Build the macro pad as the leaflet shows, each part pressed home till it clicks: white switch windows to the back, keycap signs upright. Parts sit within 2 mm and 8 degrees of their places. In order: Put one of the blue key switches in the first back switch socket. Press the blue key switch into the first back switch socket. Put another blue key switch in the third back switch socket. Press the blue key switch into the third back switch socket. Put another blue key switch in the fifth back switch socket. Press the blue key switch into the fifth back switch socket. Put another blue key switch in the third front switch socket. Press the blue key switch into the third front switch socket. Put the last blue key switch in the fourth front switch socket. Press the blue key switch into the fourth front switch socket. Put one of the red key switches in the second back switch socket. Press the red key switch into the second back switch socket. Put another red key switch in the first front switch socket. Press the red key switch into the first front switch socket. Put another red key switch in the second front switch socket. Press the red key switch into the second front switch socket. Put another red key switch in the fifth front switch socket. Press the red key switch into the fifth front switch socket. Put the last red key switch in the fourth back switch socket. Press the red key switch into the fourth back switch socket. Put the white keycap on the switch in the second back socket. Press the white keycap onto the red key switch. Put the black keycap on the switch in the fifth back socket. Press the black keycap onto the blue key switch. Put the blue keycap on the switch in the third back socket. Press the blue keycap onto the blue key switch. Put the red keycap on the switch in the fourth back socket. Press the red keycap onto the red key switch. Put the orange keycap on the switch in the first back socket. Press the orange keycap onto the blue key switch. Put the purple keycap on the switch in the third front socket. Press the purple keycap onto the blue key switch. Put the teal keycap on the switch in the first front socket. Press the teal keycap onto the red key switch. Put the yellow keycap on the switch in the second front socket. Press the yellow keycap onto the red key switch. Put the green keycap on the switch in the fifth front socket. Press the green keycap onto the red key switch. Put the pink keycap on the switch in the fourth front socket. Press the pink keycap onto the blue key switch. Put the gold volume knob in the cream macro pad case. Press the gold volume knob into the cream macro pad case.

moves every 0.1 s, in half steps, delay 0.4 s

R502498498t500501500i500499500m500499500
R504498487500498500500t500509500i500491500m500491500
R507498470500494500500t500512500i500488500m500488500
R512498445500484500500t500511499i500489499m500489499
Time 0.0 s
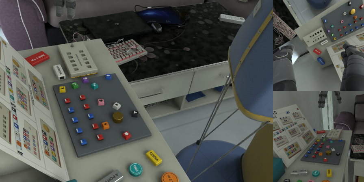C542 R464596451500600500487499401152t500408677i515590678m485590678e525488541

R519498423500470500500t500508499i500490499m500490499
R522500407500458500500t500506500i500489500m500489500e483488430
R522506398500450500500t500506500i500488500m500488500e485486419
R524510396500446500500t500507500i500488500m500488500
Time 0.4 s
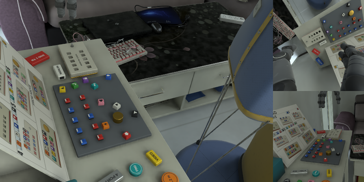C542 R465596448500600499490499401138t500419677i515579679m485579679e525488540

R524512398500444500500t500507500i500488500m500488500
R523514400498442500500t500508500i500488500m500488500
R522518398498442500500t500508500i500488500m500488500e489500417
R522522398498442500500t500509500i500488500m500488500e492500412
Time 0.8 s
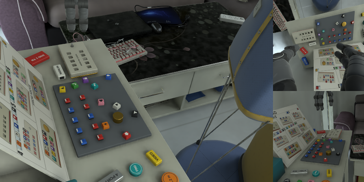C542 R470597428500600500522500402115t500427677i515565678m485565678e522485525

R524526398498440500500t500509500i500488500m500488500e494502410
R523530400498442500500t500510500i500488500m500488500
R521534403498442500500t500510500i500489500m500489500
R521540405498442500500t500511500i500495500m500495500
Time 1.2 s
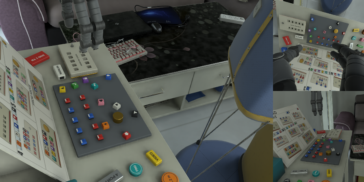C542 R474601407500600500560500420091t500437677i515551678m485551678e519484507

R522544407498444500500t500512500i500496500m500496500
R521552413498446500500t500512500i500498500m500498500e498520411
R518558422498452502500t500503499i500495499m500495499
R514562443498464502500t500512497i500489497m500489497
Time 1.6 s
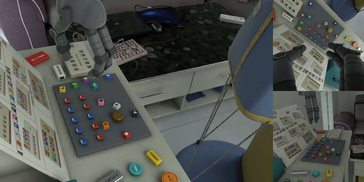C542 R479608386501600500588500453065t500449677i515537678m485537678e519485487

R510566468498478500500t500504500i500498500m500498500
R504556489t500511498i500495499m500495499
R504540497t500498502i500506502m500506502
R502522502t500497501
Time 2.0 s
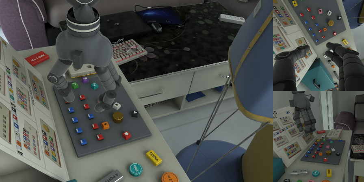C542 R483619369500600501599500489050t500460676i515533678m485533678e519488467

hold
hold
Rt500499500i500501500m500501500
R502498500
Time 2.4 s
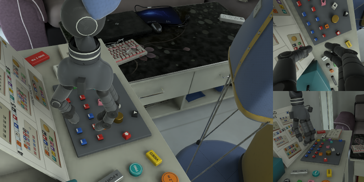C542 R483630366501600500600499495037t500469675i515529677m485529677e516495462

hold
hold
R504496499
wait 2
Rt500502500i500498500m500504500
Rt500517500i500486500
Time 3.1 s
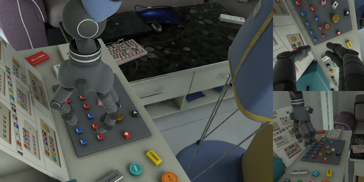C542 R483631366500600500600500495047t500464676i515534678m485534678e515496462

Rt500517500
Rt500513500i500488500
hold
hold
hold
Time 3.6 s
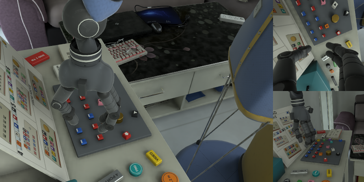C542 R484631366500600500600500495042t500469677i515530679m485537678e515496462

hold
hold
hold
R488506502
R476518504500502500500
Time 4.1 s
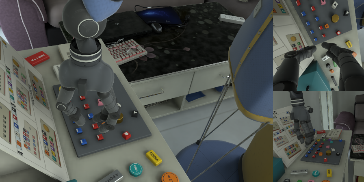C542 R484631366500600500600500495024t500482677i515519679m485538678e515496462

R480542504e486528488
R492560501
R500558500500500502500
R502542500
R504520499
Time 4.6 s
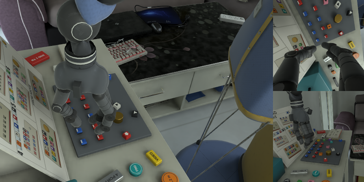C542 R480634366501600500600499494024t500482677i515519679m485538678e514498462

hold
hold
hold
hold
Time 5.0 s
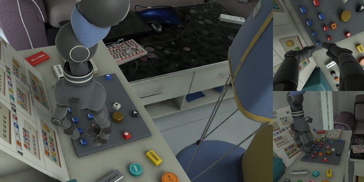C542 R480645366500600500600500494024t500482677i515519679m485538678e511504459

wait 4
R500500500
R500506500
R500510500
R500510502
R502508502
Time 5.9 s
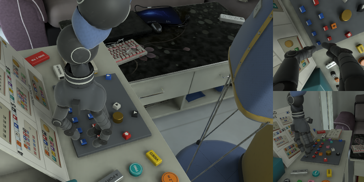C542 R480645366500600500600500494024t500482677i515519679m485538678e511504459

R502508502
R502510500
R502510500
R502510500e487520504
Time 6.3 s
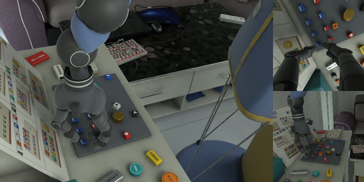C542 R479647366500600500600500494024t500482677i515519679m485538678e510506459

R502508500e483526509
R500506500e484526511
Re487520508
R504502499
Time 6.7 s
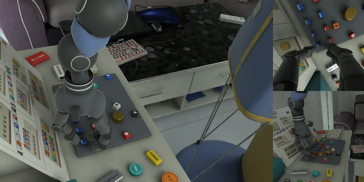C542 R480650366500600500600500494024t500482677i515519679m485538678e509507458

R504504499
R502504500
R502502500
R502498500i500500499
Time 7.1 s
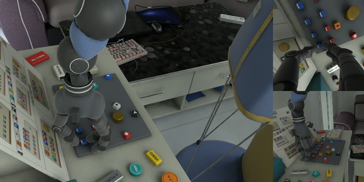C542 R479651366500600500600500494024t500482677i515519679m485538678e506512460

Rt500499500
hold
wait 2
Rt500499501
hold
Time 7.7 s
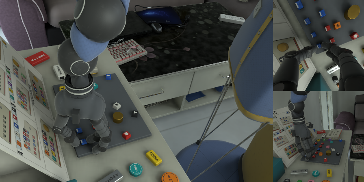C542 R480652366500600500600500494024t500482677i515519678m485538678e506513460

Rt500500501
R502498502
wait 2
Rt500502500i500496501
Rt500507500
Rt500506500i500496501
R502498500t500507500i500496500
Rt500509498i500496499
Rt500509497i500494498
Rt500507496i500492497
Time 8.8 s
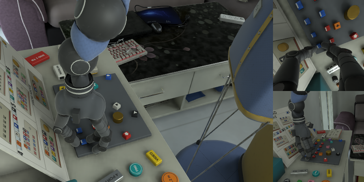C542 R480652366500600500600500494021t500484678i515516678m485538678e506512460

Rt500503497i500491497
Rt500500498
Rt500499498
Rt500499498
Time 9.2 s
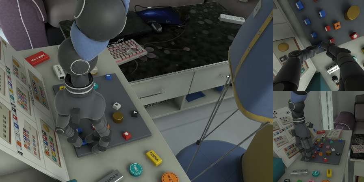C542 R479652366500600500600500494015t500489678i515515679m485538678e506512460

hold
hold
R500494500t500504501i500501500
R500490500i500502500
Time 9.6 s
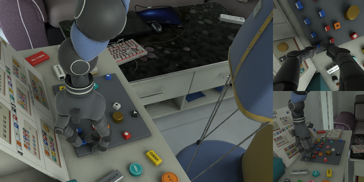C542 R480652366500600500600500494016t500487676i515513679m485538678e506512460

R502482500t500505501
R503472504t500505501i500500499
R499460514500502500500t500504500i500497498
R493454530t500502500i500494498
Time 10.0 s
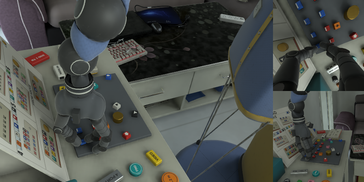C542 R480652366500600500600500494017t500486675i515512678m485538678e506512460

R487462563500504500500
R480478593500504500500e494478582
R477492608500504500500e494484591
R475496610500504500500e494488592
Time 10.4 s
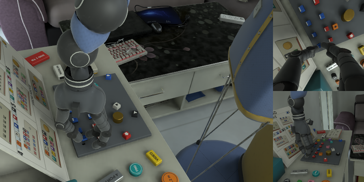C542 R479647368500600500600500493014t500490678i515515678m485538678e507509462

R475498610t500498499i500501501e496492590
R475498610502504498500t500497499i500502501e499492587
R481498589e502496569
R492498544e502498534
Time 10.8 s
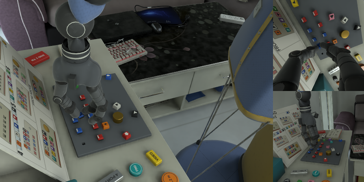C542 R475642384499600500600501491012t500490678i515512677m485538678e506504478

R499498508
hold
R502498498500500500500
hold
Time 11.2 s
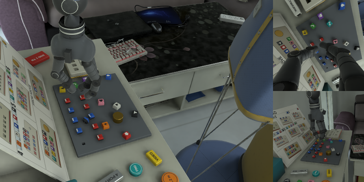C542 R470642405500600500599500488014t500489677i515512678m485538678e506502497

R504498491
R511498474
R521498447
R529498426
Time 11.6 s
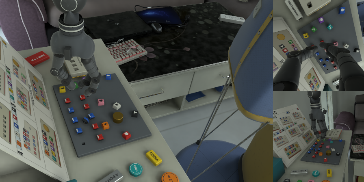C542 R469642408500600500599500488015t500488677i515512678m485538678e507501497

R533500415
R532500419e500508431
R526504439500500502500
R517508460
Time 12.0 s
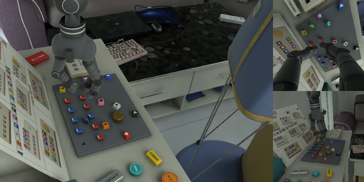C542 R471642405501600500599499488015t500488677i515512678m485538678e506502494

R511512480500500500500
hold
hold
hold
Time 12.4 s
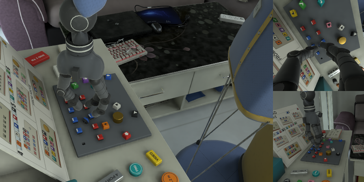C542 R477642388500600500599500488015t500488677i515512678m485538678e507503480

hold
hold
hold
hold
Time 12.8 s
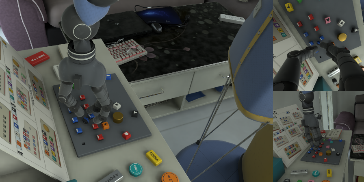C542 R479644385500600500599500488015t500488677i515512678m485538678e506505478

hold
hold
hold
Rt500495499i500504499
hold
Rt500494500i500505500
Rt500494501i500506501
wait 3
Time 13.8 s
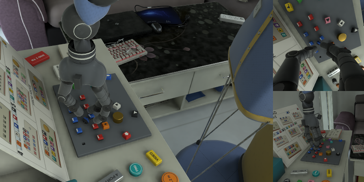C542 R479644385500600500599500488020t500484676i515515677m485538678e506505478

Rt500499500
hold
hold
hold
hold
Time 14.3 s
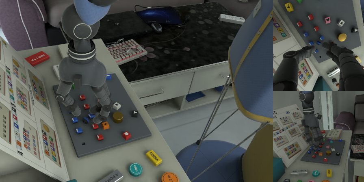C542 R479644385500600500599500488029t500478677i515520678m485538678e506505478

R502498498
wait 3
R502498502500512500500
R503498506500528500500
R504498509500548500500
R502498512500564502500
R504498509500574502500e484528523
R504498509500580500500e484530521
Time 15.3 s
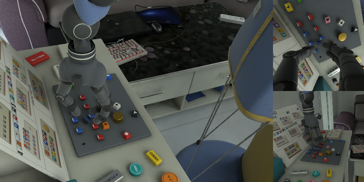C542 R479644385500600500599500485029t500478677i515520678m485538678e506505478

R504496509502582500500e482532524
R504498511502582500500e482534524
R504498509500578500500e484532521
R504500509500576500500e485532521
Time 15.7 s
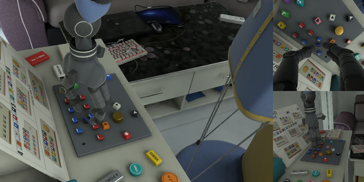C542 R479644387500600500584500445029t500478677i515520678m485538678e502510483

R503498508500568500500
R503502506502556500500
R503504504502538502500
R502506502500524502500
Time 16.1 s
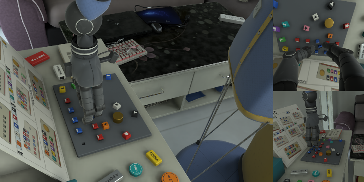C542 R480644389500600500545500411029t500478677i515520678m485538678e499516489

R502504502500512500500
R502502500
hold
hold
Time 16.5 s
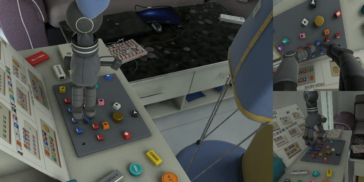C542 R480644391500600500499500400029t500478677i515520678m485538678e497521492

hold
hold
hold
hold
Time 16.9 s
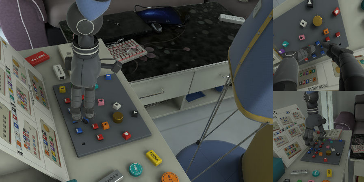C542 R480645391500600500493500400029t500478677i515520678m485538678e496522492

hold
Rt500504500i500498500m500509501
hold
Rm500509501
Rm500509500
Rm500509500
Rm500509500
Rm500509500
Rm500510499
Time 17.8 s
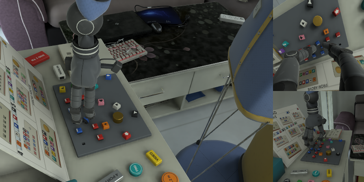C542 R480645391500600500493500400028t500482677i515519678m485546679e496522492

Rm500510499
Rm500510499
Rm500508499
Rm500507499
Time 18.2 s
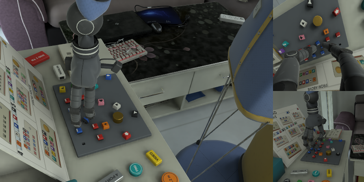C542 R480645391500600500493500400033t500482677i515518678m485556680e496522492

Rm500505500
Rm500504500
Rm500504500
Rm500504500
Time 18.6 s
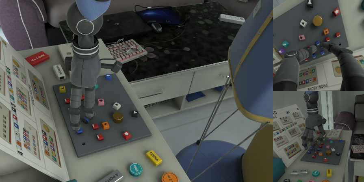C542 R480645391500600500493500400039t500482677i515518678m485569679e496522492

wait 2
R504506501
R505518503
R505524503
R504522501
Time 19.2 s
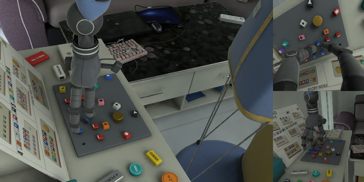C542 R480645391500600500493500400044t500482677i515518678m485578678e496522492

R504518501
R502514500
R502508500
R502504498
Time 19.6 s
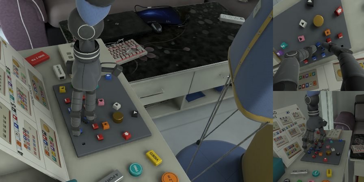C542 R480649392500600500493500400044t500482677i515518678m485578678e495524492

hold
hold
R502498498
R502496498e502494498
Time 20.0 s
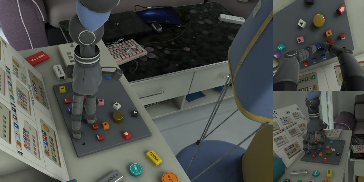C542 R481652392500600500493500400044t500482677i515518678m485578678e495527492

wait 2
R502498500
hold
Rt500506500i500496501
hold
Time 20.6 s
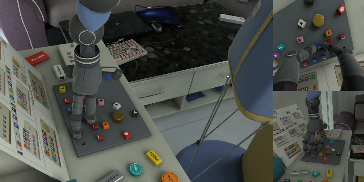C542 R480652392500600500493500400044t500482677i515518678m485578678e495526492

Ri500495500
hold
Rt500502500i500495499
Rt500503499i500493497
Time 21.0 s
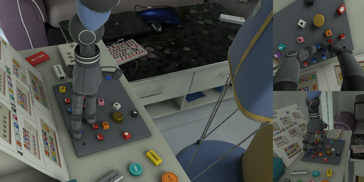C542 R481652392500600500493500400042t500483677i515518678m485578678e495526492

Rt500504499i500491497
Rt500505498
Rt500506498i500492497
Rt500506497i500493497
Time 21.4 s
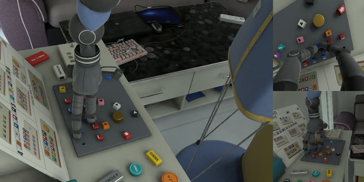C542 R481652392500600500493500400037t500487677i515515679m485578678e495526492

hold
hold
R502496498
R502490498
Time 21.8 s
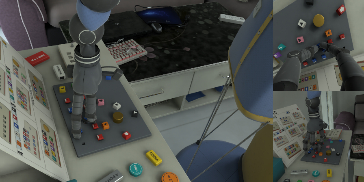C542 R481652392500600500493500400035t500488677i515513678m485578678e495526492

R502482500
R502474502
R499460506
R493454518500502500500
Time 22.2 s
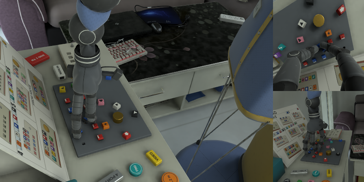C542 R481652392500600500493500400034t500489676i515513678m485578678e495526492

R482464548500504500500
R473480576500506500500e508488570
R468492591500506500500e508492580
R468496593502506500500e508498580
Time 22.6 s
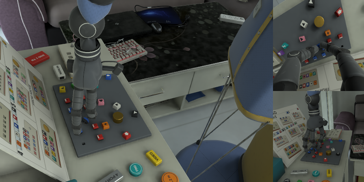C542 R481648392500600500493500400034t500489676i515513678m485578678e496523493

R468498593502506500500e510500579
R468498593502506500500e512502577
R468498591e513500575
R471498585500504500500e514502569
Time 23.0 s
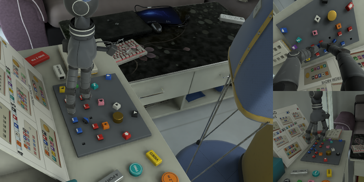C542 R476642404500600500490500400034t500489676i515513678m485578678e498519507

R475500574502504500500e512506557
R478502561502504500500e510506545
R485508539e505508528
R492512522e501508514
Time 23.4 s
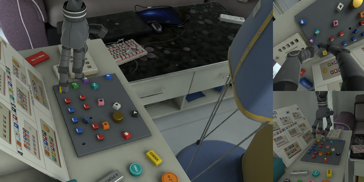C542 R469642424500600500486500401034t500489676i515513678m485578678e500519524

hold
hold
hold
R502498498
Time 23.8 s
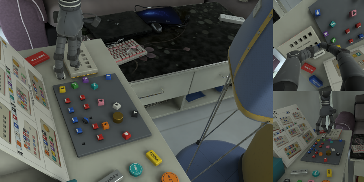C542 R463643440500600500484500401034t500489676i515513678m485578678e503519534

hold
hold
hold
hold
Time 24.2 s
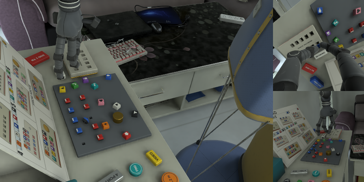C542 R462644441500600500484500401034t500489676i515513678m485578678e503520534

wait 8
R502508500
R502516502500502502500
R503520504
R502516502
R502510500
R502506498
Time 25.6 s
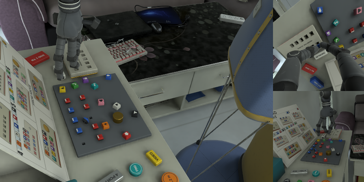C542 R462645441500600500484500401034t500489676i515513678m485578678e503520534

hold
hold
Rt500499501i500499500
hold
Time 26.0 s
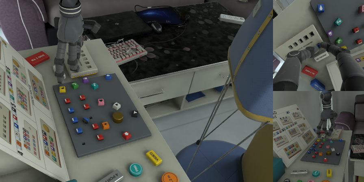C542 R462649442500600500483500401034t500489676i515513678m485578678e502523535

Rt500499502
Rt500500501i500497499
Rt500502500
Rt500504498i500496499
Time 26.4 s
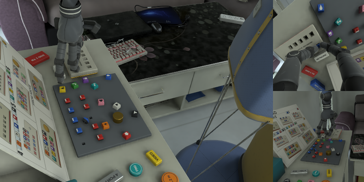C542 R462649442500600500483500401035t500488676i515513678m485578678e502523535

hold
hold
R502498498
hold
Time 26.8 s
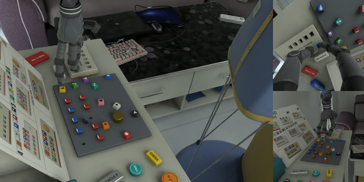C542 R462649442500600500483500401036t500486678i515513678m485578678e502523535

hold
R500500500
hold
R502500498
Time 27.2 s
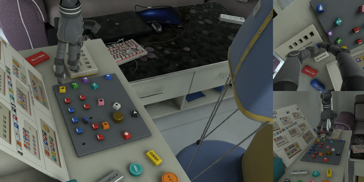C542 R462649442500600500483500401036t500488677i515513679m485578678e502523535

hold
hold
hold
hold
hold
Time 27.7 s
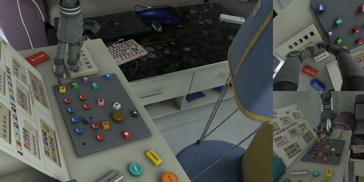C542 R462649442500600500483500401036t500488677i515513679m485578678e502523535

Rt500496499i500504500
hold
Rt500496499
Rt500495500i500504500
Rt500497501i500502500
Rt500499501
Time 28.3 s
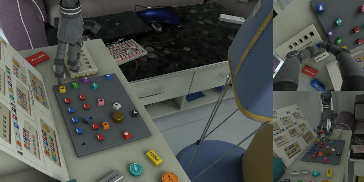C542 R462649442500600500483500401037t500487677i515513678m485578678e502523535

Rt500501500
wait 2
R502490500
R501482496
R503480481
R506484468
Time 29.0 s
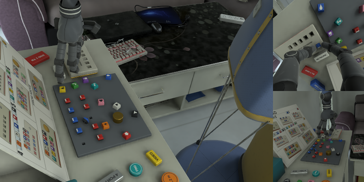C542 R462649442500600500483500401044t500482677i515518678m485578678e502523535

R507494470500500498500
R505502481
R503508491
R503512495e497504494
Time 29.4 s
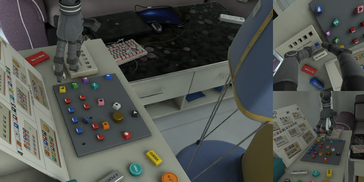C542 R463646439499600500483500401044t500482677i515518678m485578678e502522534

R504514497e495508497
R502518498t500499501
Rt500498503
hold
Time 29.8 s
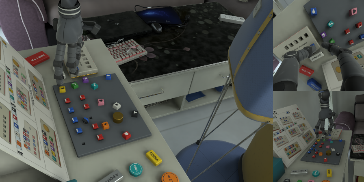C542 R463647436500600500483500401044t500482676i515518678m485578678e501523531

Rt500498504
Rt500497504
R502516498t500496503
R502508498t500496502
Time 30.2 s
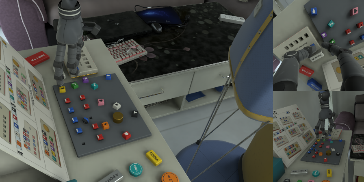C542 R463647436500600501483501402043t500483676i515518678m485578678e500522530

R502498498t500495500
R502488498t500495499
R505478495t500497497
R512474476t500501498
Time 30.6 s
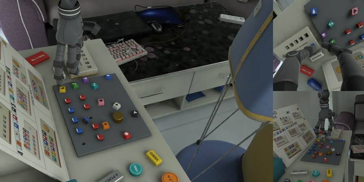C542 R463647436501600502483502402043t500483678i515518678m485578678e500522529

R522480451500498502500t500503500
R529486426500496502500t500503501e490492443
R534492408500496500500e487496429
R535496402500494500500e484502424
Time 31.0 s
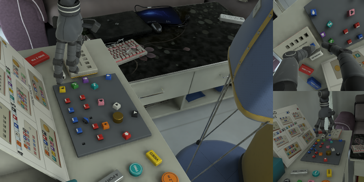C542 R463644436500600500483500402047t500478676i515518678m485578678e501521530

R538498404500494500500e486504421
R538496404500494500500
R538498404500494500500
R538498404498494500500
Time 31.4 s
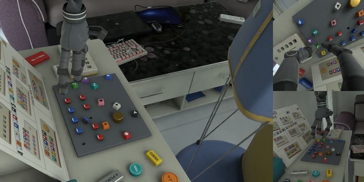C542 R470642420500600500485500401044t500481677i515518678m485578678e500519520

R536500408e496506423
R530502419500496500500
R527506434500496500500
R519514458498496500500
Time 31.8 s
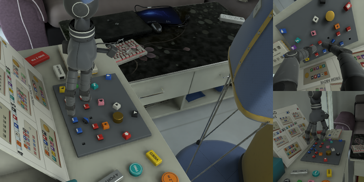C542 R476642402500600501489501401044t500482677i515518678m485578678e498519502

R508518478
R503512493
hold
hold
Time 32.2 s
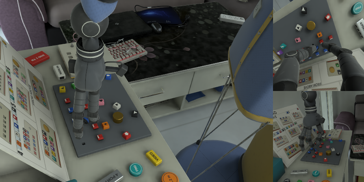C542 R484643384500600501493501400044t500482677i515518678m485578678e497520487

hold
hold
hold
hold
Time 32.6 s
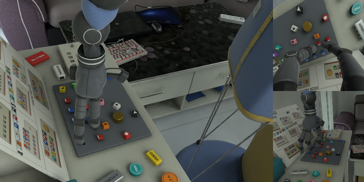C542 R484645383500600500493500400044t500482677i515518678m485578678e497522484

R502498502
hold
hold
hold
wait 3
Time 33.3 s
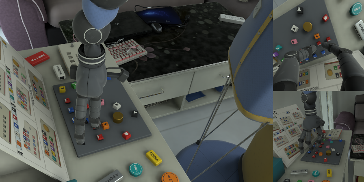C542 R484645383500600500493500400044t500482677i515518678m485578678e497522485

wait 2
Rm500485502
Rm500477504
Rm500477503
Rm500477501
Rm500481499
Rm500486498
Rm500490497
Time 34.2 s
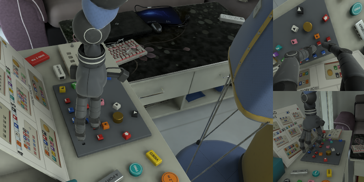C542 R484645383500600500493500400038t500482677i515518678m485566680e497522485

hold
hold
R502508500
R502518498
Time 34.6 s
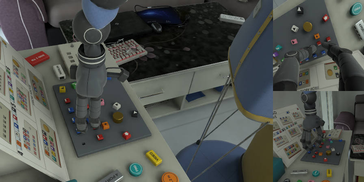C542 R484645383500600500493500400025t500482677i515518678m485541681e497522485

R502524498
R502522498
R502518500
R502512500
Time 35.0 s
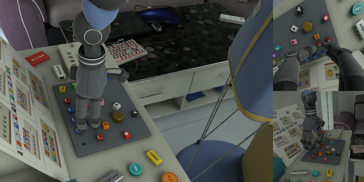C542 R484647383500600500493500400023t500482677i515518678m485535678e497523485

R502506500
R502502500
R502500500
R502500500
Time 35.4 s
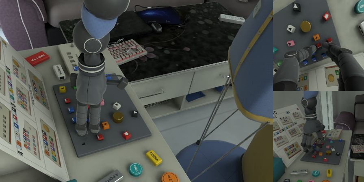C542 R484651383500600500493500400023t500482677i515518678m485535678e495526484

hold
hold
Rt500506500i500495500
hold
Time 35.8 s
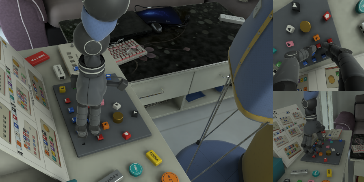C542 R484652383500600500493500400023t500482677i515518678m485535678e495527484

Ri500495500
Rt500503499i500497499
Rt500504499i500495499
Rt500506498i500493498
Rt500507498i500492497
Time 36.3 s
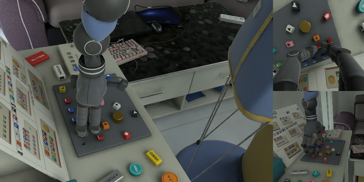C542 R484652383500600500493500400017t500486677i515515679m485535678e495527484

Ri500492497
hold
Rt500506497
hold
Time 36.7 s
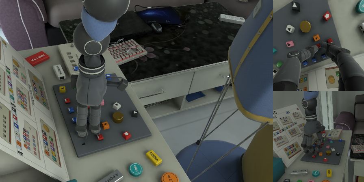C542 R484652383500600500493500400014t500488677i515514679m485535678e495527484

hold
R502496500
R502490500
R502474500
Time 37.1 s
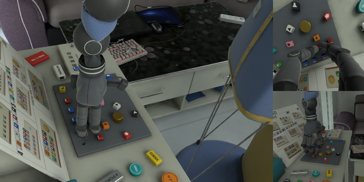C542 R484652383500600500493500400013t500489677i515514679m485535678e495527484

R499462496e509476496
R492468479502504500500
R485484460502508500500
R478496445500512500500
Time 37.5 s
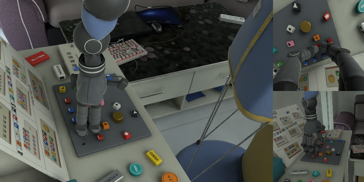C542 R484651383500600500493500400013t500489676i515514679m485535678e495527484

R475500441500512500500
R482504455500510500500
R489508472
R496506489
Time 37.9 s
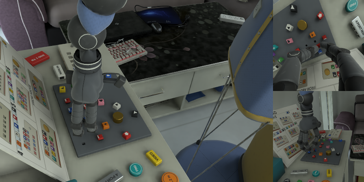C542 R482646379500600500490500400013t500489676i515514679m485535678e497524480

R501500496498502502500
hold
hold
hold
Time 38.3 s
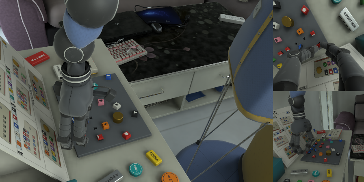C542 R478647369501600501484501401013t500489676i515514679m485535678e497527471

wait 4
R500506502
R502514502e497508496
R502518502500498500500e497510494
R502514500e497510494
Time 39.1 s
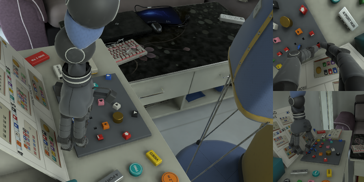C542 R478647369500600500483500402013t500489676i515514679m485535678e497527471

R502510500500500500500
R502506500
hold
hold
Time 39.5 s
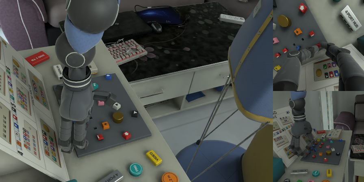C542 R478650369500600500483500401013t500489676i515514679m485535678e497528471

R502498500
hold
Rt500495500i500505500
Rt500496499i500504500
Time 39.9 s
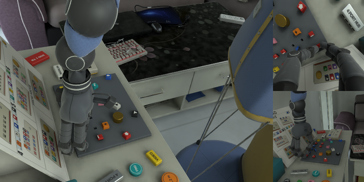C542 R478652369500600500483500401013t500489676i515514679m485535678e496529470

Rt500496499i500504500
Rt500495500i500503500
Rt500497501i500501500
hold
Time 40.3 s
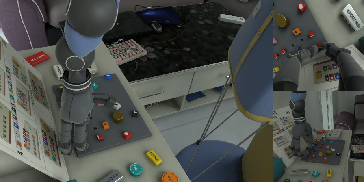C542 R478652369500600500483500401017t500487676i515516679m485535678e496529470

hold
Ri500500499
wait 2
R502496500
R502492500
R502482500
R502472500500496500500
R500468502500480500500
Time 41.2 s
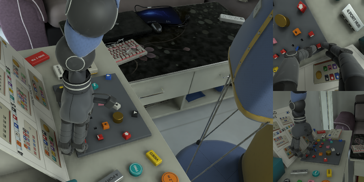C542 R478652369500600500483500401023t500482676i515519678m485535678e496529470

R501468504500460500500
R503476506500436500500e516460497
R504484509500420500500e520456496
R504492511500412500500e518460499
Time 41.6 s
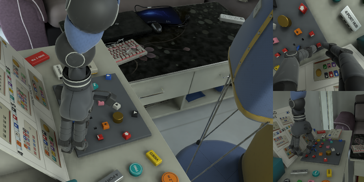C542 R478649369500600500484500401023t500482676i515519678m485535678e497528471

R504494513500410498500e518462499
R503496516500410498500e518462499
R503498516500410500500e518462499
R505498515498410500500e520462498
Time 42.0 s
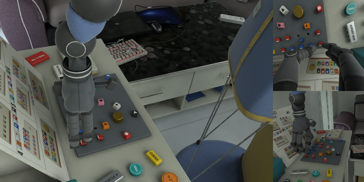C542 R478645370500600500518500402023t500482676i515519678m485535678e500519470

R505498517500410500500
R503496518500410500500
R505496515500408498500
R505498517500410498500e523464492
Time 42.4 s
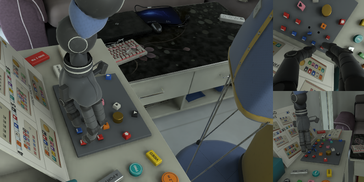C542 R479644373500600500575500433023t500482676i515519678m485535678e504511470

R503498516498410500500e526462489
R505498515498410500500e526464489
R505498517500410500500e526468487
R503496518500410500500e526468487
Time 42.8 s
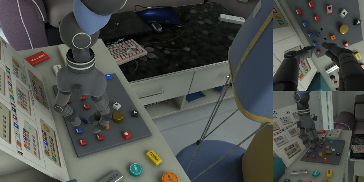C542 R479644377500600501600500502023t500482676i515519678m485535678e509502469

R503496518500410498500e528468485
R505498517498412498500e528470485
R505498517498414498500e515482495
R505498517500416500500e503494508
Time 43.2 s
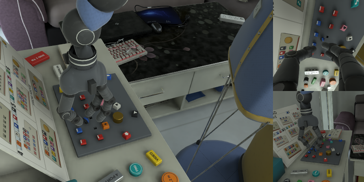C542 R480644380500600500578500563023t500482676i515519678m485535678e516494466

R503498516500416500500e505492503
R504500513500422500500e496500511
R504500511500432500500e477518531
R504506509500450498500e464532539
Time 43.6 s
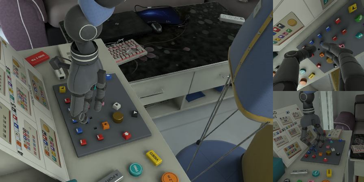C542 R480644384500600500524500597023t500482676i515519678m485535678e521487463

R501510508500468498500e467532532
R503508504500484500500e477524518
R504502499500494502500
hold
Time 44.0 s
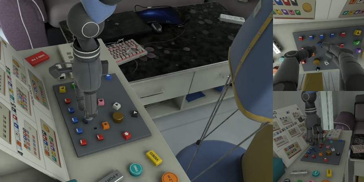C542 R481644387500600500468500595023t500482676i515519678m485535678e520488466

R502498498500500500500
hold
R500498500
hold
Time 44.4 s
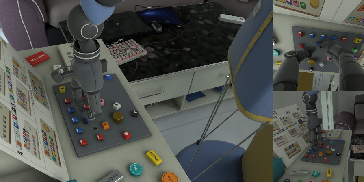C542 R481646388500600500454500589023t500482676i515519678m485535678e516492471

hold
hold
hold
Rt500498500i500502500m500494500
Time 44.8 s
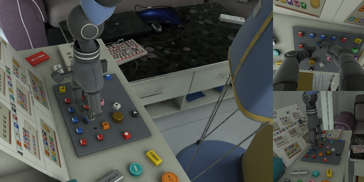C542 R481646388500600500453500589023t500482676i515519678m485535678e516492471

hold
Rm500494500
Rm500495500
hold
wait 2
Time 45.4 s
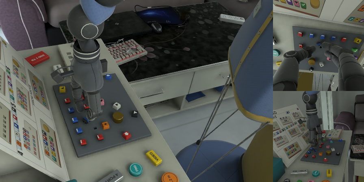C542 R481646388500600500454500589023t500481676i515520678m485531678e516492471

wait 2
R502506498500502500500e487516504
R504516497500504500500e477528508
R504522497e474536511
R502520498e475534511
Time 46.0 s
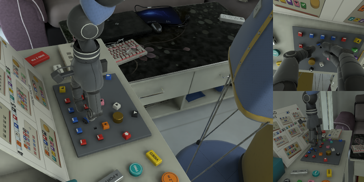C542 R481646388500600500454500589021t500480676i515521678m485526678e516492471

R502514498e477532510
R502508500500502502500e480528512
R502506500e482528511
R502502500e484524511
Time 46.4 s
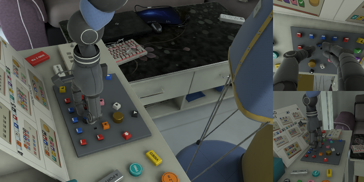C542 R481650388501600500455500589021t500480676i515521678m485526678e512496472

hold
hold
R502498498
hold
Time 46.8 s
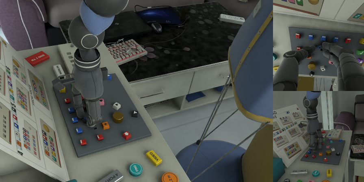C542 R481652388500600500456500590021t500480676i515521678m485526678e509501475

hold
hold
Rt500506501i500496501
hold
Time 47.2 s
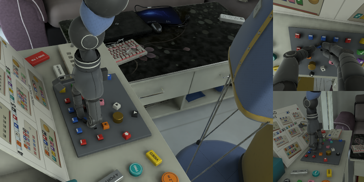C542 R481652387500600500456500590021t500480676i515521678m485526678e507503476

Rt500505500i500495500
Ri500496499
Rt500502499i500495499
Rt500502498i500493498
Rt500503498i500492498
Ri500492497
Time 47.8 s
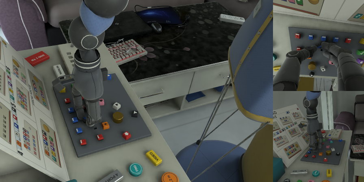C542 R481652387500600500456500590014t500485677i515518679m485526678e507503475

Rt500505498
hold
hold
R502496500
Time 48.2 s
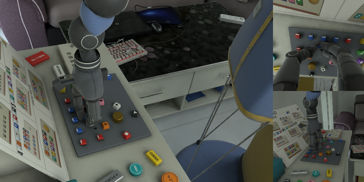C542 R481652387500600500456500590013t500485677i515516679m485526678e507503475

R502492500
R502484500
R502478500
R502472500
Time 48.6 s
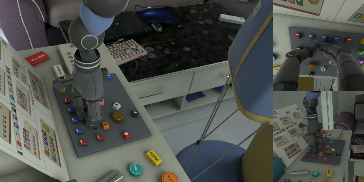C542 R481652387500600500456500590013t500485676i515515678m485526678e507503475

R502470500500502500500
R500474502496518501500
R501478504490540502500
R501484506484560503500
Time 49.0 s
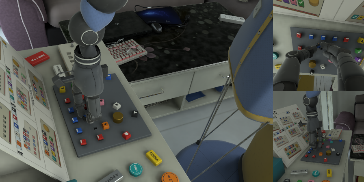C542 R481649388500600500456500590013t500485676i515515678m485526678e508501476

R503490506480574504500
R503496506478580500500e474542584
R503498506477582496500
R503498506477582494500
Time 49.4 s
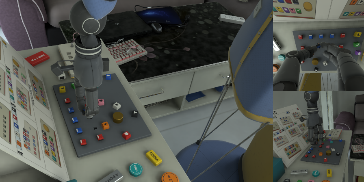C542 R481644388498600495474504597013t500485676i515515678m485526678e508500482

R503498506474582490500
R503500504472580489500e480558583
R505500503471578485500
R505500503471576483500
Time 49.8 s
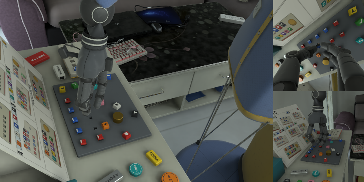C542 R481643389493598482531520593013t500485676i515515678m485526678e503508499

R503500504468576479500e489568577
R503500504467576475500
R503498504467574473500
R503500504466572471500
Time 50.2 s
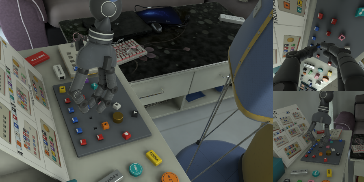C542 R481643390487594468578530555013t500485676i515515678m485526678e499519516

R503500504464570468500e501580575
R502500502463568464500
R503500504463564464500
R502506502468556467500e509578559
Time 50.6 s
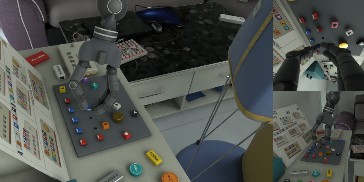C542 R481643391483588456597522505013t500485676i515515678m485526678e497533531

R502510502472546470500
R502514500480530479500
R502520500488516490500
R502524498495506497500
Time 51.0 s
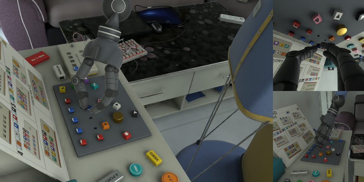C542 R481643392478579443586488451013t500485676i515515678m485526678e497549545

R502522498
R502516498
R502510498
R502504498
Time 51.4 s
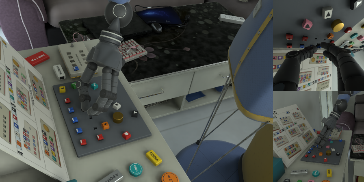C542 R481647392476575438573471438013t500485676i515515678m485526678e498561552

hold
hold
hold
hold
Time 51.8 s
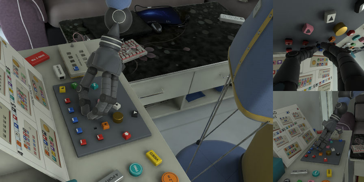C542 R481651392476574437573471438013t500485676i515515678m485526678e498565552

hold
R501498496
hold
R502498498
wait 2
Rt500494500i500504500
Rt500495499i500504499
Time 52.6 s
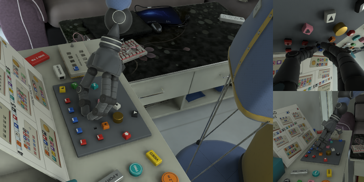C542 R481651392476574437573471438013t500485676i515515678m485526678e498565552

hold
Rt500498500i500504500
Rt500499501
hold
hold
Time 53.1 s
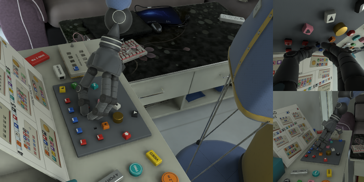C542 R481651392476574437573471438018t500481676i515517678m485526678e498565552

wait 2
R502494498
R502488498
R502476498e502482502
R502466498500498502500e505470505
R502468498503482508500
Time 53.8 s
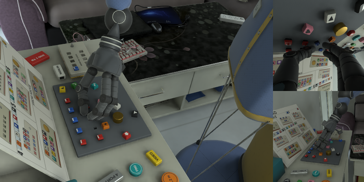C542 R481651392476574437573471438021t500480676i515520678m485526678e498565552

R504480497509462517500
R501488496514442524500
R501496494521430527500e496454476
R503496493527426526500
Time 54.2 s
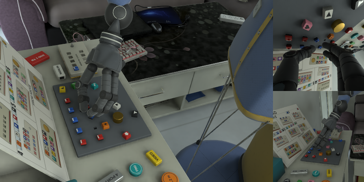C542 R481646392476574437573471438021t500480676i515520678m485526678e498561552

R503496493533428525500
R503496491537428524500e488402399
R503496491542430521500e492388375
R503494491546434520500e498388352
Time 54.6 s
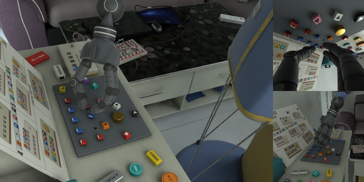C542 R482644391488578438594489469021t500480676i515521678m485526678e499554550

R503496491548440518500e502408343
R503498491547448514500e501440347
R504500491545456512500e508452354
R505502493534468510500e513460378
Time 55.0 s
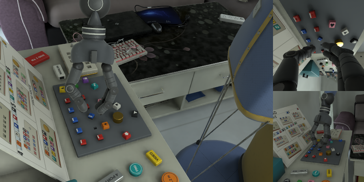C542 R482644391501589454599506514021t500480676i515521678m485526678e497534530

R505508495523480506500
R502506498513490504500
hold
hold
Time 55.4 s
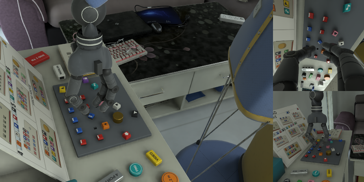C542 R483644390502599489581505558021t500480676i515521678m485526678e498519500

hold
R502498500
hold
hold
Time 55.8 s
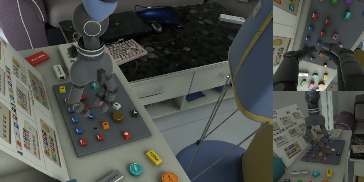C542 R483645390500600500575500566021t500480676i515521678m485526678e500515489

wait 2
Rt500502500i500498500m500505499
hold
Rm500506500
Rm500507500
Rm500507500
Rm500506500
hold
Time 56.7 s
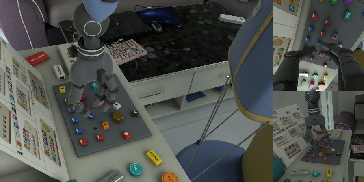C542 R483645390500600500575500566021t500481676i515519678m485529678e500515489

hold
hold
R502508500
R504518501502498500500
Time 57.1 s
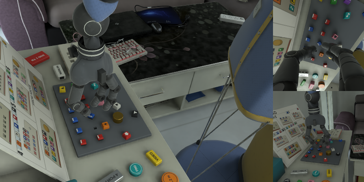C542 R483645390500600500575500566024t500482676i515519678m485537678e500515489

R504524501502496500500
R502522502500496500500
R502518500
R502512500
R504506499
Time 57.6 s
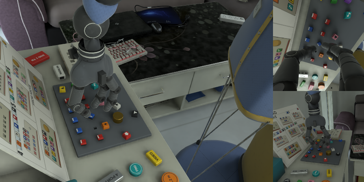C542 R483647390500600500575500567025t500482676i515519678m485538678e499516488

R502504500
hold
R502498498
hold
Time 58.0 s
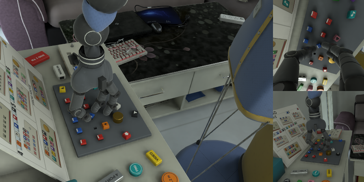C542 R483651390500600500573500568025t500482676i515519678m485538678e498519488

hold
Rt500505500i500496500
hold
Rt500505500i500496500
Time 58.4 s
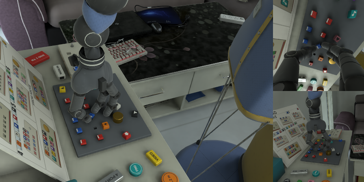C542 R483652390500600500573500568025t500482676i515519678m485538678e498519488

Ri500496500
hold
Rt500502500i500496500
Rt500503500i500496500
Rt500505500i500495500
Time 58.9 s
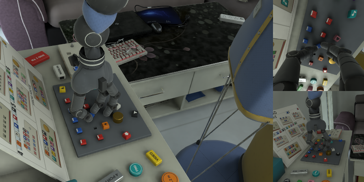C542 R484652390500600500573500568018t500486676i515515678m485538678e498519488

Rt500505499i500495499
Rt500505498i500495498
Rt500505497
hold
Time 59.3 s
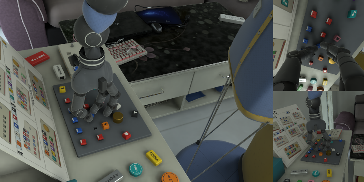C542 R484652390500600500573500568016t500487677i515513679m485538678e498519488

hold
R502496500
R502490500
R502476500
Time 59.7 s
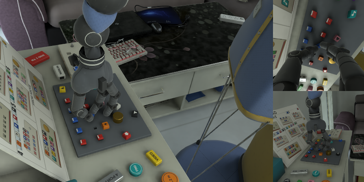C542 R483652390500600500573500568015t500488677i515513679m485538678e498519488

R500464502500502500500
R492470522500510500500e506484523
R482484546500520500500e502494544
R471494574500532500500e498504569
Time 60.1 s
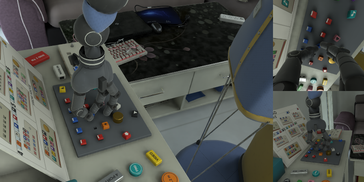C542 R484651390500600500573500568015t500489676i515514679m485538678e498518488

R464496592500540500500
R461490600500544500500
R463486602502546500500
R463486602502546500500
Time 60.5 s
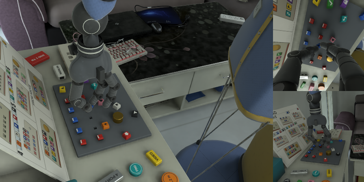C542 R482646393500600500577500564015t500489676i515514679m485538678e499515493

R461490600502546500500e513506585
R459494601502546500500e515508583
R461496598502544500500e516510578
R467498587502538502500
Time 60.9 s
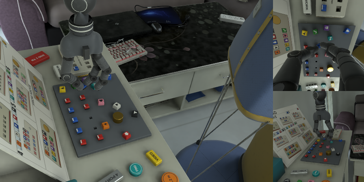C542 R473644416500600500594500535014t500489676i515514679m485538678e500516513

R472500572502532502500
R481502550502524500500
R486504535502516500500
R493502516502508502500
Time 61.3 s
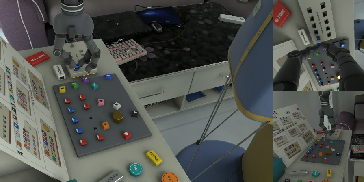C542 R465643437501600500600499503014t500489676i515514679m485538678e503518532

hold
hold
hold
R502498500500500500500
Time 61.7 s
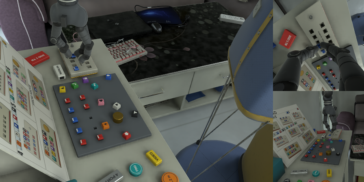C542 R460644449501600500599499485014t500489676i515514679m485538678e505520541

hold
hold
hold
R500506500500502500500
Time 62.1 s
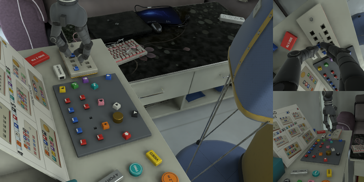C542 R459644450500600500599500483014t500489676i515514679m485538678e505520541

R498516502500504500500
R498520502
R500516500500502500500
R502510498
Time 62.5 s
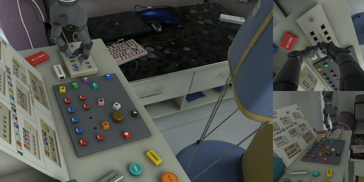C542 R459644450500600500599500483014t500489676i515514679m485538678e505520541

R504504497
hold
R502500500
hold
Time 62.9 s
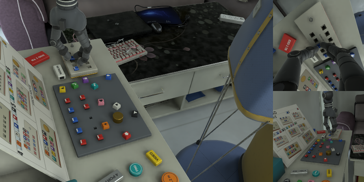C542 R459649451500600500598500481014t500489676i515514679m485538678e504523542

hold
hold
hold
hold
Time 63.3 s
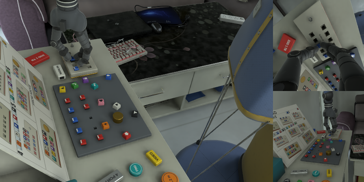C542 R459649451500600500598500481014t500489676i515514679m485538678e504524542

R503498495500498500500
R505498493500496500500
hold
R501500496
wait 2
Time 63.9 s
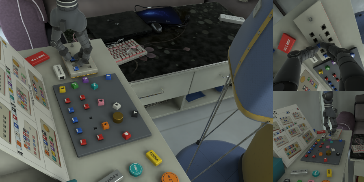C542 R459649451500600500598500481014t500489676i515514679m485538678e504524542

hold
hold
hold
hold
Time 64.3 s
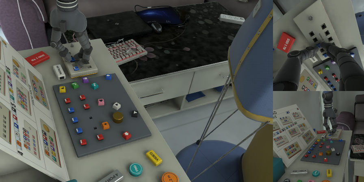C542 R459649450500600500598500483014t500489676i515514679m485538678e504524541

hold
Rt500496499i500504500
hold
Rt500496498i500504499
Rt500495500i500504500
Rt500497501i500502500
Rt500498502
hold
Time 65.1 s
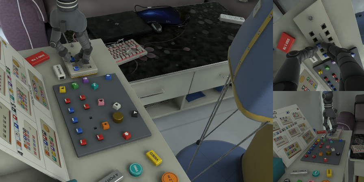C542 R459649450500600500598500483018t500487675i515516679m485538678e504524541

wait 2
R502490498
R506482499
R518480501e510484508
R531484503e510488512
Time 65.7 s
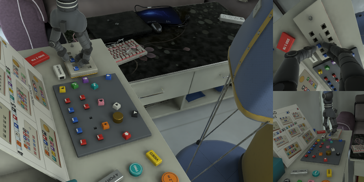C542 R459649450500600500598500483024t500482677i515519679m485538678e504524541

R529492503
R520500500500498500500
R510508498
R504512497
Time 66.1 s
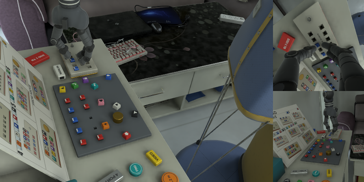C542 R461646451500600500598500483024t500482677i515519679m485538678e505522542

R502514498
R504518497t500498501
Rt500497502
Rt500495503
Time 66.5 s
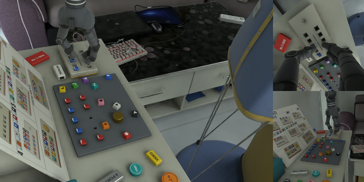C542 R465647451500600500599500483024t500483676i515519679m485538678e506521544

R504516499t500494504
Rt500493505
R504514497t500492505
R504506497t500490505
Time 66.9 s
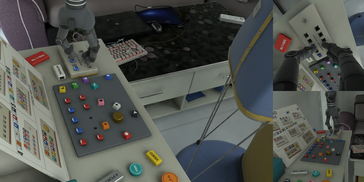C542 R464647451499600500599501483023t500483676i515519679m485538678e505522544

R504498497t500490504
R502488500t500490502
R501480496t500492500
R503476473t500501497
R505478446t500506497e488488457
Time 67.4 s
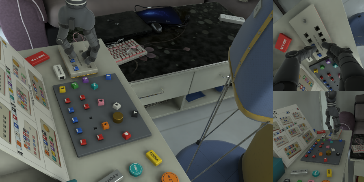C542 R465647451499600500599501483023t500483678i515519679m485538678e506521544

R504486420500496500500t500507498
R503490406
R506496397500496500500
R506498397500494500500e476504411
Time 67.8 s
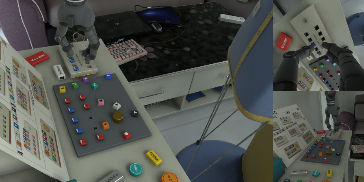C542 R465644449500600500599500483031t500475678i515519679m485538678e506520543

R506498397500494500500e479502408
R506498397500494502500
R506498397500494502500
R505498402498494500500
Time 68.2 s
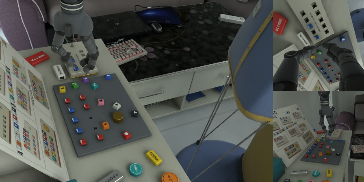C542 R466642431500600500599500486025t500481677i515519679m485538678e501519527

R503502414498496500500
R504508432498496500500
R504514457e495512458
R502516477
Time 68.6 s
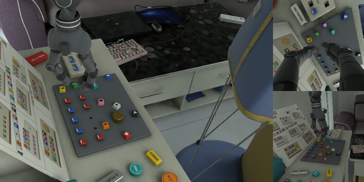C542 R467642410500600501600500490025t500482676i515519679m485538678e498519507

R503512491
R502504498500500502500
hold
hold
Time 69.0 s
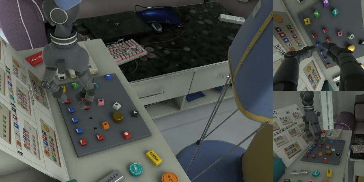C542 R467644395501600500600499493025t500482676i515519679m485538678e496522494

hold
hold
hold
R502498500
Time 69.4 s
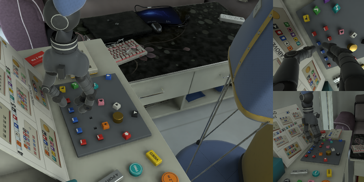C542 R467645394500600500600500493025t500482676i515519679m485538678e496522493

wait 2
R502508500
R502518500
R502524500
R502520498
R502516498
R502512498
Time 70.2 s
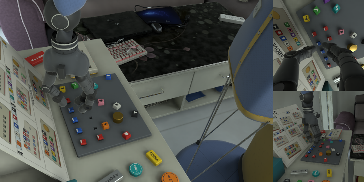C542 R467646394500600500600500493025t500482676i515519679m485538678e496523493

R502508500
R502504500
hold
hold
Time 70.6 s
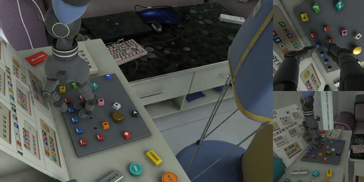C542 R467650394500600500600500493025t500482676i515519679m485538678e495526492

hold
Rt500506500i500495499
hold
Rt500505500i500495500
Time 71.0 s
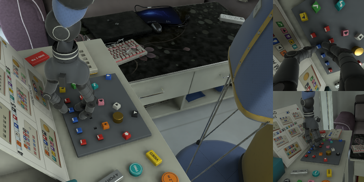C542 R467652394500600500600500493025t500482676i515519679m485538678e495527492

Ri500497500
Rt500503500i500496500
Ri500495499
Rt500504499i500494499
Rt500505498i500493498
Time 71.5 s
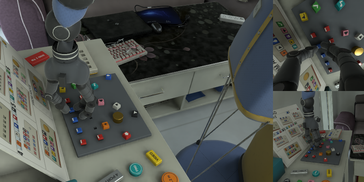C542 R467652394500600500600500493017t500487677i515515679m485538678e495527492

hold
Rt500505497i500493497
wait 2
R502496498
R502490498
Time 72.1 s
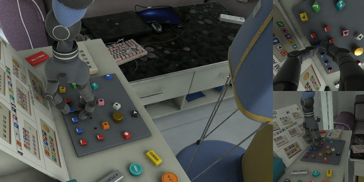C542 R467652394500600500600500493015t500488677i515514679m485538678e495527492

R502474498
R500462502
R498470521
R494484544500502498500
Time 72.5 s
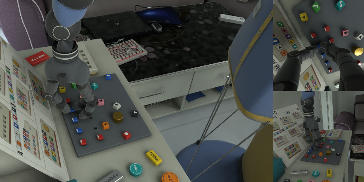C542 R467652394500600500600500493015t500489676i515513679m485538678e495527492

R488490569
R485488586500504500500e509488574
R484486594e513486581
R485486596500504500500e515490583
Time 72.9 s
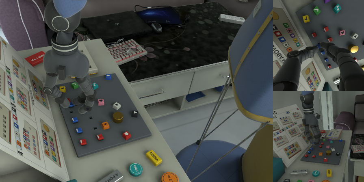C542 R467646396500600500600500493015t500489676i515513679m485538678e496523494

R483492599502506500500e515496583
R481496599e516498578
R483498597502504500500e516502578
R483498597500504500500e520500576
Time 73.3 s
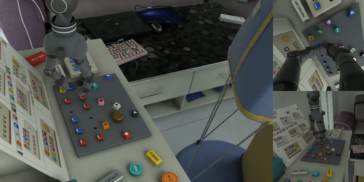C542 R464644413500600500600500491015t500489676i515513679m485538678e497521510

R483498597500504500500
R486496590502504500500
R488498577502504500500
R487500565502504500500
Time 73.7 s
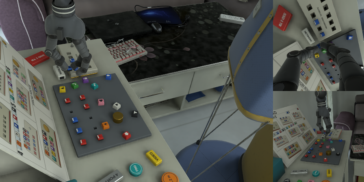C542 R460643431500600500599500488015t500489676i515513679m485538678e501520528

R490502548
R495504529
R500502512
hold
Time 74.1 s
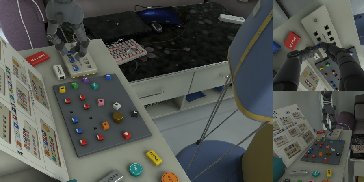C542 R456644453500600500599500485015t500489676i515513679m485538678e506520543

hold
hold
hold
hold
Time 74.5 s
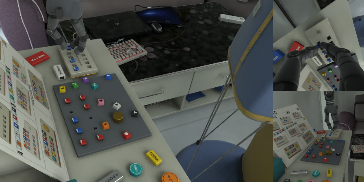C542 R454645461500600500599500484015t500489676i515513679m485538678e507521548

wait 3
R500506500e498504500
R500516500e496510501
R500518498e494514501
R502516498e494514501
R502508498
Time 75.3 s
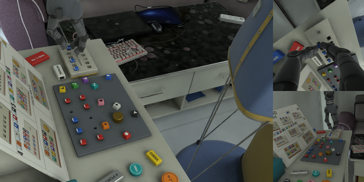C542 R454645461500600500599500484015t500489676i515513679m485538678e507520548

R502504498
hold
R502500498
hold
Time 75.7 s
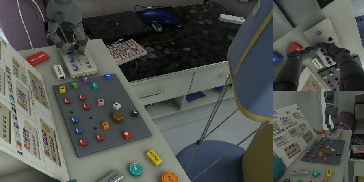C542 R454649461500600500599500484015t500489676i515513679m485538678e507522547

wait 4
Rt500496499i500504500
hold
Rt500496498i500504499
Rt500495500i500504500
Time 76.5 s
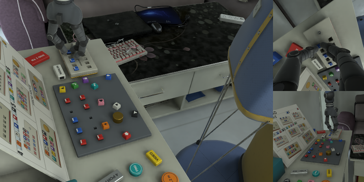C542 R454649461500600500599500484015t500489676i515513679m485538678e506523547

Rt500497501i500502500
Rt500499502
hold
Rt500500501
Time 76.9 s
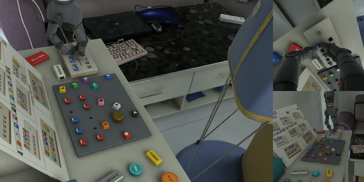C542 R454649461500600500599500484020t500485675i515517678m485538678e506523547

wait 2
R502490498
R504482499
R518480501
R533482500
R531490501498500500500
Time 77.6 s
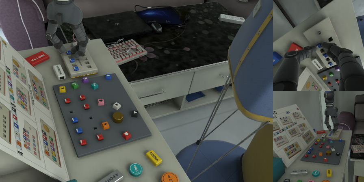C542 R454649461500600500599500484024t500482676i515519678m485538678e506523547

R520500500
R510510500
R504512497
R502514498
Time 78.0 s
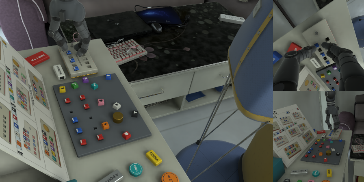C542 R457646461500600500599500484024t500482677i515519678m485538678e508521549

R502518498
Rt500497502
R504516499t500496503
Rt500494505
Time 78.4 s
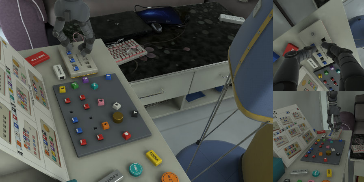C542 R460647461499600499599500483023t500483676i515519678m485538678e509521551

Rt500492506
R504516499t500490506
R504508499t500489504
R504500499t500488503
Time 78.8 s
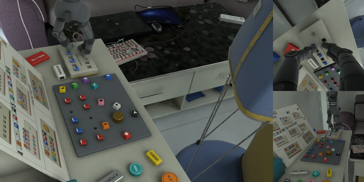C542 R459647462499600500599501483022t500484675i515519678m485538678e508522551

R502490500t500488501
R501480494t500490499e503486491
R505476469t500502497
R511478439t500508498
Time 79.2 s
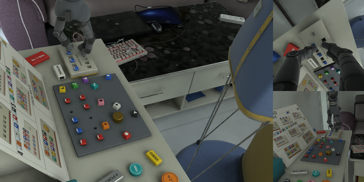C542 R460647462498600500599502484023t500483678i515519678m485538678e509521551

R515486412502498500500t500508499
R515490394502496500500
R516496387500496500500t500503500e468502410
R518496387500496500500e472502412
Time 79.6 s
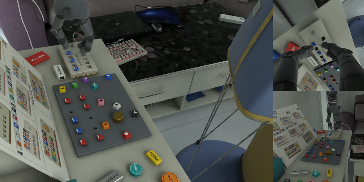C542 R460644461500600499599500484034t500472678i515519678m485538678e509519549

R518496387500496500500e474506409
R518498387500496500500e477508409
R516498385498496500500e481508408
R516498387498494500500
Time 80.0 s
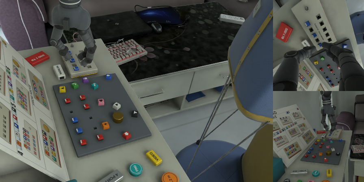C542 R463642439500600500599500486025t500481677i515519678m485538678e503518533

R516498387
R517498389500496502500
R517502401500496502500
R514506418498496500500
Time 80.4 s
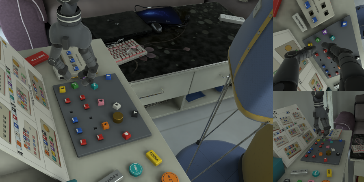C542 R466642418500600500599500488024t500482677i515519678m485538678e499519513

R509512446e495514452
R505518471498498500500
R504512487
hold
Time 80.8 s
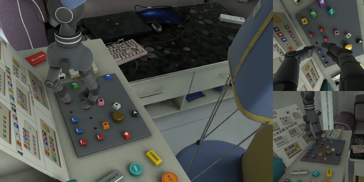C542 R470642393500600501600500492024t500482677i515519678m485538678e497521492

hold
hold
hold
hold
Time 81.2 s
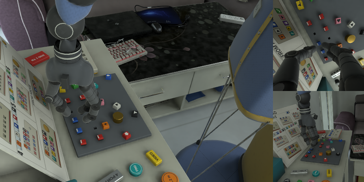C542 R471645385500600500600500493024t500482677i515519678m485538678e497523485

R502498502
hold
hold
hold
hold
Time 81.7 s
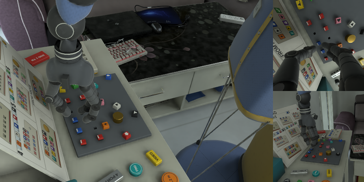C542 R471645385500600499600500493024t500482677i515519678m485538678e496523485

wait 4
R502508498
R502518498
R502524498
R500522500
R500518500
R502512500
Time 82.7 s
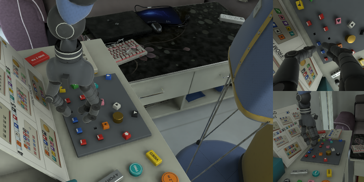C542 R471646385500600499600500493024t500482677i515519678m485538678e496523486

R502508498
hold
R502500500
hold
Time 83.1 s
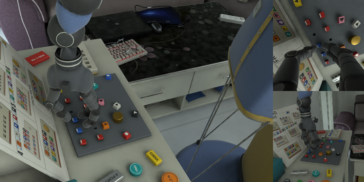C542 R471651385500600500600500493024t500482677i515519678m485538678e495526485

hold
hold
Rt500506500i500496500
hold
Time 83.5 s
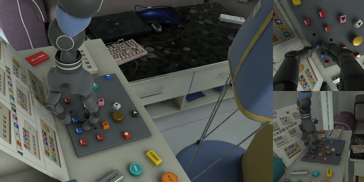C542 R471652385500600500600500493024t500482677i515519678m485538678e495527485

Ri500495500
hold
Rt500502499i500495499
Rt500503499i500494499
Ri500494499
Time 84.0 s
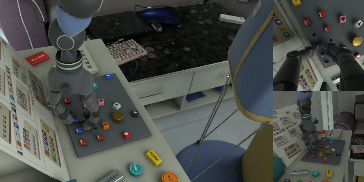C542 R471652385500600499600500493018t500486677i515516678m485538678e495527485

Rt500504498i500493498
hold
Ri500493497
hold
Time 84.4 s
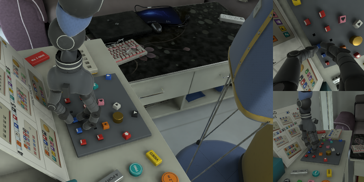C542 R471652385500600499600500493016t500487677i515514679m485538678e495527485

hold
R502494498
R502488498
R502474500
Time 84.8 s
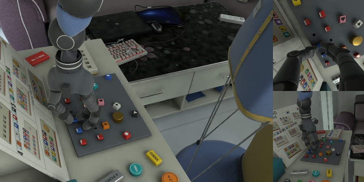C542 R471652385500600500600500493016t500488676i515513679m485538678e495527485

R503464504
R502470522
R500486545502502500500
R499494571502504500500e503490562
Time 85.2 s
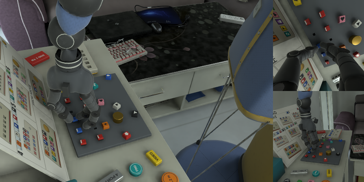C542 R471651385500600499600500493016t500488676i515513679m485538678e495527485

R498496592500504500500e505490582
R500492602500504500500
R500490604500504500500
R500488600500504500500
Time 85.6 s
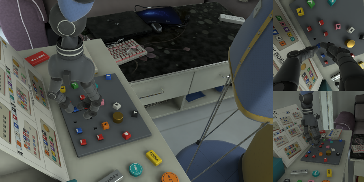C542 R471646391500600500600500492016t500488676i515513679m485538678e496523490

R500488600502504500500e518490590
R500490602502504500500e522488588
R500494602502504500500e524492587
R498496602502504498500e524500587
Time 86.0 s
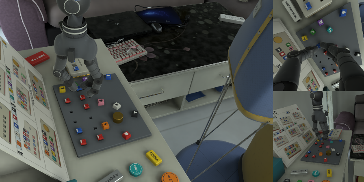C542 R471645410500600499599500490016t500488676i515513679m485538678e497521509

R499498596502504498500e525502583
R499498584502504500500e523504571
R500500569502504500500e520502557
R501502549
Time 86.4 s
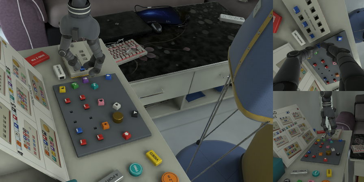C542 R470643435499600500599501487016t500488676i515513679m485538678e502518529

R501502530
R502502514
hold
hold
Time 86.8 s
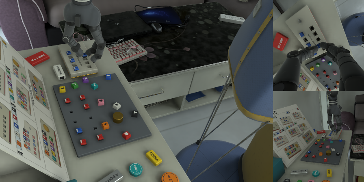C542 R469644452500600500599500484016t500488676i515513679m485538678e507518545

hold
hold
hold
R500498498
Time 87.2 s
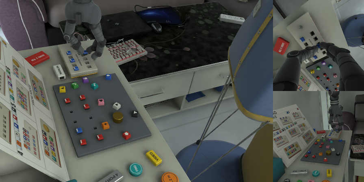C542 R469644455500600500599500484016t500488676i515513679m485538678e508519548

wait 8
R504508497
R503516495
R502520498
R502516498
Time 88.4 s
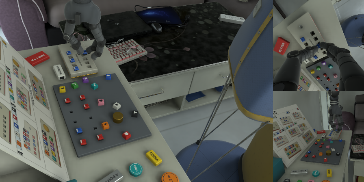C542 R469644455500600500599500484016t500488676i515513679m485538678e508519548

R502510498
R502504498
hold
hold
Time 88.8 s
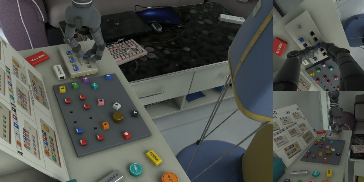C542 R469648455500600500599500484016t500488676i515513679m485538678e507521548

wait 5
Rt500494500i500504500m500496501
Rt500496499
Rt500496498i500504499m500497500
R502498498t500497500i500504500
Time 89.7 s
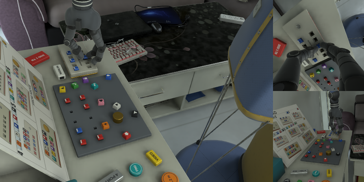C542 R469649455500600500599500484016t500488676i515513679m485538678e507522548

Rt500499501i500502500
hold
hold
hold
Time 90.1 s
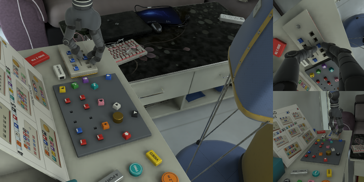C542 R469649455500600500599500484019t500484676i515516678m485535679e507522548

hold
R502490498
R504482499
R518480501
R531484503
R529492503
R518500501500502500500e504502509
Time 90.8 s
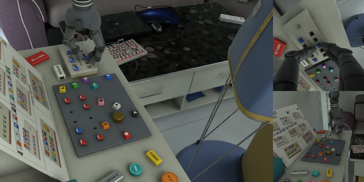C542 R469649455500600500599500484021t500482676i515518678m485535678e507522548

R508508499e501504504
R504512497
R502514498t500499501
R502516500t500497502
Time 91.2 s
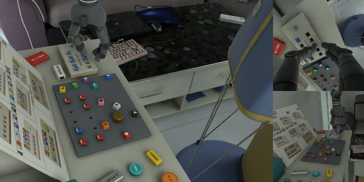C542 R473646455500600500599500484021t500482676i515518678m485535678e509520550

R504516499t500496503
Rt500494504
Rt500492504
Rt500491504
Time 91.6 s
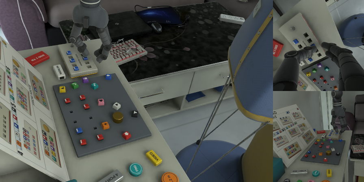C542 R474647455499600500599501483021t500483676i515518678m485535678e509520550

R504516499t500490504
R504506499
R504496499t500489504
R502486500
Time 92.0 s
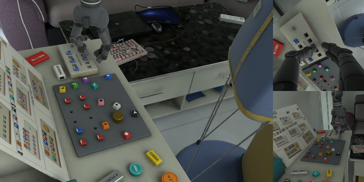C542 R474647455498600500599502483020t500483676i515518678m485535678e509520550

R499478494t500493501
R501476471t500504498
R503480447500498500500t500508497
R502486420t500507498e474496436
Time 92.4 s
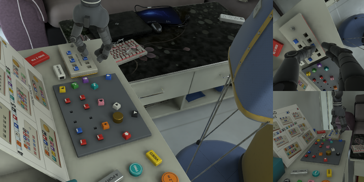C542 R475646455499600500599501483027t500477679i515518678m485535678e509520550

R501492404500496500500e471494418
R502496396500496500500t500502499
R502496396500496500500
R502498396
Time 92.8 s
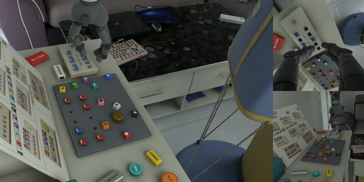C542 R475643450500600500599500483026t500478678i515518678m485535678e508518546

R502498396500496500500e478506411
R502498396498496502500e483502407
R501498394498496502500
R502498396498496500500
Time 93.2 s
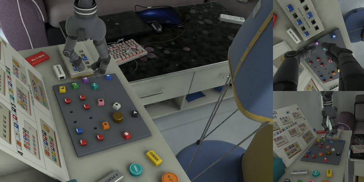C542 R475642430500600500599500486022t500482677i515518678m485535678e502517527

R502498396500496500500
R502498398500496502500
R502500400498496502500
R501502414498496500500e500512421
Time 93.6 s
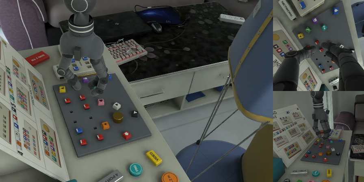C542 R475642408500600500599500488022t500482676i515518678m485535678e498518507

R502506431e502510433
R502512455498498502500
R502518477
R501512492
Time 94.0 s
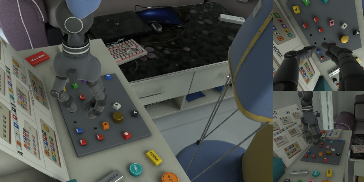C542 R475642384500600500600500492022t500482676i515518678m485535678e497520487

hold
hold
hold
hold
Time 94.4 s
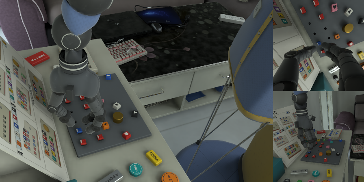C542 R475645376500600500600500493022t500482676i515518678m485535678e498522477

hold
R502498502
hold
hold
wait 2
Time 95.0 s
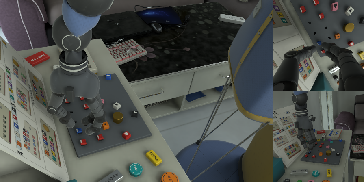C542 R475645376500600500600500493022t500482676i515518678m485535678e497523477

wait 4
R502508500
R504518499
R504524499
R502520500
R502516500
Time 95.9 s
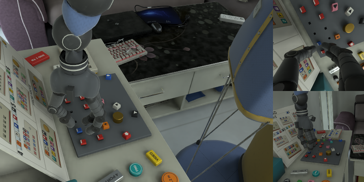C542 R475645376500600500600500493022t500482676i515518678m485535678e497523477

R502512500
R502508500
hold
R502500500
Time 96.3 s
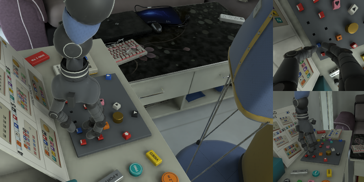C542 R476650376500600500600500493022t500482676i515518678m485535678e496526477

hold
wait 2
Rt500506500i500496500
hold
Ri500495500
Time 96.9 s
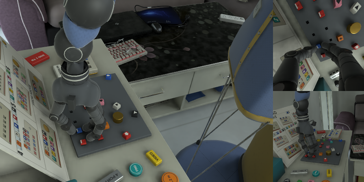C542 R476652376500600500600500493022t500482676i515518678m485535678e496527476

hold
Rt500503500i500495499
Ri500494499
Rt500504500i500494499
Rt500505499i500493498
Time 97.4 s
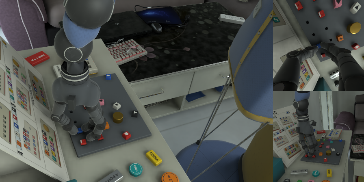C542 R476652376500600500600500493016t500487677i515515679m485535678e496527476

Rt500505498i500493497
Rt500504497
hold
hold
R502494500
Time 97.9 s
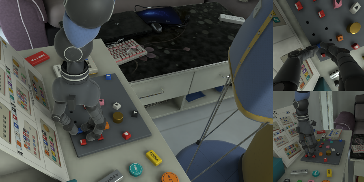C542 R476652376500600500600500493014t500488678i515514679m485535678e496527476

R500488500
R500474500
R501464504
R500470522
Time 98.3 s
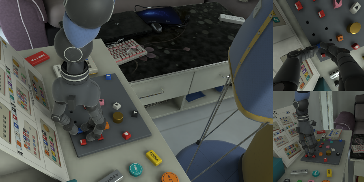C542 R476652376500600500600500493014t500488676i515513679m485535678e496527476

R498484547502500500500
R495494576502502498500e498490565
R493496595500504498500e499488587
R491494605500504500500e502490599
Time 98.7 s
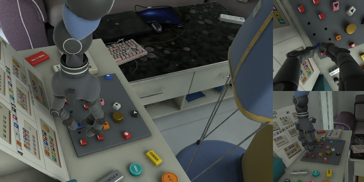C542 R476647377499600500600501493013t500488676i515513679m485535678e497525477

R491492607500504500500
R492490605502504500500
R492488605502504500500
R492490605502504500500e517490594
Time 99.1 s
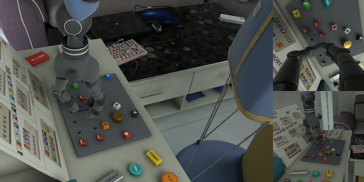C542 R474646393500600500600500491013t500488676i515513679m485535678e497522491

R491492605500504498500e521492594
R491494605502504498500
R491496605502504500500
R490496601502504500500
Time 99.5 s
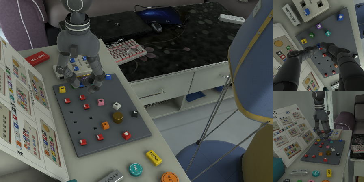C542 R471644416499600500599501488013t500488676i515513679m485535678e498520512

R491498599502504500500e527500583
R494500589502504500500e527498570
R495500574e523502559
R497502551e516506542
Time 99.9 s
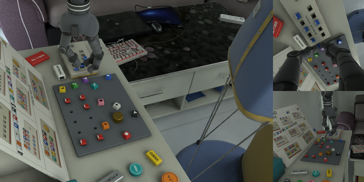C542 R469643436500600500599500486013t500488676i515513679m485535678e503518532

R498502533500502500500e511504526
R499502514e504504511
Re500502502
R502498498502500500500
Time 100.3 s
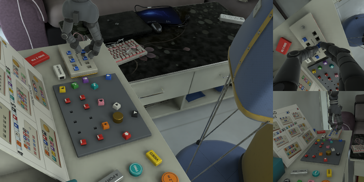C542 R467644457500600500599500483013t500488676i515513679m485535678e509518548

hold
hold
hold
hold
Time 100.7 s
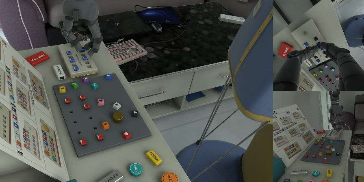C542 R467644460500600500598500483013t500488676i515513679m485535678e510518551

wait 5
R501496496
hold
hold
hold
R502508498
R502516498
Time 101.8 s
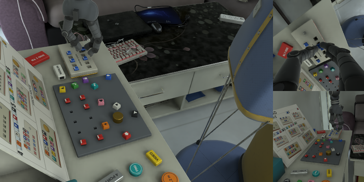C542 R467644460500600500598500483013t500488676i515513679m485535678e510518551

R502520498
R502516498
R502512500
R502506500
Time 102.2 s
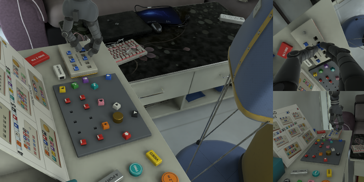C542 R467645460500600500598500483013t500488676i515513679m485535678e510518551

hold
R502498498
hold
hold
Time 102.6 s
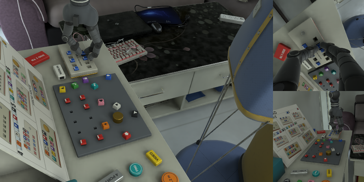C542 R467649460500600500598500483013t500488676i515513679m485535678e509521550

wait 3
Rt500496499i500504500
hold
Rt500496499i500504499
Rt500495500i500504500
Rt500497501i500502500
Rt500499501
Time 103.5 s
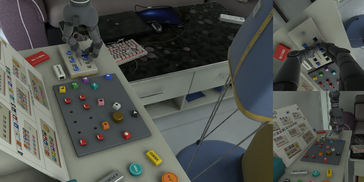C542 R467649460500600500598500483015t500487676i515514679m485535678e509521550

hold
hold
hold
R502490498
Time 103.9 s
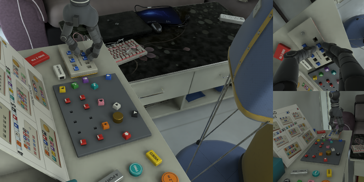C542 R467649460500600500598500483022t500482676i515519678m485535678e509521550

R504482499
R516480501
R531484503
R529492503
R520500500
R510508498
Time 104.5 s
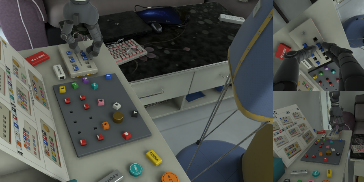C542 R467647460500600500598500483022t500482676i515519678m485535678e509520551

R504512497
R502514500t500500501
R504516499t500499502
R504516499t500497503
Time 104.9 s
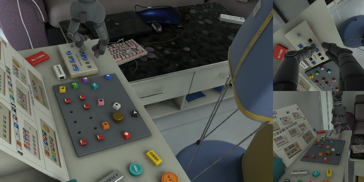C542 R472646461500600500598500483022t500482676i515519678m485535678e511519553

Rt500496504
Rt500495504
Rt500493504
R504516499t500492504
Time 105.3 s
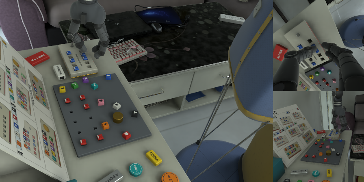C542 R472647461499600500598501482021t500483676i515519678m485535678e510520553

R504508499t500491503
R504496499t500490502
R502486498t500490501
R501478494t500494499
R505474471500498500500t500504498e496484480
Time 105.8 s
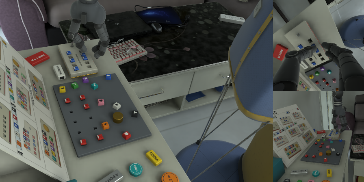C542 R472647461498600500598502483021t500483677i515519678m485535678e510520553

R506478444t500507499e486484456
R507486413500496500500t500506499e472494432
R508494397500496500500t500504500e465504419
R511496390500494500500e466504413
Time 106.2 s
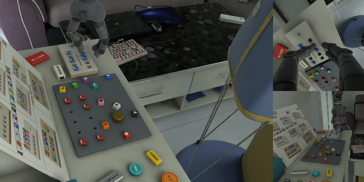C542 R472645460500600500598500483030t500474678i515519678m485535678e511519553

R511498390500494500500t500501500e470504410
R511498390500494500500e471506408
R511498390e475508407
R511498390498494500500e477510409
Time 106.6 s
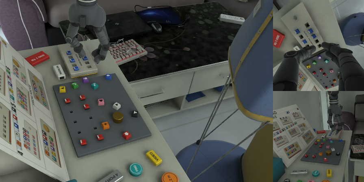C542 R473642445500600500599500485023t500481677i515519678m485535678e506516540

R509500395498494500500e482510410
R507502405498494500500
R509506423
R507512450500498502500
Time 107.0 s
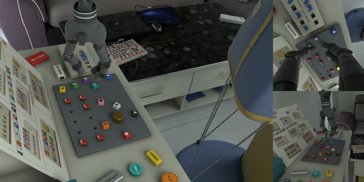C542 R476642422500600501599500489022t500482677i515519678m485535678e501516520

R503516473500498502500
R502512487
hold
hold
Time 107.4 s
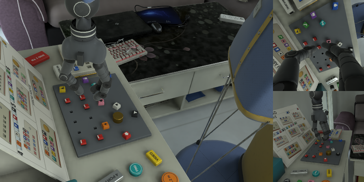C542 R477643402501600500600499493022t500482677i515519678m485535678e498518502

hold
hold
hold
hold
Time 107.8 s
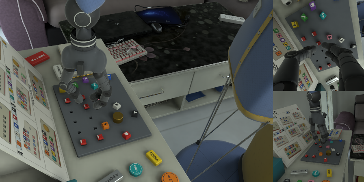C542 R478645399500600501600500493022t500482677i515519678m485535678e497520498

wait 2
R502510500
R502520500
R500524500
R500520498
R502516498
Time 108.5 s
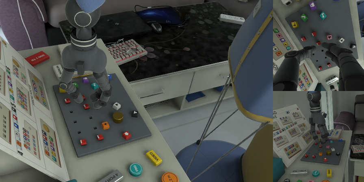C542 R478645399500600500600500493022t500482677i515519678m485535678e497520498

R502512498
R502508500
hold
hold
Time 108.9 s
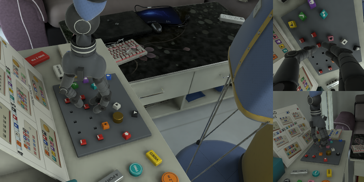C542 R478650399500600500600500493022t500482677i515519678m485535678e496523498

R502498498
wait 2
Rt500506500i500495500
hold
Ri500495500
Ri500497500
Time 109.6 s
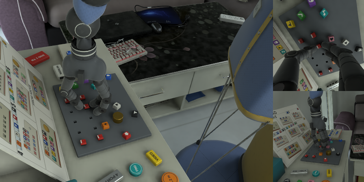C542 R478652399500600500600500493022t500482677i515519678m485535678e495525498

Rt500503499i500495499
Rt500504499i500493499
Rt500505498i500493498
Rt500505498i500493497
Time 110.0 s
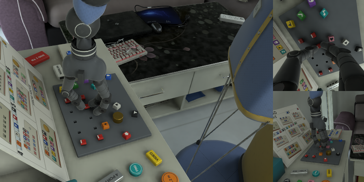C542 R478652399500600500600500493016t500487677i515515679m485535678e495525498

hold
Rt500505497
hold
hold
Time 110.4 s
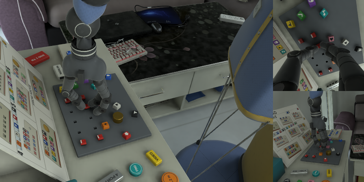C542 R478652399500600500600500493014t500488677i515513679m485535678e495525498

R502496500
R502490498
R502474498
R500464502
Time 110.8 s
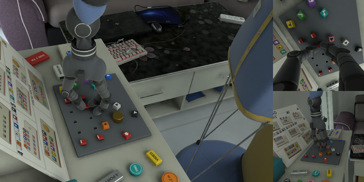C542 R478652399500600500600500493013t500488676i515514679m485535678e495525498

R494470521500502500500e509482525
R485484543e507488541
R478492569500504500500e507494564
R473492586500506500500e508496578
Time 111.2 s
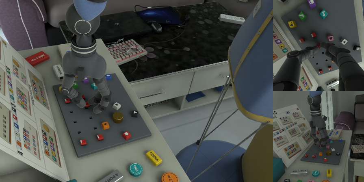C542 R478649399500600500600500493013t500489676i515514679m485535678e496523498

R468486595500506500500e511498585
R469484597500506500500e517494584
R469490597500506500500e518496580
R470494593502506500500e517498574
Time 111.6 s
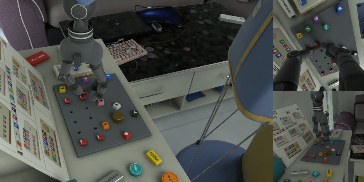C542 R475646407500600500600500492013t500489676i515514679m485535678e498520506

R472496580502506500500e515502562
R478500567e513504550
R484502548500504500500e508506535
R491504530
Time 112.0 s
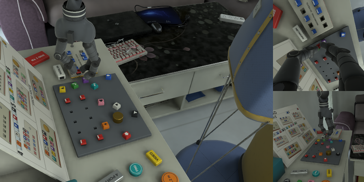C542 R467644428500600499599500487013t500489676i515513679m485535678e501518525

R496502513
hold
hold
hold
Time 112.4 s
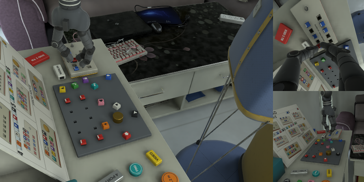C542 R462644444500600499599500484013t500489676i515513679m485535678e504518536

hold
hold
hold
hold
hold
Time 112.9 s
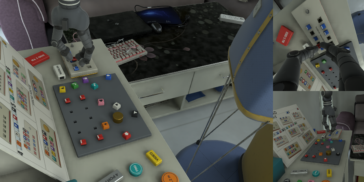C542 R461644445500600499599500484013t500489676i515513679m485535678e504519537

R502508500
R502516500502500500500
R502520498
R501516496
R502510498
R502504500
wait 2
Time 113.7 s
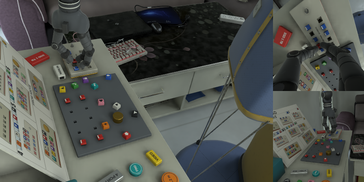C542 R462647445500600500599500484013t500489676i515513679m485535678e503520537

hold
hold
R502498498
hold
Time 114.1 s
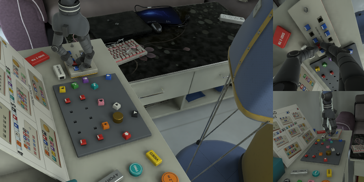C542 R461649445500600500599500484013t500489676i515514679m485535678e503522537

hold
Rt500494500i500504500
Rt500496499i500504499
Rt500496499i500504499
Rt500497500i500504500
Rt500498501i500502501
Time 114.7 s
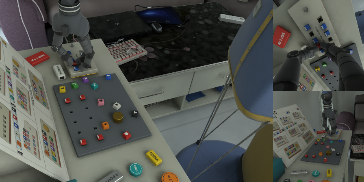C542 R461649445500600500599500484013t500489676i515513679m485535678e503522537

hold
Rt500500501
Rt500500501
Ri500499499
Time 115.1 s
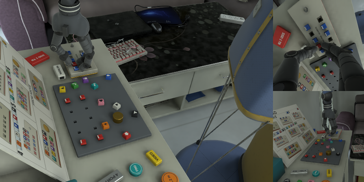C542 R461649445500600500599500484021t500483675i515518678m485535678e503522537

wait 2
R502490498
R504482497
R518480501
R531484503
R529492503
R518500501
R510508498500500500500
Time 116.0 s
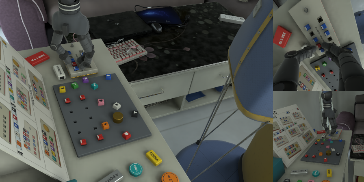C542 R461648445500600500599500484022t500482677i515518678m485535678e503521537

R504512497
R504516497t500499500
R504518497t500498501
R504518497t500497502
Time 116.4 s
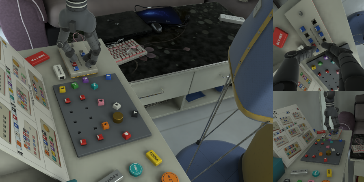C542 R466646446500600500599500483022t500482677i515518678m485535678e504520539

Rt500496503
Rt500495504
Rt500493505
R504516499t500492505
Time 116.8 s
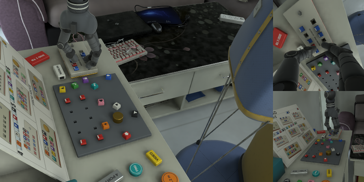C542 R467647446499600500599501483021t500483676i515518678m485535678e504520539

R504508499t500491505e498506498
R504500497t500490504e502498500
R504490497t500491502
R501482494t500492500
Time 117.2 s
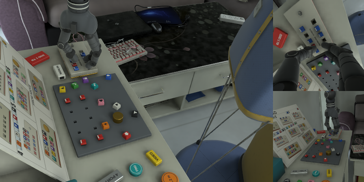C542 R467647446498600500599502483020t500483676i515518678m485535678e504520539

R499476470t500500498
R495476440500496500500t500505497
R492484408500494500500t500506498
R490492390500492500500t500505499e472502401
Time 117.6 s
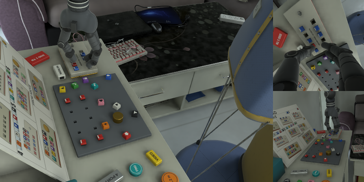C542 R467646446499600500599501483028t500476680i515518678m485535678e505519539

R491498384500492500500e473506393
R492498386500492500500e477508394
R492500398500494500500e483510406
R493504414500494502500
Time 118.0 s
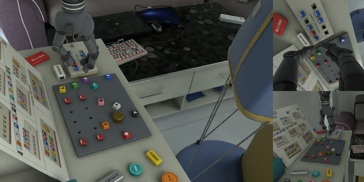C542 R466642435500600500599500486025t500479677i515518678m485535678e503518530

R496512442498496502500
R498520468
R498514490
hold
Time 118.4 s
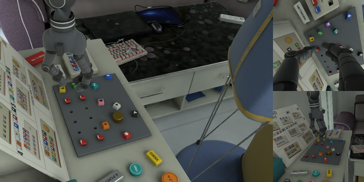C542 R464642409501600501600499491022t500482677i515518678m485535678e498518507

R504498499
R504498497
hold
hold
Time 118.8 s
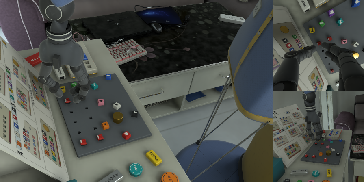C542 R463645403500600500600500493022t500482677i515518678m485535678e497521500

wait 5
R502508500500498500500
R502518500
R502524500
R502520498
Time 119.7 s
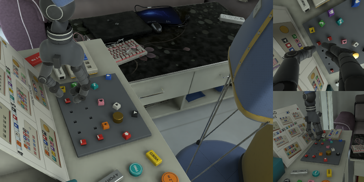C542 R463645403500600500600500493022t500482677i515518678m485535678e497521500

R502516498
R502512498
R502508500
hold
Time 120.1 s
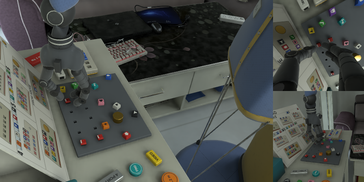C542 R463650403500600500600500494022t500482677i515518678m485535678e496523500

R502500500
hold
hold
hold
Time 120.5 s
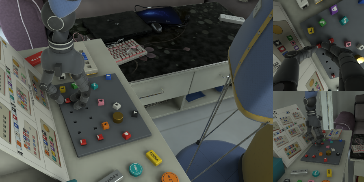C542 R463652403500600500600500494022t500482677i515518678m485535678e495525500

Rt500506500i500496501
hold
Ri500496500
Rt500503500i500496500
Rt500504499i500494499
Rt500505499i500493498
Rt500505498i500492497
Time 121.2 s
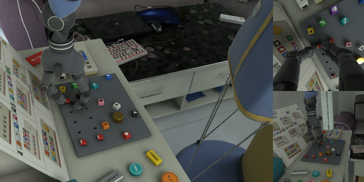C542 R463652403500600500600500494017t500486677i515516679m485535678e495525500

Rt500506498i500492497
Rt500506497
Ri500492497
hold
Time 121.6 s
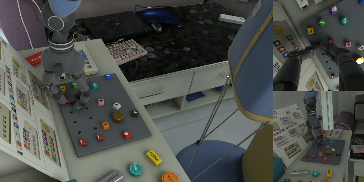C542 R463652404500600500600500494015t500487677i515514679m485535678e495525500

hold
hold
R502496498
R502490498
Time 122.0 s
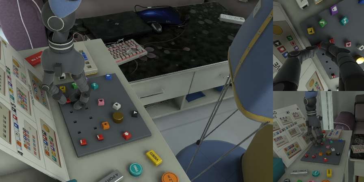C542 R463652404500600500600500494013t500488677i515514679m485535678e495525500

R502474498
R503462504
R508468523500502500500
R515482548500504500500e508486545
R522488577500506500500e513486573
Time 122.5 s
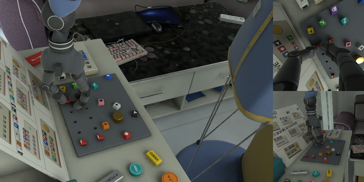C542 R463652403500600500600500494013t500489676i515514679m485535678e495525500

R528486597500506500500e519486592
R529486606502508500500e522488602
R529486605502508500500e524492599
R527492593502506498500e525496591
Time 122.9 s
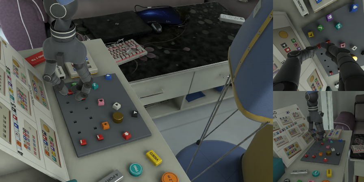C542 R465646409500600500600500492013t500489676i515514679m485535678e497521506

R524498579502506498500e522500575
R518502558e516504554
R513504536e508506535
R507504515e503506516
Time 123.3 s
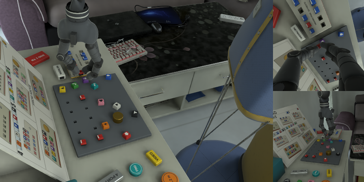C542 R469644427499600500599501487013t500489676i515514679m485535678e502518527

R503500504500502500500e501502504
Re498502500
hold
hold
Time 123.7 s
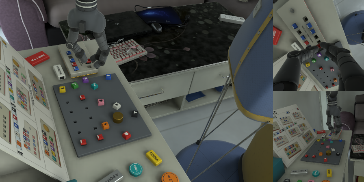C542 R473644443500600500599500484013t500489676i515514679m485535678e506518539

hold
hold
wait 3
R500508498
R500516498
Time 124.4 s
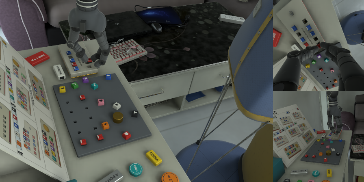C542 R474644444500600500599500483013t500489676i515514679m485535678e506517540

R502520498
R502516498
R502510498
R502504498
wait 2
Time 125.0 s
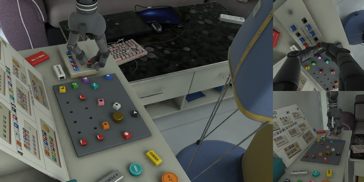C542 R474647444500600500599500483013t500489676i515514679m485535678e505519540

hold
hold
hold
hold
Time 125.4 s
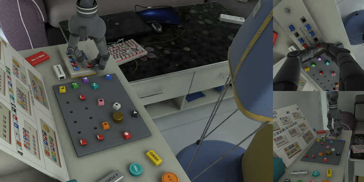C542 R474649444500600500599500483013t500489676i515514679m485535678e504521540

hold
Rt500496499i500504500
Ri500505500
Rt500496499
Rt500495500i500502500
Rt500497501
hold
Ri500500499
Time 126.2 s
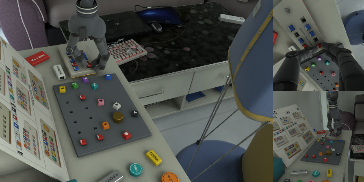C542 R474649444500600500599500483017t500486676i515517679m485535678e504521540

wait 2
R502490500
R504482499
R518480501
R531484501
R531492501
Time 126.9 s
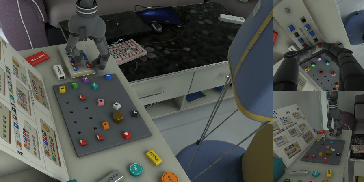C542 R474649444500600500599500483022t500482676i515518678m485535678e504521540

R520500500
R510510500
R504514499
R502514498
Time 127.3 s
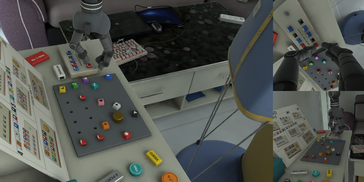C542 R477646445499600500599500483022t500482676i515518678m485535678e506519541

R504516499t500499501
R504516499t500498503
Rt500497504
Rt500496505
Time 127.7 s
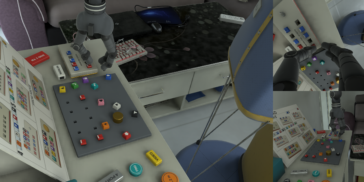C542 R479647445499600500599501483021t500483675i515518678m485535678e506519542

Rt500494505
R504516499t500493504
R504508499t500492503
R504498499t500491501e502498498
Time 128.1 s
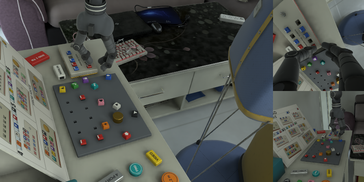C542 R479647445498600500599502483021t500484676i515518678m485535678e505520542

R504488499t500490499
R501478494t500492497
R497474472500498498500t500503498
R494478446502496498500t500506500
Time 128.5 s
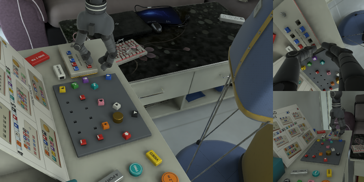C542 R479647445498600500599502483022t500483678i515518678m485535678e506519542

R489486419502494500500t500507500
R484492401500492500500t500504500e474500409
R483498395500492500500e474502403
R484500397500492502500
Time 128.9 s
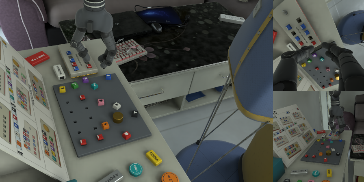C542 R479643442500600500599500484028t500477676i515518678m485535678e506517540

R488502409500492502500
R491504426498494500500
R493512452498496500500
R498518476
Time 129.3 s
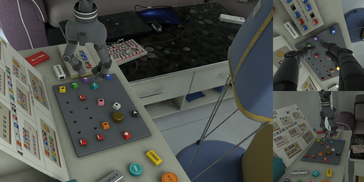C542 R476642424501600501599499489023t500482676i515518678m485535678e502516522

R500514490
hold
hold
hold
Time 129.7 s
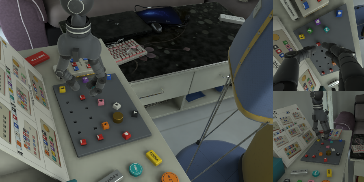C542 R474643409501600501600499493022t500482676i515518678m485535678e498518507

hold
hold
hold
hold
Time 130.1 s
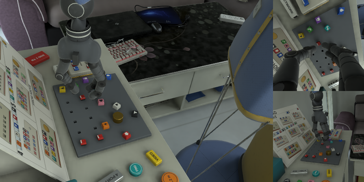C542 R473645408500600500600500494022t500482676i515518678m485535678e498520506

hold
R502508500
R500518500
R500524498
R500522498
R502516498e495508497
R502512500
R502506498
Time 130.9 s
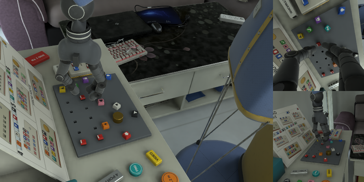C542 R473647408500600500600500494022t500482676i515518678m485535678e497521506

R502504498
hold
hold
hold
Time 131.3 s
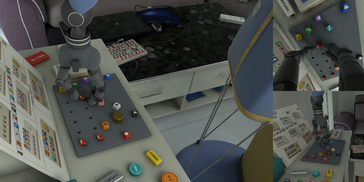C542 R473651408500600500600500494022t500482676i515518678m485535678e496523506

Rt500506500i500496500
hold
Ri500496500
Ri500497500
Rt500502500i500496500
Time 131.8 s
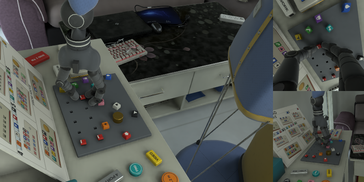C542 R473652408500600500600500494022t500482676i515518678m485535678e496523505

Rt500503500
Rt500504500i500495500
Rt500504499i500495499
Rt500504498i500494498
Rt500504497i500493497
hold
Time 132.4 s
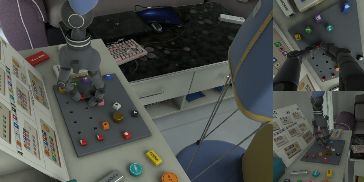C542 R473652408500600500600500494015t500488677i515514679m485535678e496523505

hold
R502496498
R502490498
R502474498
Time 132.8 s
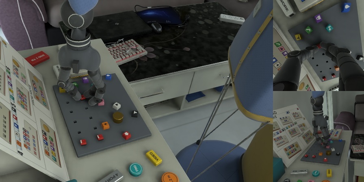C542 R473652408500600500600500494013t500488676i515514679m485535678e496523505

R503462504
R500468524500502500500
R499482549500504500500
R498484578500506500500e515490572
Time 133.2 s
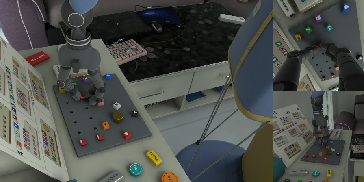C542 R473651408500600500600500494013t500488676i515513679m485535678e496523505

R497482598500506500500e523486591
R497486608500508500500e526490599
R497492608500508500500e528494597
R499498596502506500500e523504583
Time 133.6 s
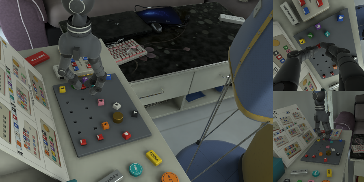C542 R473645415500600500600500492013t500488676i515513679m485535678e498520511

R498500582502506500500e521506569
R500502557e515506548
R500502536e510504531
R501502516502502500500e502504512
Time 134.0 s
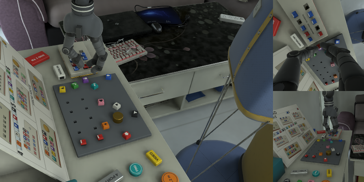C542 R472643438499600499599500486013t500488676i515513679m485535678e503517532

R501500504
hold
hold
hold
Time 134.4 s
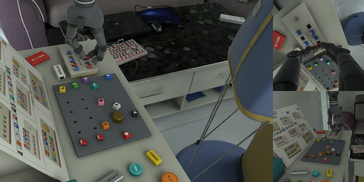C542 R471644449500600500599500484013t500488676i515513679m485535678e507517543

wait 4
R502508498
R502516498
R502520498
R502516498
R502510498
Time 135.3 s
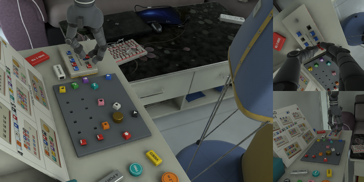C542 R471644450500600500599500483013t500488676i515513679m485535678e507517544

R502504498
hold
hold
R502498500
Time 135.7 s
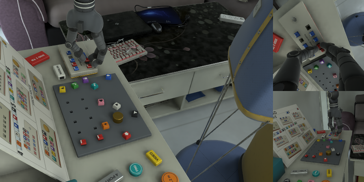C542 R471648450500600500599500483013t500488676i515513679m485535678e506520543

hold
hold
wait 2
Rt500496499i500504500m500506500
hold
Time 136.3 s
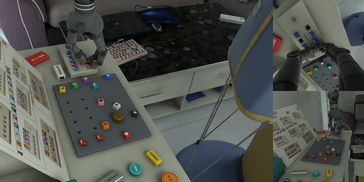C542 R471649450500600500599500483013t500488676i515513679m485535678e506521543

Rt500496499i500504499
Rt500495500i500503500
Rt500497501
Ri500501500
Rt500500501
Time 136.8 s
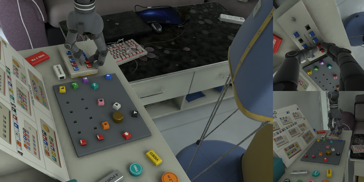C542 R471649450500600500599500483020t500485675i515516679m485540678e506521543

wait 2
R502490498
R504482497
R518480501
R531484503
R529492503
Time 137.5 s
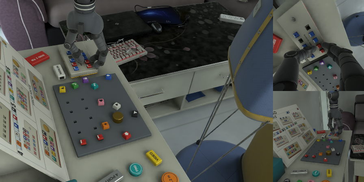C542 R471649450500600500599500483025t500482676i515519678m485540678e506521543

R520500500
R510508498
R504512497
R502514498e496508499
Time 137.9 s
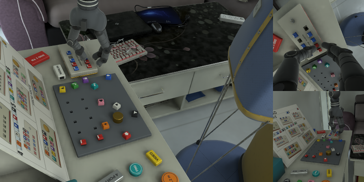C542 R474646450500600500599500483025t500482676i515519678m485540678e507519545

R504516497t500499501
R504516497t500498503
Rt500497504
Rt500496505
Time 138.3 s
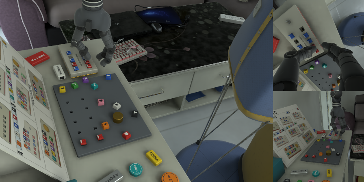C542 R477647450500600500599500483025t500482676i515519678m485540678e507519546

Rt500494505
R506516499t500492504
R506508499t500490503
R504500497t500489501
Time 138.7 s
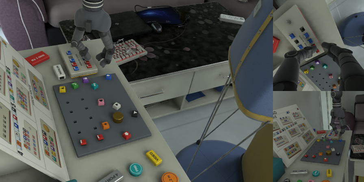C542 R476647450498600500599502483023t500484676i515519678m485540678e507519545

R502490498t500490499
R501480494t500493497
R503474473t500504498
R504478444t500507500
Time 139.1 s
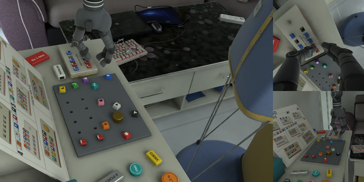C542 R477647450498600500599502483024t500483678i515519678m485540678e507518545

R503486416t500507501e477494429
R502492398t500504500e472498414
R503494392e471504408
R503496392e473508407
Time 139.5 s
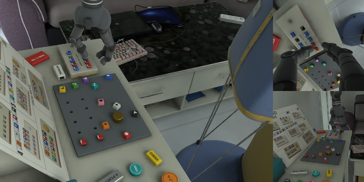C542 R477644448500600500599500483032t500475676i515519678m485540678e507517544

R503498394e477510407
R505498391e479514406
R504498389e483512406
R503500392e487512405
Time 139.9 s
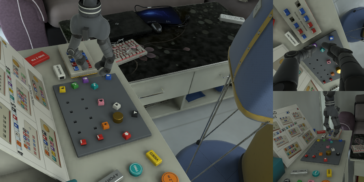C542 R478642429500600500599500483026t500481677i515519678m485540678e502516526

R503498392e491512404
R503498392e495514403
R503498394e499514405
R504500396e501516406
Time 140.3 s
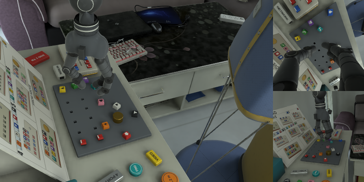C542 R478642406500600501599500483025t500482677i515519678m485540678e499517506

R502502408e503516416
R503506426e504516432
R504514453
R504518475
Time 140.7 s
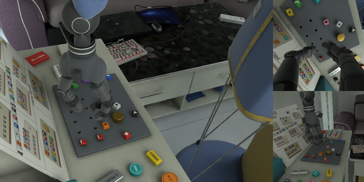C542 R479642384500600501599500483025t500482677i515519678m485540678e498519484

R503512491
hold
hold
hold
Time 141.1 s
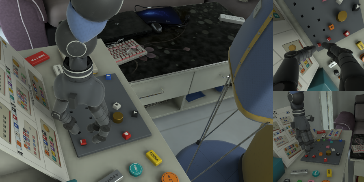C542 R479643369500600501599500483025t500482677i515519678m485540678e499522469

hold
hold
R502498502
hold
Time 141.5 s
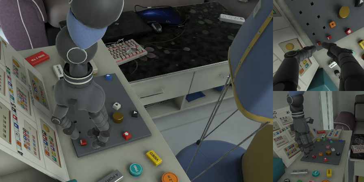C542 R479645367500600500599500483025t500482677i515519678m485540678e499523468

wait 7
R502508500
R502518500
R502522500500498500500
R502520500
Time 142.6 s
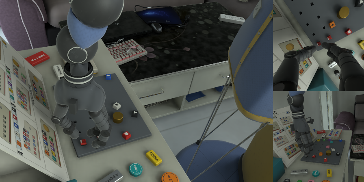C542 R479645367500600500599500483025t500482677i515519678m485540678e499523468

R502516500
R502512500
R502506500
R502502500
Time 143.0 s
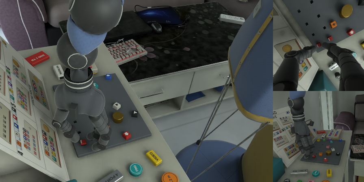C542 R479649367500600500599500484025t500482677i515519678m485540678e498526468

R502500500
hold
hold
hold
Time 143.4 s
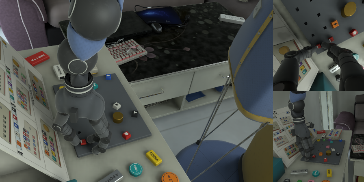C542 R479652367500600500599500484025t500482677i515519678m485540678e497528467

Rt500506500i500495500
hold
Ri500495500
Rt500503500
Rt500503500i500495499
Rt500505499i500493498
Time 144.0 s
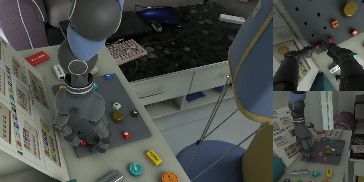C542 R479652367500600500599500484024t500483677i515518678m485540678e497528467

Ri500493498
Rt500506498i500492497
Rt500505497
Rt500505497i500492497
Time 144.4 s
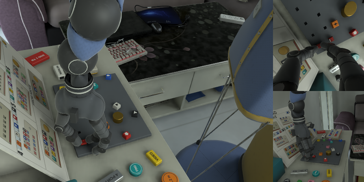C542 R479652367500600500599500484018t500487677i515515679m485540678e497528467

hold
hold
R502496500
R502490500
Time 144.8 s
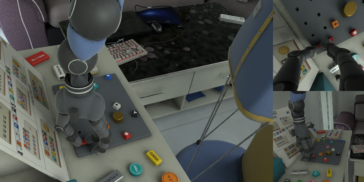C542 R479652367500600500599500484016t500488677i515514679m485540678e497528467

R502474500
R501462504
R498468525
R495484552
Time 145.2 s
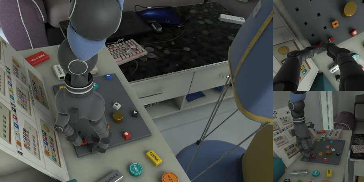C542 R479652367500600500599500484016t500488676i515514679m485540678e497528467

R490494579e493488572
R487496600e494488591
R485496608e496490600
R485494610e498492602
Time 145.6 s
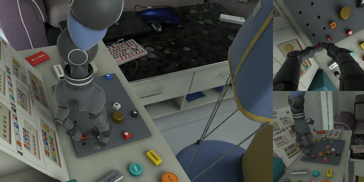C542 R479647367500600500599500484016t500488676i515514679m485540678e498524470

R485492608e504488601
R487490610e508490600
R487490608e511490598
R485488608e515490595
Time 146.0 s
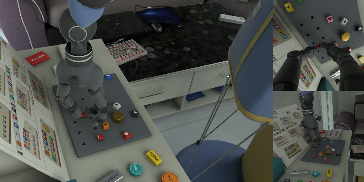C542 R476646388500600500599500484016t500488676i515514679m485540678e497521488

R485492608e519492594
R487494608e521496592
R485496608e524498589
R485498606e526498587
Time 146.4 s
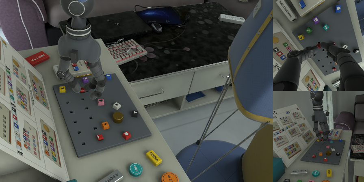C542 R473644411500600499599500484016t500488676i515514679m485540678e498519510

R487500606e528500586
R486496604e531500582
R488498594e529502572
R489498577e525504559
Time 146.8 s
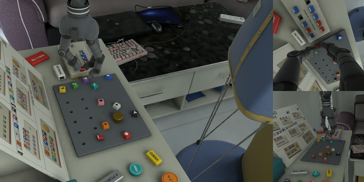C542 R469643435500600499599500484016t500488676i515514679m485540678e503517530

R494502556e515504540
R496504535e509506525
R499502514e502508512
Re501504504
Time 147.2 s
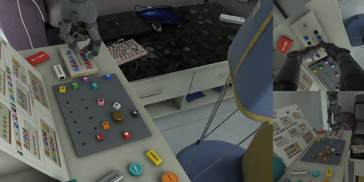C542 R466644457500600499599500484016t500488676i515514679m485540678e510517548

hold
hold
hold
hold
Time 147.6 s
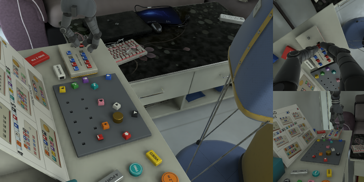C542 R464644465500600500599500484016t500488676i515514679m485540678e512517554

hold
R501498496
hold
hold
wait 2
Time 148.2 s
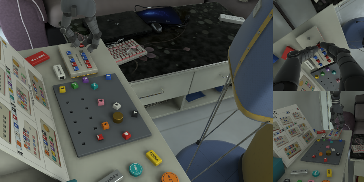C542 R464644466500600500599500484016t500488676i515514679m485540678e512517554

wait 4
R502506498500502500500
R502516498
R502520500
R500514500
R502508498
R502504498
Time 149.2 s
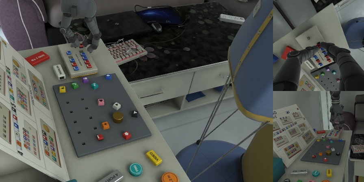C542 R464645465500600500599500484016t500488676i515514679m485540678e512517554

R502502498
hold
hold
hold
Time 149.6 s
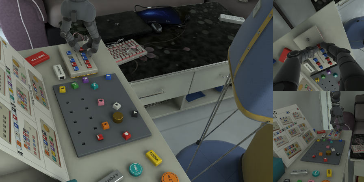C542 R464649465500600500599500483016t500488676i515514679m485540678e511520554

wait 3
Rt500496499i500504500
Ri500504499
Rt500496499
Rt500495500i500504500
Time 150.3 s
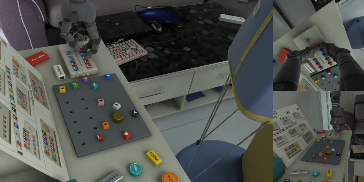C542 R464649465500600500599500483016t500488676i515514679m485540678e510520554

Rt500497501i500502500
hold
Rt500500501
hold
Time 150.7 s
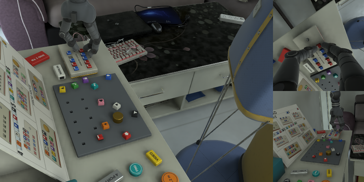C542 R464649465500600500599500483022t500484675i515517678m485540678e510520554

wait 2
R502490498
R504482497
R518478501
R531482503
R529492503
R518500501
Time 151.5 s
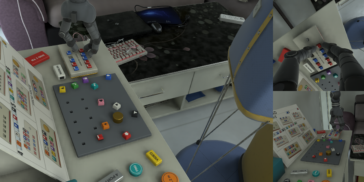C542 R464649465500600500599500483025t500482676i515519678m485540678e511520554

R510508498
R504512497e496506499
R504514497
R504518497t500499501
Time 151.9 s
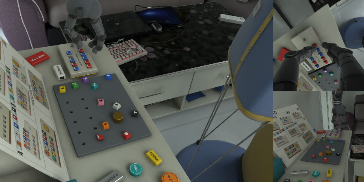C542 R469646466500600500599500483025t500482676i515519678m485540678e513518556

Rt500498502
Rt500498503
Rt500497505
Rt500495505
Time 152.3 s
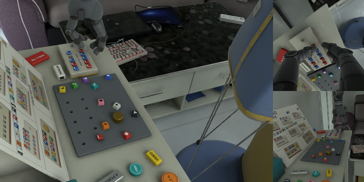C542 R469647466499600500599501483024t500483675i515519678m485540678e513518556

Rt500493505
R506508497t500492503
R506500497t500491502
R504490497t500492499
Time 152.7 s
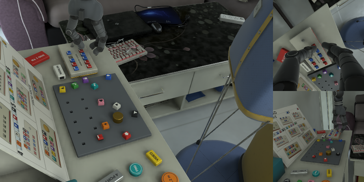C542 R469647466498600500599502483024t500484676i515519678m485540678e513518556

R503480493t500493497
R507476472t500502497
R512480445t500505499
R517486416500498500500t500506500e475490439
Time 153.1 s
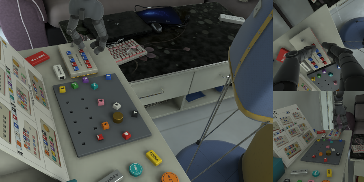C542 R470646466499600500599501483026t500482679i515519678m485540678e513518556

R520490399500496500500
R523494392
R523496392500498500500
R524498394500496500500e471504416
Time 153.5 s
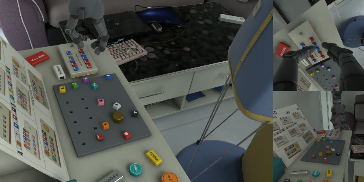C542 R471643459500600500599500483028t500479676i515519678m485540678e512516552

R523498392e474502413
R523498390498496500500e476506411
R521498393e480508412
R523498392500496500500
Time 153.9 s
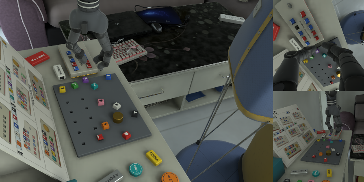C542 R476642436500600500599500486025t500482676i515519678m485540678e505515535

R523498392500496500500
R523498392
R523498392498496500500e492510408
R523498392e497508405
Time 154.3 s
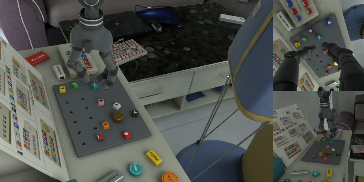C542 R481642414500600500599500488025t500482676i515519678m485540678e501515515

R522500396498496500500e500510409
R520504409
R517506426498498500500
R512512451
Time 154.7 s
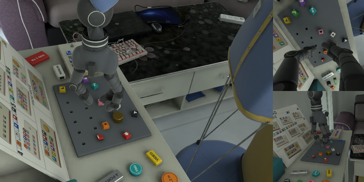C542 R486642391500600500600500491025t500482676i515519678m485540678e499516494

R508516474500498502500
R502512489
hold
R502498500498500500500
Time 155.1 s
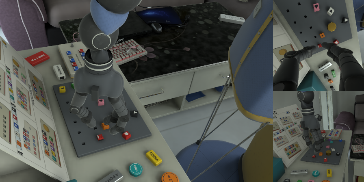C542 R490643373501600500600499493025t500482676i515519678m485540678e499518477

R502496502
hold
hold
hold
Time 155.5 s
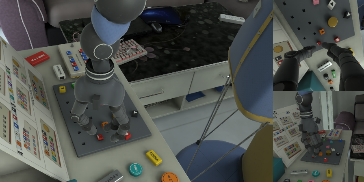C542 R490645371500600500600500493025t500482676i515519678m485540678e499520472

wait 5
R502498502
hold
hold
hold
Rm500494500
hold
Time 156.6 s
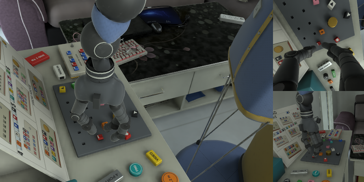C542 R490645371500600500600500493025t500482676i515519678m485540678e499520473

hold
hold
hold
hold
hold
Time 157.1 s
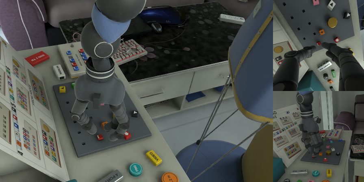C542 R490645372500600500600500493023t500482676i515519678m485536678e499520473

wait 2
R502508500
R502518502
R502524502
R502522500
R504518499
R502512500
R502506500
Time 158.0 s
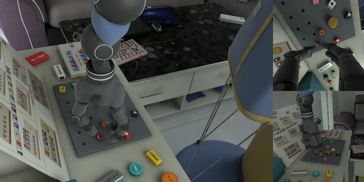C542 R490647372500600500600500493022t500482676i515519678m485535678e499522473

R502502500
hold
hold
R500498500
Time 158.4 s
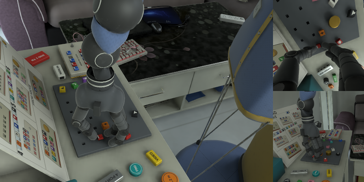C542 R490651372500600500600500493022t500482676i515519678m485535678e498524473

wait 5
Rt500505501i500496501
hold
Rt500505500i500495500
Ri500496499
Ri500496499
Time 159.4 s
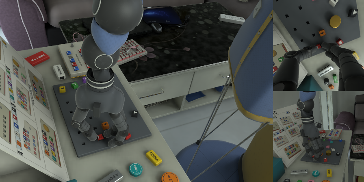C542 R490652372500600500600500493022t500482676i515519678m485535678e497525473

Rt500503499i500494498
Rt500504499i500493498
Rt500505498i500493498
Rt500506498
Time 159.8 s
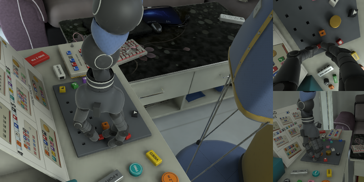C542 R490652372500600500600500493016t500487677i515515679m485535678e497525473

Ri500493498
Rt500506498i500493497
hold
hold
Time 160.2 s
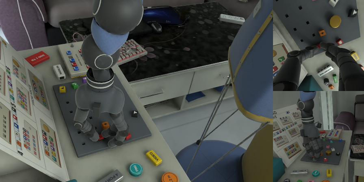C542 R490652372500600500600500493014t500487677i515513678m485535678e497525473

R502496500
R502488502
R502474502
R501464504
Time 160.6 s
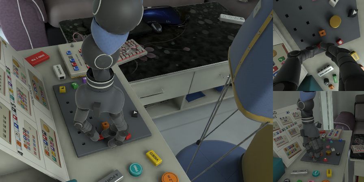C542 R490652372500600500600500493013t500489677i515513679m485535678e497525473

R492470522e504482522
R484484548500502500500e500486543
R473494576500504500500e494494570
R464498596e493498587
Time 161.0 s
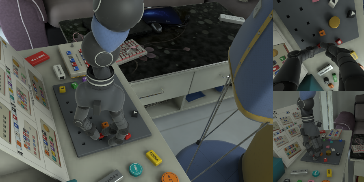C542 R490650372500600500600500493013t500489677i515513678m485535678e498523473

R460498605500504498500e497496594
R462498606
R462496604502504500500
R462494604502504500500
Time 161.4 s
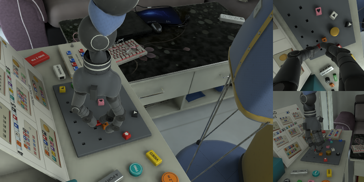C542 R487646381500600500600500492013t500489677i515513678m485535678e498520482

R460490603
R460490605500504500500e518490586
R460490605
R462488602502504500500
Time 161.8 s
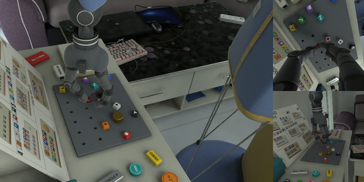C542 R478646403500600500599500490013t500489677i515513678m485535678e498519503

R462492602502504500500
R461496600502504502500
R466498592e519500562
R471500576502502500500e517500550
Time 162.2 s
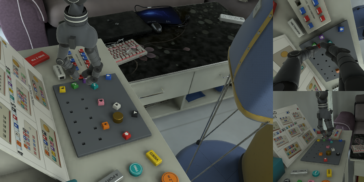C542 R469644426500600499599500487013t500489677i515513678m485535678e501517522

R479500555500502500500e512502534
R486504533
R495502515
R501500504502502502500
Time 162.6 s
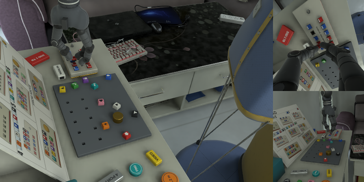C542 R460644447500600500599500485013t500489677i515513678m485535678e505517538

hold
hold
hold
hold
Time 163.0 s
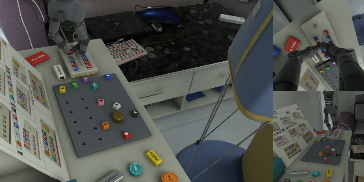C542 R457645456501600499599499484013t500489677i515513678m485535678e508517543

R501498496
hold
hold
hold
hold
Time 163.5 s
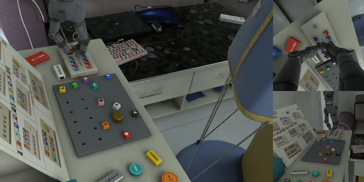C542 R457644456500600500599500483013t500489677i515513678m485535678e508516543

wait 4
R500506498
R500516498
R500520498
R502516498
R502510498
R502504498
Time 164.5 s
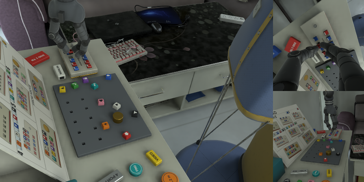C542 R457645455500600500599500483013t500489677i515513678m485535678e507517543

R502500498
hold
hold
hold
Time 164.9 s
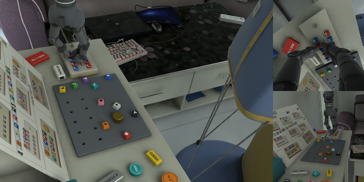C542 R457649455500600500599500483013t500489677i515513678m485535678e506519543

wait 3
Rt500496499i500504500
Ri500504499
Rt500496499i500504499
Rt500495500i500504500
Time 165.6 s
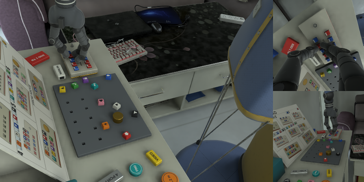C542 R457649455500600500599500483013t500489677i515513678m485535678e506520543

Rt500497501i500502501
hold
hold
hold
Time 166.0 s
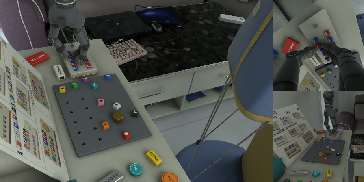C542 R457649455500600500599500483018t500485676i515517678m485535678e506520543

Ri500499499
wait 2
R502490500
R504482499
R518480501
R531484503
R529492503
R520500500
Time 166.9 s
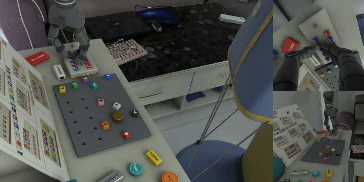C542 R457649456500600500599500483022t500482677i515518678m485535678e506519543

R510508498
R504512497
R504514497
R504518497t500498501
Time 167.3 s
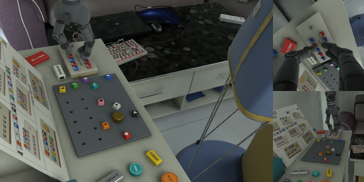C542 R461646456500600500599500483022t500482677i515518678m485535678e508518545

Rt500497502
Rt500496503
R506516497499498496500t500495504
Rt500493505
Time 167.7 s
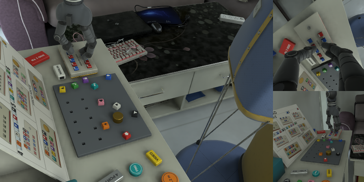C542 R462647456499600500599501483021t500483676i515518678m485535678e508518546

Rt500493505
R504516497t500492505
R504508497t500492503e498504498
R504500497
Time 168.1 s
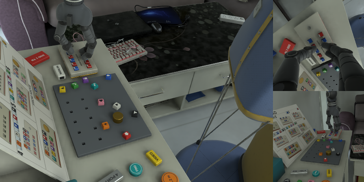C542 R462647456498600500599502483021t500483676i515518678m485535678e508518546

R504490497t500492500
R503480495500502498500t500493498
R518474474500506498500t500501497
R534476451500514500500t500505499
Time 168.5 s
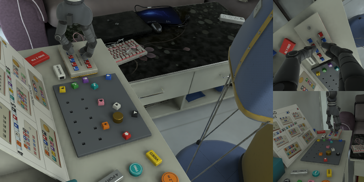C542 R462647456499600500599501484021t500483678i515518678m485535678e508518545

R550486426500526500500t500505500
R557492412502536500500t500504500e476506447
R562496405502544500500e475506438
R562496405500546500500e475512438
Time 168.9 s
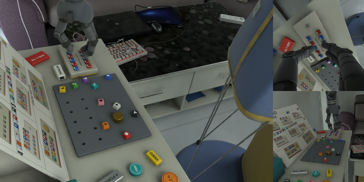C542 R463644454500600500598500482028t500476677i515518678m485535678e508516545

R565498407500546498500e475518438
R563498407500548498500e474520434
R562500405500550500500e475520429
R563500407500548500500e479516427
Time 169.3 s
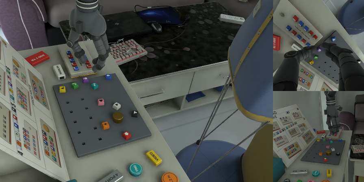C542 R476642435499600500589501454022t500482677i515518678m485535678e505516534

R556502419500542500500
R545504433500536500500
R530512454498524498500
R518518474498514498500
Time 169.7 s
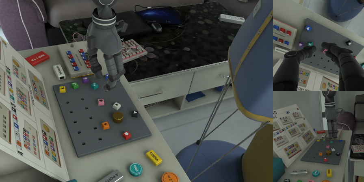C542 R488642418500600500571500429022t500482677i515518678m485535678e500519519

R506514491
hold
hold
hold
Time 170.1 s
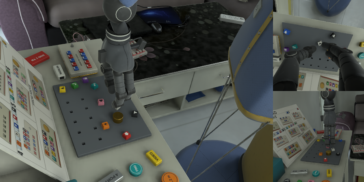C542 R498644404500600500549500413022t500482677i515518678m485535678e497522506

hold
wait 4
Rt500498500m500521501
Rm500523501
Rm500523500
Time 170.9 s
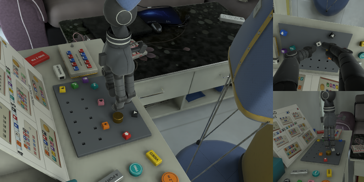C542 R498645403500600500548499412022t500482677i515518678m485535678e496524506

Rm500522498
Rm500517499
Rm500513499
Rm500509500
Rm500506500
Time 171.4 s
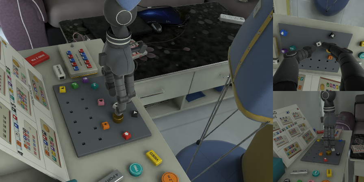C542 R498645403500600500548499412035t500480677i515518678m485556679e496524506

hold
hold
R502508498
R502518498
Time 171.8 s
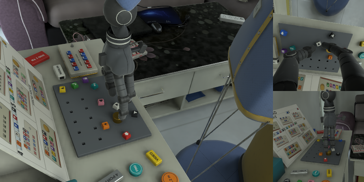C542 R498645403500600500548499412044t500480677i515518678m485575678e496524506

R502524498
R500522498
R502518498
R502512498
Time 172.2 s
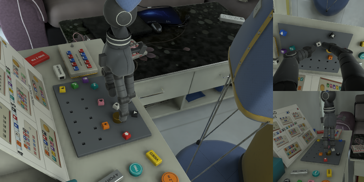C542 R498646403501600500548499412046t500480677i515518678m485578678e496524506

R502506498
R502502498
R502500498
hold
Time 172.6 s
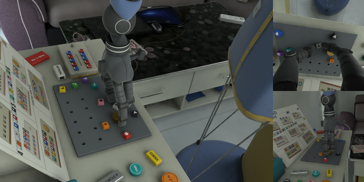C542 R498651403501600500548499412046t500480677i515518678m485578678e494528505

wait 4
Rt500506500i500497501
R502500498502500502500
Ri500497500
R502498498
Rt500502500i500498499
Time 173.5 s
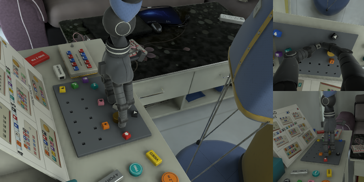C542 R498652403500600500548499412046t500480677i515518678m485578678e494529505

Rt500503500i500497499
Rt500504500i500496499
Rt500504499i500495499
hold
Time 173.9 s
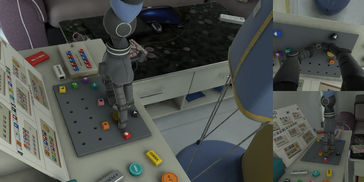C542 R498652403500600501548501412040t500485677i515516678m485578678e494528504

Rt500502498i500494498
hold
hold
Rt500494500i500503500
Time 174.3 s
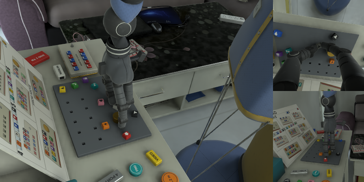C542 R498652403500600500548501412038t500487677i515515678m485578678e494528504

Rt500495499i500505500
Rt500496499i500505500
Rt500496500i500503500
Rt500498501i500501500
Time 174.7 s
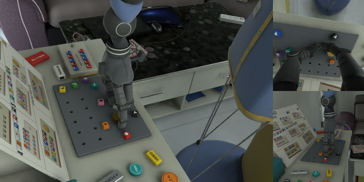C542 R498652403500600500548500412038t500486676i515514678m485578678e494528504

Ri500499500
Ri500499500
Rt500501500
hold
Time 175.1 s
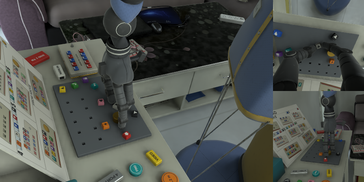C542 R498652403500600500548500412046t500480676i515519678m485578678e494528504

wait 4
Rt500506500i500496500
hold
hold
hold
Rt500502500i500498499
Rt500503500i500497499
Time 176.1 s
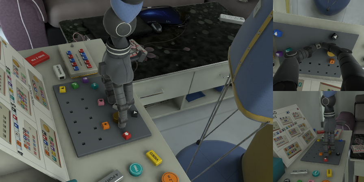C542 R498652403500600500548500412042t500483677i515517678m485578678e494528504

hold
Rt500503499i500496499
hold
Rt500502498i500495498
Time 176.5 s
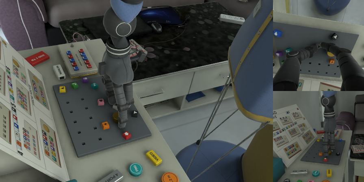C542 R498652403500600500548500412039t500486677i515515678m485578678e494528504

hold
hold
R502496500
R502490500
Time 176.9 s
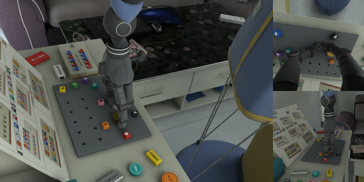C542 R498652403500600500548500412038t500487677i515515678m485578678e494528504

R502478498
R498470500e508478509
R485474517500488500500
R468486538500472500500
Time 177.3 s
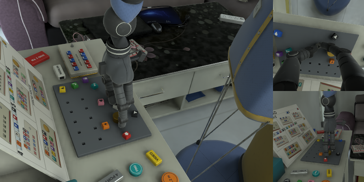C542 R498652403500600500548500412038t500486676i515514678m485578678e494528504

R448496562500456500500
R433496579500446500500
R426492586500442500500e521480573
R428486584500442500500e524474567
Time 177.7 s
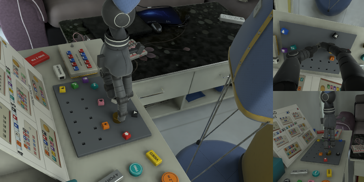C542 R496647406500600500553500415038t500486676i515514678m485578678e496524506

R430482584500440500500e525474561
R429484580500442500500e524476555
R436490574500448500500
R446494563500454502500
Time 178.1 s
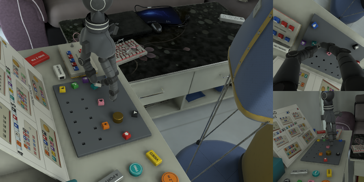C542 R483646420500600500578500438038t500486676i515514678m485578678e499521520

R459496546500466502500
R471496532502476502500
R487498517
hold
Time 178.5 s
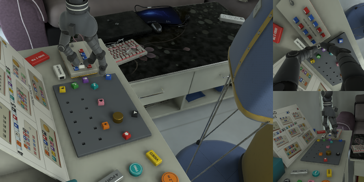C542 R467644439501600499598499479038t500486676i515514678m485578678e504516532

hold
hold
hold
hold
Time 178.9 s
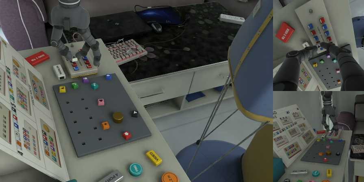C542 R462643445500600500600500494038t500486676i515514678m485578678e506514535

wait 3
R502506498500498500500
R502512498500496500500
R502514498
R502510498
R502506498
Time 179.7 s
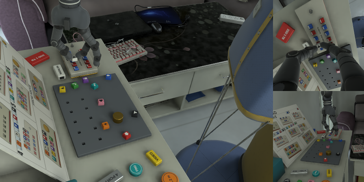C542 R462644445500600500600500493038t500486676i515514678m485578678e506514535

R502502500
R502500500
hold
hold
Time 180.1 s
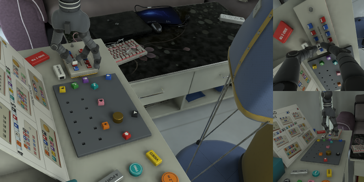C542 R462646445500600500600500495038t500486676i515514678m485578678e505516535

hold
hold
hold
hold
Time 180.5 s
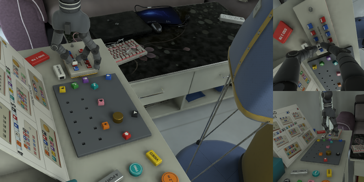C542 R462647445500600500600500495038t500486676i515514678m485578678e505516535

Rt500494500i500504500
Rt500495499i500504499
hold
Rt500498500i500503500
Rt500499501
Ri500501501
Ri500500501
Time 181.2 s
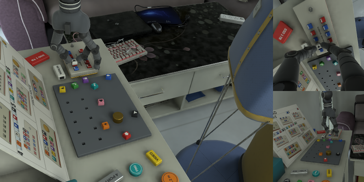C542 R462647445500600500600500495041t500483676i515516678m485578678e505517535

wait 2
R502488498
R504478497
R516478501
R531488505
R530498507e507496515
R519502505
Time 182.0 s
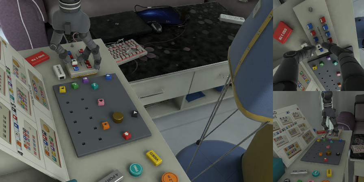C542 R462647445500600500600500495046t500480676i515519678m485578678e505516535

R508508501
R504512497
R502514498
R504518497t500498502
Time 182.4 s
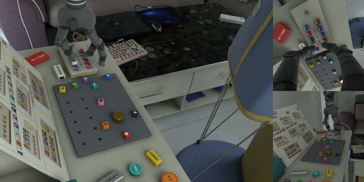C542 R466644446500600500600500495046t500480676i515519678m485578678e507514537

Rt500496503
Rt500494504
Rt500493505
Rt500491505
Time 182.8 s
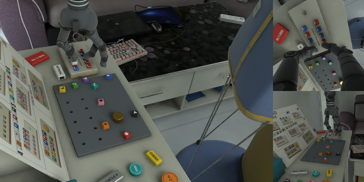C542 R467645446499600500600501495045t500481675i515519678m485578678e506514538

Rt500490505
R504508499t500489504
R504498499t500489503
R502490498t500490501
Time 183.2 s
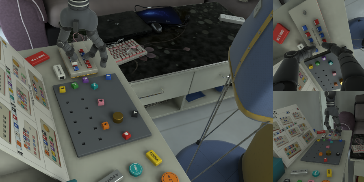C542 R467645446498600500600502495044t500482676i515519678m485578678e506514538

R503482495500498498500t500493499
R520482478500494498500t500503497
R540488460500486500500t500507498
R556494441500474500500t500507499e493488461
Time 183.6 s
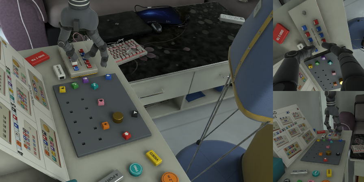C542 R467645446499600500600501495048t500479678i515519678m485578678e507514538

R565496429500464500500e493484448
R571498422500458500500e490486443
R571498422500454498500e489490441
R572498424500452498500e491490439
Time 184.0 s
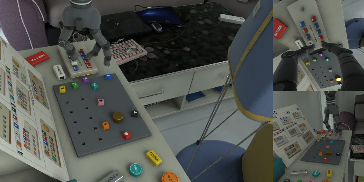C542 R470642444500600500600500498052t500474677i515519678m485578678e507513536

R572498424500452498500e493490436
R573498422500452500500e494490432
R571498422498452500500e495490430
R570500424500450498500e497490429
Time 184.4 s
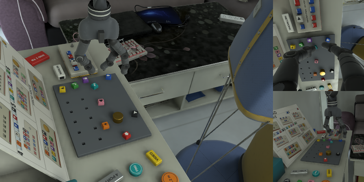C542 R485642427499600500596500529046t500480677i515519678m485578678e505508523

R566500429500452498500e499492429
R560502436500458498500
R548506449498466500500
R532512466498478500500
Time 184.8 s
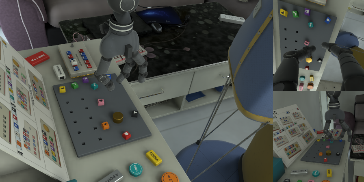C542 R500642411499600500580500560046t500480677i515519678m485578678e505505508

R519516482500488500500
R507512493
hold
hold
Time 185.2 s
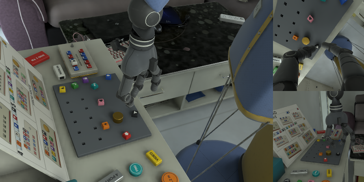C542 R513643398500600500557500582046t500480677i515519678m485578678e505504493

hold
hold
hold
hold
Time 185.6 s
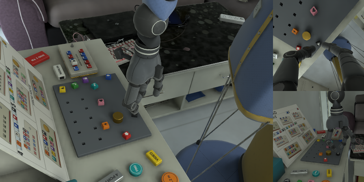C542 R515645396500600500553500585046t500480677i515519678m485578678e505505490

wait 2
Rm500484502
Rm500477503
Rm500477502
Rm500477500
Rm500480499
Rm500484498
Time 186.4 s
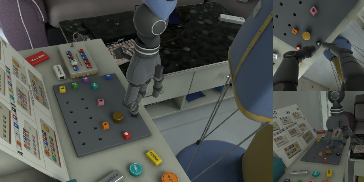C542 R515645396500600500553500585045t500480677i515519678m485575679e505505490

Rm500490498
hold
hold
R502508498
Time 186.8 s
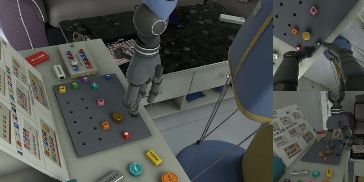C542 R515645396500600500553500585028t500480677i515519678m485542680e505505490

R504518497
R504524497
R502522498
R502518498
R502512500
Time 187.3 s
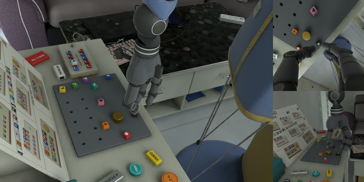C542 R515646396500600500553500585025t500480677i515519678m485535678e504506490

R502506500498500500500
R500504500
hold
R502498498
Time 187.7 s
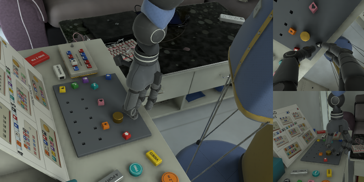C542 R515651396500600500553500585025t500480677i515519678m485535678e503509488

hold
hold
hold
hold
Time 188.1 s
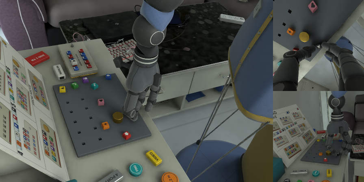C542 R515652396500600499553501585025t500480677i515519678m485535678e502510489

R502500500
hold
hold
R500498500
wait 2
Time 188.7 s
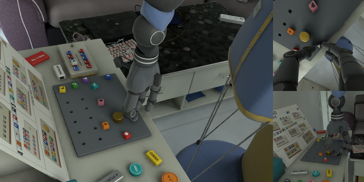C542 R515652396500600499553501585025t500480677i515519678m485535678e502510489

Rt500506500i500496500
hold
Rt500505500
Ri500498500
Rt500503500i500497500
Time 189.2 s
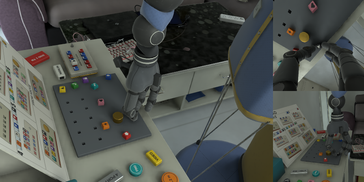C542 R515652396500600499553501585025t500480677i515519678m485535678e502510489

Rt500504499i500496499
Rt500505499i500495499
Ri500494498
Rt500504498i500493497
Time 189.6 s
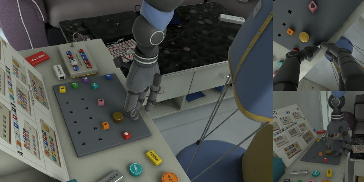C542 R515652396500600499553501585018t500485677i515516678m485535678e502510489

hold
hold
hold
R502496498
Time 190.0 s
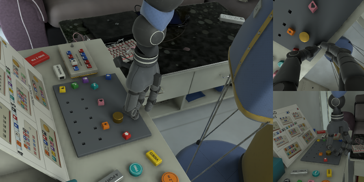C542 R515652396500600499553501585016t500486677i515515679m485535678e502510489

R502490498
R502478500e509484504
R498468502
R485474517500508500500
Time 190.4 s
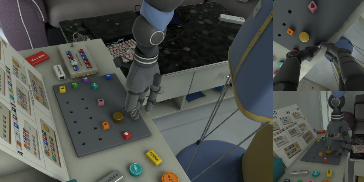C542 R515652396500600499553501585016t500486677i515515678m485535678e502510489

R468486536502518498500
R447496558502528498500
R434498571500536500500
R429494578500538502500e501508585
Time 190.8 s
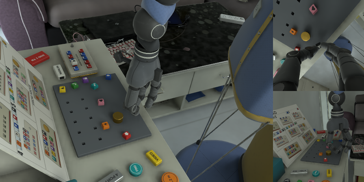C542 R514648396499600499553501585016t500486677i515515678m485535678e504507490

R427490582500538502500e508502580
R427486580502538500500e510502579
R427486578502540500500e510506577
R427488578502540500500e511508573
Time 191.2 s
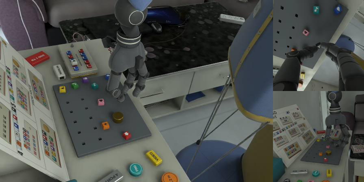C542 R504647407501600500568500573016t500486677i515515678m485535678e503508503

R425490579502538502500e512508567
R427494580502538502500e511512563
R427494580502540502500e509516559
R427498580502540502500e508518555
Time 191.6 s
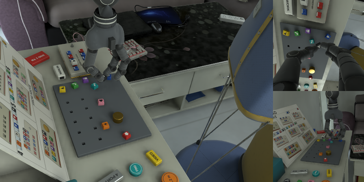C542 R487644427501600499588500548016t500486677i515515678m485535678e505509521

R428498576500538502500e507520550
R435498569500534502500e507516539
R446498559502528502500
R461498542502520502500
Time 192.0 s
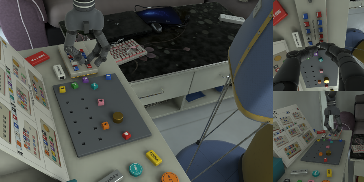C542 R470643444501600500598499521016t500486677i515515678m485535678e507511534

R476500527502514502500
R488500512
hold
hold
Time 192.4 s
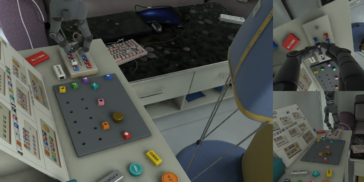C542 R457644458501600500600499498016t500486677i515515678m485535678e509514544

hold
hold
hold
R502496498
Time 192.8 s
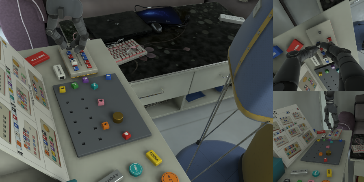C542 R455644461500600500600500494016t500486677i515515678m485535678e509515545

R501496496
hold
hold
hold
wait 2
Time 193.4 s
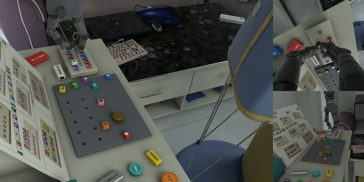C542 R455644461500600500600500494016t500486677i515515678m485535678e509514545

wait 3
R502504500500498500500
R502512500498496500500
R502514498498496500500
R502512498500498500500
R502506498
R502502498
R502500498
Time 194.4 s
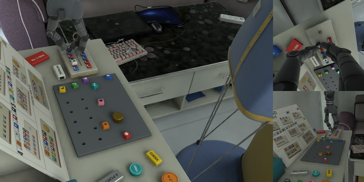C542 R455645461500600500600500495016t500486677i515515678m485535678e509515545

hold
hold
hold
hold
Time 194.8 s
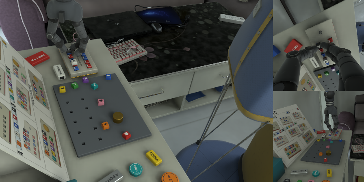C542 R455647461500600500600500496016t500486677i515515678m485535678e508517545

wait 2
Rt500495499i500504500
Rt500496499i500505500
Rt500496499i500505500
Rt500495500i500502500
Rt500497501
Rt500499501i500499500
hold
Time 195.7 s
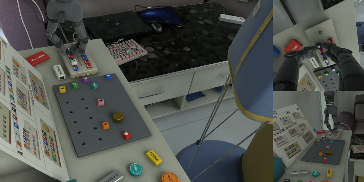C542 R455648461500600500600500496021t500483676i515518678m485535678e508517545

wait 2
R502486498
R504476499
R519478503
R532488506
R528496507e508496513
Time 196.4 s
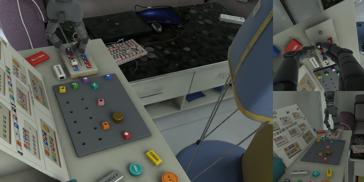C542 R455648461500600500600500496025t500480676i515519678m485535678e508517545

R519502503
R510508500
R504512499
R502514500t500500501
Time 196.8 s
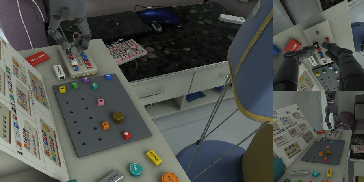C542 R457644461500600500600500496024t500480676i515519678m485535678e510515548

R504518499
R504518499t500498503
Rt500497503
Rt500495504
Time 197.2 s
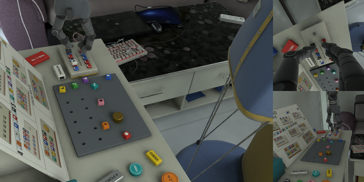C542 R460645462500600500600500496024t500480676i515519678m485535678e511514549

Rt500493504
R506516499t500492504
R504508499t500491503
R504498499t500490502
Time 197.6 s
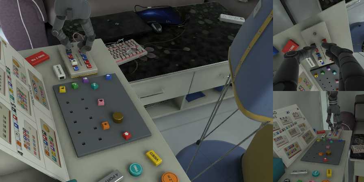C542 R460645462498600500600502496023t500482676i515519678m485535678e511515549

R502488500t500491501
R504480497500496498500t500493499
R518482487500478498500t500502498
R532488476500456498500t500506499e501480484
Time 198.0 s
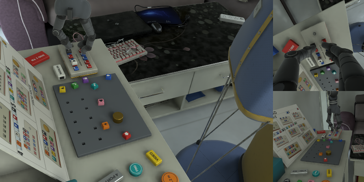C542 R460645462498600500600502496024t500480678i515519678m485535678e511515549

R539496469500436500500t500506499e502476475
R539498469500420500500t500504500e503472473
R539498471500414500500t500503500
R535496471500412500500
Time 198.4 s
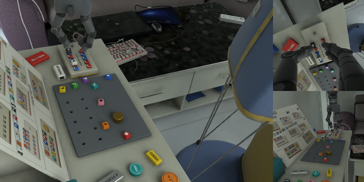C542 R461642461500600499600500503031t500473677i515519678m485535678e512513549

R535498471500412500500t500501500
R535498471500412500500e506476475
R538498473498412498500e508474474
R536496473498412498500
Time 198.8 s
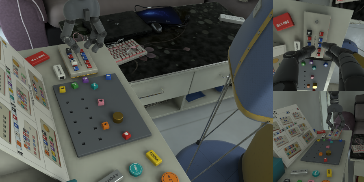C542 R468642456500600500588500547025t500479677i515519678m485535678e513506543

R534496474498412500500
R534498474500412500500
R534498474500412500500e505478469
R534498474500414500500e506476468
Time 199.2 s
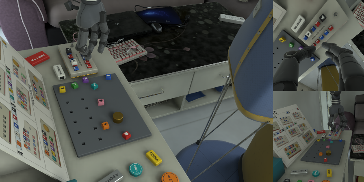C542 R477642450500600500535500594024t500480677i515519678m485535678e514501537

R534498474500414498500e507478470
R534498474500414498500e507480470
R528502477498424500500e504484475
R525506481498438500500e500492478
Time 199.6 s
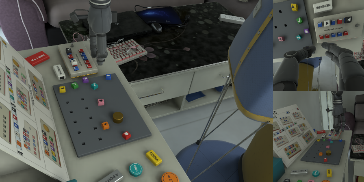C542 R483642445500600500479500598024t500480677i515519678m485535678e516495531

R516512487500458500500
R509516492500476498500
R505512495500490498500
hold
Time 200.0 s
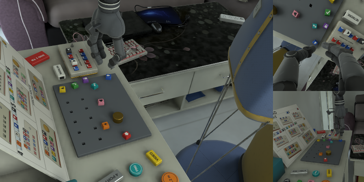C542 R490642440500600500422500562024t500480677i515519678m485535678e517490524

hold
hold
hold
hold
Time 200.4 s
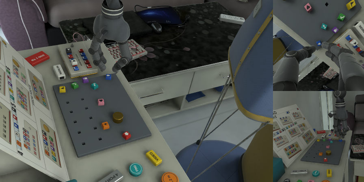C542 R492645438500600500410500544024t500480677i515519678m485535678e516491521

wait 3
R500508500
R500518500
R500524500500498502500
R500522500
R500518500
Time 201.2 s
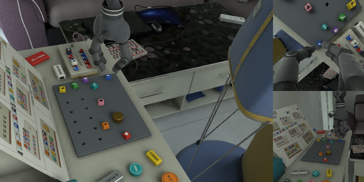C542 R492645438500600500410501544024t500480677i515519678m485535678e516491521

R500512500
R502506500
R502502498
R502500498
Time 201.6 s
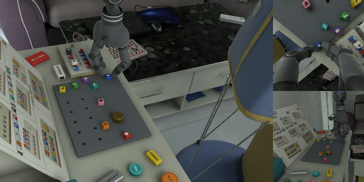C542 R492651438500600500410500543024t500480677i515519678m485535678e514494520

hold
hold
Rt500506500i500496500
hold
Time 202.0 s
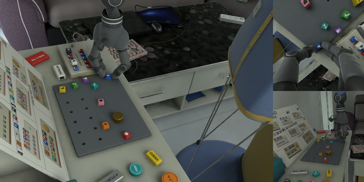C542 R492652438500600500410500543024t500480677i515519678m485535678e513495520

hold
Ri500498500
Rt500503499i500496500
Rt500504499i500495500
Rt500505498i500494499
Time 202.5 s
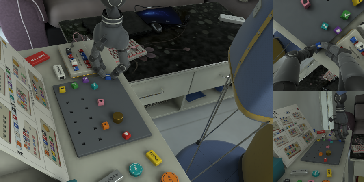C542 R492652438500600500410500543019t500484677i515516678m485535678e513495520

Ri500494498
hold
Rt500505498i500495498
hold
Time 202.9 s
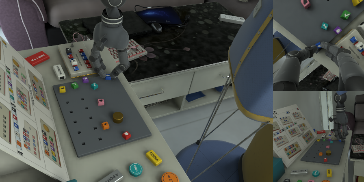C542 R492652438500600500410500543017t500485677i515515679m485535678e513495520

hold
R502496498
R502490498
R502482498
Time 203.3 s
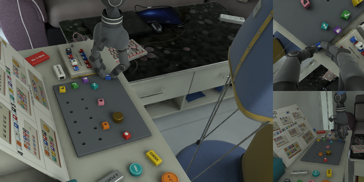C542 R492652438500600500410500543016t500486677i515515679m485535678e513495520

R500472500500504500500
R498462500500518500500e516482511
R496456499500534500500e517482515
R488464500500558500500e507498519
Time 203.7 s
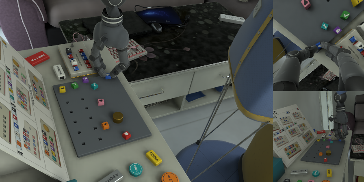C542 R492651438500600500410500543016t500487676i515516679m485535678e513495520

R477478506502578500500e496514525
R468490512502588500500e489526526
R467496510500590500500e486528525
R465498510500590500500e484530523
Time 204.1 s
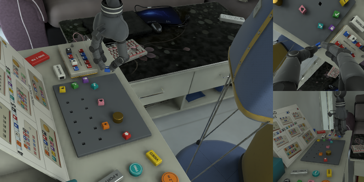C542 R491645439500600500416500554016t500487676i515516679m485535678e517491522

R465498510502590500500e485530521
R463500511502588500500e485532521
R463498511502590502500e485532521
R461496511500590502500e485532521
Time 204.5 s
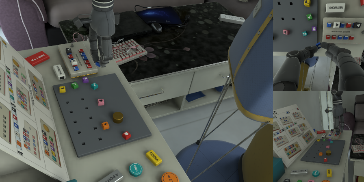C542 R485642441500600500462500593016t500487676i515516679m485535678e515494528

R464498513502590502500e485534521
R462498513502588502500e485534519
R462500513500588500500e487534517
R460498513500588500500
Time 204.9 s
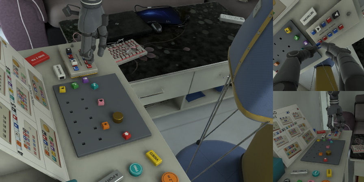C542 R477642444500600500527500596016t500487676i515516679m485535678e513500532

R462500513502586502500
R467500510502578502500
R471500507500566502500
R479506506500548500500e491520506
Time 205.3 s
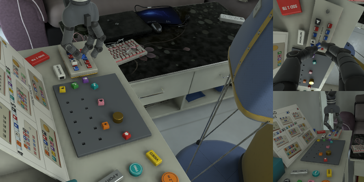C542 R469642447500600499580500560016t500487676i515516679m485535678e510507536

R489508504502530500500e492514499
R496504499
R500500498500504502500
R502498498500500502500
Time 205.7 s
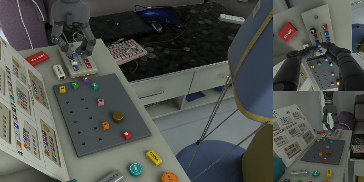C542 R461642449500600499600500507016t500487676i515516679m485535678e508514539

hold
R502498498
hold
hold
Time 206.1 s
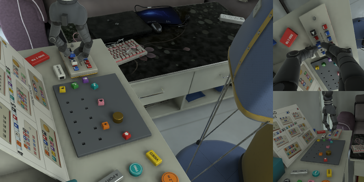C542 R459644450500600500600500493016t500487676i515516679m485535678e507515539

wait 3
R502504498
R502512498
R502514498
R502510498
R502506498
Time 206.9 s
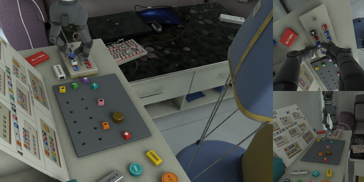C542 R459644450500600500600500494016t500487676i515516679m485535678e507515539

hold
R502500498
hold
hold
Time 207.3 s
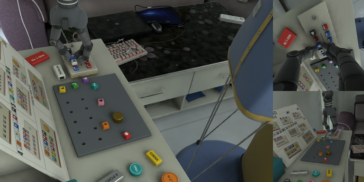C542 R459647450500600500600500494016t500487676i515516679m485535678e506517539

hold
hold
hold
hold
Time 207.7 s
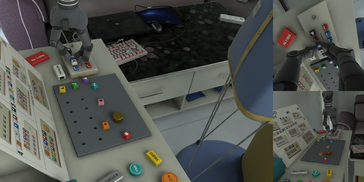C542 R459647450500600500600500494016t500487676i515516679m485535678e505517539

Rt500495499i500504500m500504500
Rt500496499i500505500
Rt500496499
Rt500495500i500502500
Rt500497501i500499500
Ri500498499
hold
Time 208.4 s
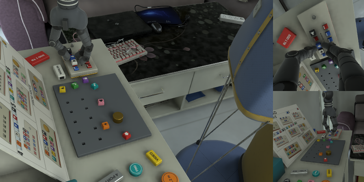C542 R459647450500600500600500494022t500484676i515518679m485537678e505517539

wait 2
R500486500
R504476499
R517478503
R532488506
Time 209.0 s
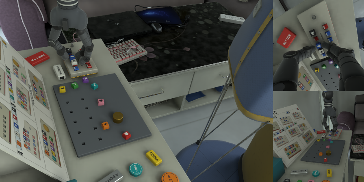C542 R459647450500600500600500494026t500480676i515518678m485539678e505517539

R530496507
R519502503
R510510500
R504514497e496508499
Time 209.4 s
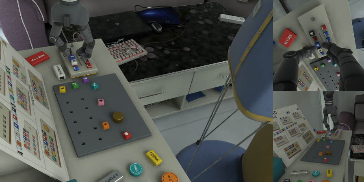C542 R461644451500600500600500494026t500480676i515518678m485539678e507515540

R502512498
R504516497t500499502
hold
R504514499t500497504
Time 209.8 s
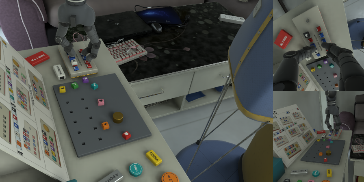C542 R465645452499600500600501494026t500480676i515518678m485539678e508516542

R504516499499500496500t500496504
Rt500494504
R506516499t500493503
R506508497t500491502
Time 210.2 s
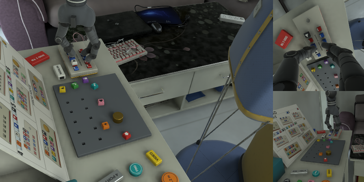C542 R464645452498600500600502494024t500481676i515518678m485539678e508515542

R504498497t500491501
R502486498t500491500
R503478495t500494499
R518480474500490498500t500503499
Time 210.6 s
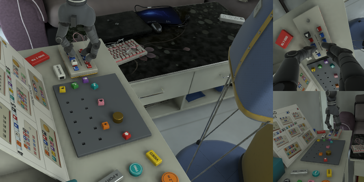C542 R465645452498600500600502494025t500481677i515518678m485539678e508515542

R533490447500478500500t500506499
R545496423502462500500t500506500e485486440
R553498409502446500500t500504500e485480426
R556496405500436500500e488480423
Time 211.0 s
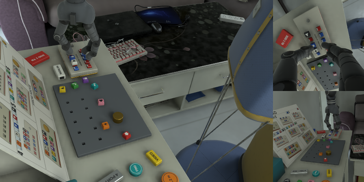C542 R465642451500600500600500494033t500473677i515518678m485539678e508514542

R556496405498430500500e490482423
R558498406498428498500e492484420
R558498404500426498500
R556498405500426500500
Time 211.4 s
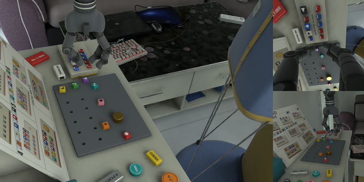C542 R475642435500600501597500526027t500479677i515518678m485539678e506511531

R556498403498426500500
R556498405498424498500e504484412
R554498407498424498500
R556498405498422500500
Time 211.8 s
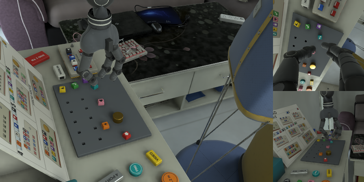C542 R487642415500600501570499571026t500480677i515518678m485539678e505506513

R556500407498424500500
R548502418500434500500
R541506432500444500500e516492428
R526514455498462498500e508500452
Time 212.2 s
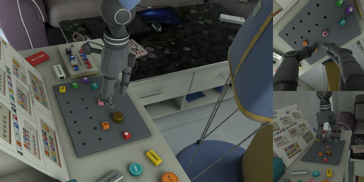C542 R498642395500600500522500598026t500480677i515518678m485539678e507502493

R516518477498480498500e498510476
R507512493
hold
hold
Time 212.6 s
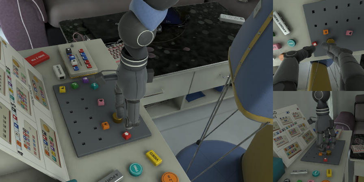C542 R508643379500600501476499597026t500480677i515518678m485539678e510499474

hold
hold
hold
R500500502
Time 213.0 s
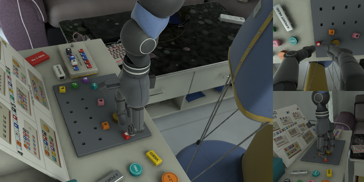C542 R509645377500600500471500596026t500480677i515518678m485539678e510500470

hold
hold
hold
hold
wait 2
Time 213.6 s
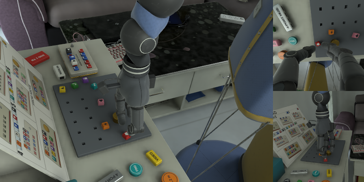C542 R509645378500600500471500596026t500480677i515518678m485539678e510500471

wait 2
R504508499
R506518499
R506524497500498502500
R504522497
R504516497
R502512500
R502508500
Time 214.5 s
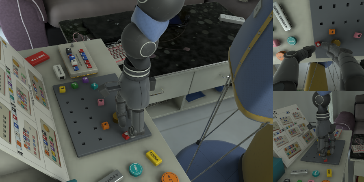C542 R509647378500600500471500596026t500480677i515518678m485539678e509501470

hold
R502500500
hold
hold
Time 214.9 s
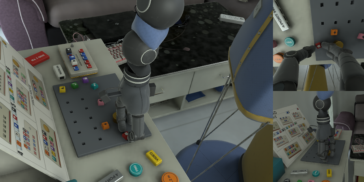C542 R510651377500600500470500595026t500480677i515518678m485539678e508504468

Rt500506500i500496500
hold
Ri500497500
Rt500503500
Rt500504499i500497500
Rt500505498i500496499
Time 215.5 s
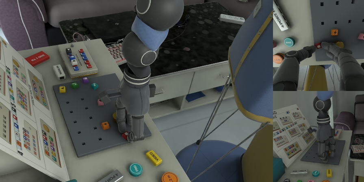C542 R510652377500600500470500595022t500483677i515516678m485539678e508504468

Rt500505498i500495499
Rt500505498i500494498
Rt500505498
hold
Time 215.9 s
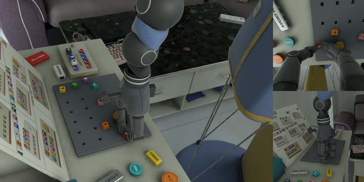C542 R510652377500600500470500595019t500486677i515516679m485539678e508504468

hold
R502496500
R502490500
R502478500
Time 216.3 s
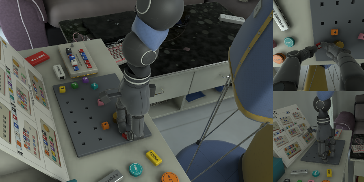C542 R510652377500600500470500595018t500486677i515516679m485539678e508504468

R498468502500502500500
R489474518500514500500
R476484539500528500500
R460494562500544500500
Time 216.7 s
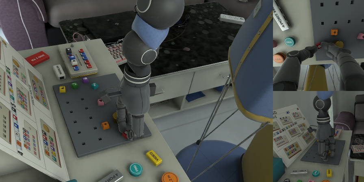C542 R510651377500600500470500595018t500487676i515516679m485539678e508504468

R449496576500554500500
R444496585502560500500e485512588
R445494589502562500500e490510589
R445490587502562500500e492510591
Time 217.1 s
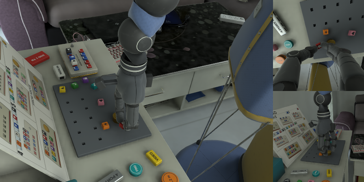C542 R507647381499600500480500598018t500487676i515516679m485539678e508502474

R444486585500562500500e496510590
R442486586502562502500
R444488585502562502500
R444490585502562500500
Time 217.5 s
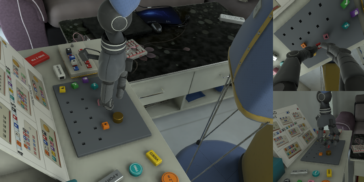C542 R494646401500600500527500596018t500487676i515516679m485539678e505504493

R442494586502562500500
R441496588502562502500
R442498586502562502500e506520570
R444498585502562500500e508518566
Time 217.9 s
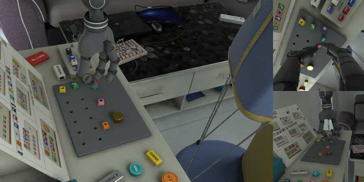C542 R481644419500600500567500574018t500487676i515516679m485539678e505506511

R447498581502560500500e509520561
R452498572502552502500e507520552
R460500560502544502500e505518542
R471498542502532502500
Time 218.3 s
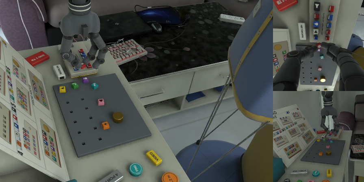C542 R470643436500600500591500542018t500487676i515516679m485539678e506510528

R483500528502522502500
R490498514
hold
R502498498500500500500
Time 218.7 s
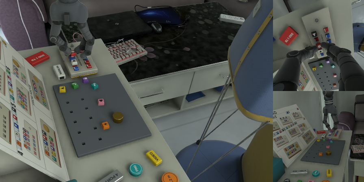C542 R460643452500600500600500504018t500487676i515516679m485539678e508514540

hold
hold
hold
hold
hold
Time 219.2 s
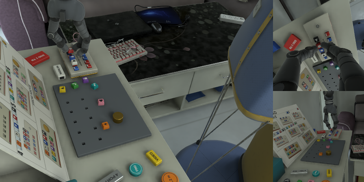C542 R457644456500600500600500494018t500487676i515516679m485539678e508515542

hold
hold
hold
hold
R501496496
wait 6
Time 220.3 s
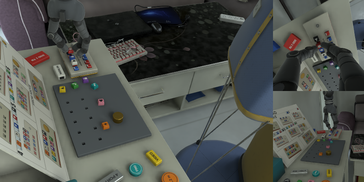C542 R457643455500600500600500494018t500487676i515516679m485539678e508515542

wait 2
R502504498
R502512498
R502514498
R502512498
R502506498
R502502498
hold
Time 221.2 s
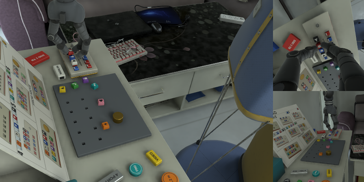C542 R457645455500600500600500494018t500487676i515516679m485539678e507516542

hold
hold
hold
hold
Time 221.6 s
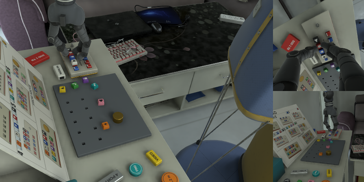C542 R457647455500600500600500494018t500487676i515516679m485539678e507517542

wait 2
Rt500495499i500504500
Rt500496499i500505500
Rt500496499
Rt500495501i500502500
Rt500497501i500499500
R502498500
hold
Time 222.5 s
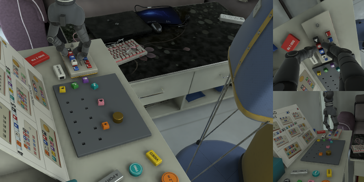C542 R457647455500600500600500494021t500485676i515517679m485539678e507517542

Ri500499499
hold
hold
R502488498
R504478497
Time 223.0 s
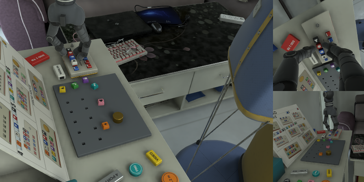C542 R457647455500600500600500494026t500480676i515518678m485539678e507517542

R519478503
R532486506
R530496507
R521502502
R510510500e498504502
R504514497
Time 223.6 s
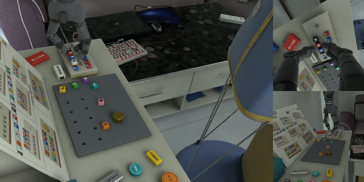C542 R458644456500600500600500494026t500480676i515518678m485539678e508516543

R502514498
R504516497t500499502
R504516499t500497503
Rt500496504
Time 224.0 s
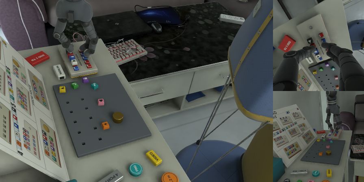C542 R462645457500600500600500494026t500480676i515518678m485539678e509515546

Rt500494504
Rt500493504
Rt500489500i500509500m500488500
R504508497t500485499i500510500m500490499
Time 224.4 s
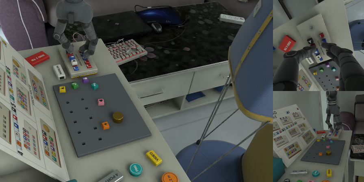C542 R462645457499600500600501494024t500482676i515518678m485539678e509515545

R504496497t500484500m500492500
R502482498t500485502
R503474495t500493501
R517480472500498500500t500502500
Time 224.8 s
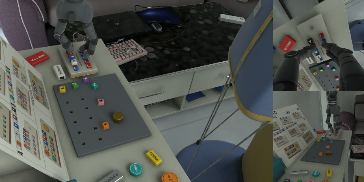C542 R462645457498600500600502494025t500481676i515520678m485536678e509515545

R531490448t500505500
R543496423500496500500t500505500e483496448
R552496407500496500500
R558498402500494500500
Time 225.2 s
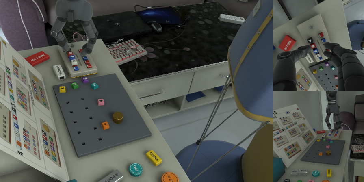C542 R462644457500600500600500494041t500465676i515528678m485529678e510514546

R556498403500494500500
R556498405500494500500e479504427
R556498403500494498500e482500422
R555498401500494498500e484502420
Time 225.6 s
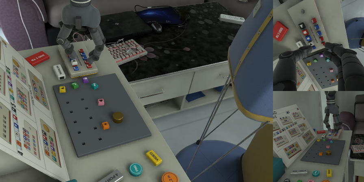C542 R471642442500600500600500496036t500470676i515528678m485528678e507512536

R555498401500494500500e484508420
R556500405498494500500e488506421
R556500407498494500500
R550502416500494500500
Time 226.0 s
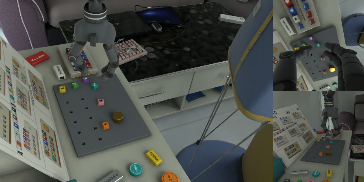C542 R483642422500600500600500501036t500470676i515528678m485528678e503512519

R540506430
R526514453498498498500
R516518475498498498500
R506512491
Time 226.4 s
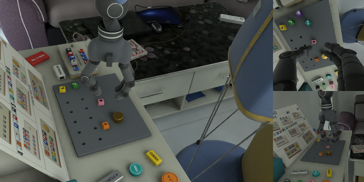C542 R494642402500600500600500505036t500470676i515528678m485528678e501512501

hold
hold
hold
hold
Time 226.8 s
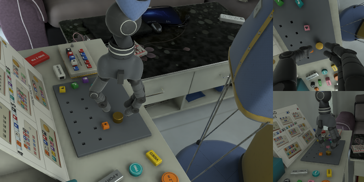C542 R500645392500600500600500507036t500470676i515528678m485528678e499515491

hold
hold
R502500500
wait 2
R500498500
hold
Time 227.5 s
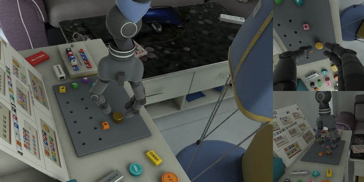C542 R501645391500600500600500507036t500470676i515528678m485528678e499515491

hold
hold
hold
hold
hold
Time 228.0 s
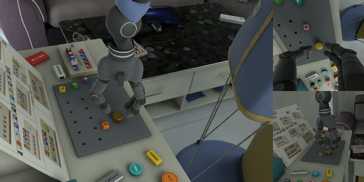C542 R500645391500600500600500507036t500470676i515528678m485528678e499516491

hold
R502506498
R502516498
R502520498
R502520500500500502500
R502516500
R502510500
R500506500
hold
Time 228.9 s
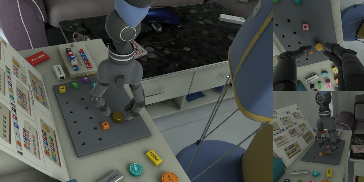C542 R500648391500600500600500507036t500470676i515528678m485528678e498518490

R502500498
hold
hold
hold
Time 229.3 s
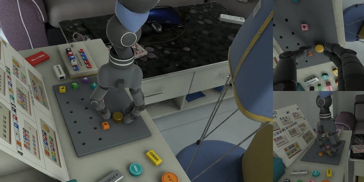C542 R500651391500600500600500507036t500470676i515528678m485528678e498519490

Rt500505501i500496501m500495500
hold
Rt500506500i500495500m500495500
Rt500507500i500494500m500495500
Rt500507500i500494500m500495500
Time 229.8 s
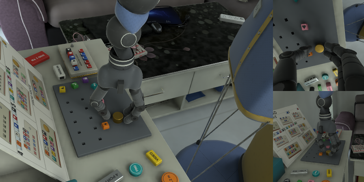C542 R500651391500600500600500507035t500470676i515528678m485528678e497519490

Rt500506500i500494500
Rt500509498i500492498m500495499
Rt500511497i500491497m500493498
Rt500513495m500492497
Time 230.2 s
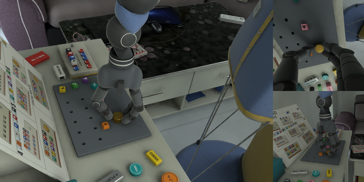C542 R500651391500600500600500507022t500478677i515523679m485522678e497519490

Rt500513495i500491497m500491497
hold
Rt500513494
hold
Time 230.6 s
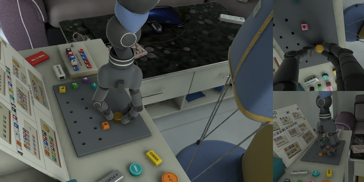C542 R500651391500600500600500507019t500480678i515522679m485521679e498519490

R502496500
R502490500
R502478500e507484503
R502468500
R503474508
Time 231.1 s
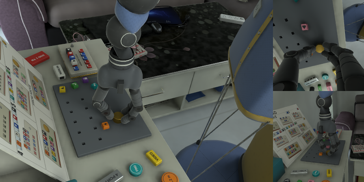C542 R500651391500600500600500507019t500480677i515522679m485521679e498519490

R505488517
R503500518
R502506510
hold
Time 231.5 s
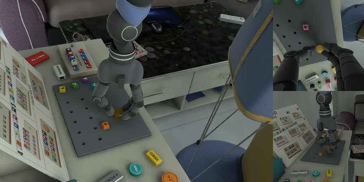C542 R501647392499600500600501507019t500480677i515522679m485521679e499516490

hold
hold
R502498500
hold
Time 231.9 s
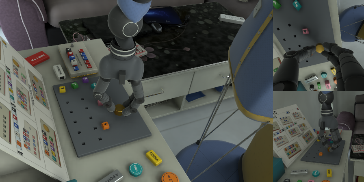C542 R501647395500600500600501507019t500480677i515522679m485521679e499516494

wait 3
R502506500
R502512500
R500516500
R500514498
R502508498
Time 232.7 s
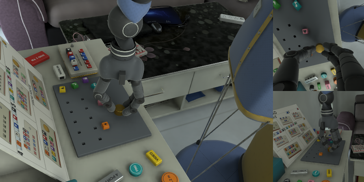C542 R501647395500600500600500507019t500480677i515522679m485521679e499516494

R502504498
R502500500500500500500
hold
hold
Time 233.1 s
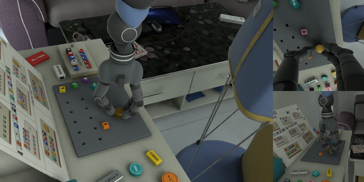C542 R501651395500600500600500507019t500480677i515522679m485521679e498518493

hold
Rt500495499i500505500m500505500
Rt500496498m500504499
Rt500496498m500504499
Rt500493500i500503500m500505500
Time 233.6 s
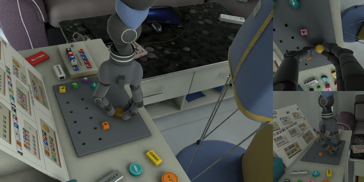C542 R501651395500600500600500507019t500480677i515522679m485521679e498519493

Rt500493501
Rt500495502i500501499
Rm500501500
hold
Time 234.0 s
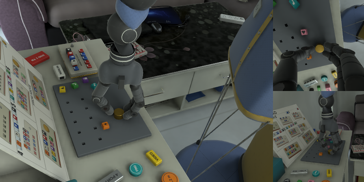C542 R501651395500600500600500507027t500476675i515527679m485525678e498519493

hold
R502496498
R502492498
R502486498
R502480498500496500500
R497476496500480500500
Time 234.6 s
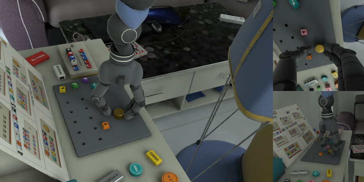C542 R501651395500600500600500507036t500470677i515528678m485528678e498519493

R495478493500460500500e513474492
R494484489500438500500e516470485
R494490489500422500500e516470479
R494494489500416500500e515474481
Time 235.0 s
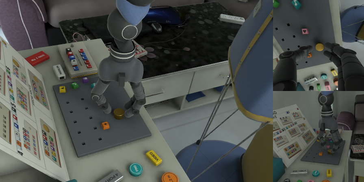C542 R501648395500600500600500510036t500470677i515528678m485528678e498517494

R492496489500414500500e515474479
R494498491500414498500e513478479
R494498491500414500500e515474481
R494500491498414500500e515474481
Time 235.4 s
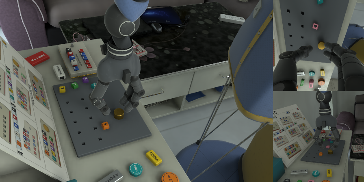C542 R499645393500600500584500554036t500470677i515528678m485528678e501511491

R494498491498412500500
R495496493500414500500
R494498491500414500500
R494498491500414500500e520474474
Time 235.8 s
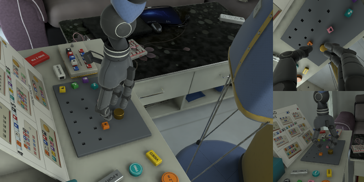C542 R497646391500600500536500593036t500470677i515528678m485528678e505505486

R494498491500412498500e522474474
R494498491498412500500e524474473
R494498491498414500500e522476474
R495498493500414500500e521476472
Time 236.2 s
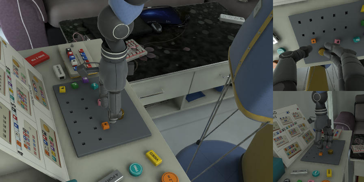C542 R496645389500600500473500596036t500470677i515528678m485528678e509499481

R495498493500418498500e521478472
R495498493500426500500
R497498494498438500500
R499498496498454500500
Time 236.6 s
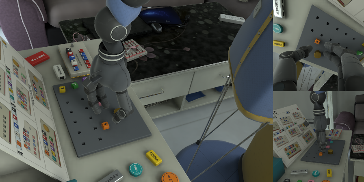C542 R495645388500600500421500561036t500470677i515528678m485528678e514493475

R500498498500470500500
R500498498500484500500
hold
hold
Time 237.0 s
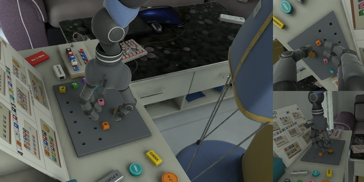C542 R493645386500600500402500519036t500470677i515528678m485528678e519488469

R502498500500500500500
hold
hold
hold
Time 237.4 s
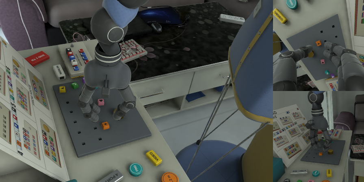C542 R493646386500600500400500505036t500470677i515528678m485528678e520487468

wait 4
Rt500506501i500495501m500506500
Ri500495501
Rt500507500i500494500
Rt500506499i500494499
Ri500495499
hold
hold
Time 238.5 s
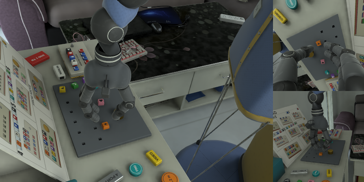C542 R493646386500600500400500505032t500474677i515525679m485532678e520487468

hold
hold
R502508500
R502518500
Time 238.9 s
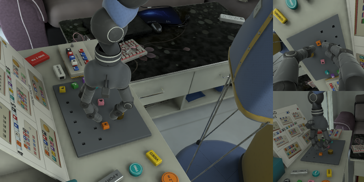C542 R493646386500600500400500505025t500480677i515519678m485534678e520487468

R502522500
R502520498
R502516498
R502512500
R502506500
R502502500
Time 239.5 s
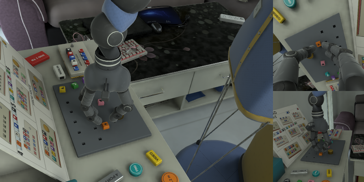C542 R493648386500600500400500505024t500480677i515519678m485534678e519489467

R500500500
hold
hold
R502498500
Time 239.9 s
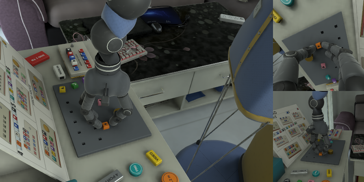C542 R493652386500600500400500505024t500480677i515519678m485534678e518491466

Rt500506500i500496500
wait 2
Rt500503500i500497499
Rt500504500i500495499
Rt500505499i500494498
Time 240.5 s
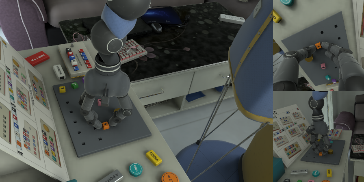C542 R493652386500600500400500505022t500481677i515518678m485534678e517491466

Rt500505499i500493498
Rt500505498i500492497
hold
Rt500504497
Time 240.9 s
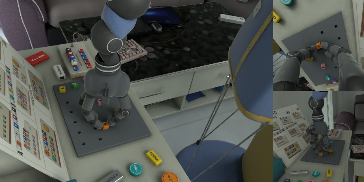C542 R493652386500600500400500505017t500485677i515516679m485534678e517491466

hold
hold
hold
R502496500
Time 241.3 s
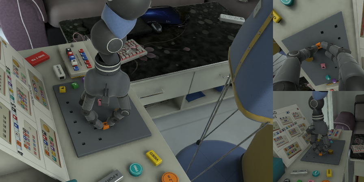C542 R493652386500600500400500505016t500486677i515515679m485534678e517491466

R502490500
R502478500
R500468502500504500500
R496472511500520500500
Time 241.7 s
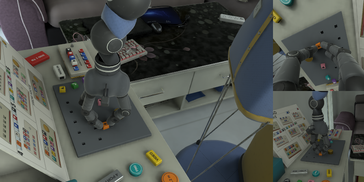C542 R493652386500600500400500505016t500486676i515515678m485534678e517491466

R490486524500540500500
R482496538502564500500
R476498547502580500500e474522558
R473498552500588500500e473524564
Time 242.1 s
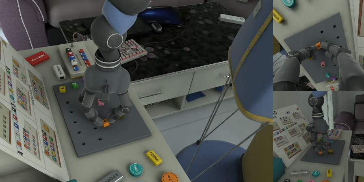C542 R493649386500600500400500505016t500486676i515515678m485534678e519489467

R473498554500590502500
R473498554502590502500
R475498551502590500500
R474494549502590500500
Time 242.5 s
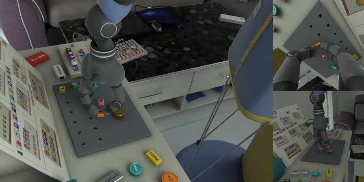C542 R489647393500600500411500546016t500486676i515515678m485534678e515491477

R473494552502590502500e483526564
R473490552502590502500e489522561
R475488551502590500500e491522561
R475486551502590500500e491524561
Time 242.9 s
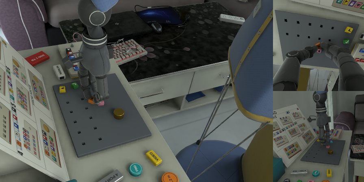C542 R483647405500600500458500591016t500486676i515515678m485534678e509497492

R474488549502590502500e492524558
R473490552502590502500e492528558
R473492552502590502500e494530556
R473496552502590500500e493530554
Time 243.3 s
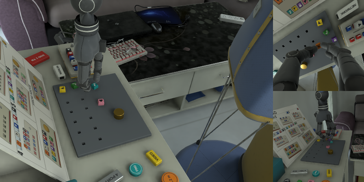C542 R477645416500600500523500597016t500486676i515515678m485534678e507502506

R474500549502588500500e495530550
R475498543502580500500e496528545
R480498536502568502500e497526537
R487498527502550502500e499518527
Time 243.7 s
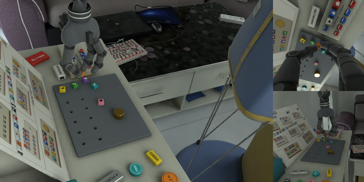C542 R471643427500600500578500562016t500486676i515515678m485534678e506507519

R493500518502532500500e497516517
R497500507500516500500e497510509
hold
hold
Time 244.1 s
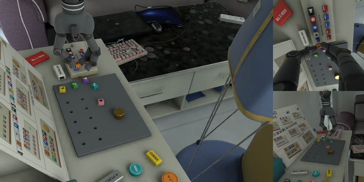C542 R465643437500600500600500509016t500486676i515515678m485534678e505512529

R502498498
hold
hold
hold
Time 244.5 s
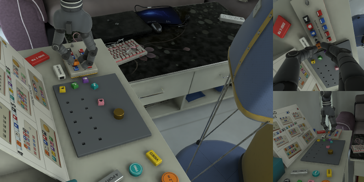C542 R464644440500600500600500493016t500486676i515515678m485534678e505514531

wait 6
R501498496
hold
hold
hold
hold
hold
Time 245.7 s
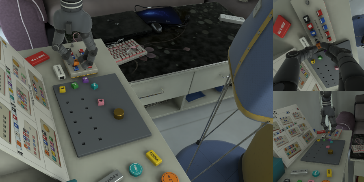C542 R464644440500600500600500494016t500486676i515515678m485534678e505514531

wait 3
R504504497
R504510497
R504514497
R502512498
R502508498
hold
R502500498
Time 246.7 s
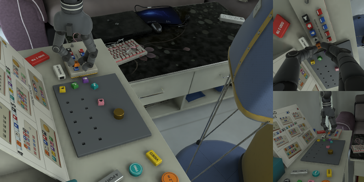C542 R464645440500600500600500494016t500486676i515515678m485534678e504514531

hold
hold
hold
hold
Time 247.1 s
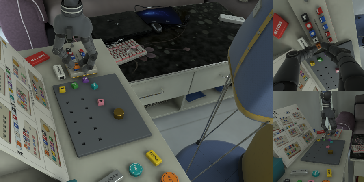C542 R464647439500600500600500494016t500486676i515515678m485534678e504516531

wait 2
Rt500494500i500504500
Rt500495499i500505500
hold
Rt500498500i500502500
Rt500499501i500499500
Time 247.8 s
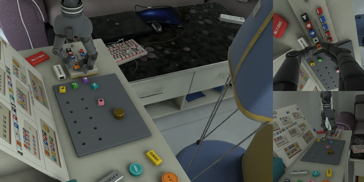C542 R464647439500600500600500494016t500486676i515515678m485534678e504516531

Ri500499500
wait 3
R502486500
R504476499
R517476503
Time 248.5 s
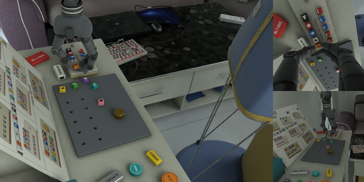C542 R464647439500600500600500494024t500480676i515519678m485534678e504516531

R529488505
R528498507
R519502505
R510508500
R504512497
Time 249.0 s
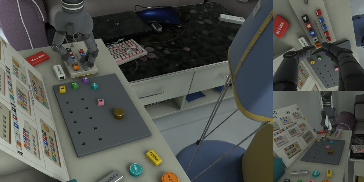C542 R465644440500600500600500494024t500480676i515518678m485534678e505514532

R502514498
R504516497t500499502
R504516497t500496503
Rt500495504
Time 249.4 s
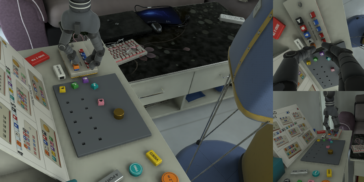C542 R469644441500600500600500494024t500480676i515518678m485534678e505514534

Rt500493505
Rt500491505
Rt500489505
R504508499t500488503e497504496
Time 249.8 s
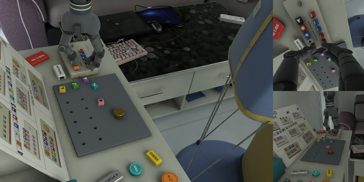C542 R469645441499600500600501494022t500482676i515518678m485534678e505515534

R504498499t500488502
R502488498t500489501
R501480494t500493499
R508482474t500504498
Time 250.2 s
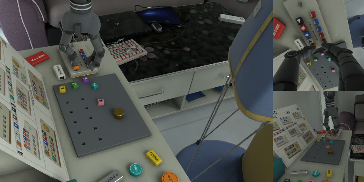C542 R469645441498600500600502494022t500482677i515518678m485534678e505514534

R516490454502498500500t500508498
R518498442t500508499
R516502442500498500500
R510512464
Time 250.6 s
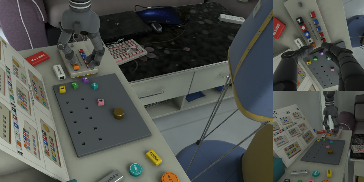C542 R469643441500600500600500494033t500471678i515518678m485534678e506513534

R505518483500498500500e491512485
R503514495e495508495
hold
hold
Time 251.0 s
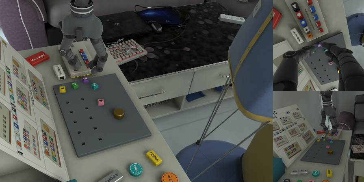C542 R473642430500600501600500495025t500479677i515518678m485534678e504513525

hold
hold
hold
hold
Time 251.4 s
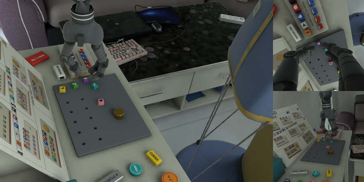C542 R473645429500600500600500496024t500480676i515518678m485534678e503514523

hold
hold
Rm500520501
hold
Rm500519500
Rm500510499
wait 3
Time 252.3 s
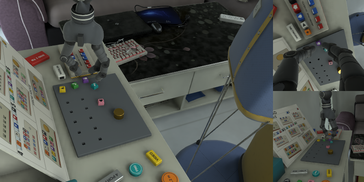C542 R473645428500600500600500496031t500480676i515518678m485548679e503514523

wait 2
R500508498
R500518500
R500524500
R502520498
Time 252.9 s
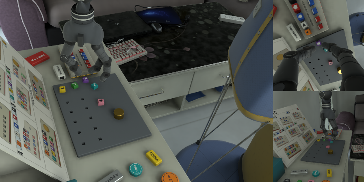C542 R473645428500600500600500496036t500480676i515518678m485558679e503514523

R502516498
R502512498
R502508498
hold
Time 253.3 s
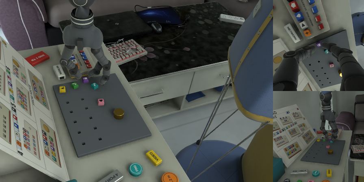C542 R473649429500600500600500496036t500480676i515518678m485558679e501516523

hold
R502498500
hold
hold
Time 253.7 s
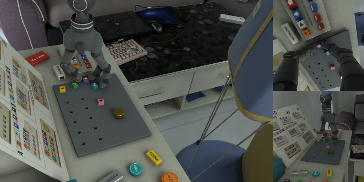C542 R473652429500600500600500496036t500480676i515518678m485558679e500519522

Rt500506501i500496500
hold
Rt500505500
Rt500503499
Rt500504498i500497499
Rt500505498i500496499
Ri500495498
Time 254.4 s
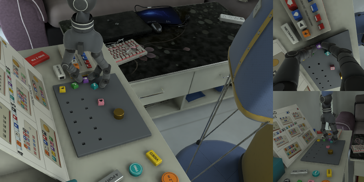C542 R473652429500600500600500496031t500484677i515516678m485558679e500519523

Rt500505498i500493498
Rt500504498i500492497
hold
hold
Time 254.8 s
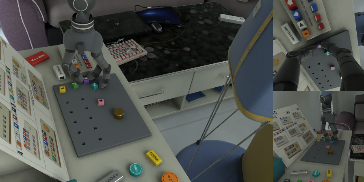C542 R473652429500600500600500496029t500486676i515516679m485558679e500519523

R502496498
R502490498
R502480498
R502472500
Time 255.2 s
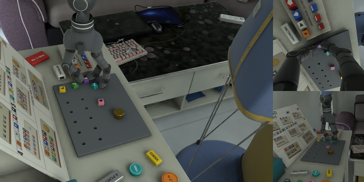C542 R473652429500600500600500496028t500486676i515515678m485558679e500519523

R499458508e515474516
R498450525500502500500e521468529
R493462560e527476558
R490484591500502500500e527494581
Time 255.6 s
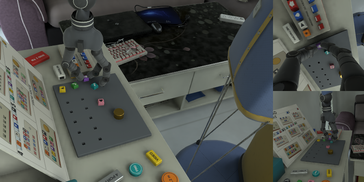C542 R473650429500600500600500496028t500486676i515515678m485558679e501518523

R489496597500502500500e527502583
R490498581500502500500e522504567
R496506556e514508544
R498510533502502500500e505510526
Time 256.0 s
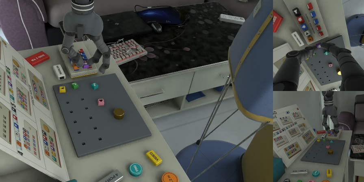C542 R472642438500600500600500495028t500486676i515515678m485558679e505512529

R500508512e500508510
hold
hold
hold
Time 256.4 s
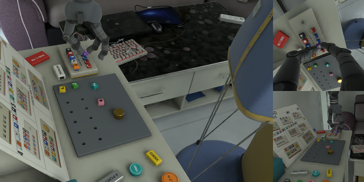C542 R470643453500600500600500494028t500486676i515515678m485558679e510512544

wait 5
R500504500
R500510500
R500514500
R502512498
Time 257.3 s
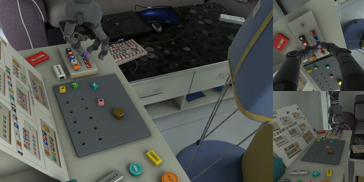C542 R469644455500600500600500493028t500486676i515515678m485558679e510512545

R502508498
hold
hold
hold
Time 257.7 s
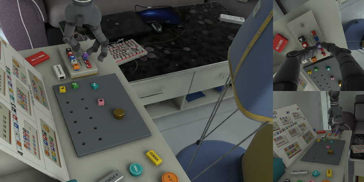C542 R469646455500600500600500493028t500486676i515515678m485558679e510514545

hold
hold
hold
hold
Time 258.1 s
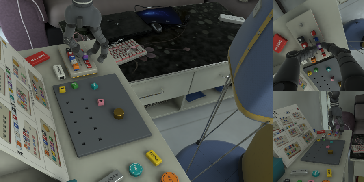C542 R469647455500600500600500493028t500486676i515515678m485558679e509515545

hold
Rt500495499i500504500
Rt500496499i500505500
Rt500496499
R502498498t500495500i500502500
Rt500497501i500499500
Ri500499500
Rt500500501
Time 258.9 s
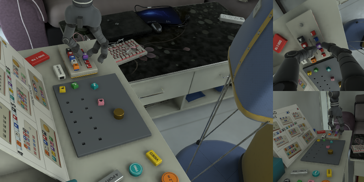C542 R469647455500600500600500493032t500483675i515518678m485558679e509515545

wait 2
R502488498
R506478499
R519478503
R529486505
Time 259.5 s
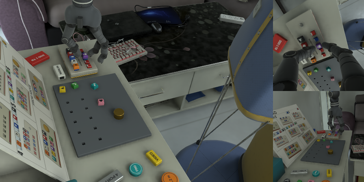C542 R469647455500600500600500493036t500480676i515519678m485558679e509515545

R527496505
R518502501
R510508498
R504512497
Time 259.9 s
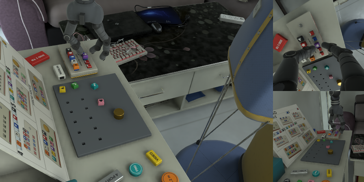C542 R472644455500600500600500493036t500480676i515519678m485558679e510513546

R502514498e494510501
R504516499t500500502e494510499
R504516499e494512501
Rt500498504e494514501
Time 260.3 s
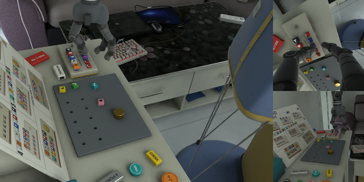C542 R475645456499600500600501493036t500480676i515519678m485558679e511513548

Rt500497504
Rt500495504
R506516499t500493503
R506508499t500491502
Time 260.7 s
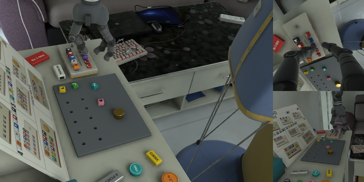C542 R474645456498600500600502493034t500482676i515519678m485558679e511513548

R506498499t500490501
R504488499t500491500
R501480494499504496500t500494498
R505480469500522498500t500503498
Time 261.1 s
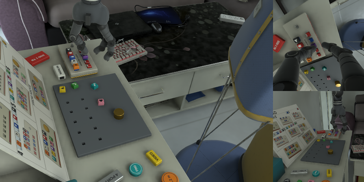C542 R474645456498600500600502493035t500481678i515519678m485558679e511513548

R510488441500544500500t500506499e479506461
R512496423502564500500t500506500e468516447
R511498417500580500500t500504500e466524445
R510498419500586500500e468528447
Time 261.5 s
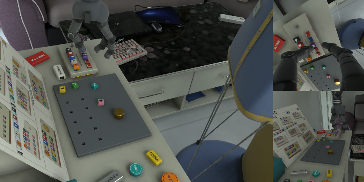C542 R475642455500600500600500490043t500473677i515519678m485558679e512512548

R512498423500586500500e470530446
R512500429500580500500e473530450
R509502437500572500500e475526454
R508512454500550500500e478530467
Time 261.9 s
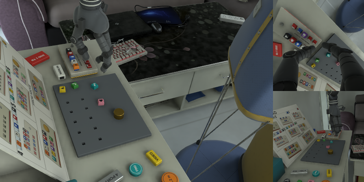C542 R477642439500600500583500444037t500479676i515519678m485558679e506514538

R505520473500530500500e483530483
R502516487e491520494
hold
R502498498500500502500
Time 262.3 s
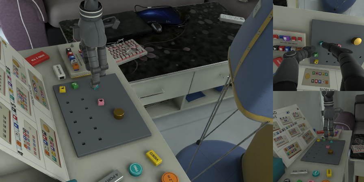C542 R479642426500600500541500409036t500480676i515519678m485558679e501519527

hold
hold
hold
hold
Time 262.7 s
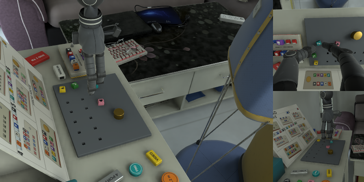C542 R479645424500600500533500406036t500480676i515519678m485558679e499523523

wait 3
Rm500479499
hold
Rm500481499
hold
Rm500496500
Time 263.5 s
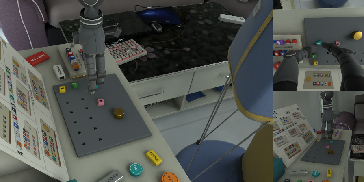C542 R479645423500600500533500406036t500480676i515519678m485557679e499523523

hold
hold
hold
hold
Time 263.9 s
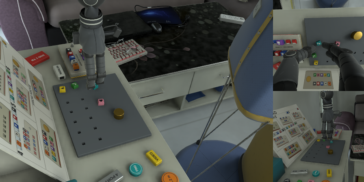C542 R479645423500600500533500406025t500480676i515519678m485535678e499523523

R502508500
R502518500
R502524500
R502522498
R504518497
R502512498
R502506498
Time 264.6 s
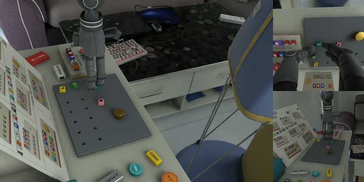C542 R479647424500600500533500406025t500480676i515519678m485535678e498524523

R502504498
hold
hold
hold
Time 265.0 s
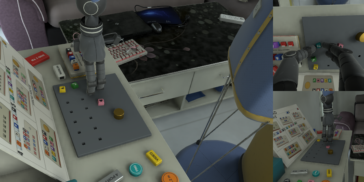C542 R479652424500600500533500406025t500480676i515519678m485535678e497527523

Rt500506500i500496500
hold
hold
Rt500502500i500498500
Rt500503500i500497499
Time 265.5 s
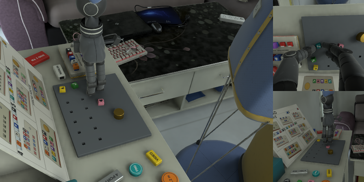C542 R479652424500600500533500406024t500480676i515519678m485535678e497527523

Rt500504500i500496499
Rt500505500i500495499
Ri500494498
Rt500505499i500493498
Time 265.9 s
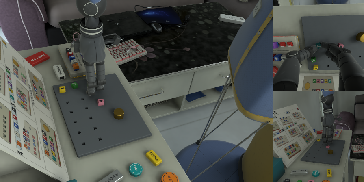C542 R479652424500600500533500406018t500485677i515516678m485535678e497527523

Rt500504497i500493497
hold
hold
R502494500
R502490500
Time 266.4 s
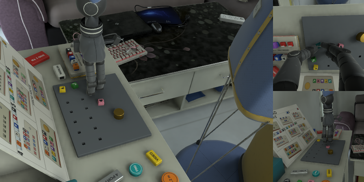C542 R479652424500600500533500406016t500487678i515515679m485535678e497527523

R502478498
R500466500500496500500
R498464511500480500500e513472514
R494470523500460500500e516470521
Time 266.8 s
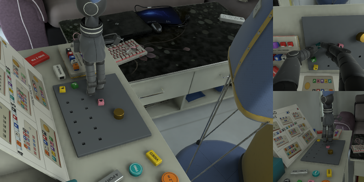C542 R479652424500600500533500406016t500486676i515515678m485535678e497527523

R493478538500438500500e520470531
R490484546500420498500e523472537
R489490551500412498500e523474537
R487496551500412500500e522474535
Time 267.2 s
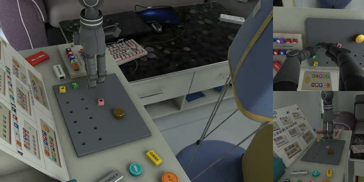C542 R479646425500600500542500409016t500486676i515515678m485535678e499523524

R490498545500422500500
R491498538500434500500
R495500527500450500500
R497500519500466502500
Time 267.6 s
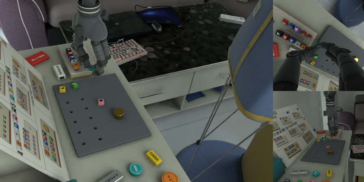C542 R476643435500600500585499447016t500486676i515515678m485535678e504516531

R499498508500484502500
hold
hold
hold
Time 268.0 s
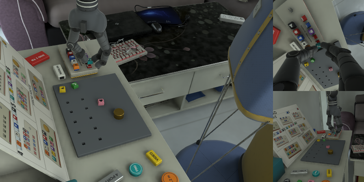C542 R474644443501600500599499489016t500486676i515515678m485535678e507513537

hold
R502498498500498500500
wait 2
R500504500500498500500
R500512500500494500500
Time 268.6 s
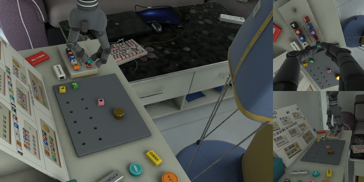C542 R474644444500600500600500493016t500486676i515515678m485535678e508512538

R502514500
R502512498
R502508498502498500500
hold
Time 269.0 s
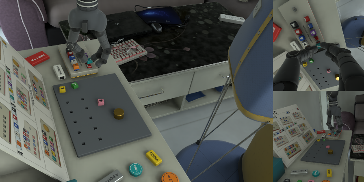C542 R474644444500600500600500494016t500486676i515515678m485535678e507513538

hold
hold
hold
hold
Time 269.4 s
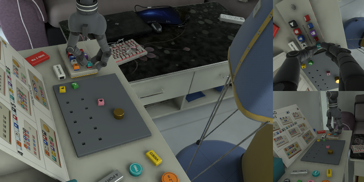C542 R474647444500600500600500497016t500486676i515515678m485535678e506514537

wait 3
Rt500495499i500504500
Rt500496499i500505500
Rt500496499
Rt500495500i500502500
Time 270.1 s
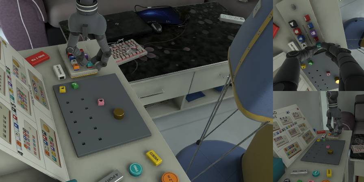C542 R474647444500600500600500497016t500486676i515515678m485535678e506514537

Rt500497501i500499500
Rt500499501i500499500
hold
hold
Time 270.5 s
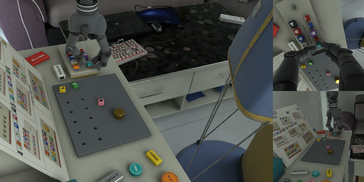C542 R474647444500600500600500497022t500482675i515519678m485535678e506514537

hold
R502488498e504492501
R504478499e509484504
R517478503
R530486507
R530496507
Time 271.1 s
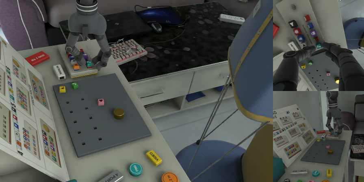C542 R474647444500600500600500497024t500480676i515518678m485535678e506514537

R519502503
R510510500500500500500
R504514497
R502514498
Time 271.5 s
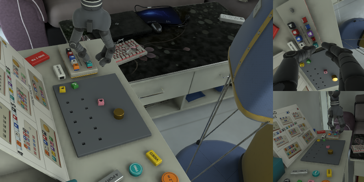C542 R478644445500600500600500497024t500480676i515518678m485535678e508511538

R502516498t500499502
R504516499t500498503
Rt500496504
Rt500494504
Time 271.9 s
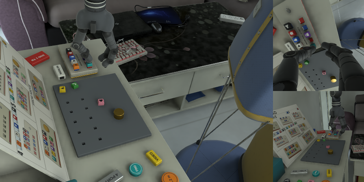C542 R479645446499600500600501497023t500481676i515518678m485535678e508512540

Rt500493504
R504516499t500492504
R504508499t500491503
R504498499
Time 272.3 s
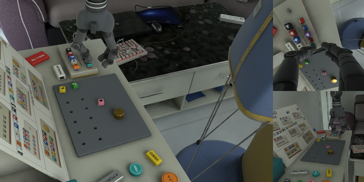C542 R479645446498600500600502497022t500482676i515518678m485535678e508512540

R502488498t500491501
R497480494500498498500t500493500
R486480478500480498500t500502498e498486478
R474488458500460498500t500506498e490486453
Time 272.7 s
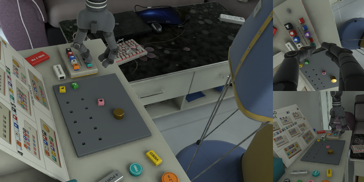C542 R479645446498600500600502497024t500480678i515518678m485535678e508512540

R463496444500438500500t500506499e484488434
R459500440500422500500e485490429
R456498439500416500500t500502500e489488427
R459496442498416500500e491488426
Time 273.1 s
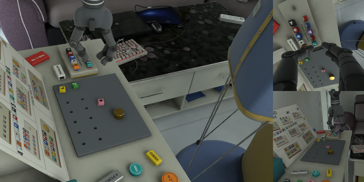C542 R477642443500600500600500507030t500475677i515518678m485535678e509510538

R461496442498414502500e493486428
R464498446498416502500e495486430
R467502453498426502500e497492436
R473504460498440500500e499494447
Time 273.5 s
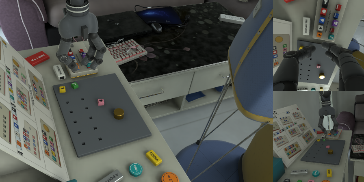C542 R468642431501600500581499558025t500479677i515518678m485535678e506507523

R483512475498460500500e494506465
R493518485498478502500
R497514494500492502500
hold
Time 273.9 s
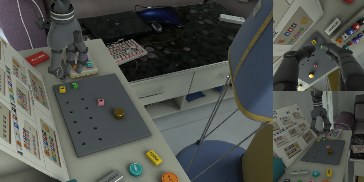C542 R461642420500600500536499593024t500480677i515518678m485535678e506503508

hold
hold
hold
hold
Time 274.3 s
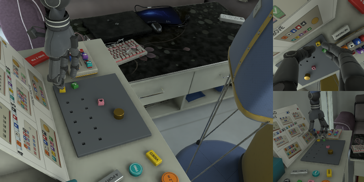C542 R459645418500600500522500598024t500480677i515518678m485535678e505504502

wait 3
Rm500519501
hold
Rm500516500
hold
hold
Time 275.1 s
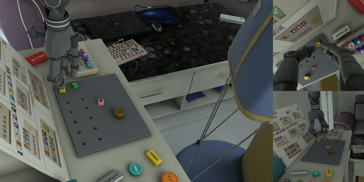C542 R459645417500600500522500597024t500480677i515518678m485535678e505504502

hold
hold
hold
hold
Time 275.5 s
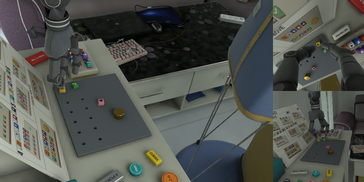C542 R459645418500600500523500597034t500480677i515518678m485554678e505504502

R503508495
R503518495
R503524495
R501522496
R503518495
R504512497
R502506500
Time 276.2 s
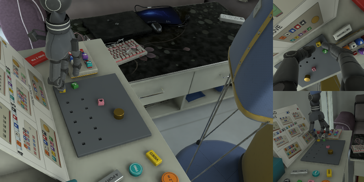C542 R459647417500600500523500597034t500480677i515518678m485554678e504505502

R502502500
R502500498
hold
hold
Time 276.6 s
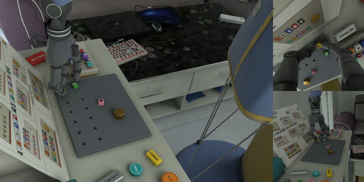C542 R459652417500600500523500597034t500480677i515518678m485554678e503508501

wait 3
Rt500500499
hold
hold
Rt500500501
Rt500505501i500496500
hold
Rt500506500
Rt500507500
Rt500508499i500498500
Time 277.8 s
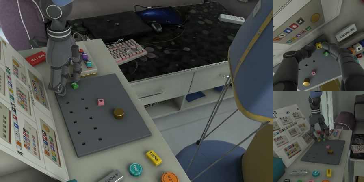C542 R459652417500600500523500597034t500480676i515518678m485554678e503508501

Rt500508498i500496499
R502500500500500500500t500506497i500494498
Rt500503497i500492497
Rt500500498i500491497
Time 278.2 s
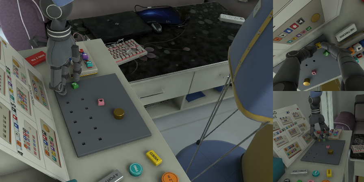C542 R459652417500600500523500597028t500485677i515516679m485554678e503508501

Rt500499498i500491497
Rt500499498
hold
hold
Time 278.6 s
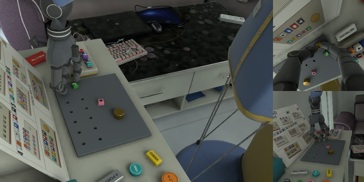C542 R459652417500600500522500597025t500488677i515517679m485554678e503508501

R502494498
R502490498
R502482498
R502472500500502500500
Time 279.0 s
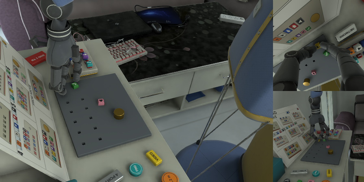C542 R459652417500600500523500597028t500483676i515513678m485554678e503508501

R503458506500514500500
R506452513500532500500
R514464534500558500500
R522480553500578500500e502510569
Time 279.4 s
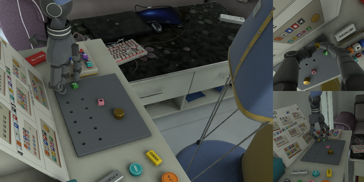C542 R459651417500600500523500597028t500483676i515512678m485554678e503507501

R527494568502586500500e502518581
R531496570502588500500e505522582
R531500572502588500500e505526586
R531498570502586500500e509524584
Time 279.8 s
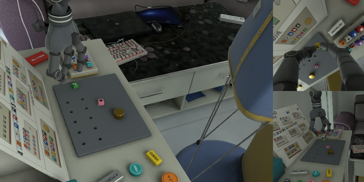C542 R461642420500600499544501590028t500483676i515512678m485555678e505505508

R528498564502578498500e511520573
R524500555502564498500e511518561
R517506538502546500500e503520542
R512510524502530500500e501516526
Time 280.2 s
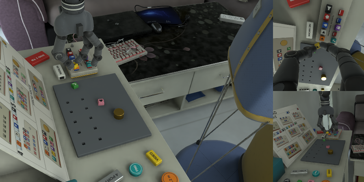C542 R466642434499600500585501552028t500483676i515512678m485555678e507508527

R506508509
R502500502
hold
R502496498500500500500
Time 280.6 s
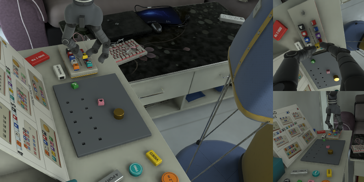C542 R471642448499600499600501499028t500483676i515512678m485555678e509512540

hold
hold
hold
hold
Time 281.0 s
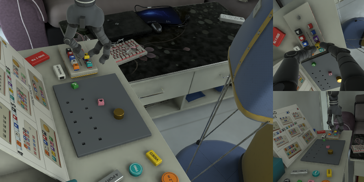C542 R472644449500600500600500493028t500483676i515512678m485555678e509512541

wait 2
R504506499
R506512499
R506514499
R504512497
R504508497
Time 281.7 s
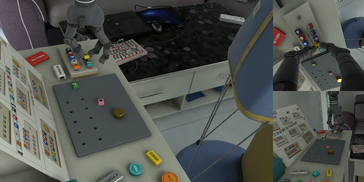C542 R472644449500600500600500493028t500483676i515512678m485555678e509512541

R504504497
hold
hold
hold
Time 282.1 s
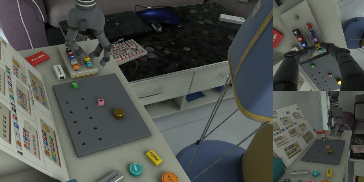C542 R472647449500600500600500493028t500483676i515512678m485555678e508514542

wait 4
Rt500495502i500504499
Rt500493503
Rt500493503
Rt500499501i500505501
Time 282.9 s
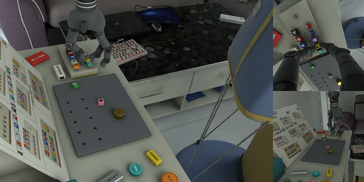C542 R473647449500600500600500493028t500482676i515512678m485555678e508515542

Rt500503499
Rt500504498i500502501
hold
hold
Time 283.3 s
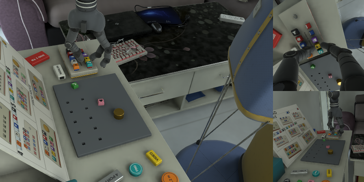C542 R473647449500600500600500493036t500476678i515515677m485555678e508515542

hold
hold
R502486498
R504476499
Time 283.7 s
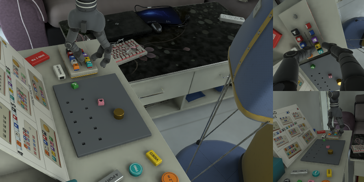C542 R473647449500600500600500493035t500479677i515519678m485555678e508515542

R515476503
R526488508
R523496506
R515502503
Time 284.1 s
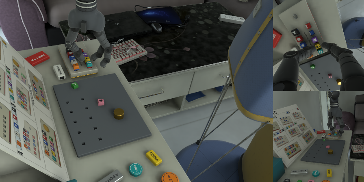C542 R473647449500600500600500493034t500480677i515519678m485555678e508515542

R508508501
R504512499
R502514498
R504518497e493510497
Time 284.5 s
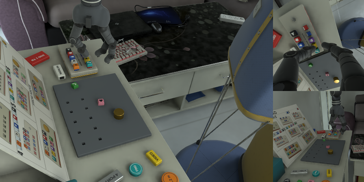C542 R476644451500600500600500493034t500480677i515519678m485555678e510513544

Rt500499502
Rt500498503
Rt500497504
Rt500495504
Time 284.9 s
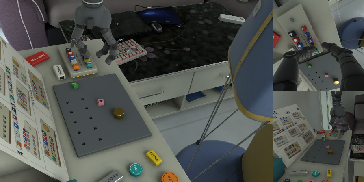C542 R477645451499600500600501493033t500481676i515519678m485555678e509514544

Rt500494504
R504508499t500493504
R504498499t500493503
R502488498t500493501
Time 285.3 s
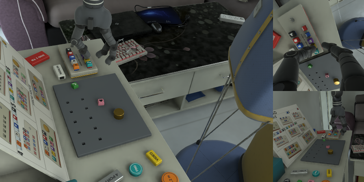C542 R477645451498600500600502493033t500481676i515519678m485555678e510513544

R499482494500498498500t500494498
R493482475500494498500t500500497
R488488453500490498500t500504498
R477496431502482500500t500505500e476498433
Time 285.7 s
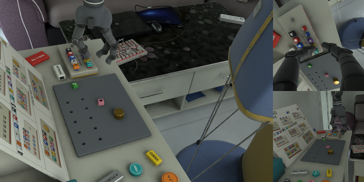C542 R477645451499600500600501493034t500480679i515519678m485555678e510512544

R471498418500476500500t500504500e473498419
R470498412500474500500e475500417
R471498418500474500500
R475502431500476502500
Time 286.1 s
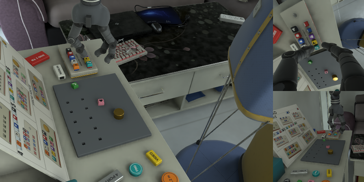C542 R476642446500600499600500497038t500476677i515519678m485555678e509511540

R482504442498482502500
R490512465498488502500
R497518482
R499512494
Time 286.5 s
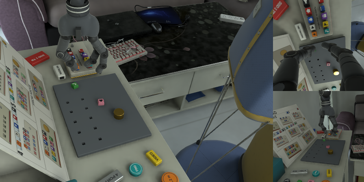C542 R469642429501600500599499516034t500480677i515519678m485555678e504511522

hold
hold
hold
hold
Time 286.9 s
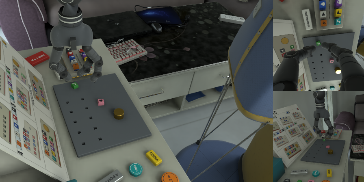C542 R466645421500600500597500525034t500480677i515518678m485555678e502513514

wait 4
Rm500484500
hold
hold
hold
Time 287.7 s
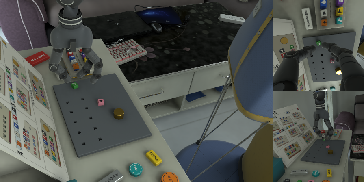C542 R466645421500600500597500525034t500480677i515518678m485555678e501513514

hold
hold
hold
hold
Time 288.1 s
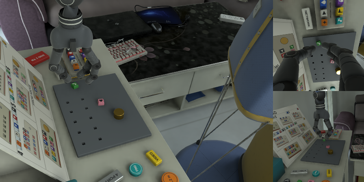C542 R466645421500600500597500525027t500480677i515518678m485540678e501513514

hold
R502508500
R500518500
R500524498
R500522498
R502518498e495510495
R502512500
R504506497
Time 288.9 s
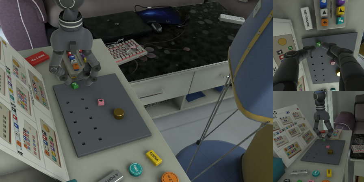C542 R466648421500600500597500525026t500480677i515518678m485539678e501515514

R502502498
R502500498
hold
hold
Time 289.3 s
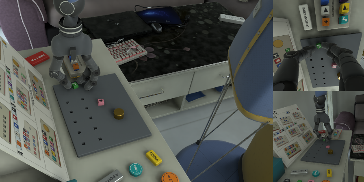C542 R466652421500600500597500525026t500480677i515518678m485539678e500517513

Rt500506500i500496501
hold
Ri500497500
hold
Rt500503499i500497499
Rt500504499i500496498
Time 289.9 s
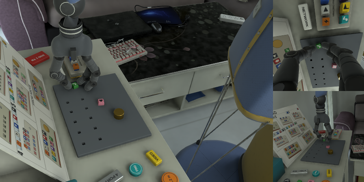C542 R466652421500600500597500525025t500481677i515518678m485539678e500517513

Rt500505498i500494498
Rt500505498
Ri500493498
Ri500492497
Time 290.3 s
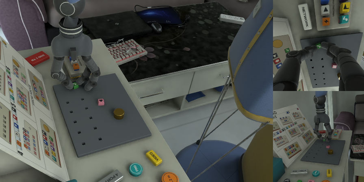C542 R466652421500600500597500525020t500485677i515516679m485539678e500517513

hold
hold
R502496498
R502490498
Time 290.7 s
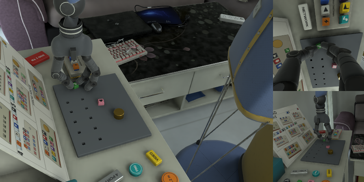C542 R466652421500600500597500525018t500486676i515516678m485539678e500517513

R502482500
R502472500
R501458508500504500500
R500452520500508500500
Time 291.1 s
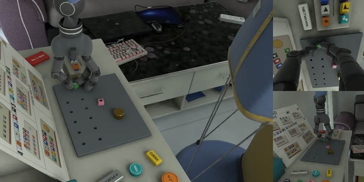C542 R466652421500600500597500525018t500486677i515515678m485539678e500517513

R499464553500514500500
R499482584502518500500e519492572
R498492600502520500500e521496584
R498496602500520500500e524500587
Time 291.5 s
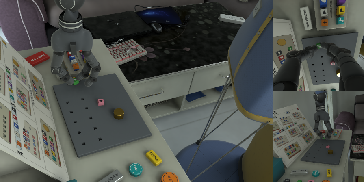C542 R466647422500600500597500524018t500486677i515515678m485539678e501514515

R500498600500520498500e525506585
R499498596502518498500e526506579
R499500584502516500500e524508567
R500500567502514500500e520508555
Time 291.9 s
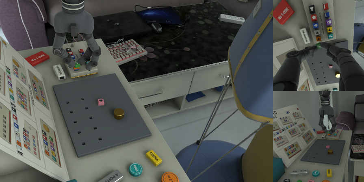C542 R465642437499600500599501512018t500486677i515515678m485539678e506511529

R502506546502510500500e513510536
R501508526e506508521
R500506510
R500500502
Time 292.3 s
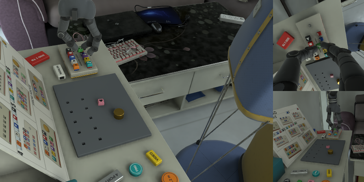C542 R465642458500600499600500499018t500486677i515515678m485539678e511511547

hold
hold
hold
hold
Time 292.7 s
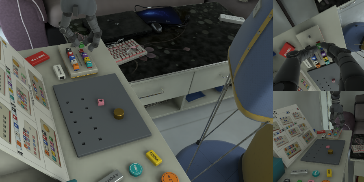C542 R465644465500600500600500494018t500486677i515515678m485539678e513513552

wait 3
R502504498
R502512498500498500500
R502514498
R502510498
R502506498
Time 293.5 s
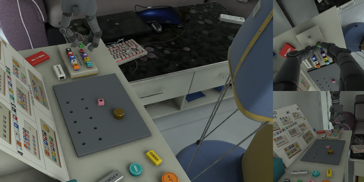C542 R465644465500600500600500494018t500486677i515515678m485539678e513513552

R502502498
R502500498
hold
hold
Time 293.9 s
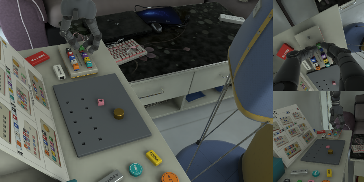C542 R465647465500600500600500495018t500486677i515515678m485539678e512514552

hold
hold
hold
hold
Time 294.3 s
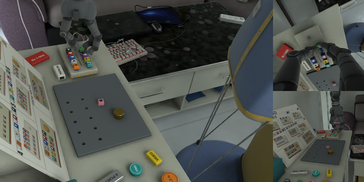C542 R465647465500600500600500495018t500486677i515515678m485539678e512515552

Rt500495499i500504500
Rt500496499i500505500
Rt500496499
Rt500495500i500502500
Rt500497501i500499500
Rt500499501i500499500
hold
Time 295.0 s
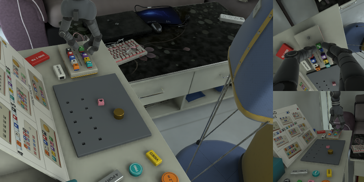C542 R465647465500600500600500495023t500483676i515518678m485539678e512515552

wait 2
R502486498
R504476499
R517478503
R530488507
R528498507
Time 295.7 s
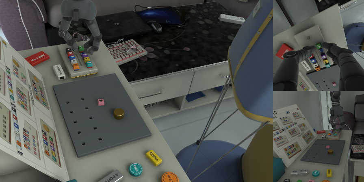C542 R465647465500600500600500495026t500480676i515519678m485539678e512515552

R519502505500500500500
R510508500
R506512497e496506499
R502514498
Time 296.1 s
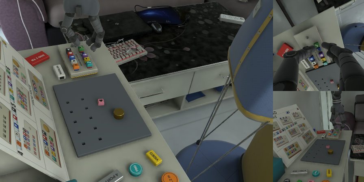C542 R468644466500600500600500495026t500480676i515519678m485539678e514513554

R504518497t500499501
Rt500498502
Rt500497503
Rt500496504
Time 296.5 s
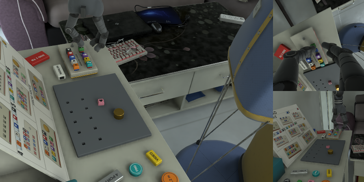C542 R470645467500600500600500495026t500480676i515519678m485539678e515513555

Rt500495505
Rt500494504
R504508497t500493503
R504500497t500493502
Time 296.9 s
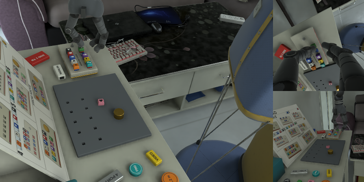C542 R470645467498600500600502495025t500481676i515519678m485539678e515513555

R504490497t500493500
R503480493500502498500t500494499
R508480468500516498500t500500498
R517486438500532500500t500504499
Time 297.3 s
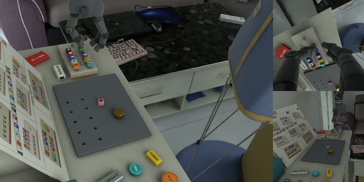C542 R470645467498600500600502495025t500481678i515519678m485539678e515513555

R523494415500554500500t500505499e468510445
R525498404500572500500e462516438
R527498400500582500500t500502500e460524436
R525498404500584500500e462528436
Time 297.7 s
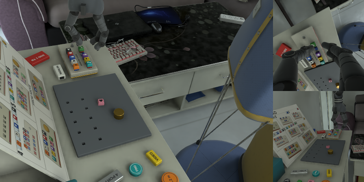C542 R470643466499600500600501494032t500474678i515519678m485539678e515512554

R526498406500584500500e464528435
R526498408500584500500e466528435
R524498408500584500500e468530433
R524500406500586500500e470532432
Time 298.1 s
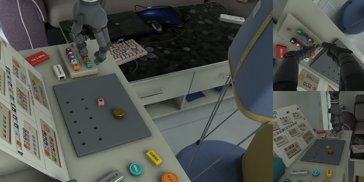C542 R475642445499600500584500446027t500480676i515519678m485539678e508514541

R523500411500584500500e479516427
R522502421500576500500e491492428
R517506436498562500500e494494442
R513516459498540500500e490514465
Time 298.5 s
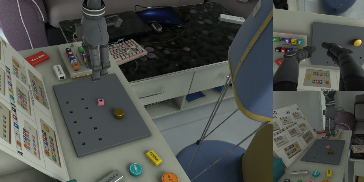C542 R480642429500600500545500411026t500480677i515519678m485539678e501519526

R506518479498520500500e489524486
R503510491
R501500496500502500500
hold
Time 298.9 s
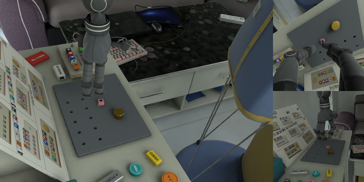C542 R485643410500600500484500401026t500480677i515519678m485539678e498519511

hold
hold
hold
hold
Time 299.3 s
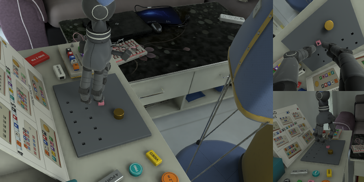C542 R486645407500600500475500403026t500480677i515519678m485539678e497522508

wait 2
R502510500
R502520500
R502524500
R502520500
R504518499
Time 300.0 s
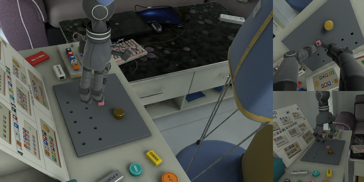C542 R486645407500600500475500403026t500480677i515519678m485539678e497522508

R504514497
R502508498
hold
hold
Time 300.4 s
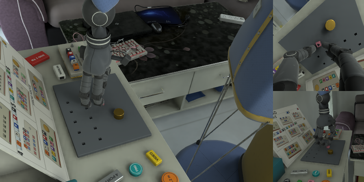C542 R486649407500600500475500403026t500480677i515519678m485539678e496525508

hold
Rt500506500i500496500
hold
hold
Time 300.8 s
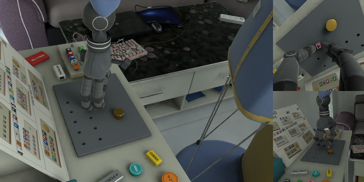C542 R486652407500600500475500403026t500480677i515519678m485539678e495527508

hold
Rt500502500i500498500
Rt500503499i500497499
Ri500496499
Ri500495499
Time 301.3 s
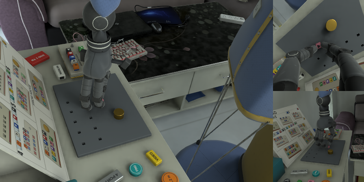C542 R486652407500600500475500403020t500485677i515516678m485539678e495527508

Rt500503498i500495498
Ri500495498
hold
hold
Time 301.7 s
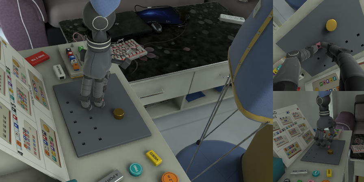C542 R486652407500600500475500403019t500486677i515515678m485539678e495527508

R502496498
R502490498
R502478498
R500468502500496500500
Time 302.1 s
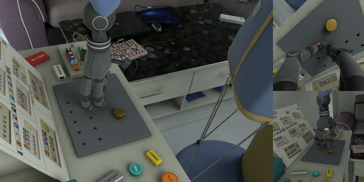C542 R486652407500600500475500403018t500486676i515514678m485539678e495527508

R493474519500480500500e510478521
R487486539500462500500e512476534
R479486563500440500500e519472551
R474482580500422500500e526466566
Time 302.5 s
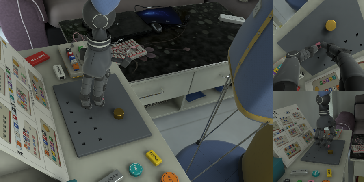C542 R486651407500600500475500403018t500486676i515514678m485539678e496526508

R473480586500416500500e529464570
R472484584500416500500e530466564
R472492582500416500500e529474560
R470496583500416500500e528478556
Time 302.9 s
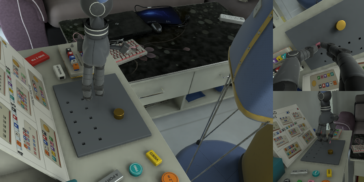C542 R483646415500600500500500400018t500486676i515514678m485539678e499520515

R471498585500416500500e528478554
R472496582500418500500e527478550
R475498576500424500500e526482542
R478498567500434502500
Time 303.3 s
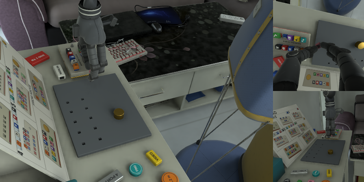C542 R477643431500600499552500415018t500486676i515514678m485539678e505512529

R483500550502448502500
R488498537502464502500
R493498518500478500500
R499498506500492500500
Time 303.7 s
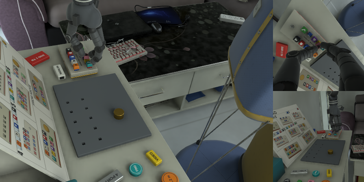C542 R470643451500600499594499465018t500486676i515514678m485539678e511507540

hold
hold
hold
hold
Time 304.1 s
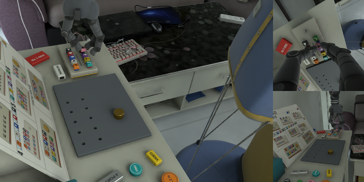C542 R467643460500600499600500493018t500486676i515514678m485539678e514506545

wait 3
R502504498
R502512498
R502514498
R502510498
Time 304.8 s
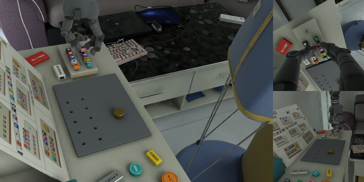C542 R467644460500600500600500494018t500486676i515514678m485539678e514506545

R502506498
hold
R502500498
hold
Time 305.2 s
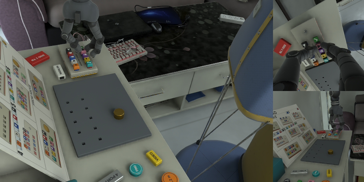C542 R467646460500600500600500493018t500486676i515514678m485539678e513507544

hold
hold
hold
hold
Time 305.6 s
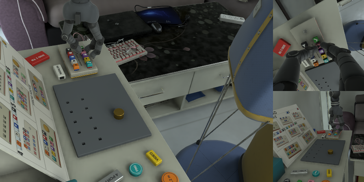C542 R467647460500600500600500494017t500487676i515514678m485539678e513508544

hold
Rt500494500i500504500
Rt500495499i500504499
Ri500504499
Rt500498500i500503500
Rt500498501
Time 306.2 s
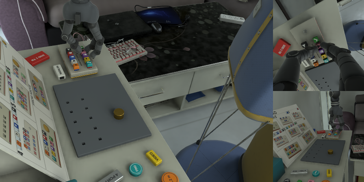C542 R467647460500600500600500494017t500487675i515514678m485539678e513508544

Ri500500501
hold
Rt500499501
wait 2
R502488500
R504478499
R517478503e511484506
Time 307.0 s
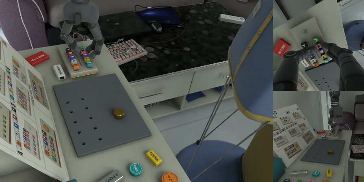C542 R467647460500600500600500494026t500480676i515518678m485539678e513508544

R530488507
R527496505
R519502503
R508508501
R504512499
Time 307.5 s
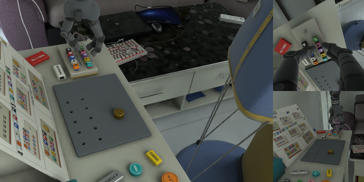C542 R468644460500600500600500494026t500480676i515518678m485539678e514506545

R502514498
R504518497t500499501
Rt500498502
Rt500497504
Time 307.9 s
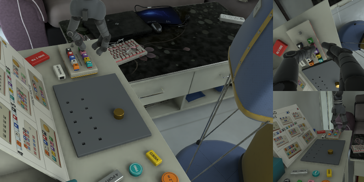C542 R472645461500600500600500494026t500480676i515518678m485539678e515505547

Rt500496505
Rt500494505
Rt500489500i500509500m500488500
R506508499t500485499i500510500m500490500
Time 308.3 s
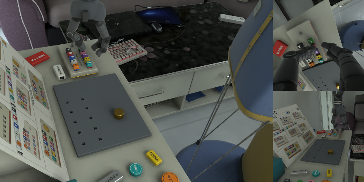C542 R472645461498600500600501493025t500481675i515518678m485539678e515506547

R504498497t500484499
R502484498t500485501
R503476493t500492500
R513478473t500502501
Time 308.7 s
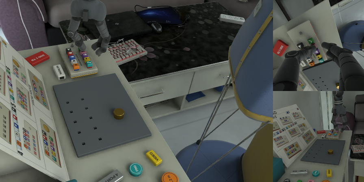C542 R472645461498600500600502493025t500481677i515520678m485536678e515505547

R525490447t500505501e487494462
R534496421502496500500t500505500e479494441
R538496406500494500500t500503500e475498431
R541498401500494500500
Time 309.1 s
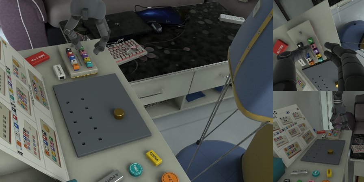C542 R472644461500600500600500493041t500465676i515528678m485529678e516505547

R543498401500494500500
R543500401500494500500
R543498401500494500500e480502422
R541498401498494500500e484502420
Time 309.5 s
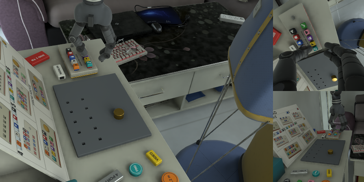C542 R478642449500600500600500495037t500469677i515528678m485529678e512503536

R541498401498494500500e485504419
R541498401498494500500e485508419
R542500405500494500500e489508419
R538502416500494500500e491510426
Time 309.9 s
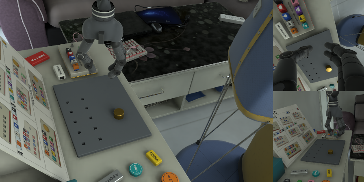C542 R487642426500600501600500500036t500470677i515528678m485529678e508503519

R530506432500494500500e491514441
R518512454e489516463
R512520476e490518479
R504514491e493512495
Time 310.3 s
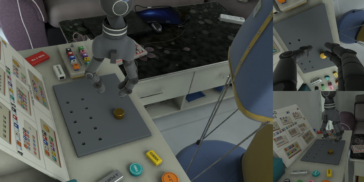C542 R496642406500600500600500504036t500470677i515528678m485529678e506503501

hold
hold
hold
hold
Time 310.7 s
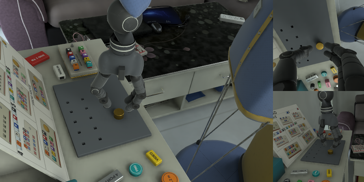C542 R501645395500600501600500507036t500470677i515528678m485529678e504505490

hold
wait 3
R502506498
R502516498
R502520498
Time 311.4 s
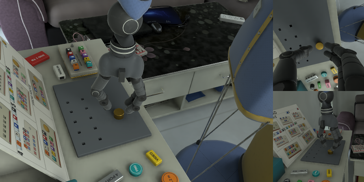C542 R501645395500600500600500507036t500470677i515528678m485529678e504506490

R502520498
R502514498498498500500
R502510500
R502506500500500500500
hold
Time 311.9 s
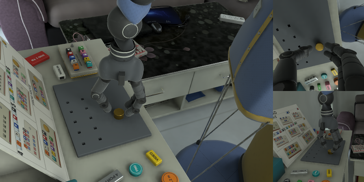C542 R501648395500600500600500507036t500470677i515528678m485529678e503508489

R502500498
hold
hold
Rt500506501i500496501m500495501
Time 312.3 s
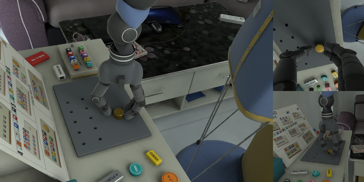C542 R501651395500600500600500508036t500470677i515528678m485529678e502510489

hold
Rt500507500i500495500m500495500
Rt500508499i500494499m500493499
Rt500506499i500494499m500494499
Rt500506499i500494499
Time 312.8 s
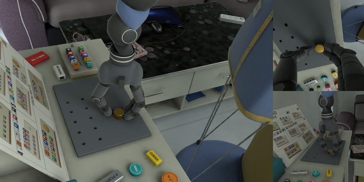C542 R501651395500600500600500508034t500471677i515528678m485528679e502510489

Rt500509498i500494499m500494499
Rt500510497i500493498m500493498
Rt500511496i500492498m500492497
Rt500512496m500491497
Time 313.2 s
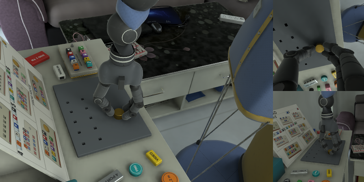C542 R501651395500600500600500507020t500479678i515523679m485521679e502510489

Rt500513495i500491497
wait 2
R502496500
R502490500
R502478500
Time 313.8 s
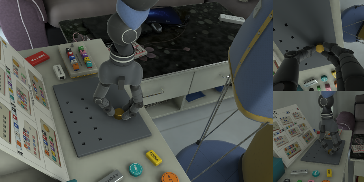C542 R501651395500600500600500508019t500480677i515523679m485521679e502510489

R500468502
R489474520500498500500
R475486543500494500500e507486541
R460494570500490500500e507488562
R450496586500488500500e508490578
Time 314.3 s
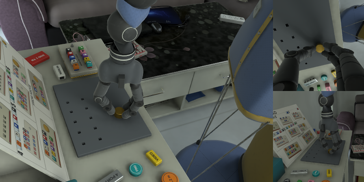C542 R501650395500600500600500507019t500481677i515523679m485521679e503509490

R446494597500488500500e509492586
R446488597500488500500e515490583
R446482595500488500500e518488580
R446482595502488500500e522488575
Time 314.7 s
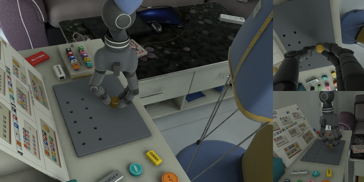C542 R496646403500600500599500512019t500481677i515523679m485521679e504505498

R444482595502488500500e523490571
R444486595502488500500e522492567
R446492595500488502500e520496564
R444496595500488502500e519498560
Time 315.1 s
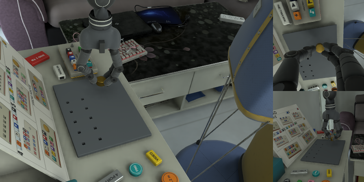C542 R485645421500600499598500519019t500481677i515523679m485521679e507503516

R444498595502488502500
R446498593502488500500
R452496582500488500500e511514551
R462498570500490502500e504532556
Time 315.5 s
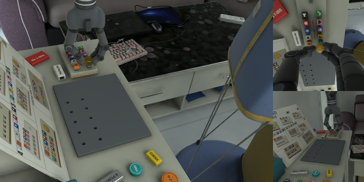C542 R472642445500600499596500529019t500481677i515523679m485521679e512501531

R471498552502494502500e500532543
R480498536502496502500
R491496516
hold
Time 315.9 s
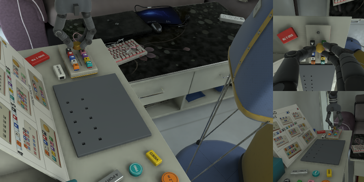C542 R460642464501600499593500538019t500481677i515523679m485521679e516501543

hold
hold
hold
hold
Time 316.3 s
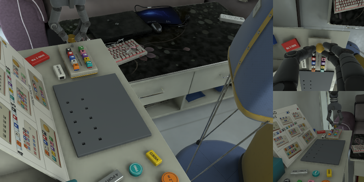C542 R455642473500600500591500541019t500481677i515523679m485521679e517505550

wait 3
R502504498
R500510498
R500512498
R500510498
R502510498
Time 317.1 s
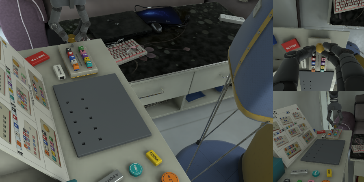C542 R455642473500600500591500541019t500481677i515523679m485521679e517505549

R502510498
R502510498
R502508498
hold
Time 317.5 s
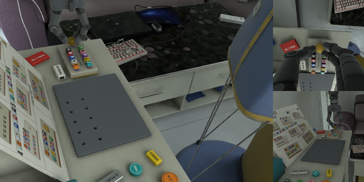C542 R455645473500600500591500541019t500481677i515523679m485521679e515507549

hold
hold
Rt500496499i500505500m500505500
Rm500504499
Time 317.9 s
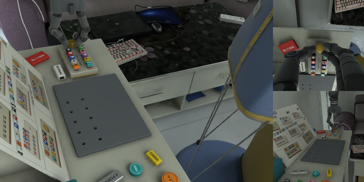C542 R455647473500600500591500541019t500481677i515523679m485521679e514508549

Rt500496498m500504499
Rt500494499i500503500m500505500
R502498498t500492501i500501500
Rm500502500
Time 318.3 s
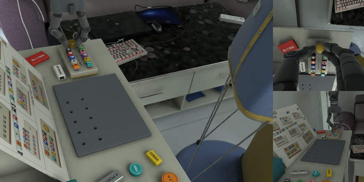C542 R455647473500600500591500541022t500479676i515525679m485523679e514508549

Rt500497501i500500499
hold
hold
R502482498
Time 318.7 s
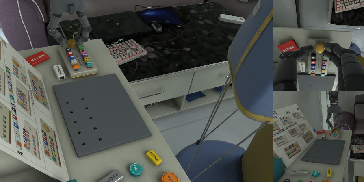C542 R455647473500600500591500541033t500473676i515528679m485528678e514508549

R506468501
R524470510
R544486517m500501500e521488527
R542498517
R526502510
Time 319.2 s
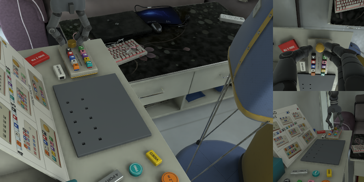C542 R455645473500600500591500541036t500470677i515528678m485528678e515508549

R511508504
R504512499
R502512498
R504516497
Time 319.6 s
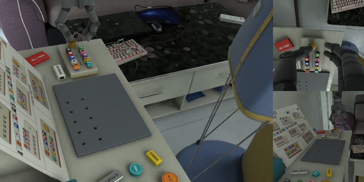C542 R462643476499600500591501541036t500470677i515528678m485529678e519505554

R504516499t500498502
Rt500497502
R504514499501498496500t500496503
Rt500495503
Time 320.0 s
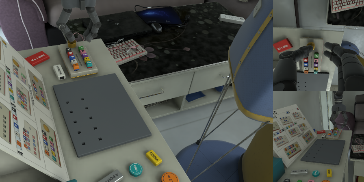C542 R462644476498600500591502541035t500471676i515528678m485529678e519505555

Rt500494504
R506512499t500494500i500504500m500504500
R506500499t500484500i500513500m500512500
R504484499t500473499i500520500m500520500
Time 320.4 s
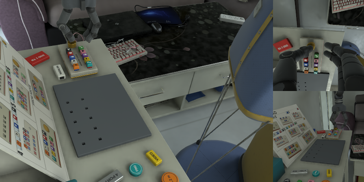C542 R462645476498600499591503541035t500471676i515528678m485529678e519506556

R502452498t500463498i500525500m500524500
R501426496t500472499i500526500m500526500e523458494
R503412493t500486500i500519500m500519500e529452491
R502418489t500497501e525458489
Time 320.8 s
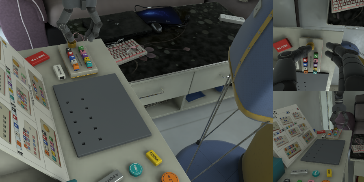C542 R463644477499600499591502541052t500462677i515536678m485536678e519506556

R500444476t500501501
R497474460
R498492456
R500496465
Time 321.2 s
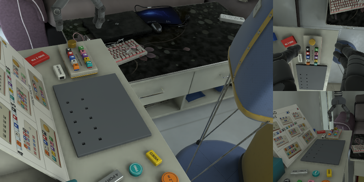C542 R463632476499600499591501542110t500431676i515563679m485563679e524498555

hold
R503498493
hold
hold
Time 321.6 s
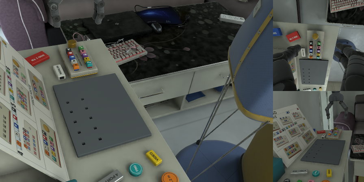C542 R462624469500600500591500542112t500432677i515566679m485566679e524494550

hold
hold
hold
hold
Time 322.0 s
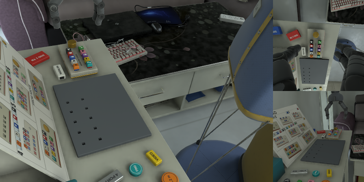C542 R463624468500600500591500542112t500432677i515566679m485566679e524494549

hold
hold
hold
hold
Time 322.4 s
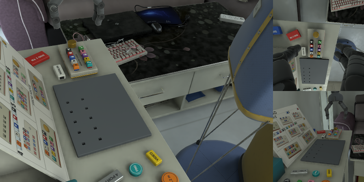C542 R463624468500600500591500542112t500432677i515566679m485566679e524494549

hold
hold
hold
hold
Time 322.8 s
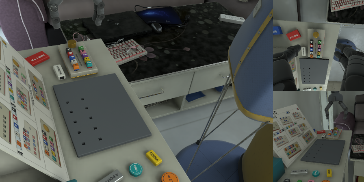C542 R463624468500600500591500542112t500432677i515566679m485566679e524494549

done
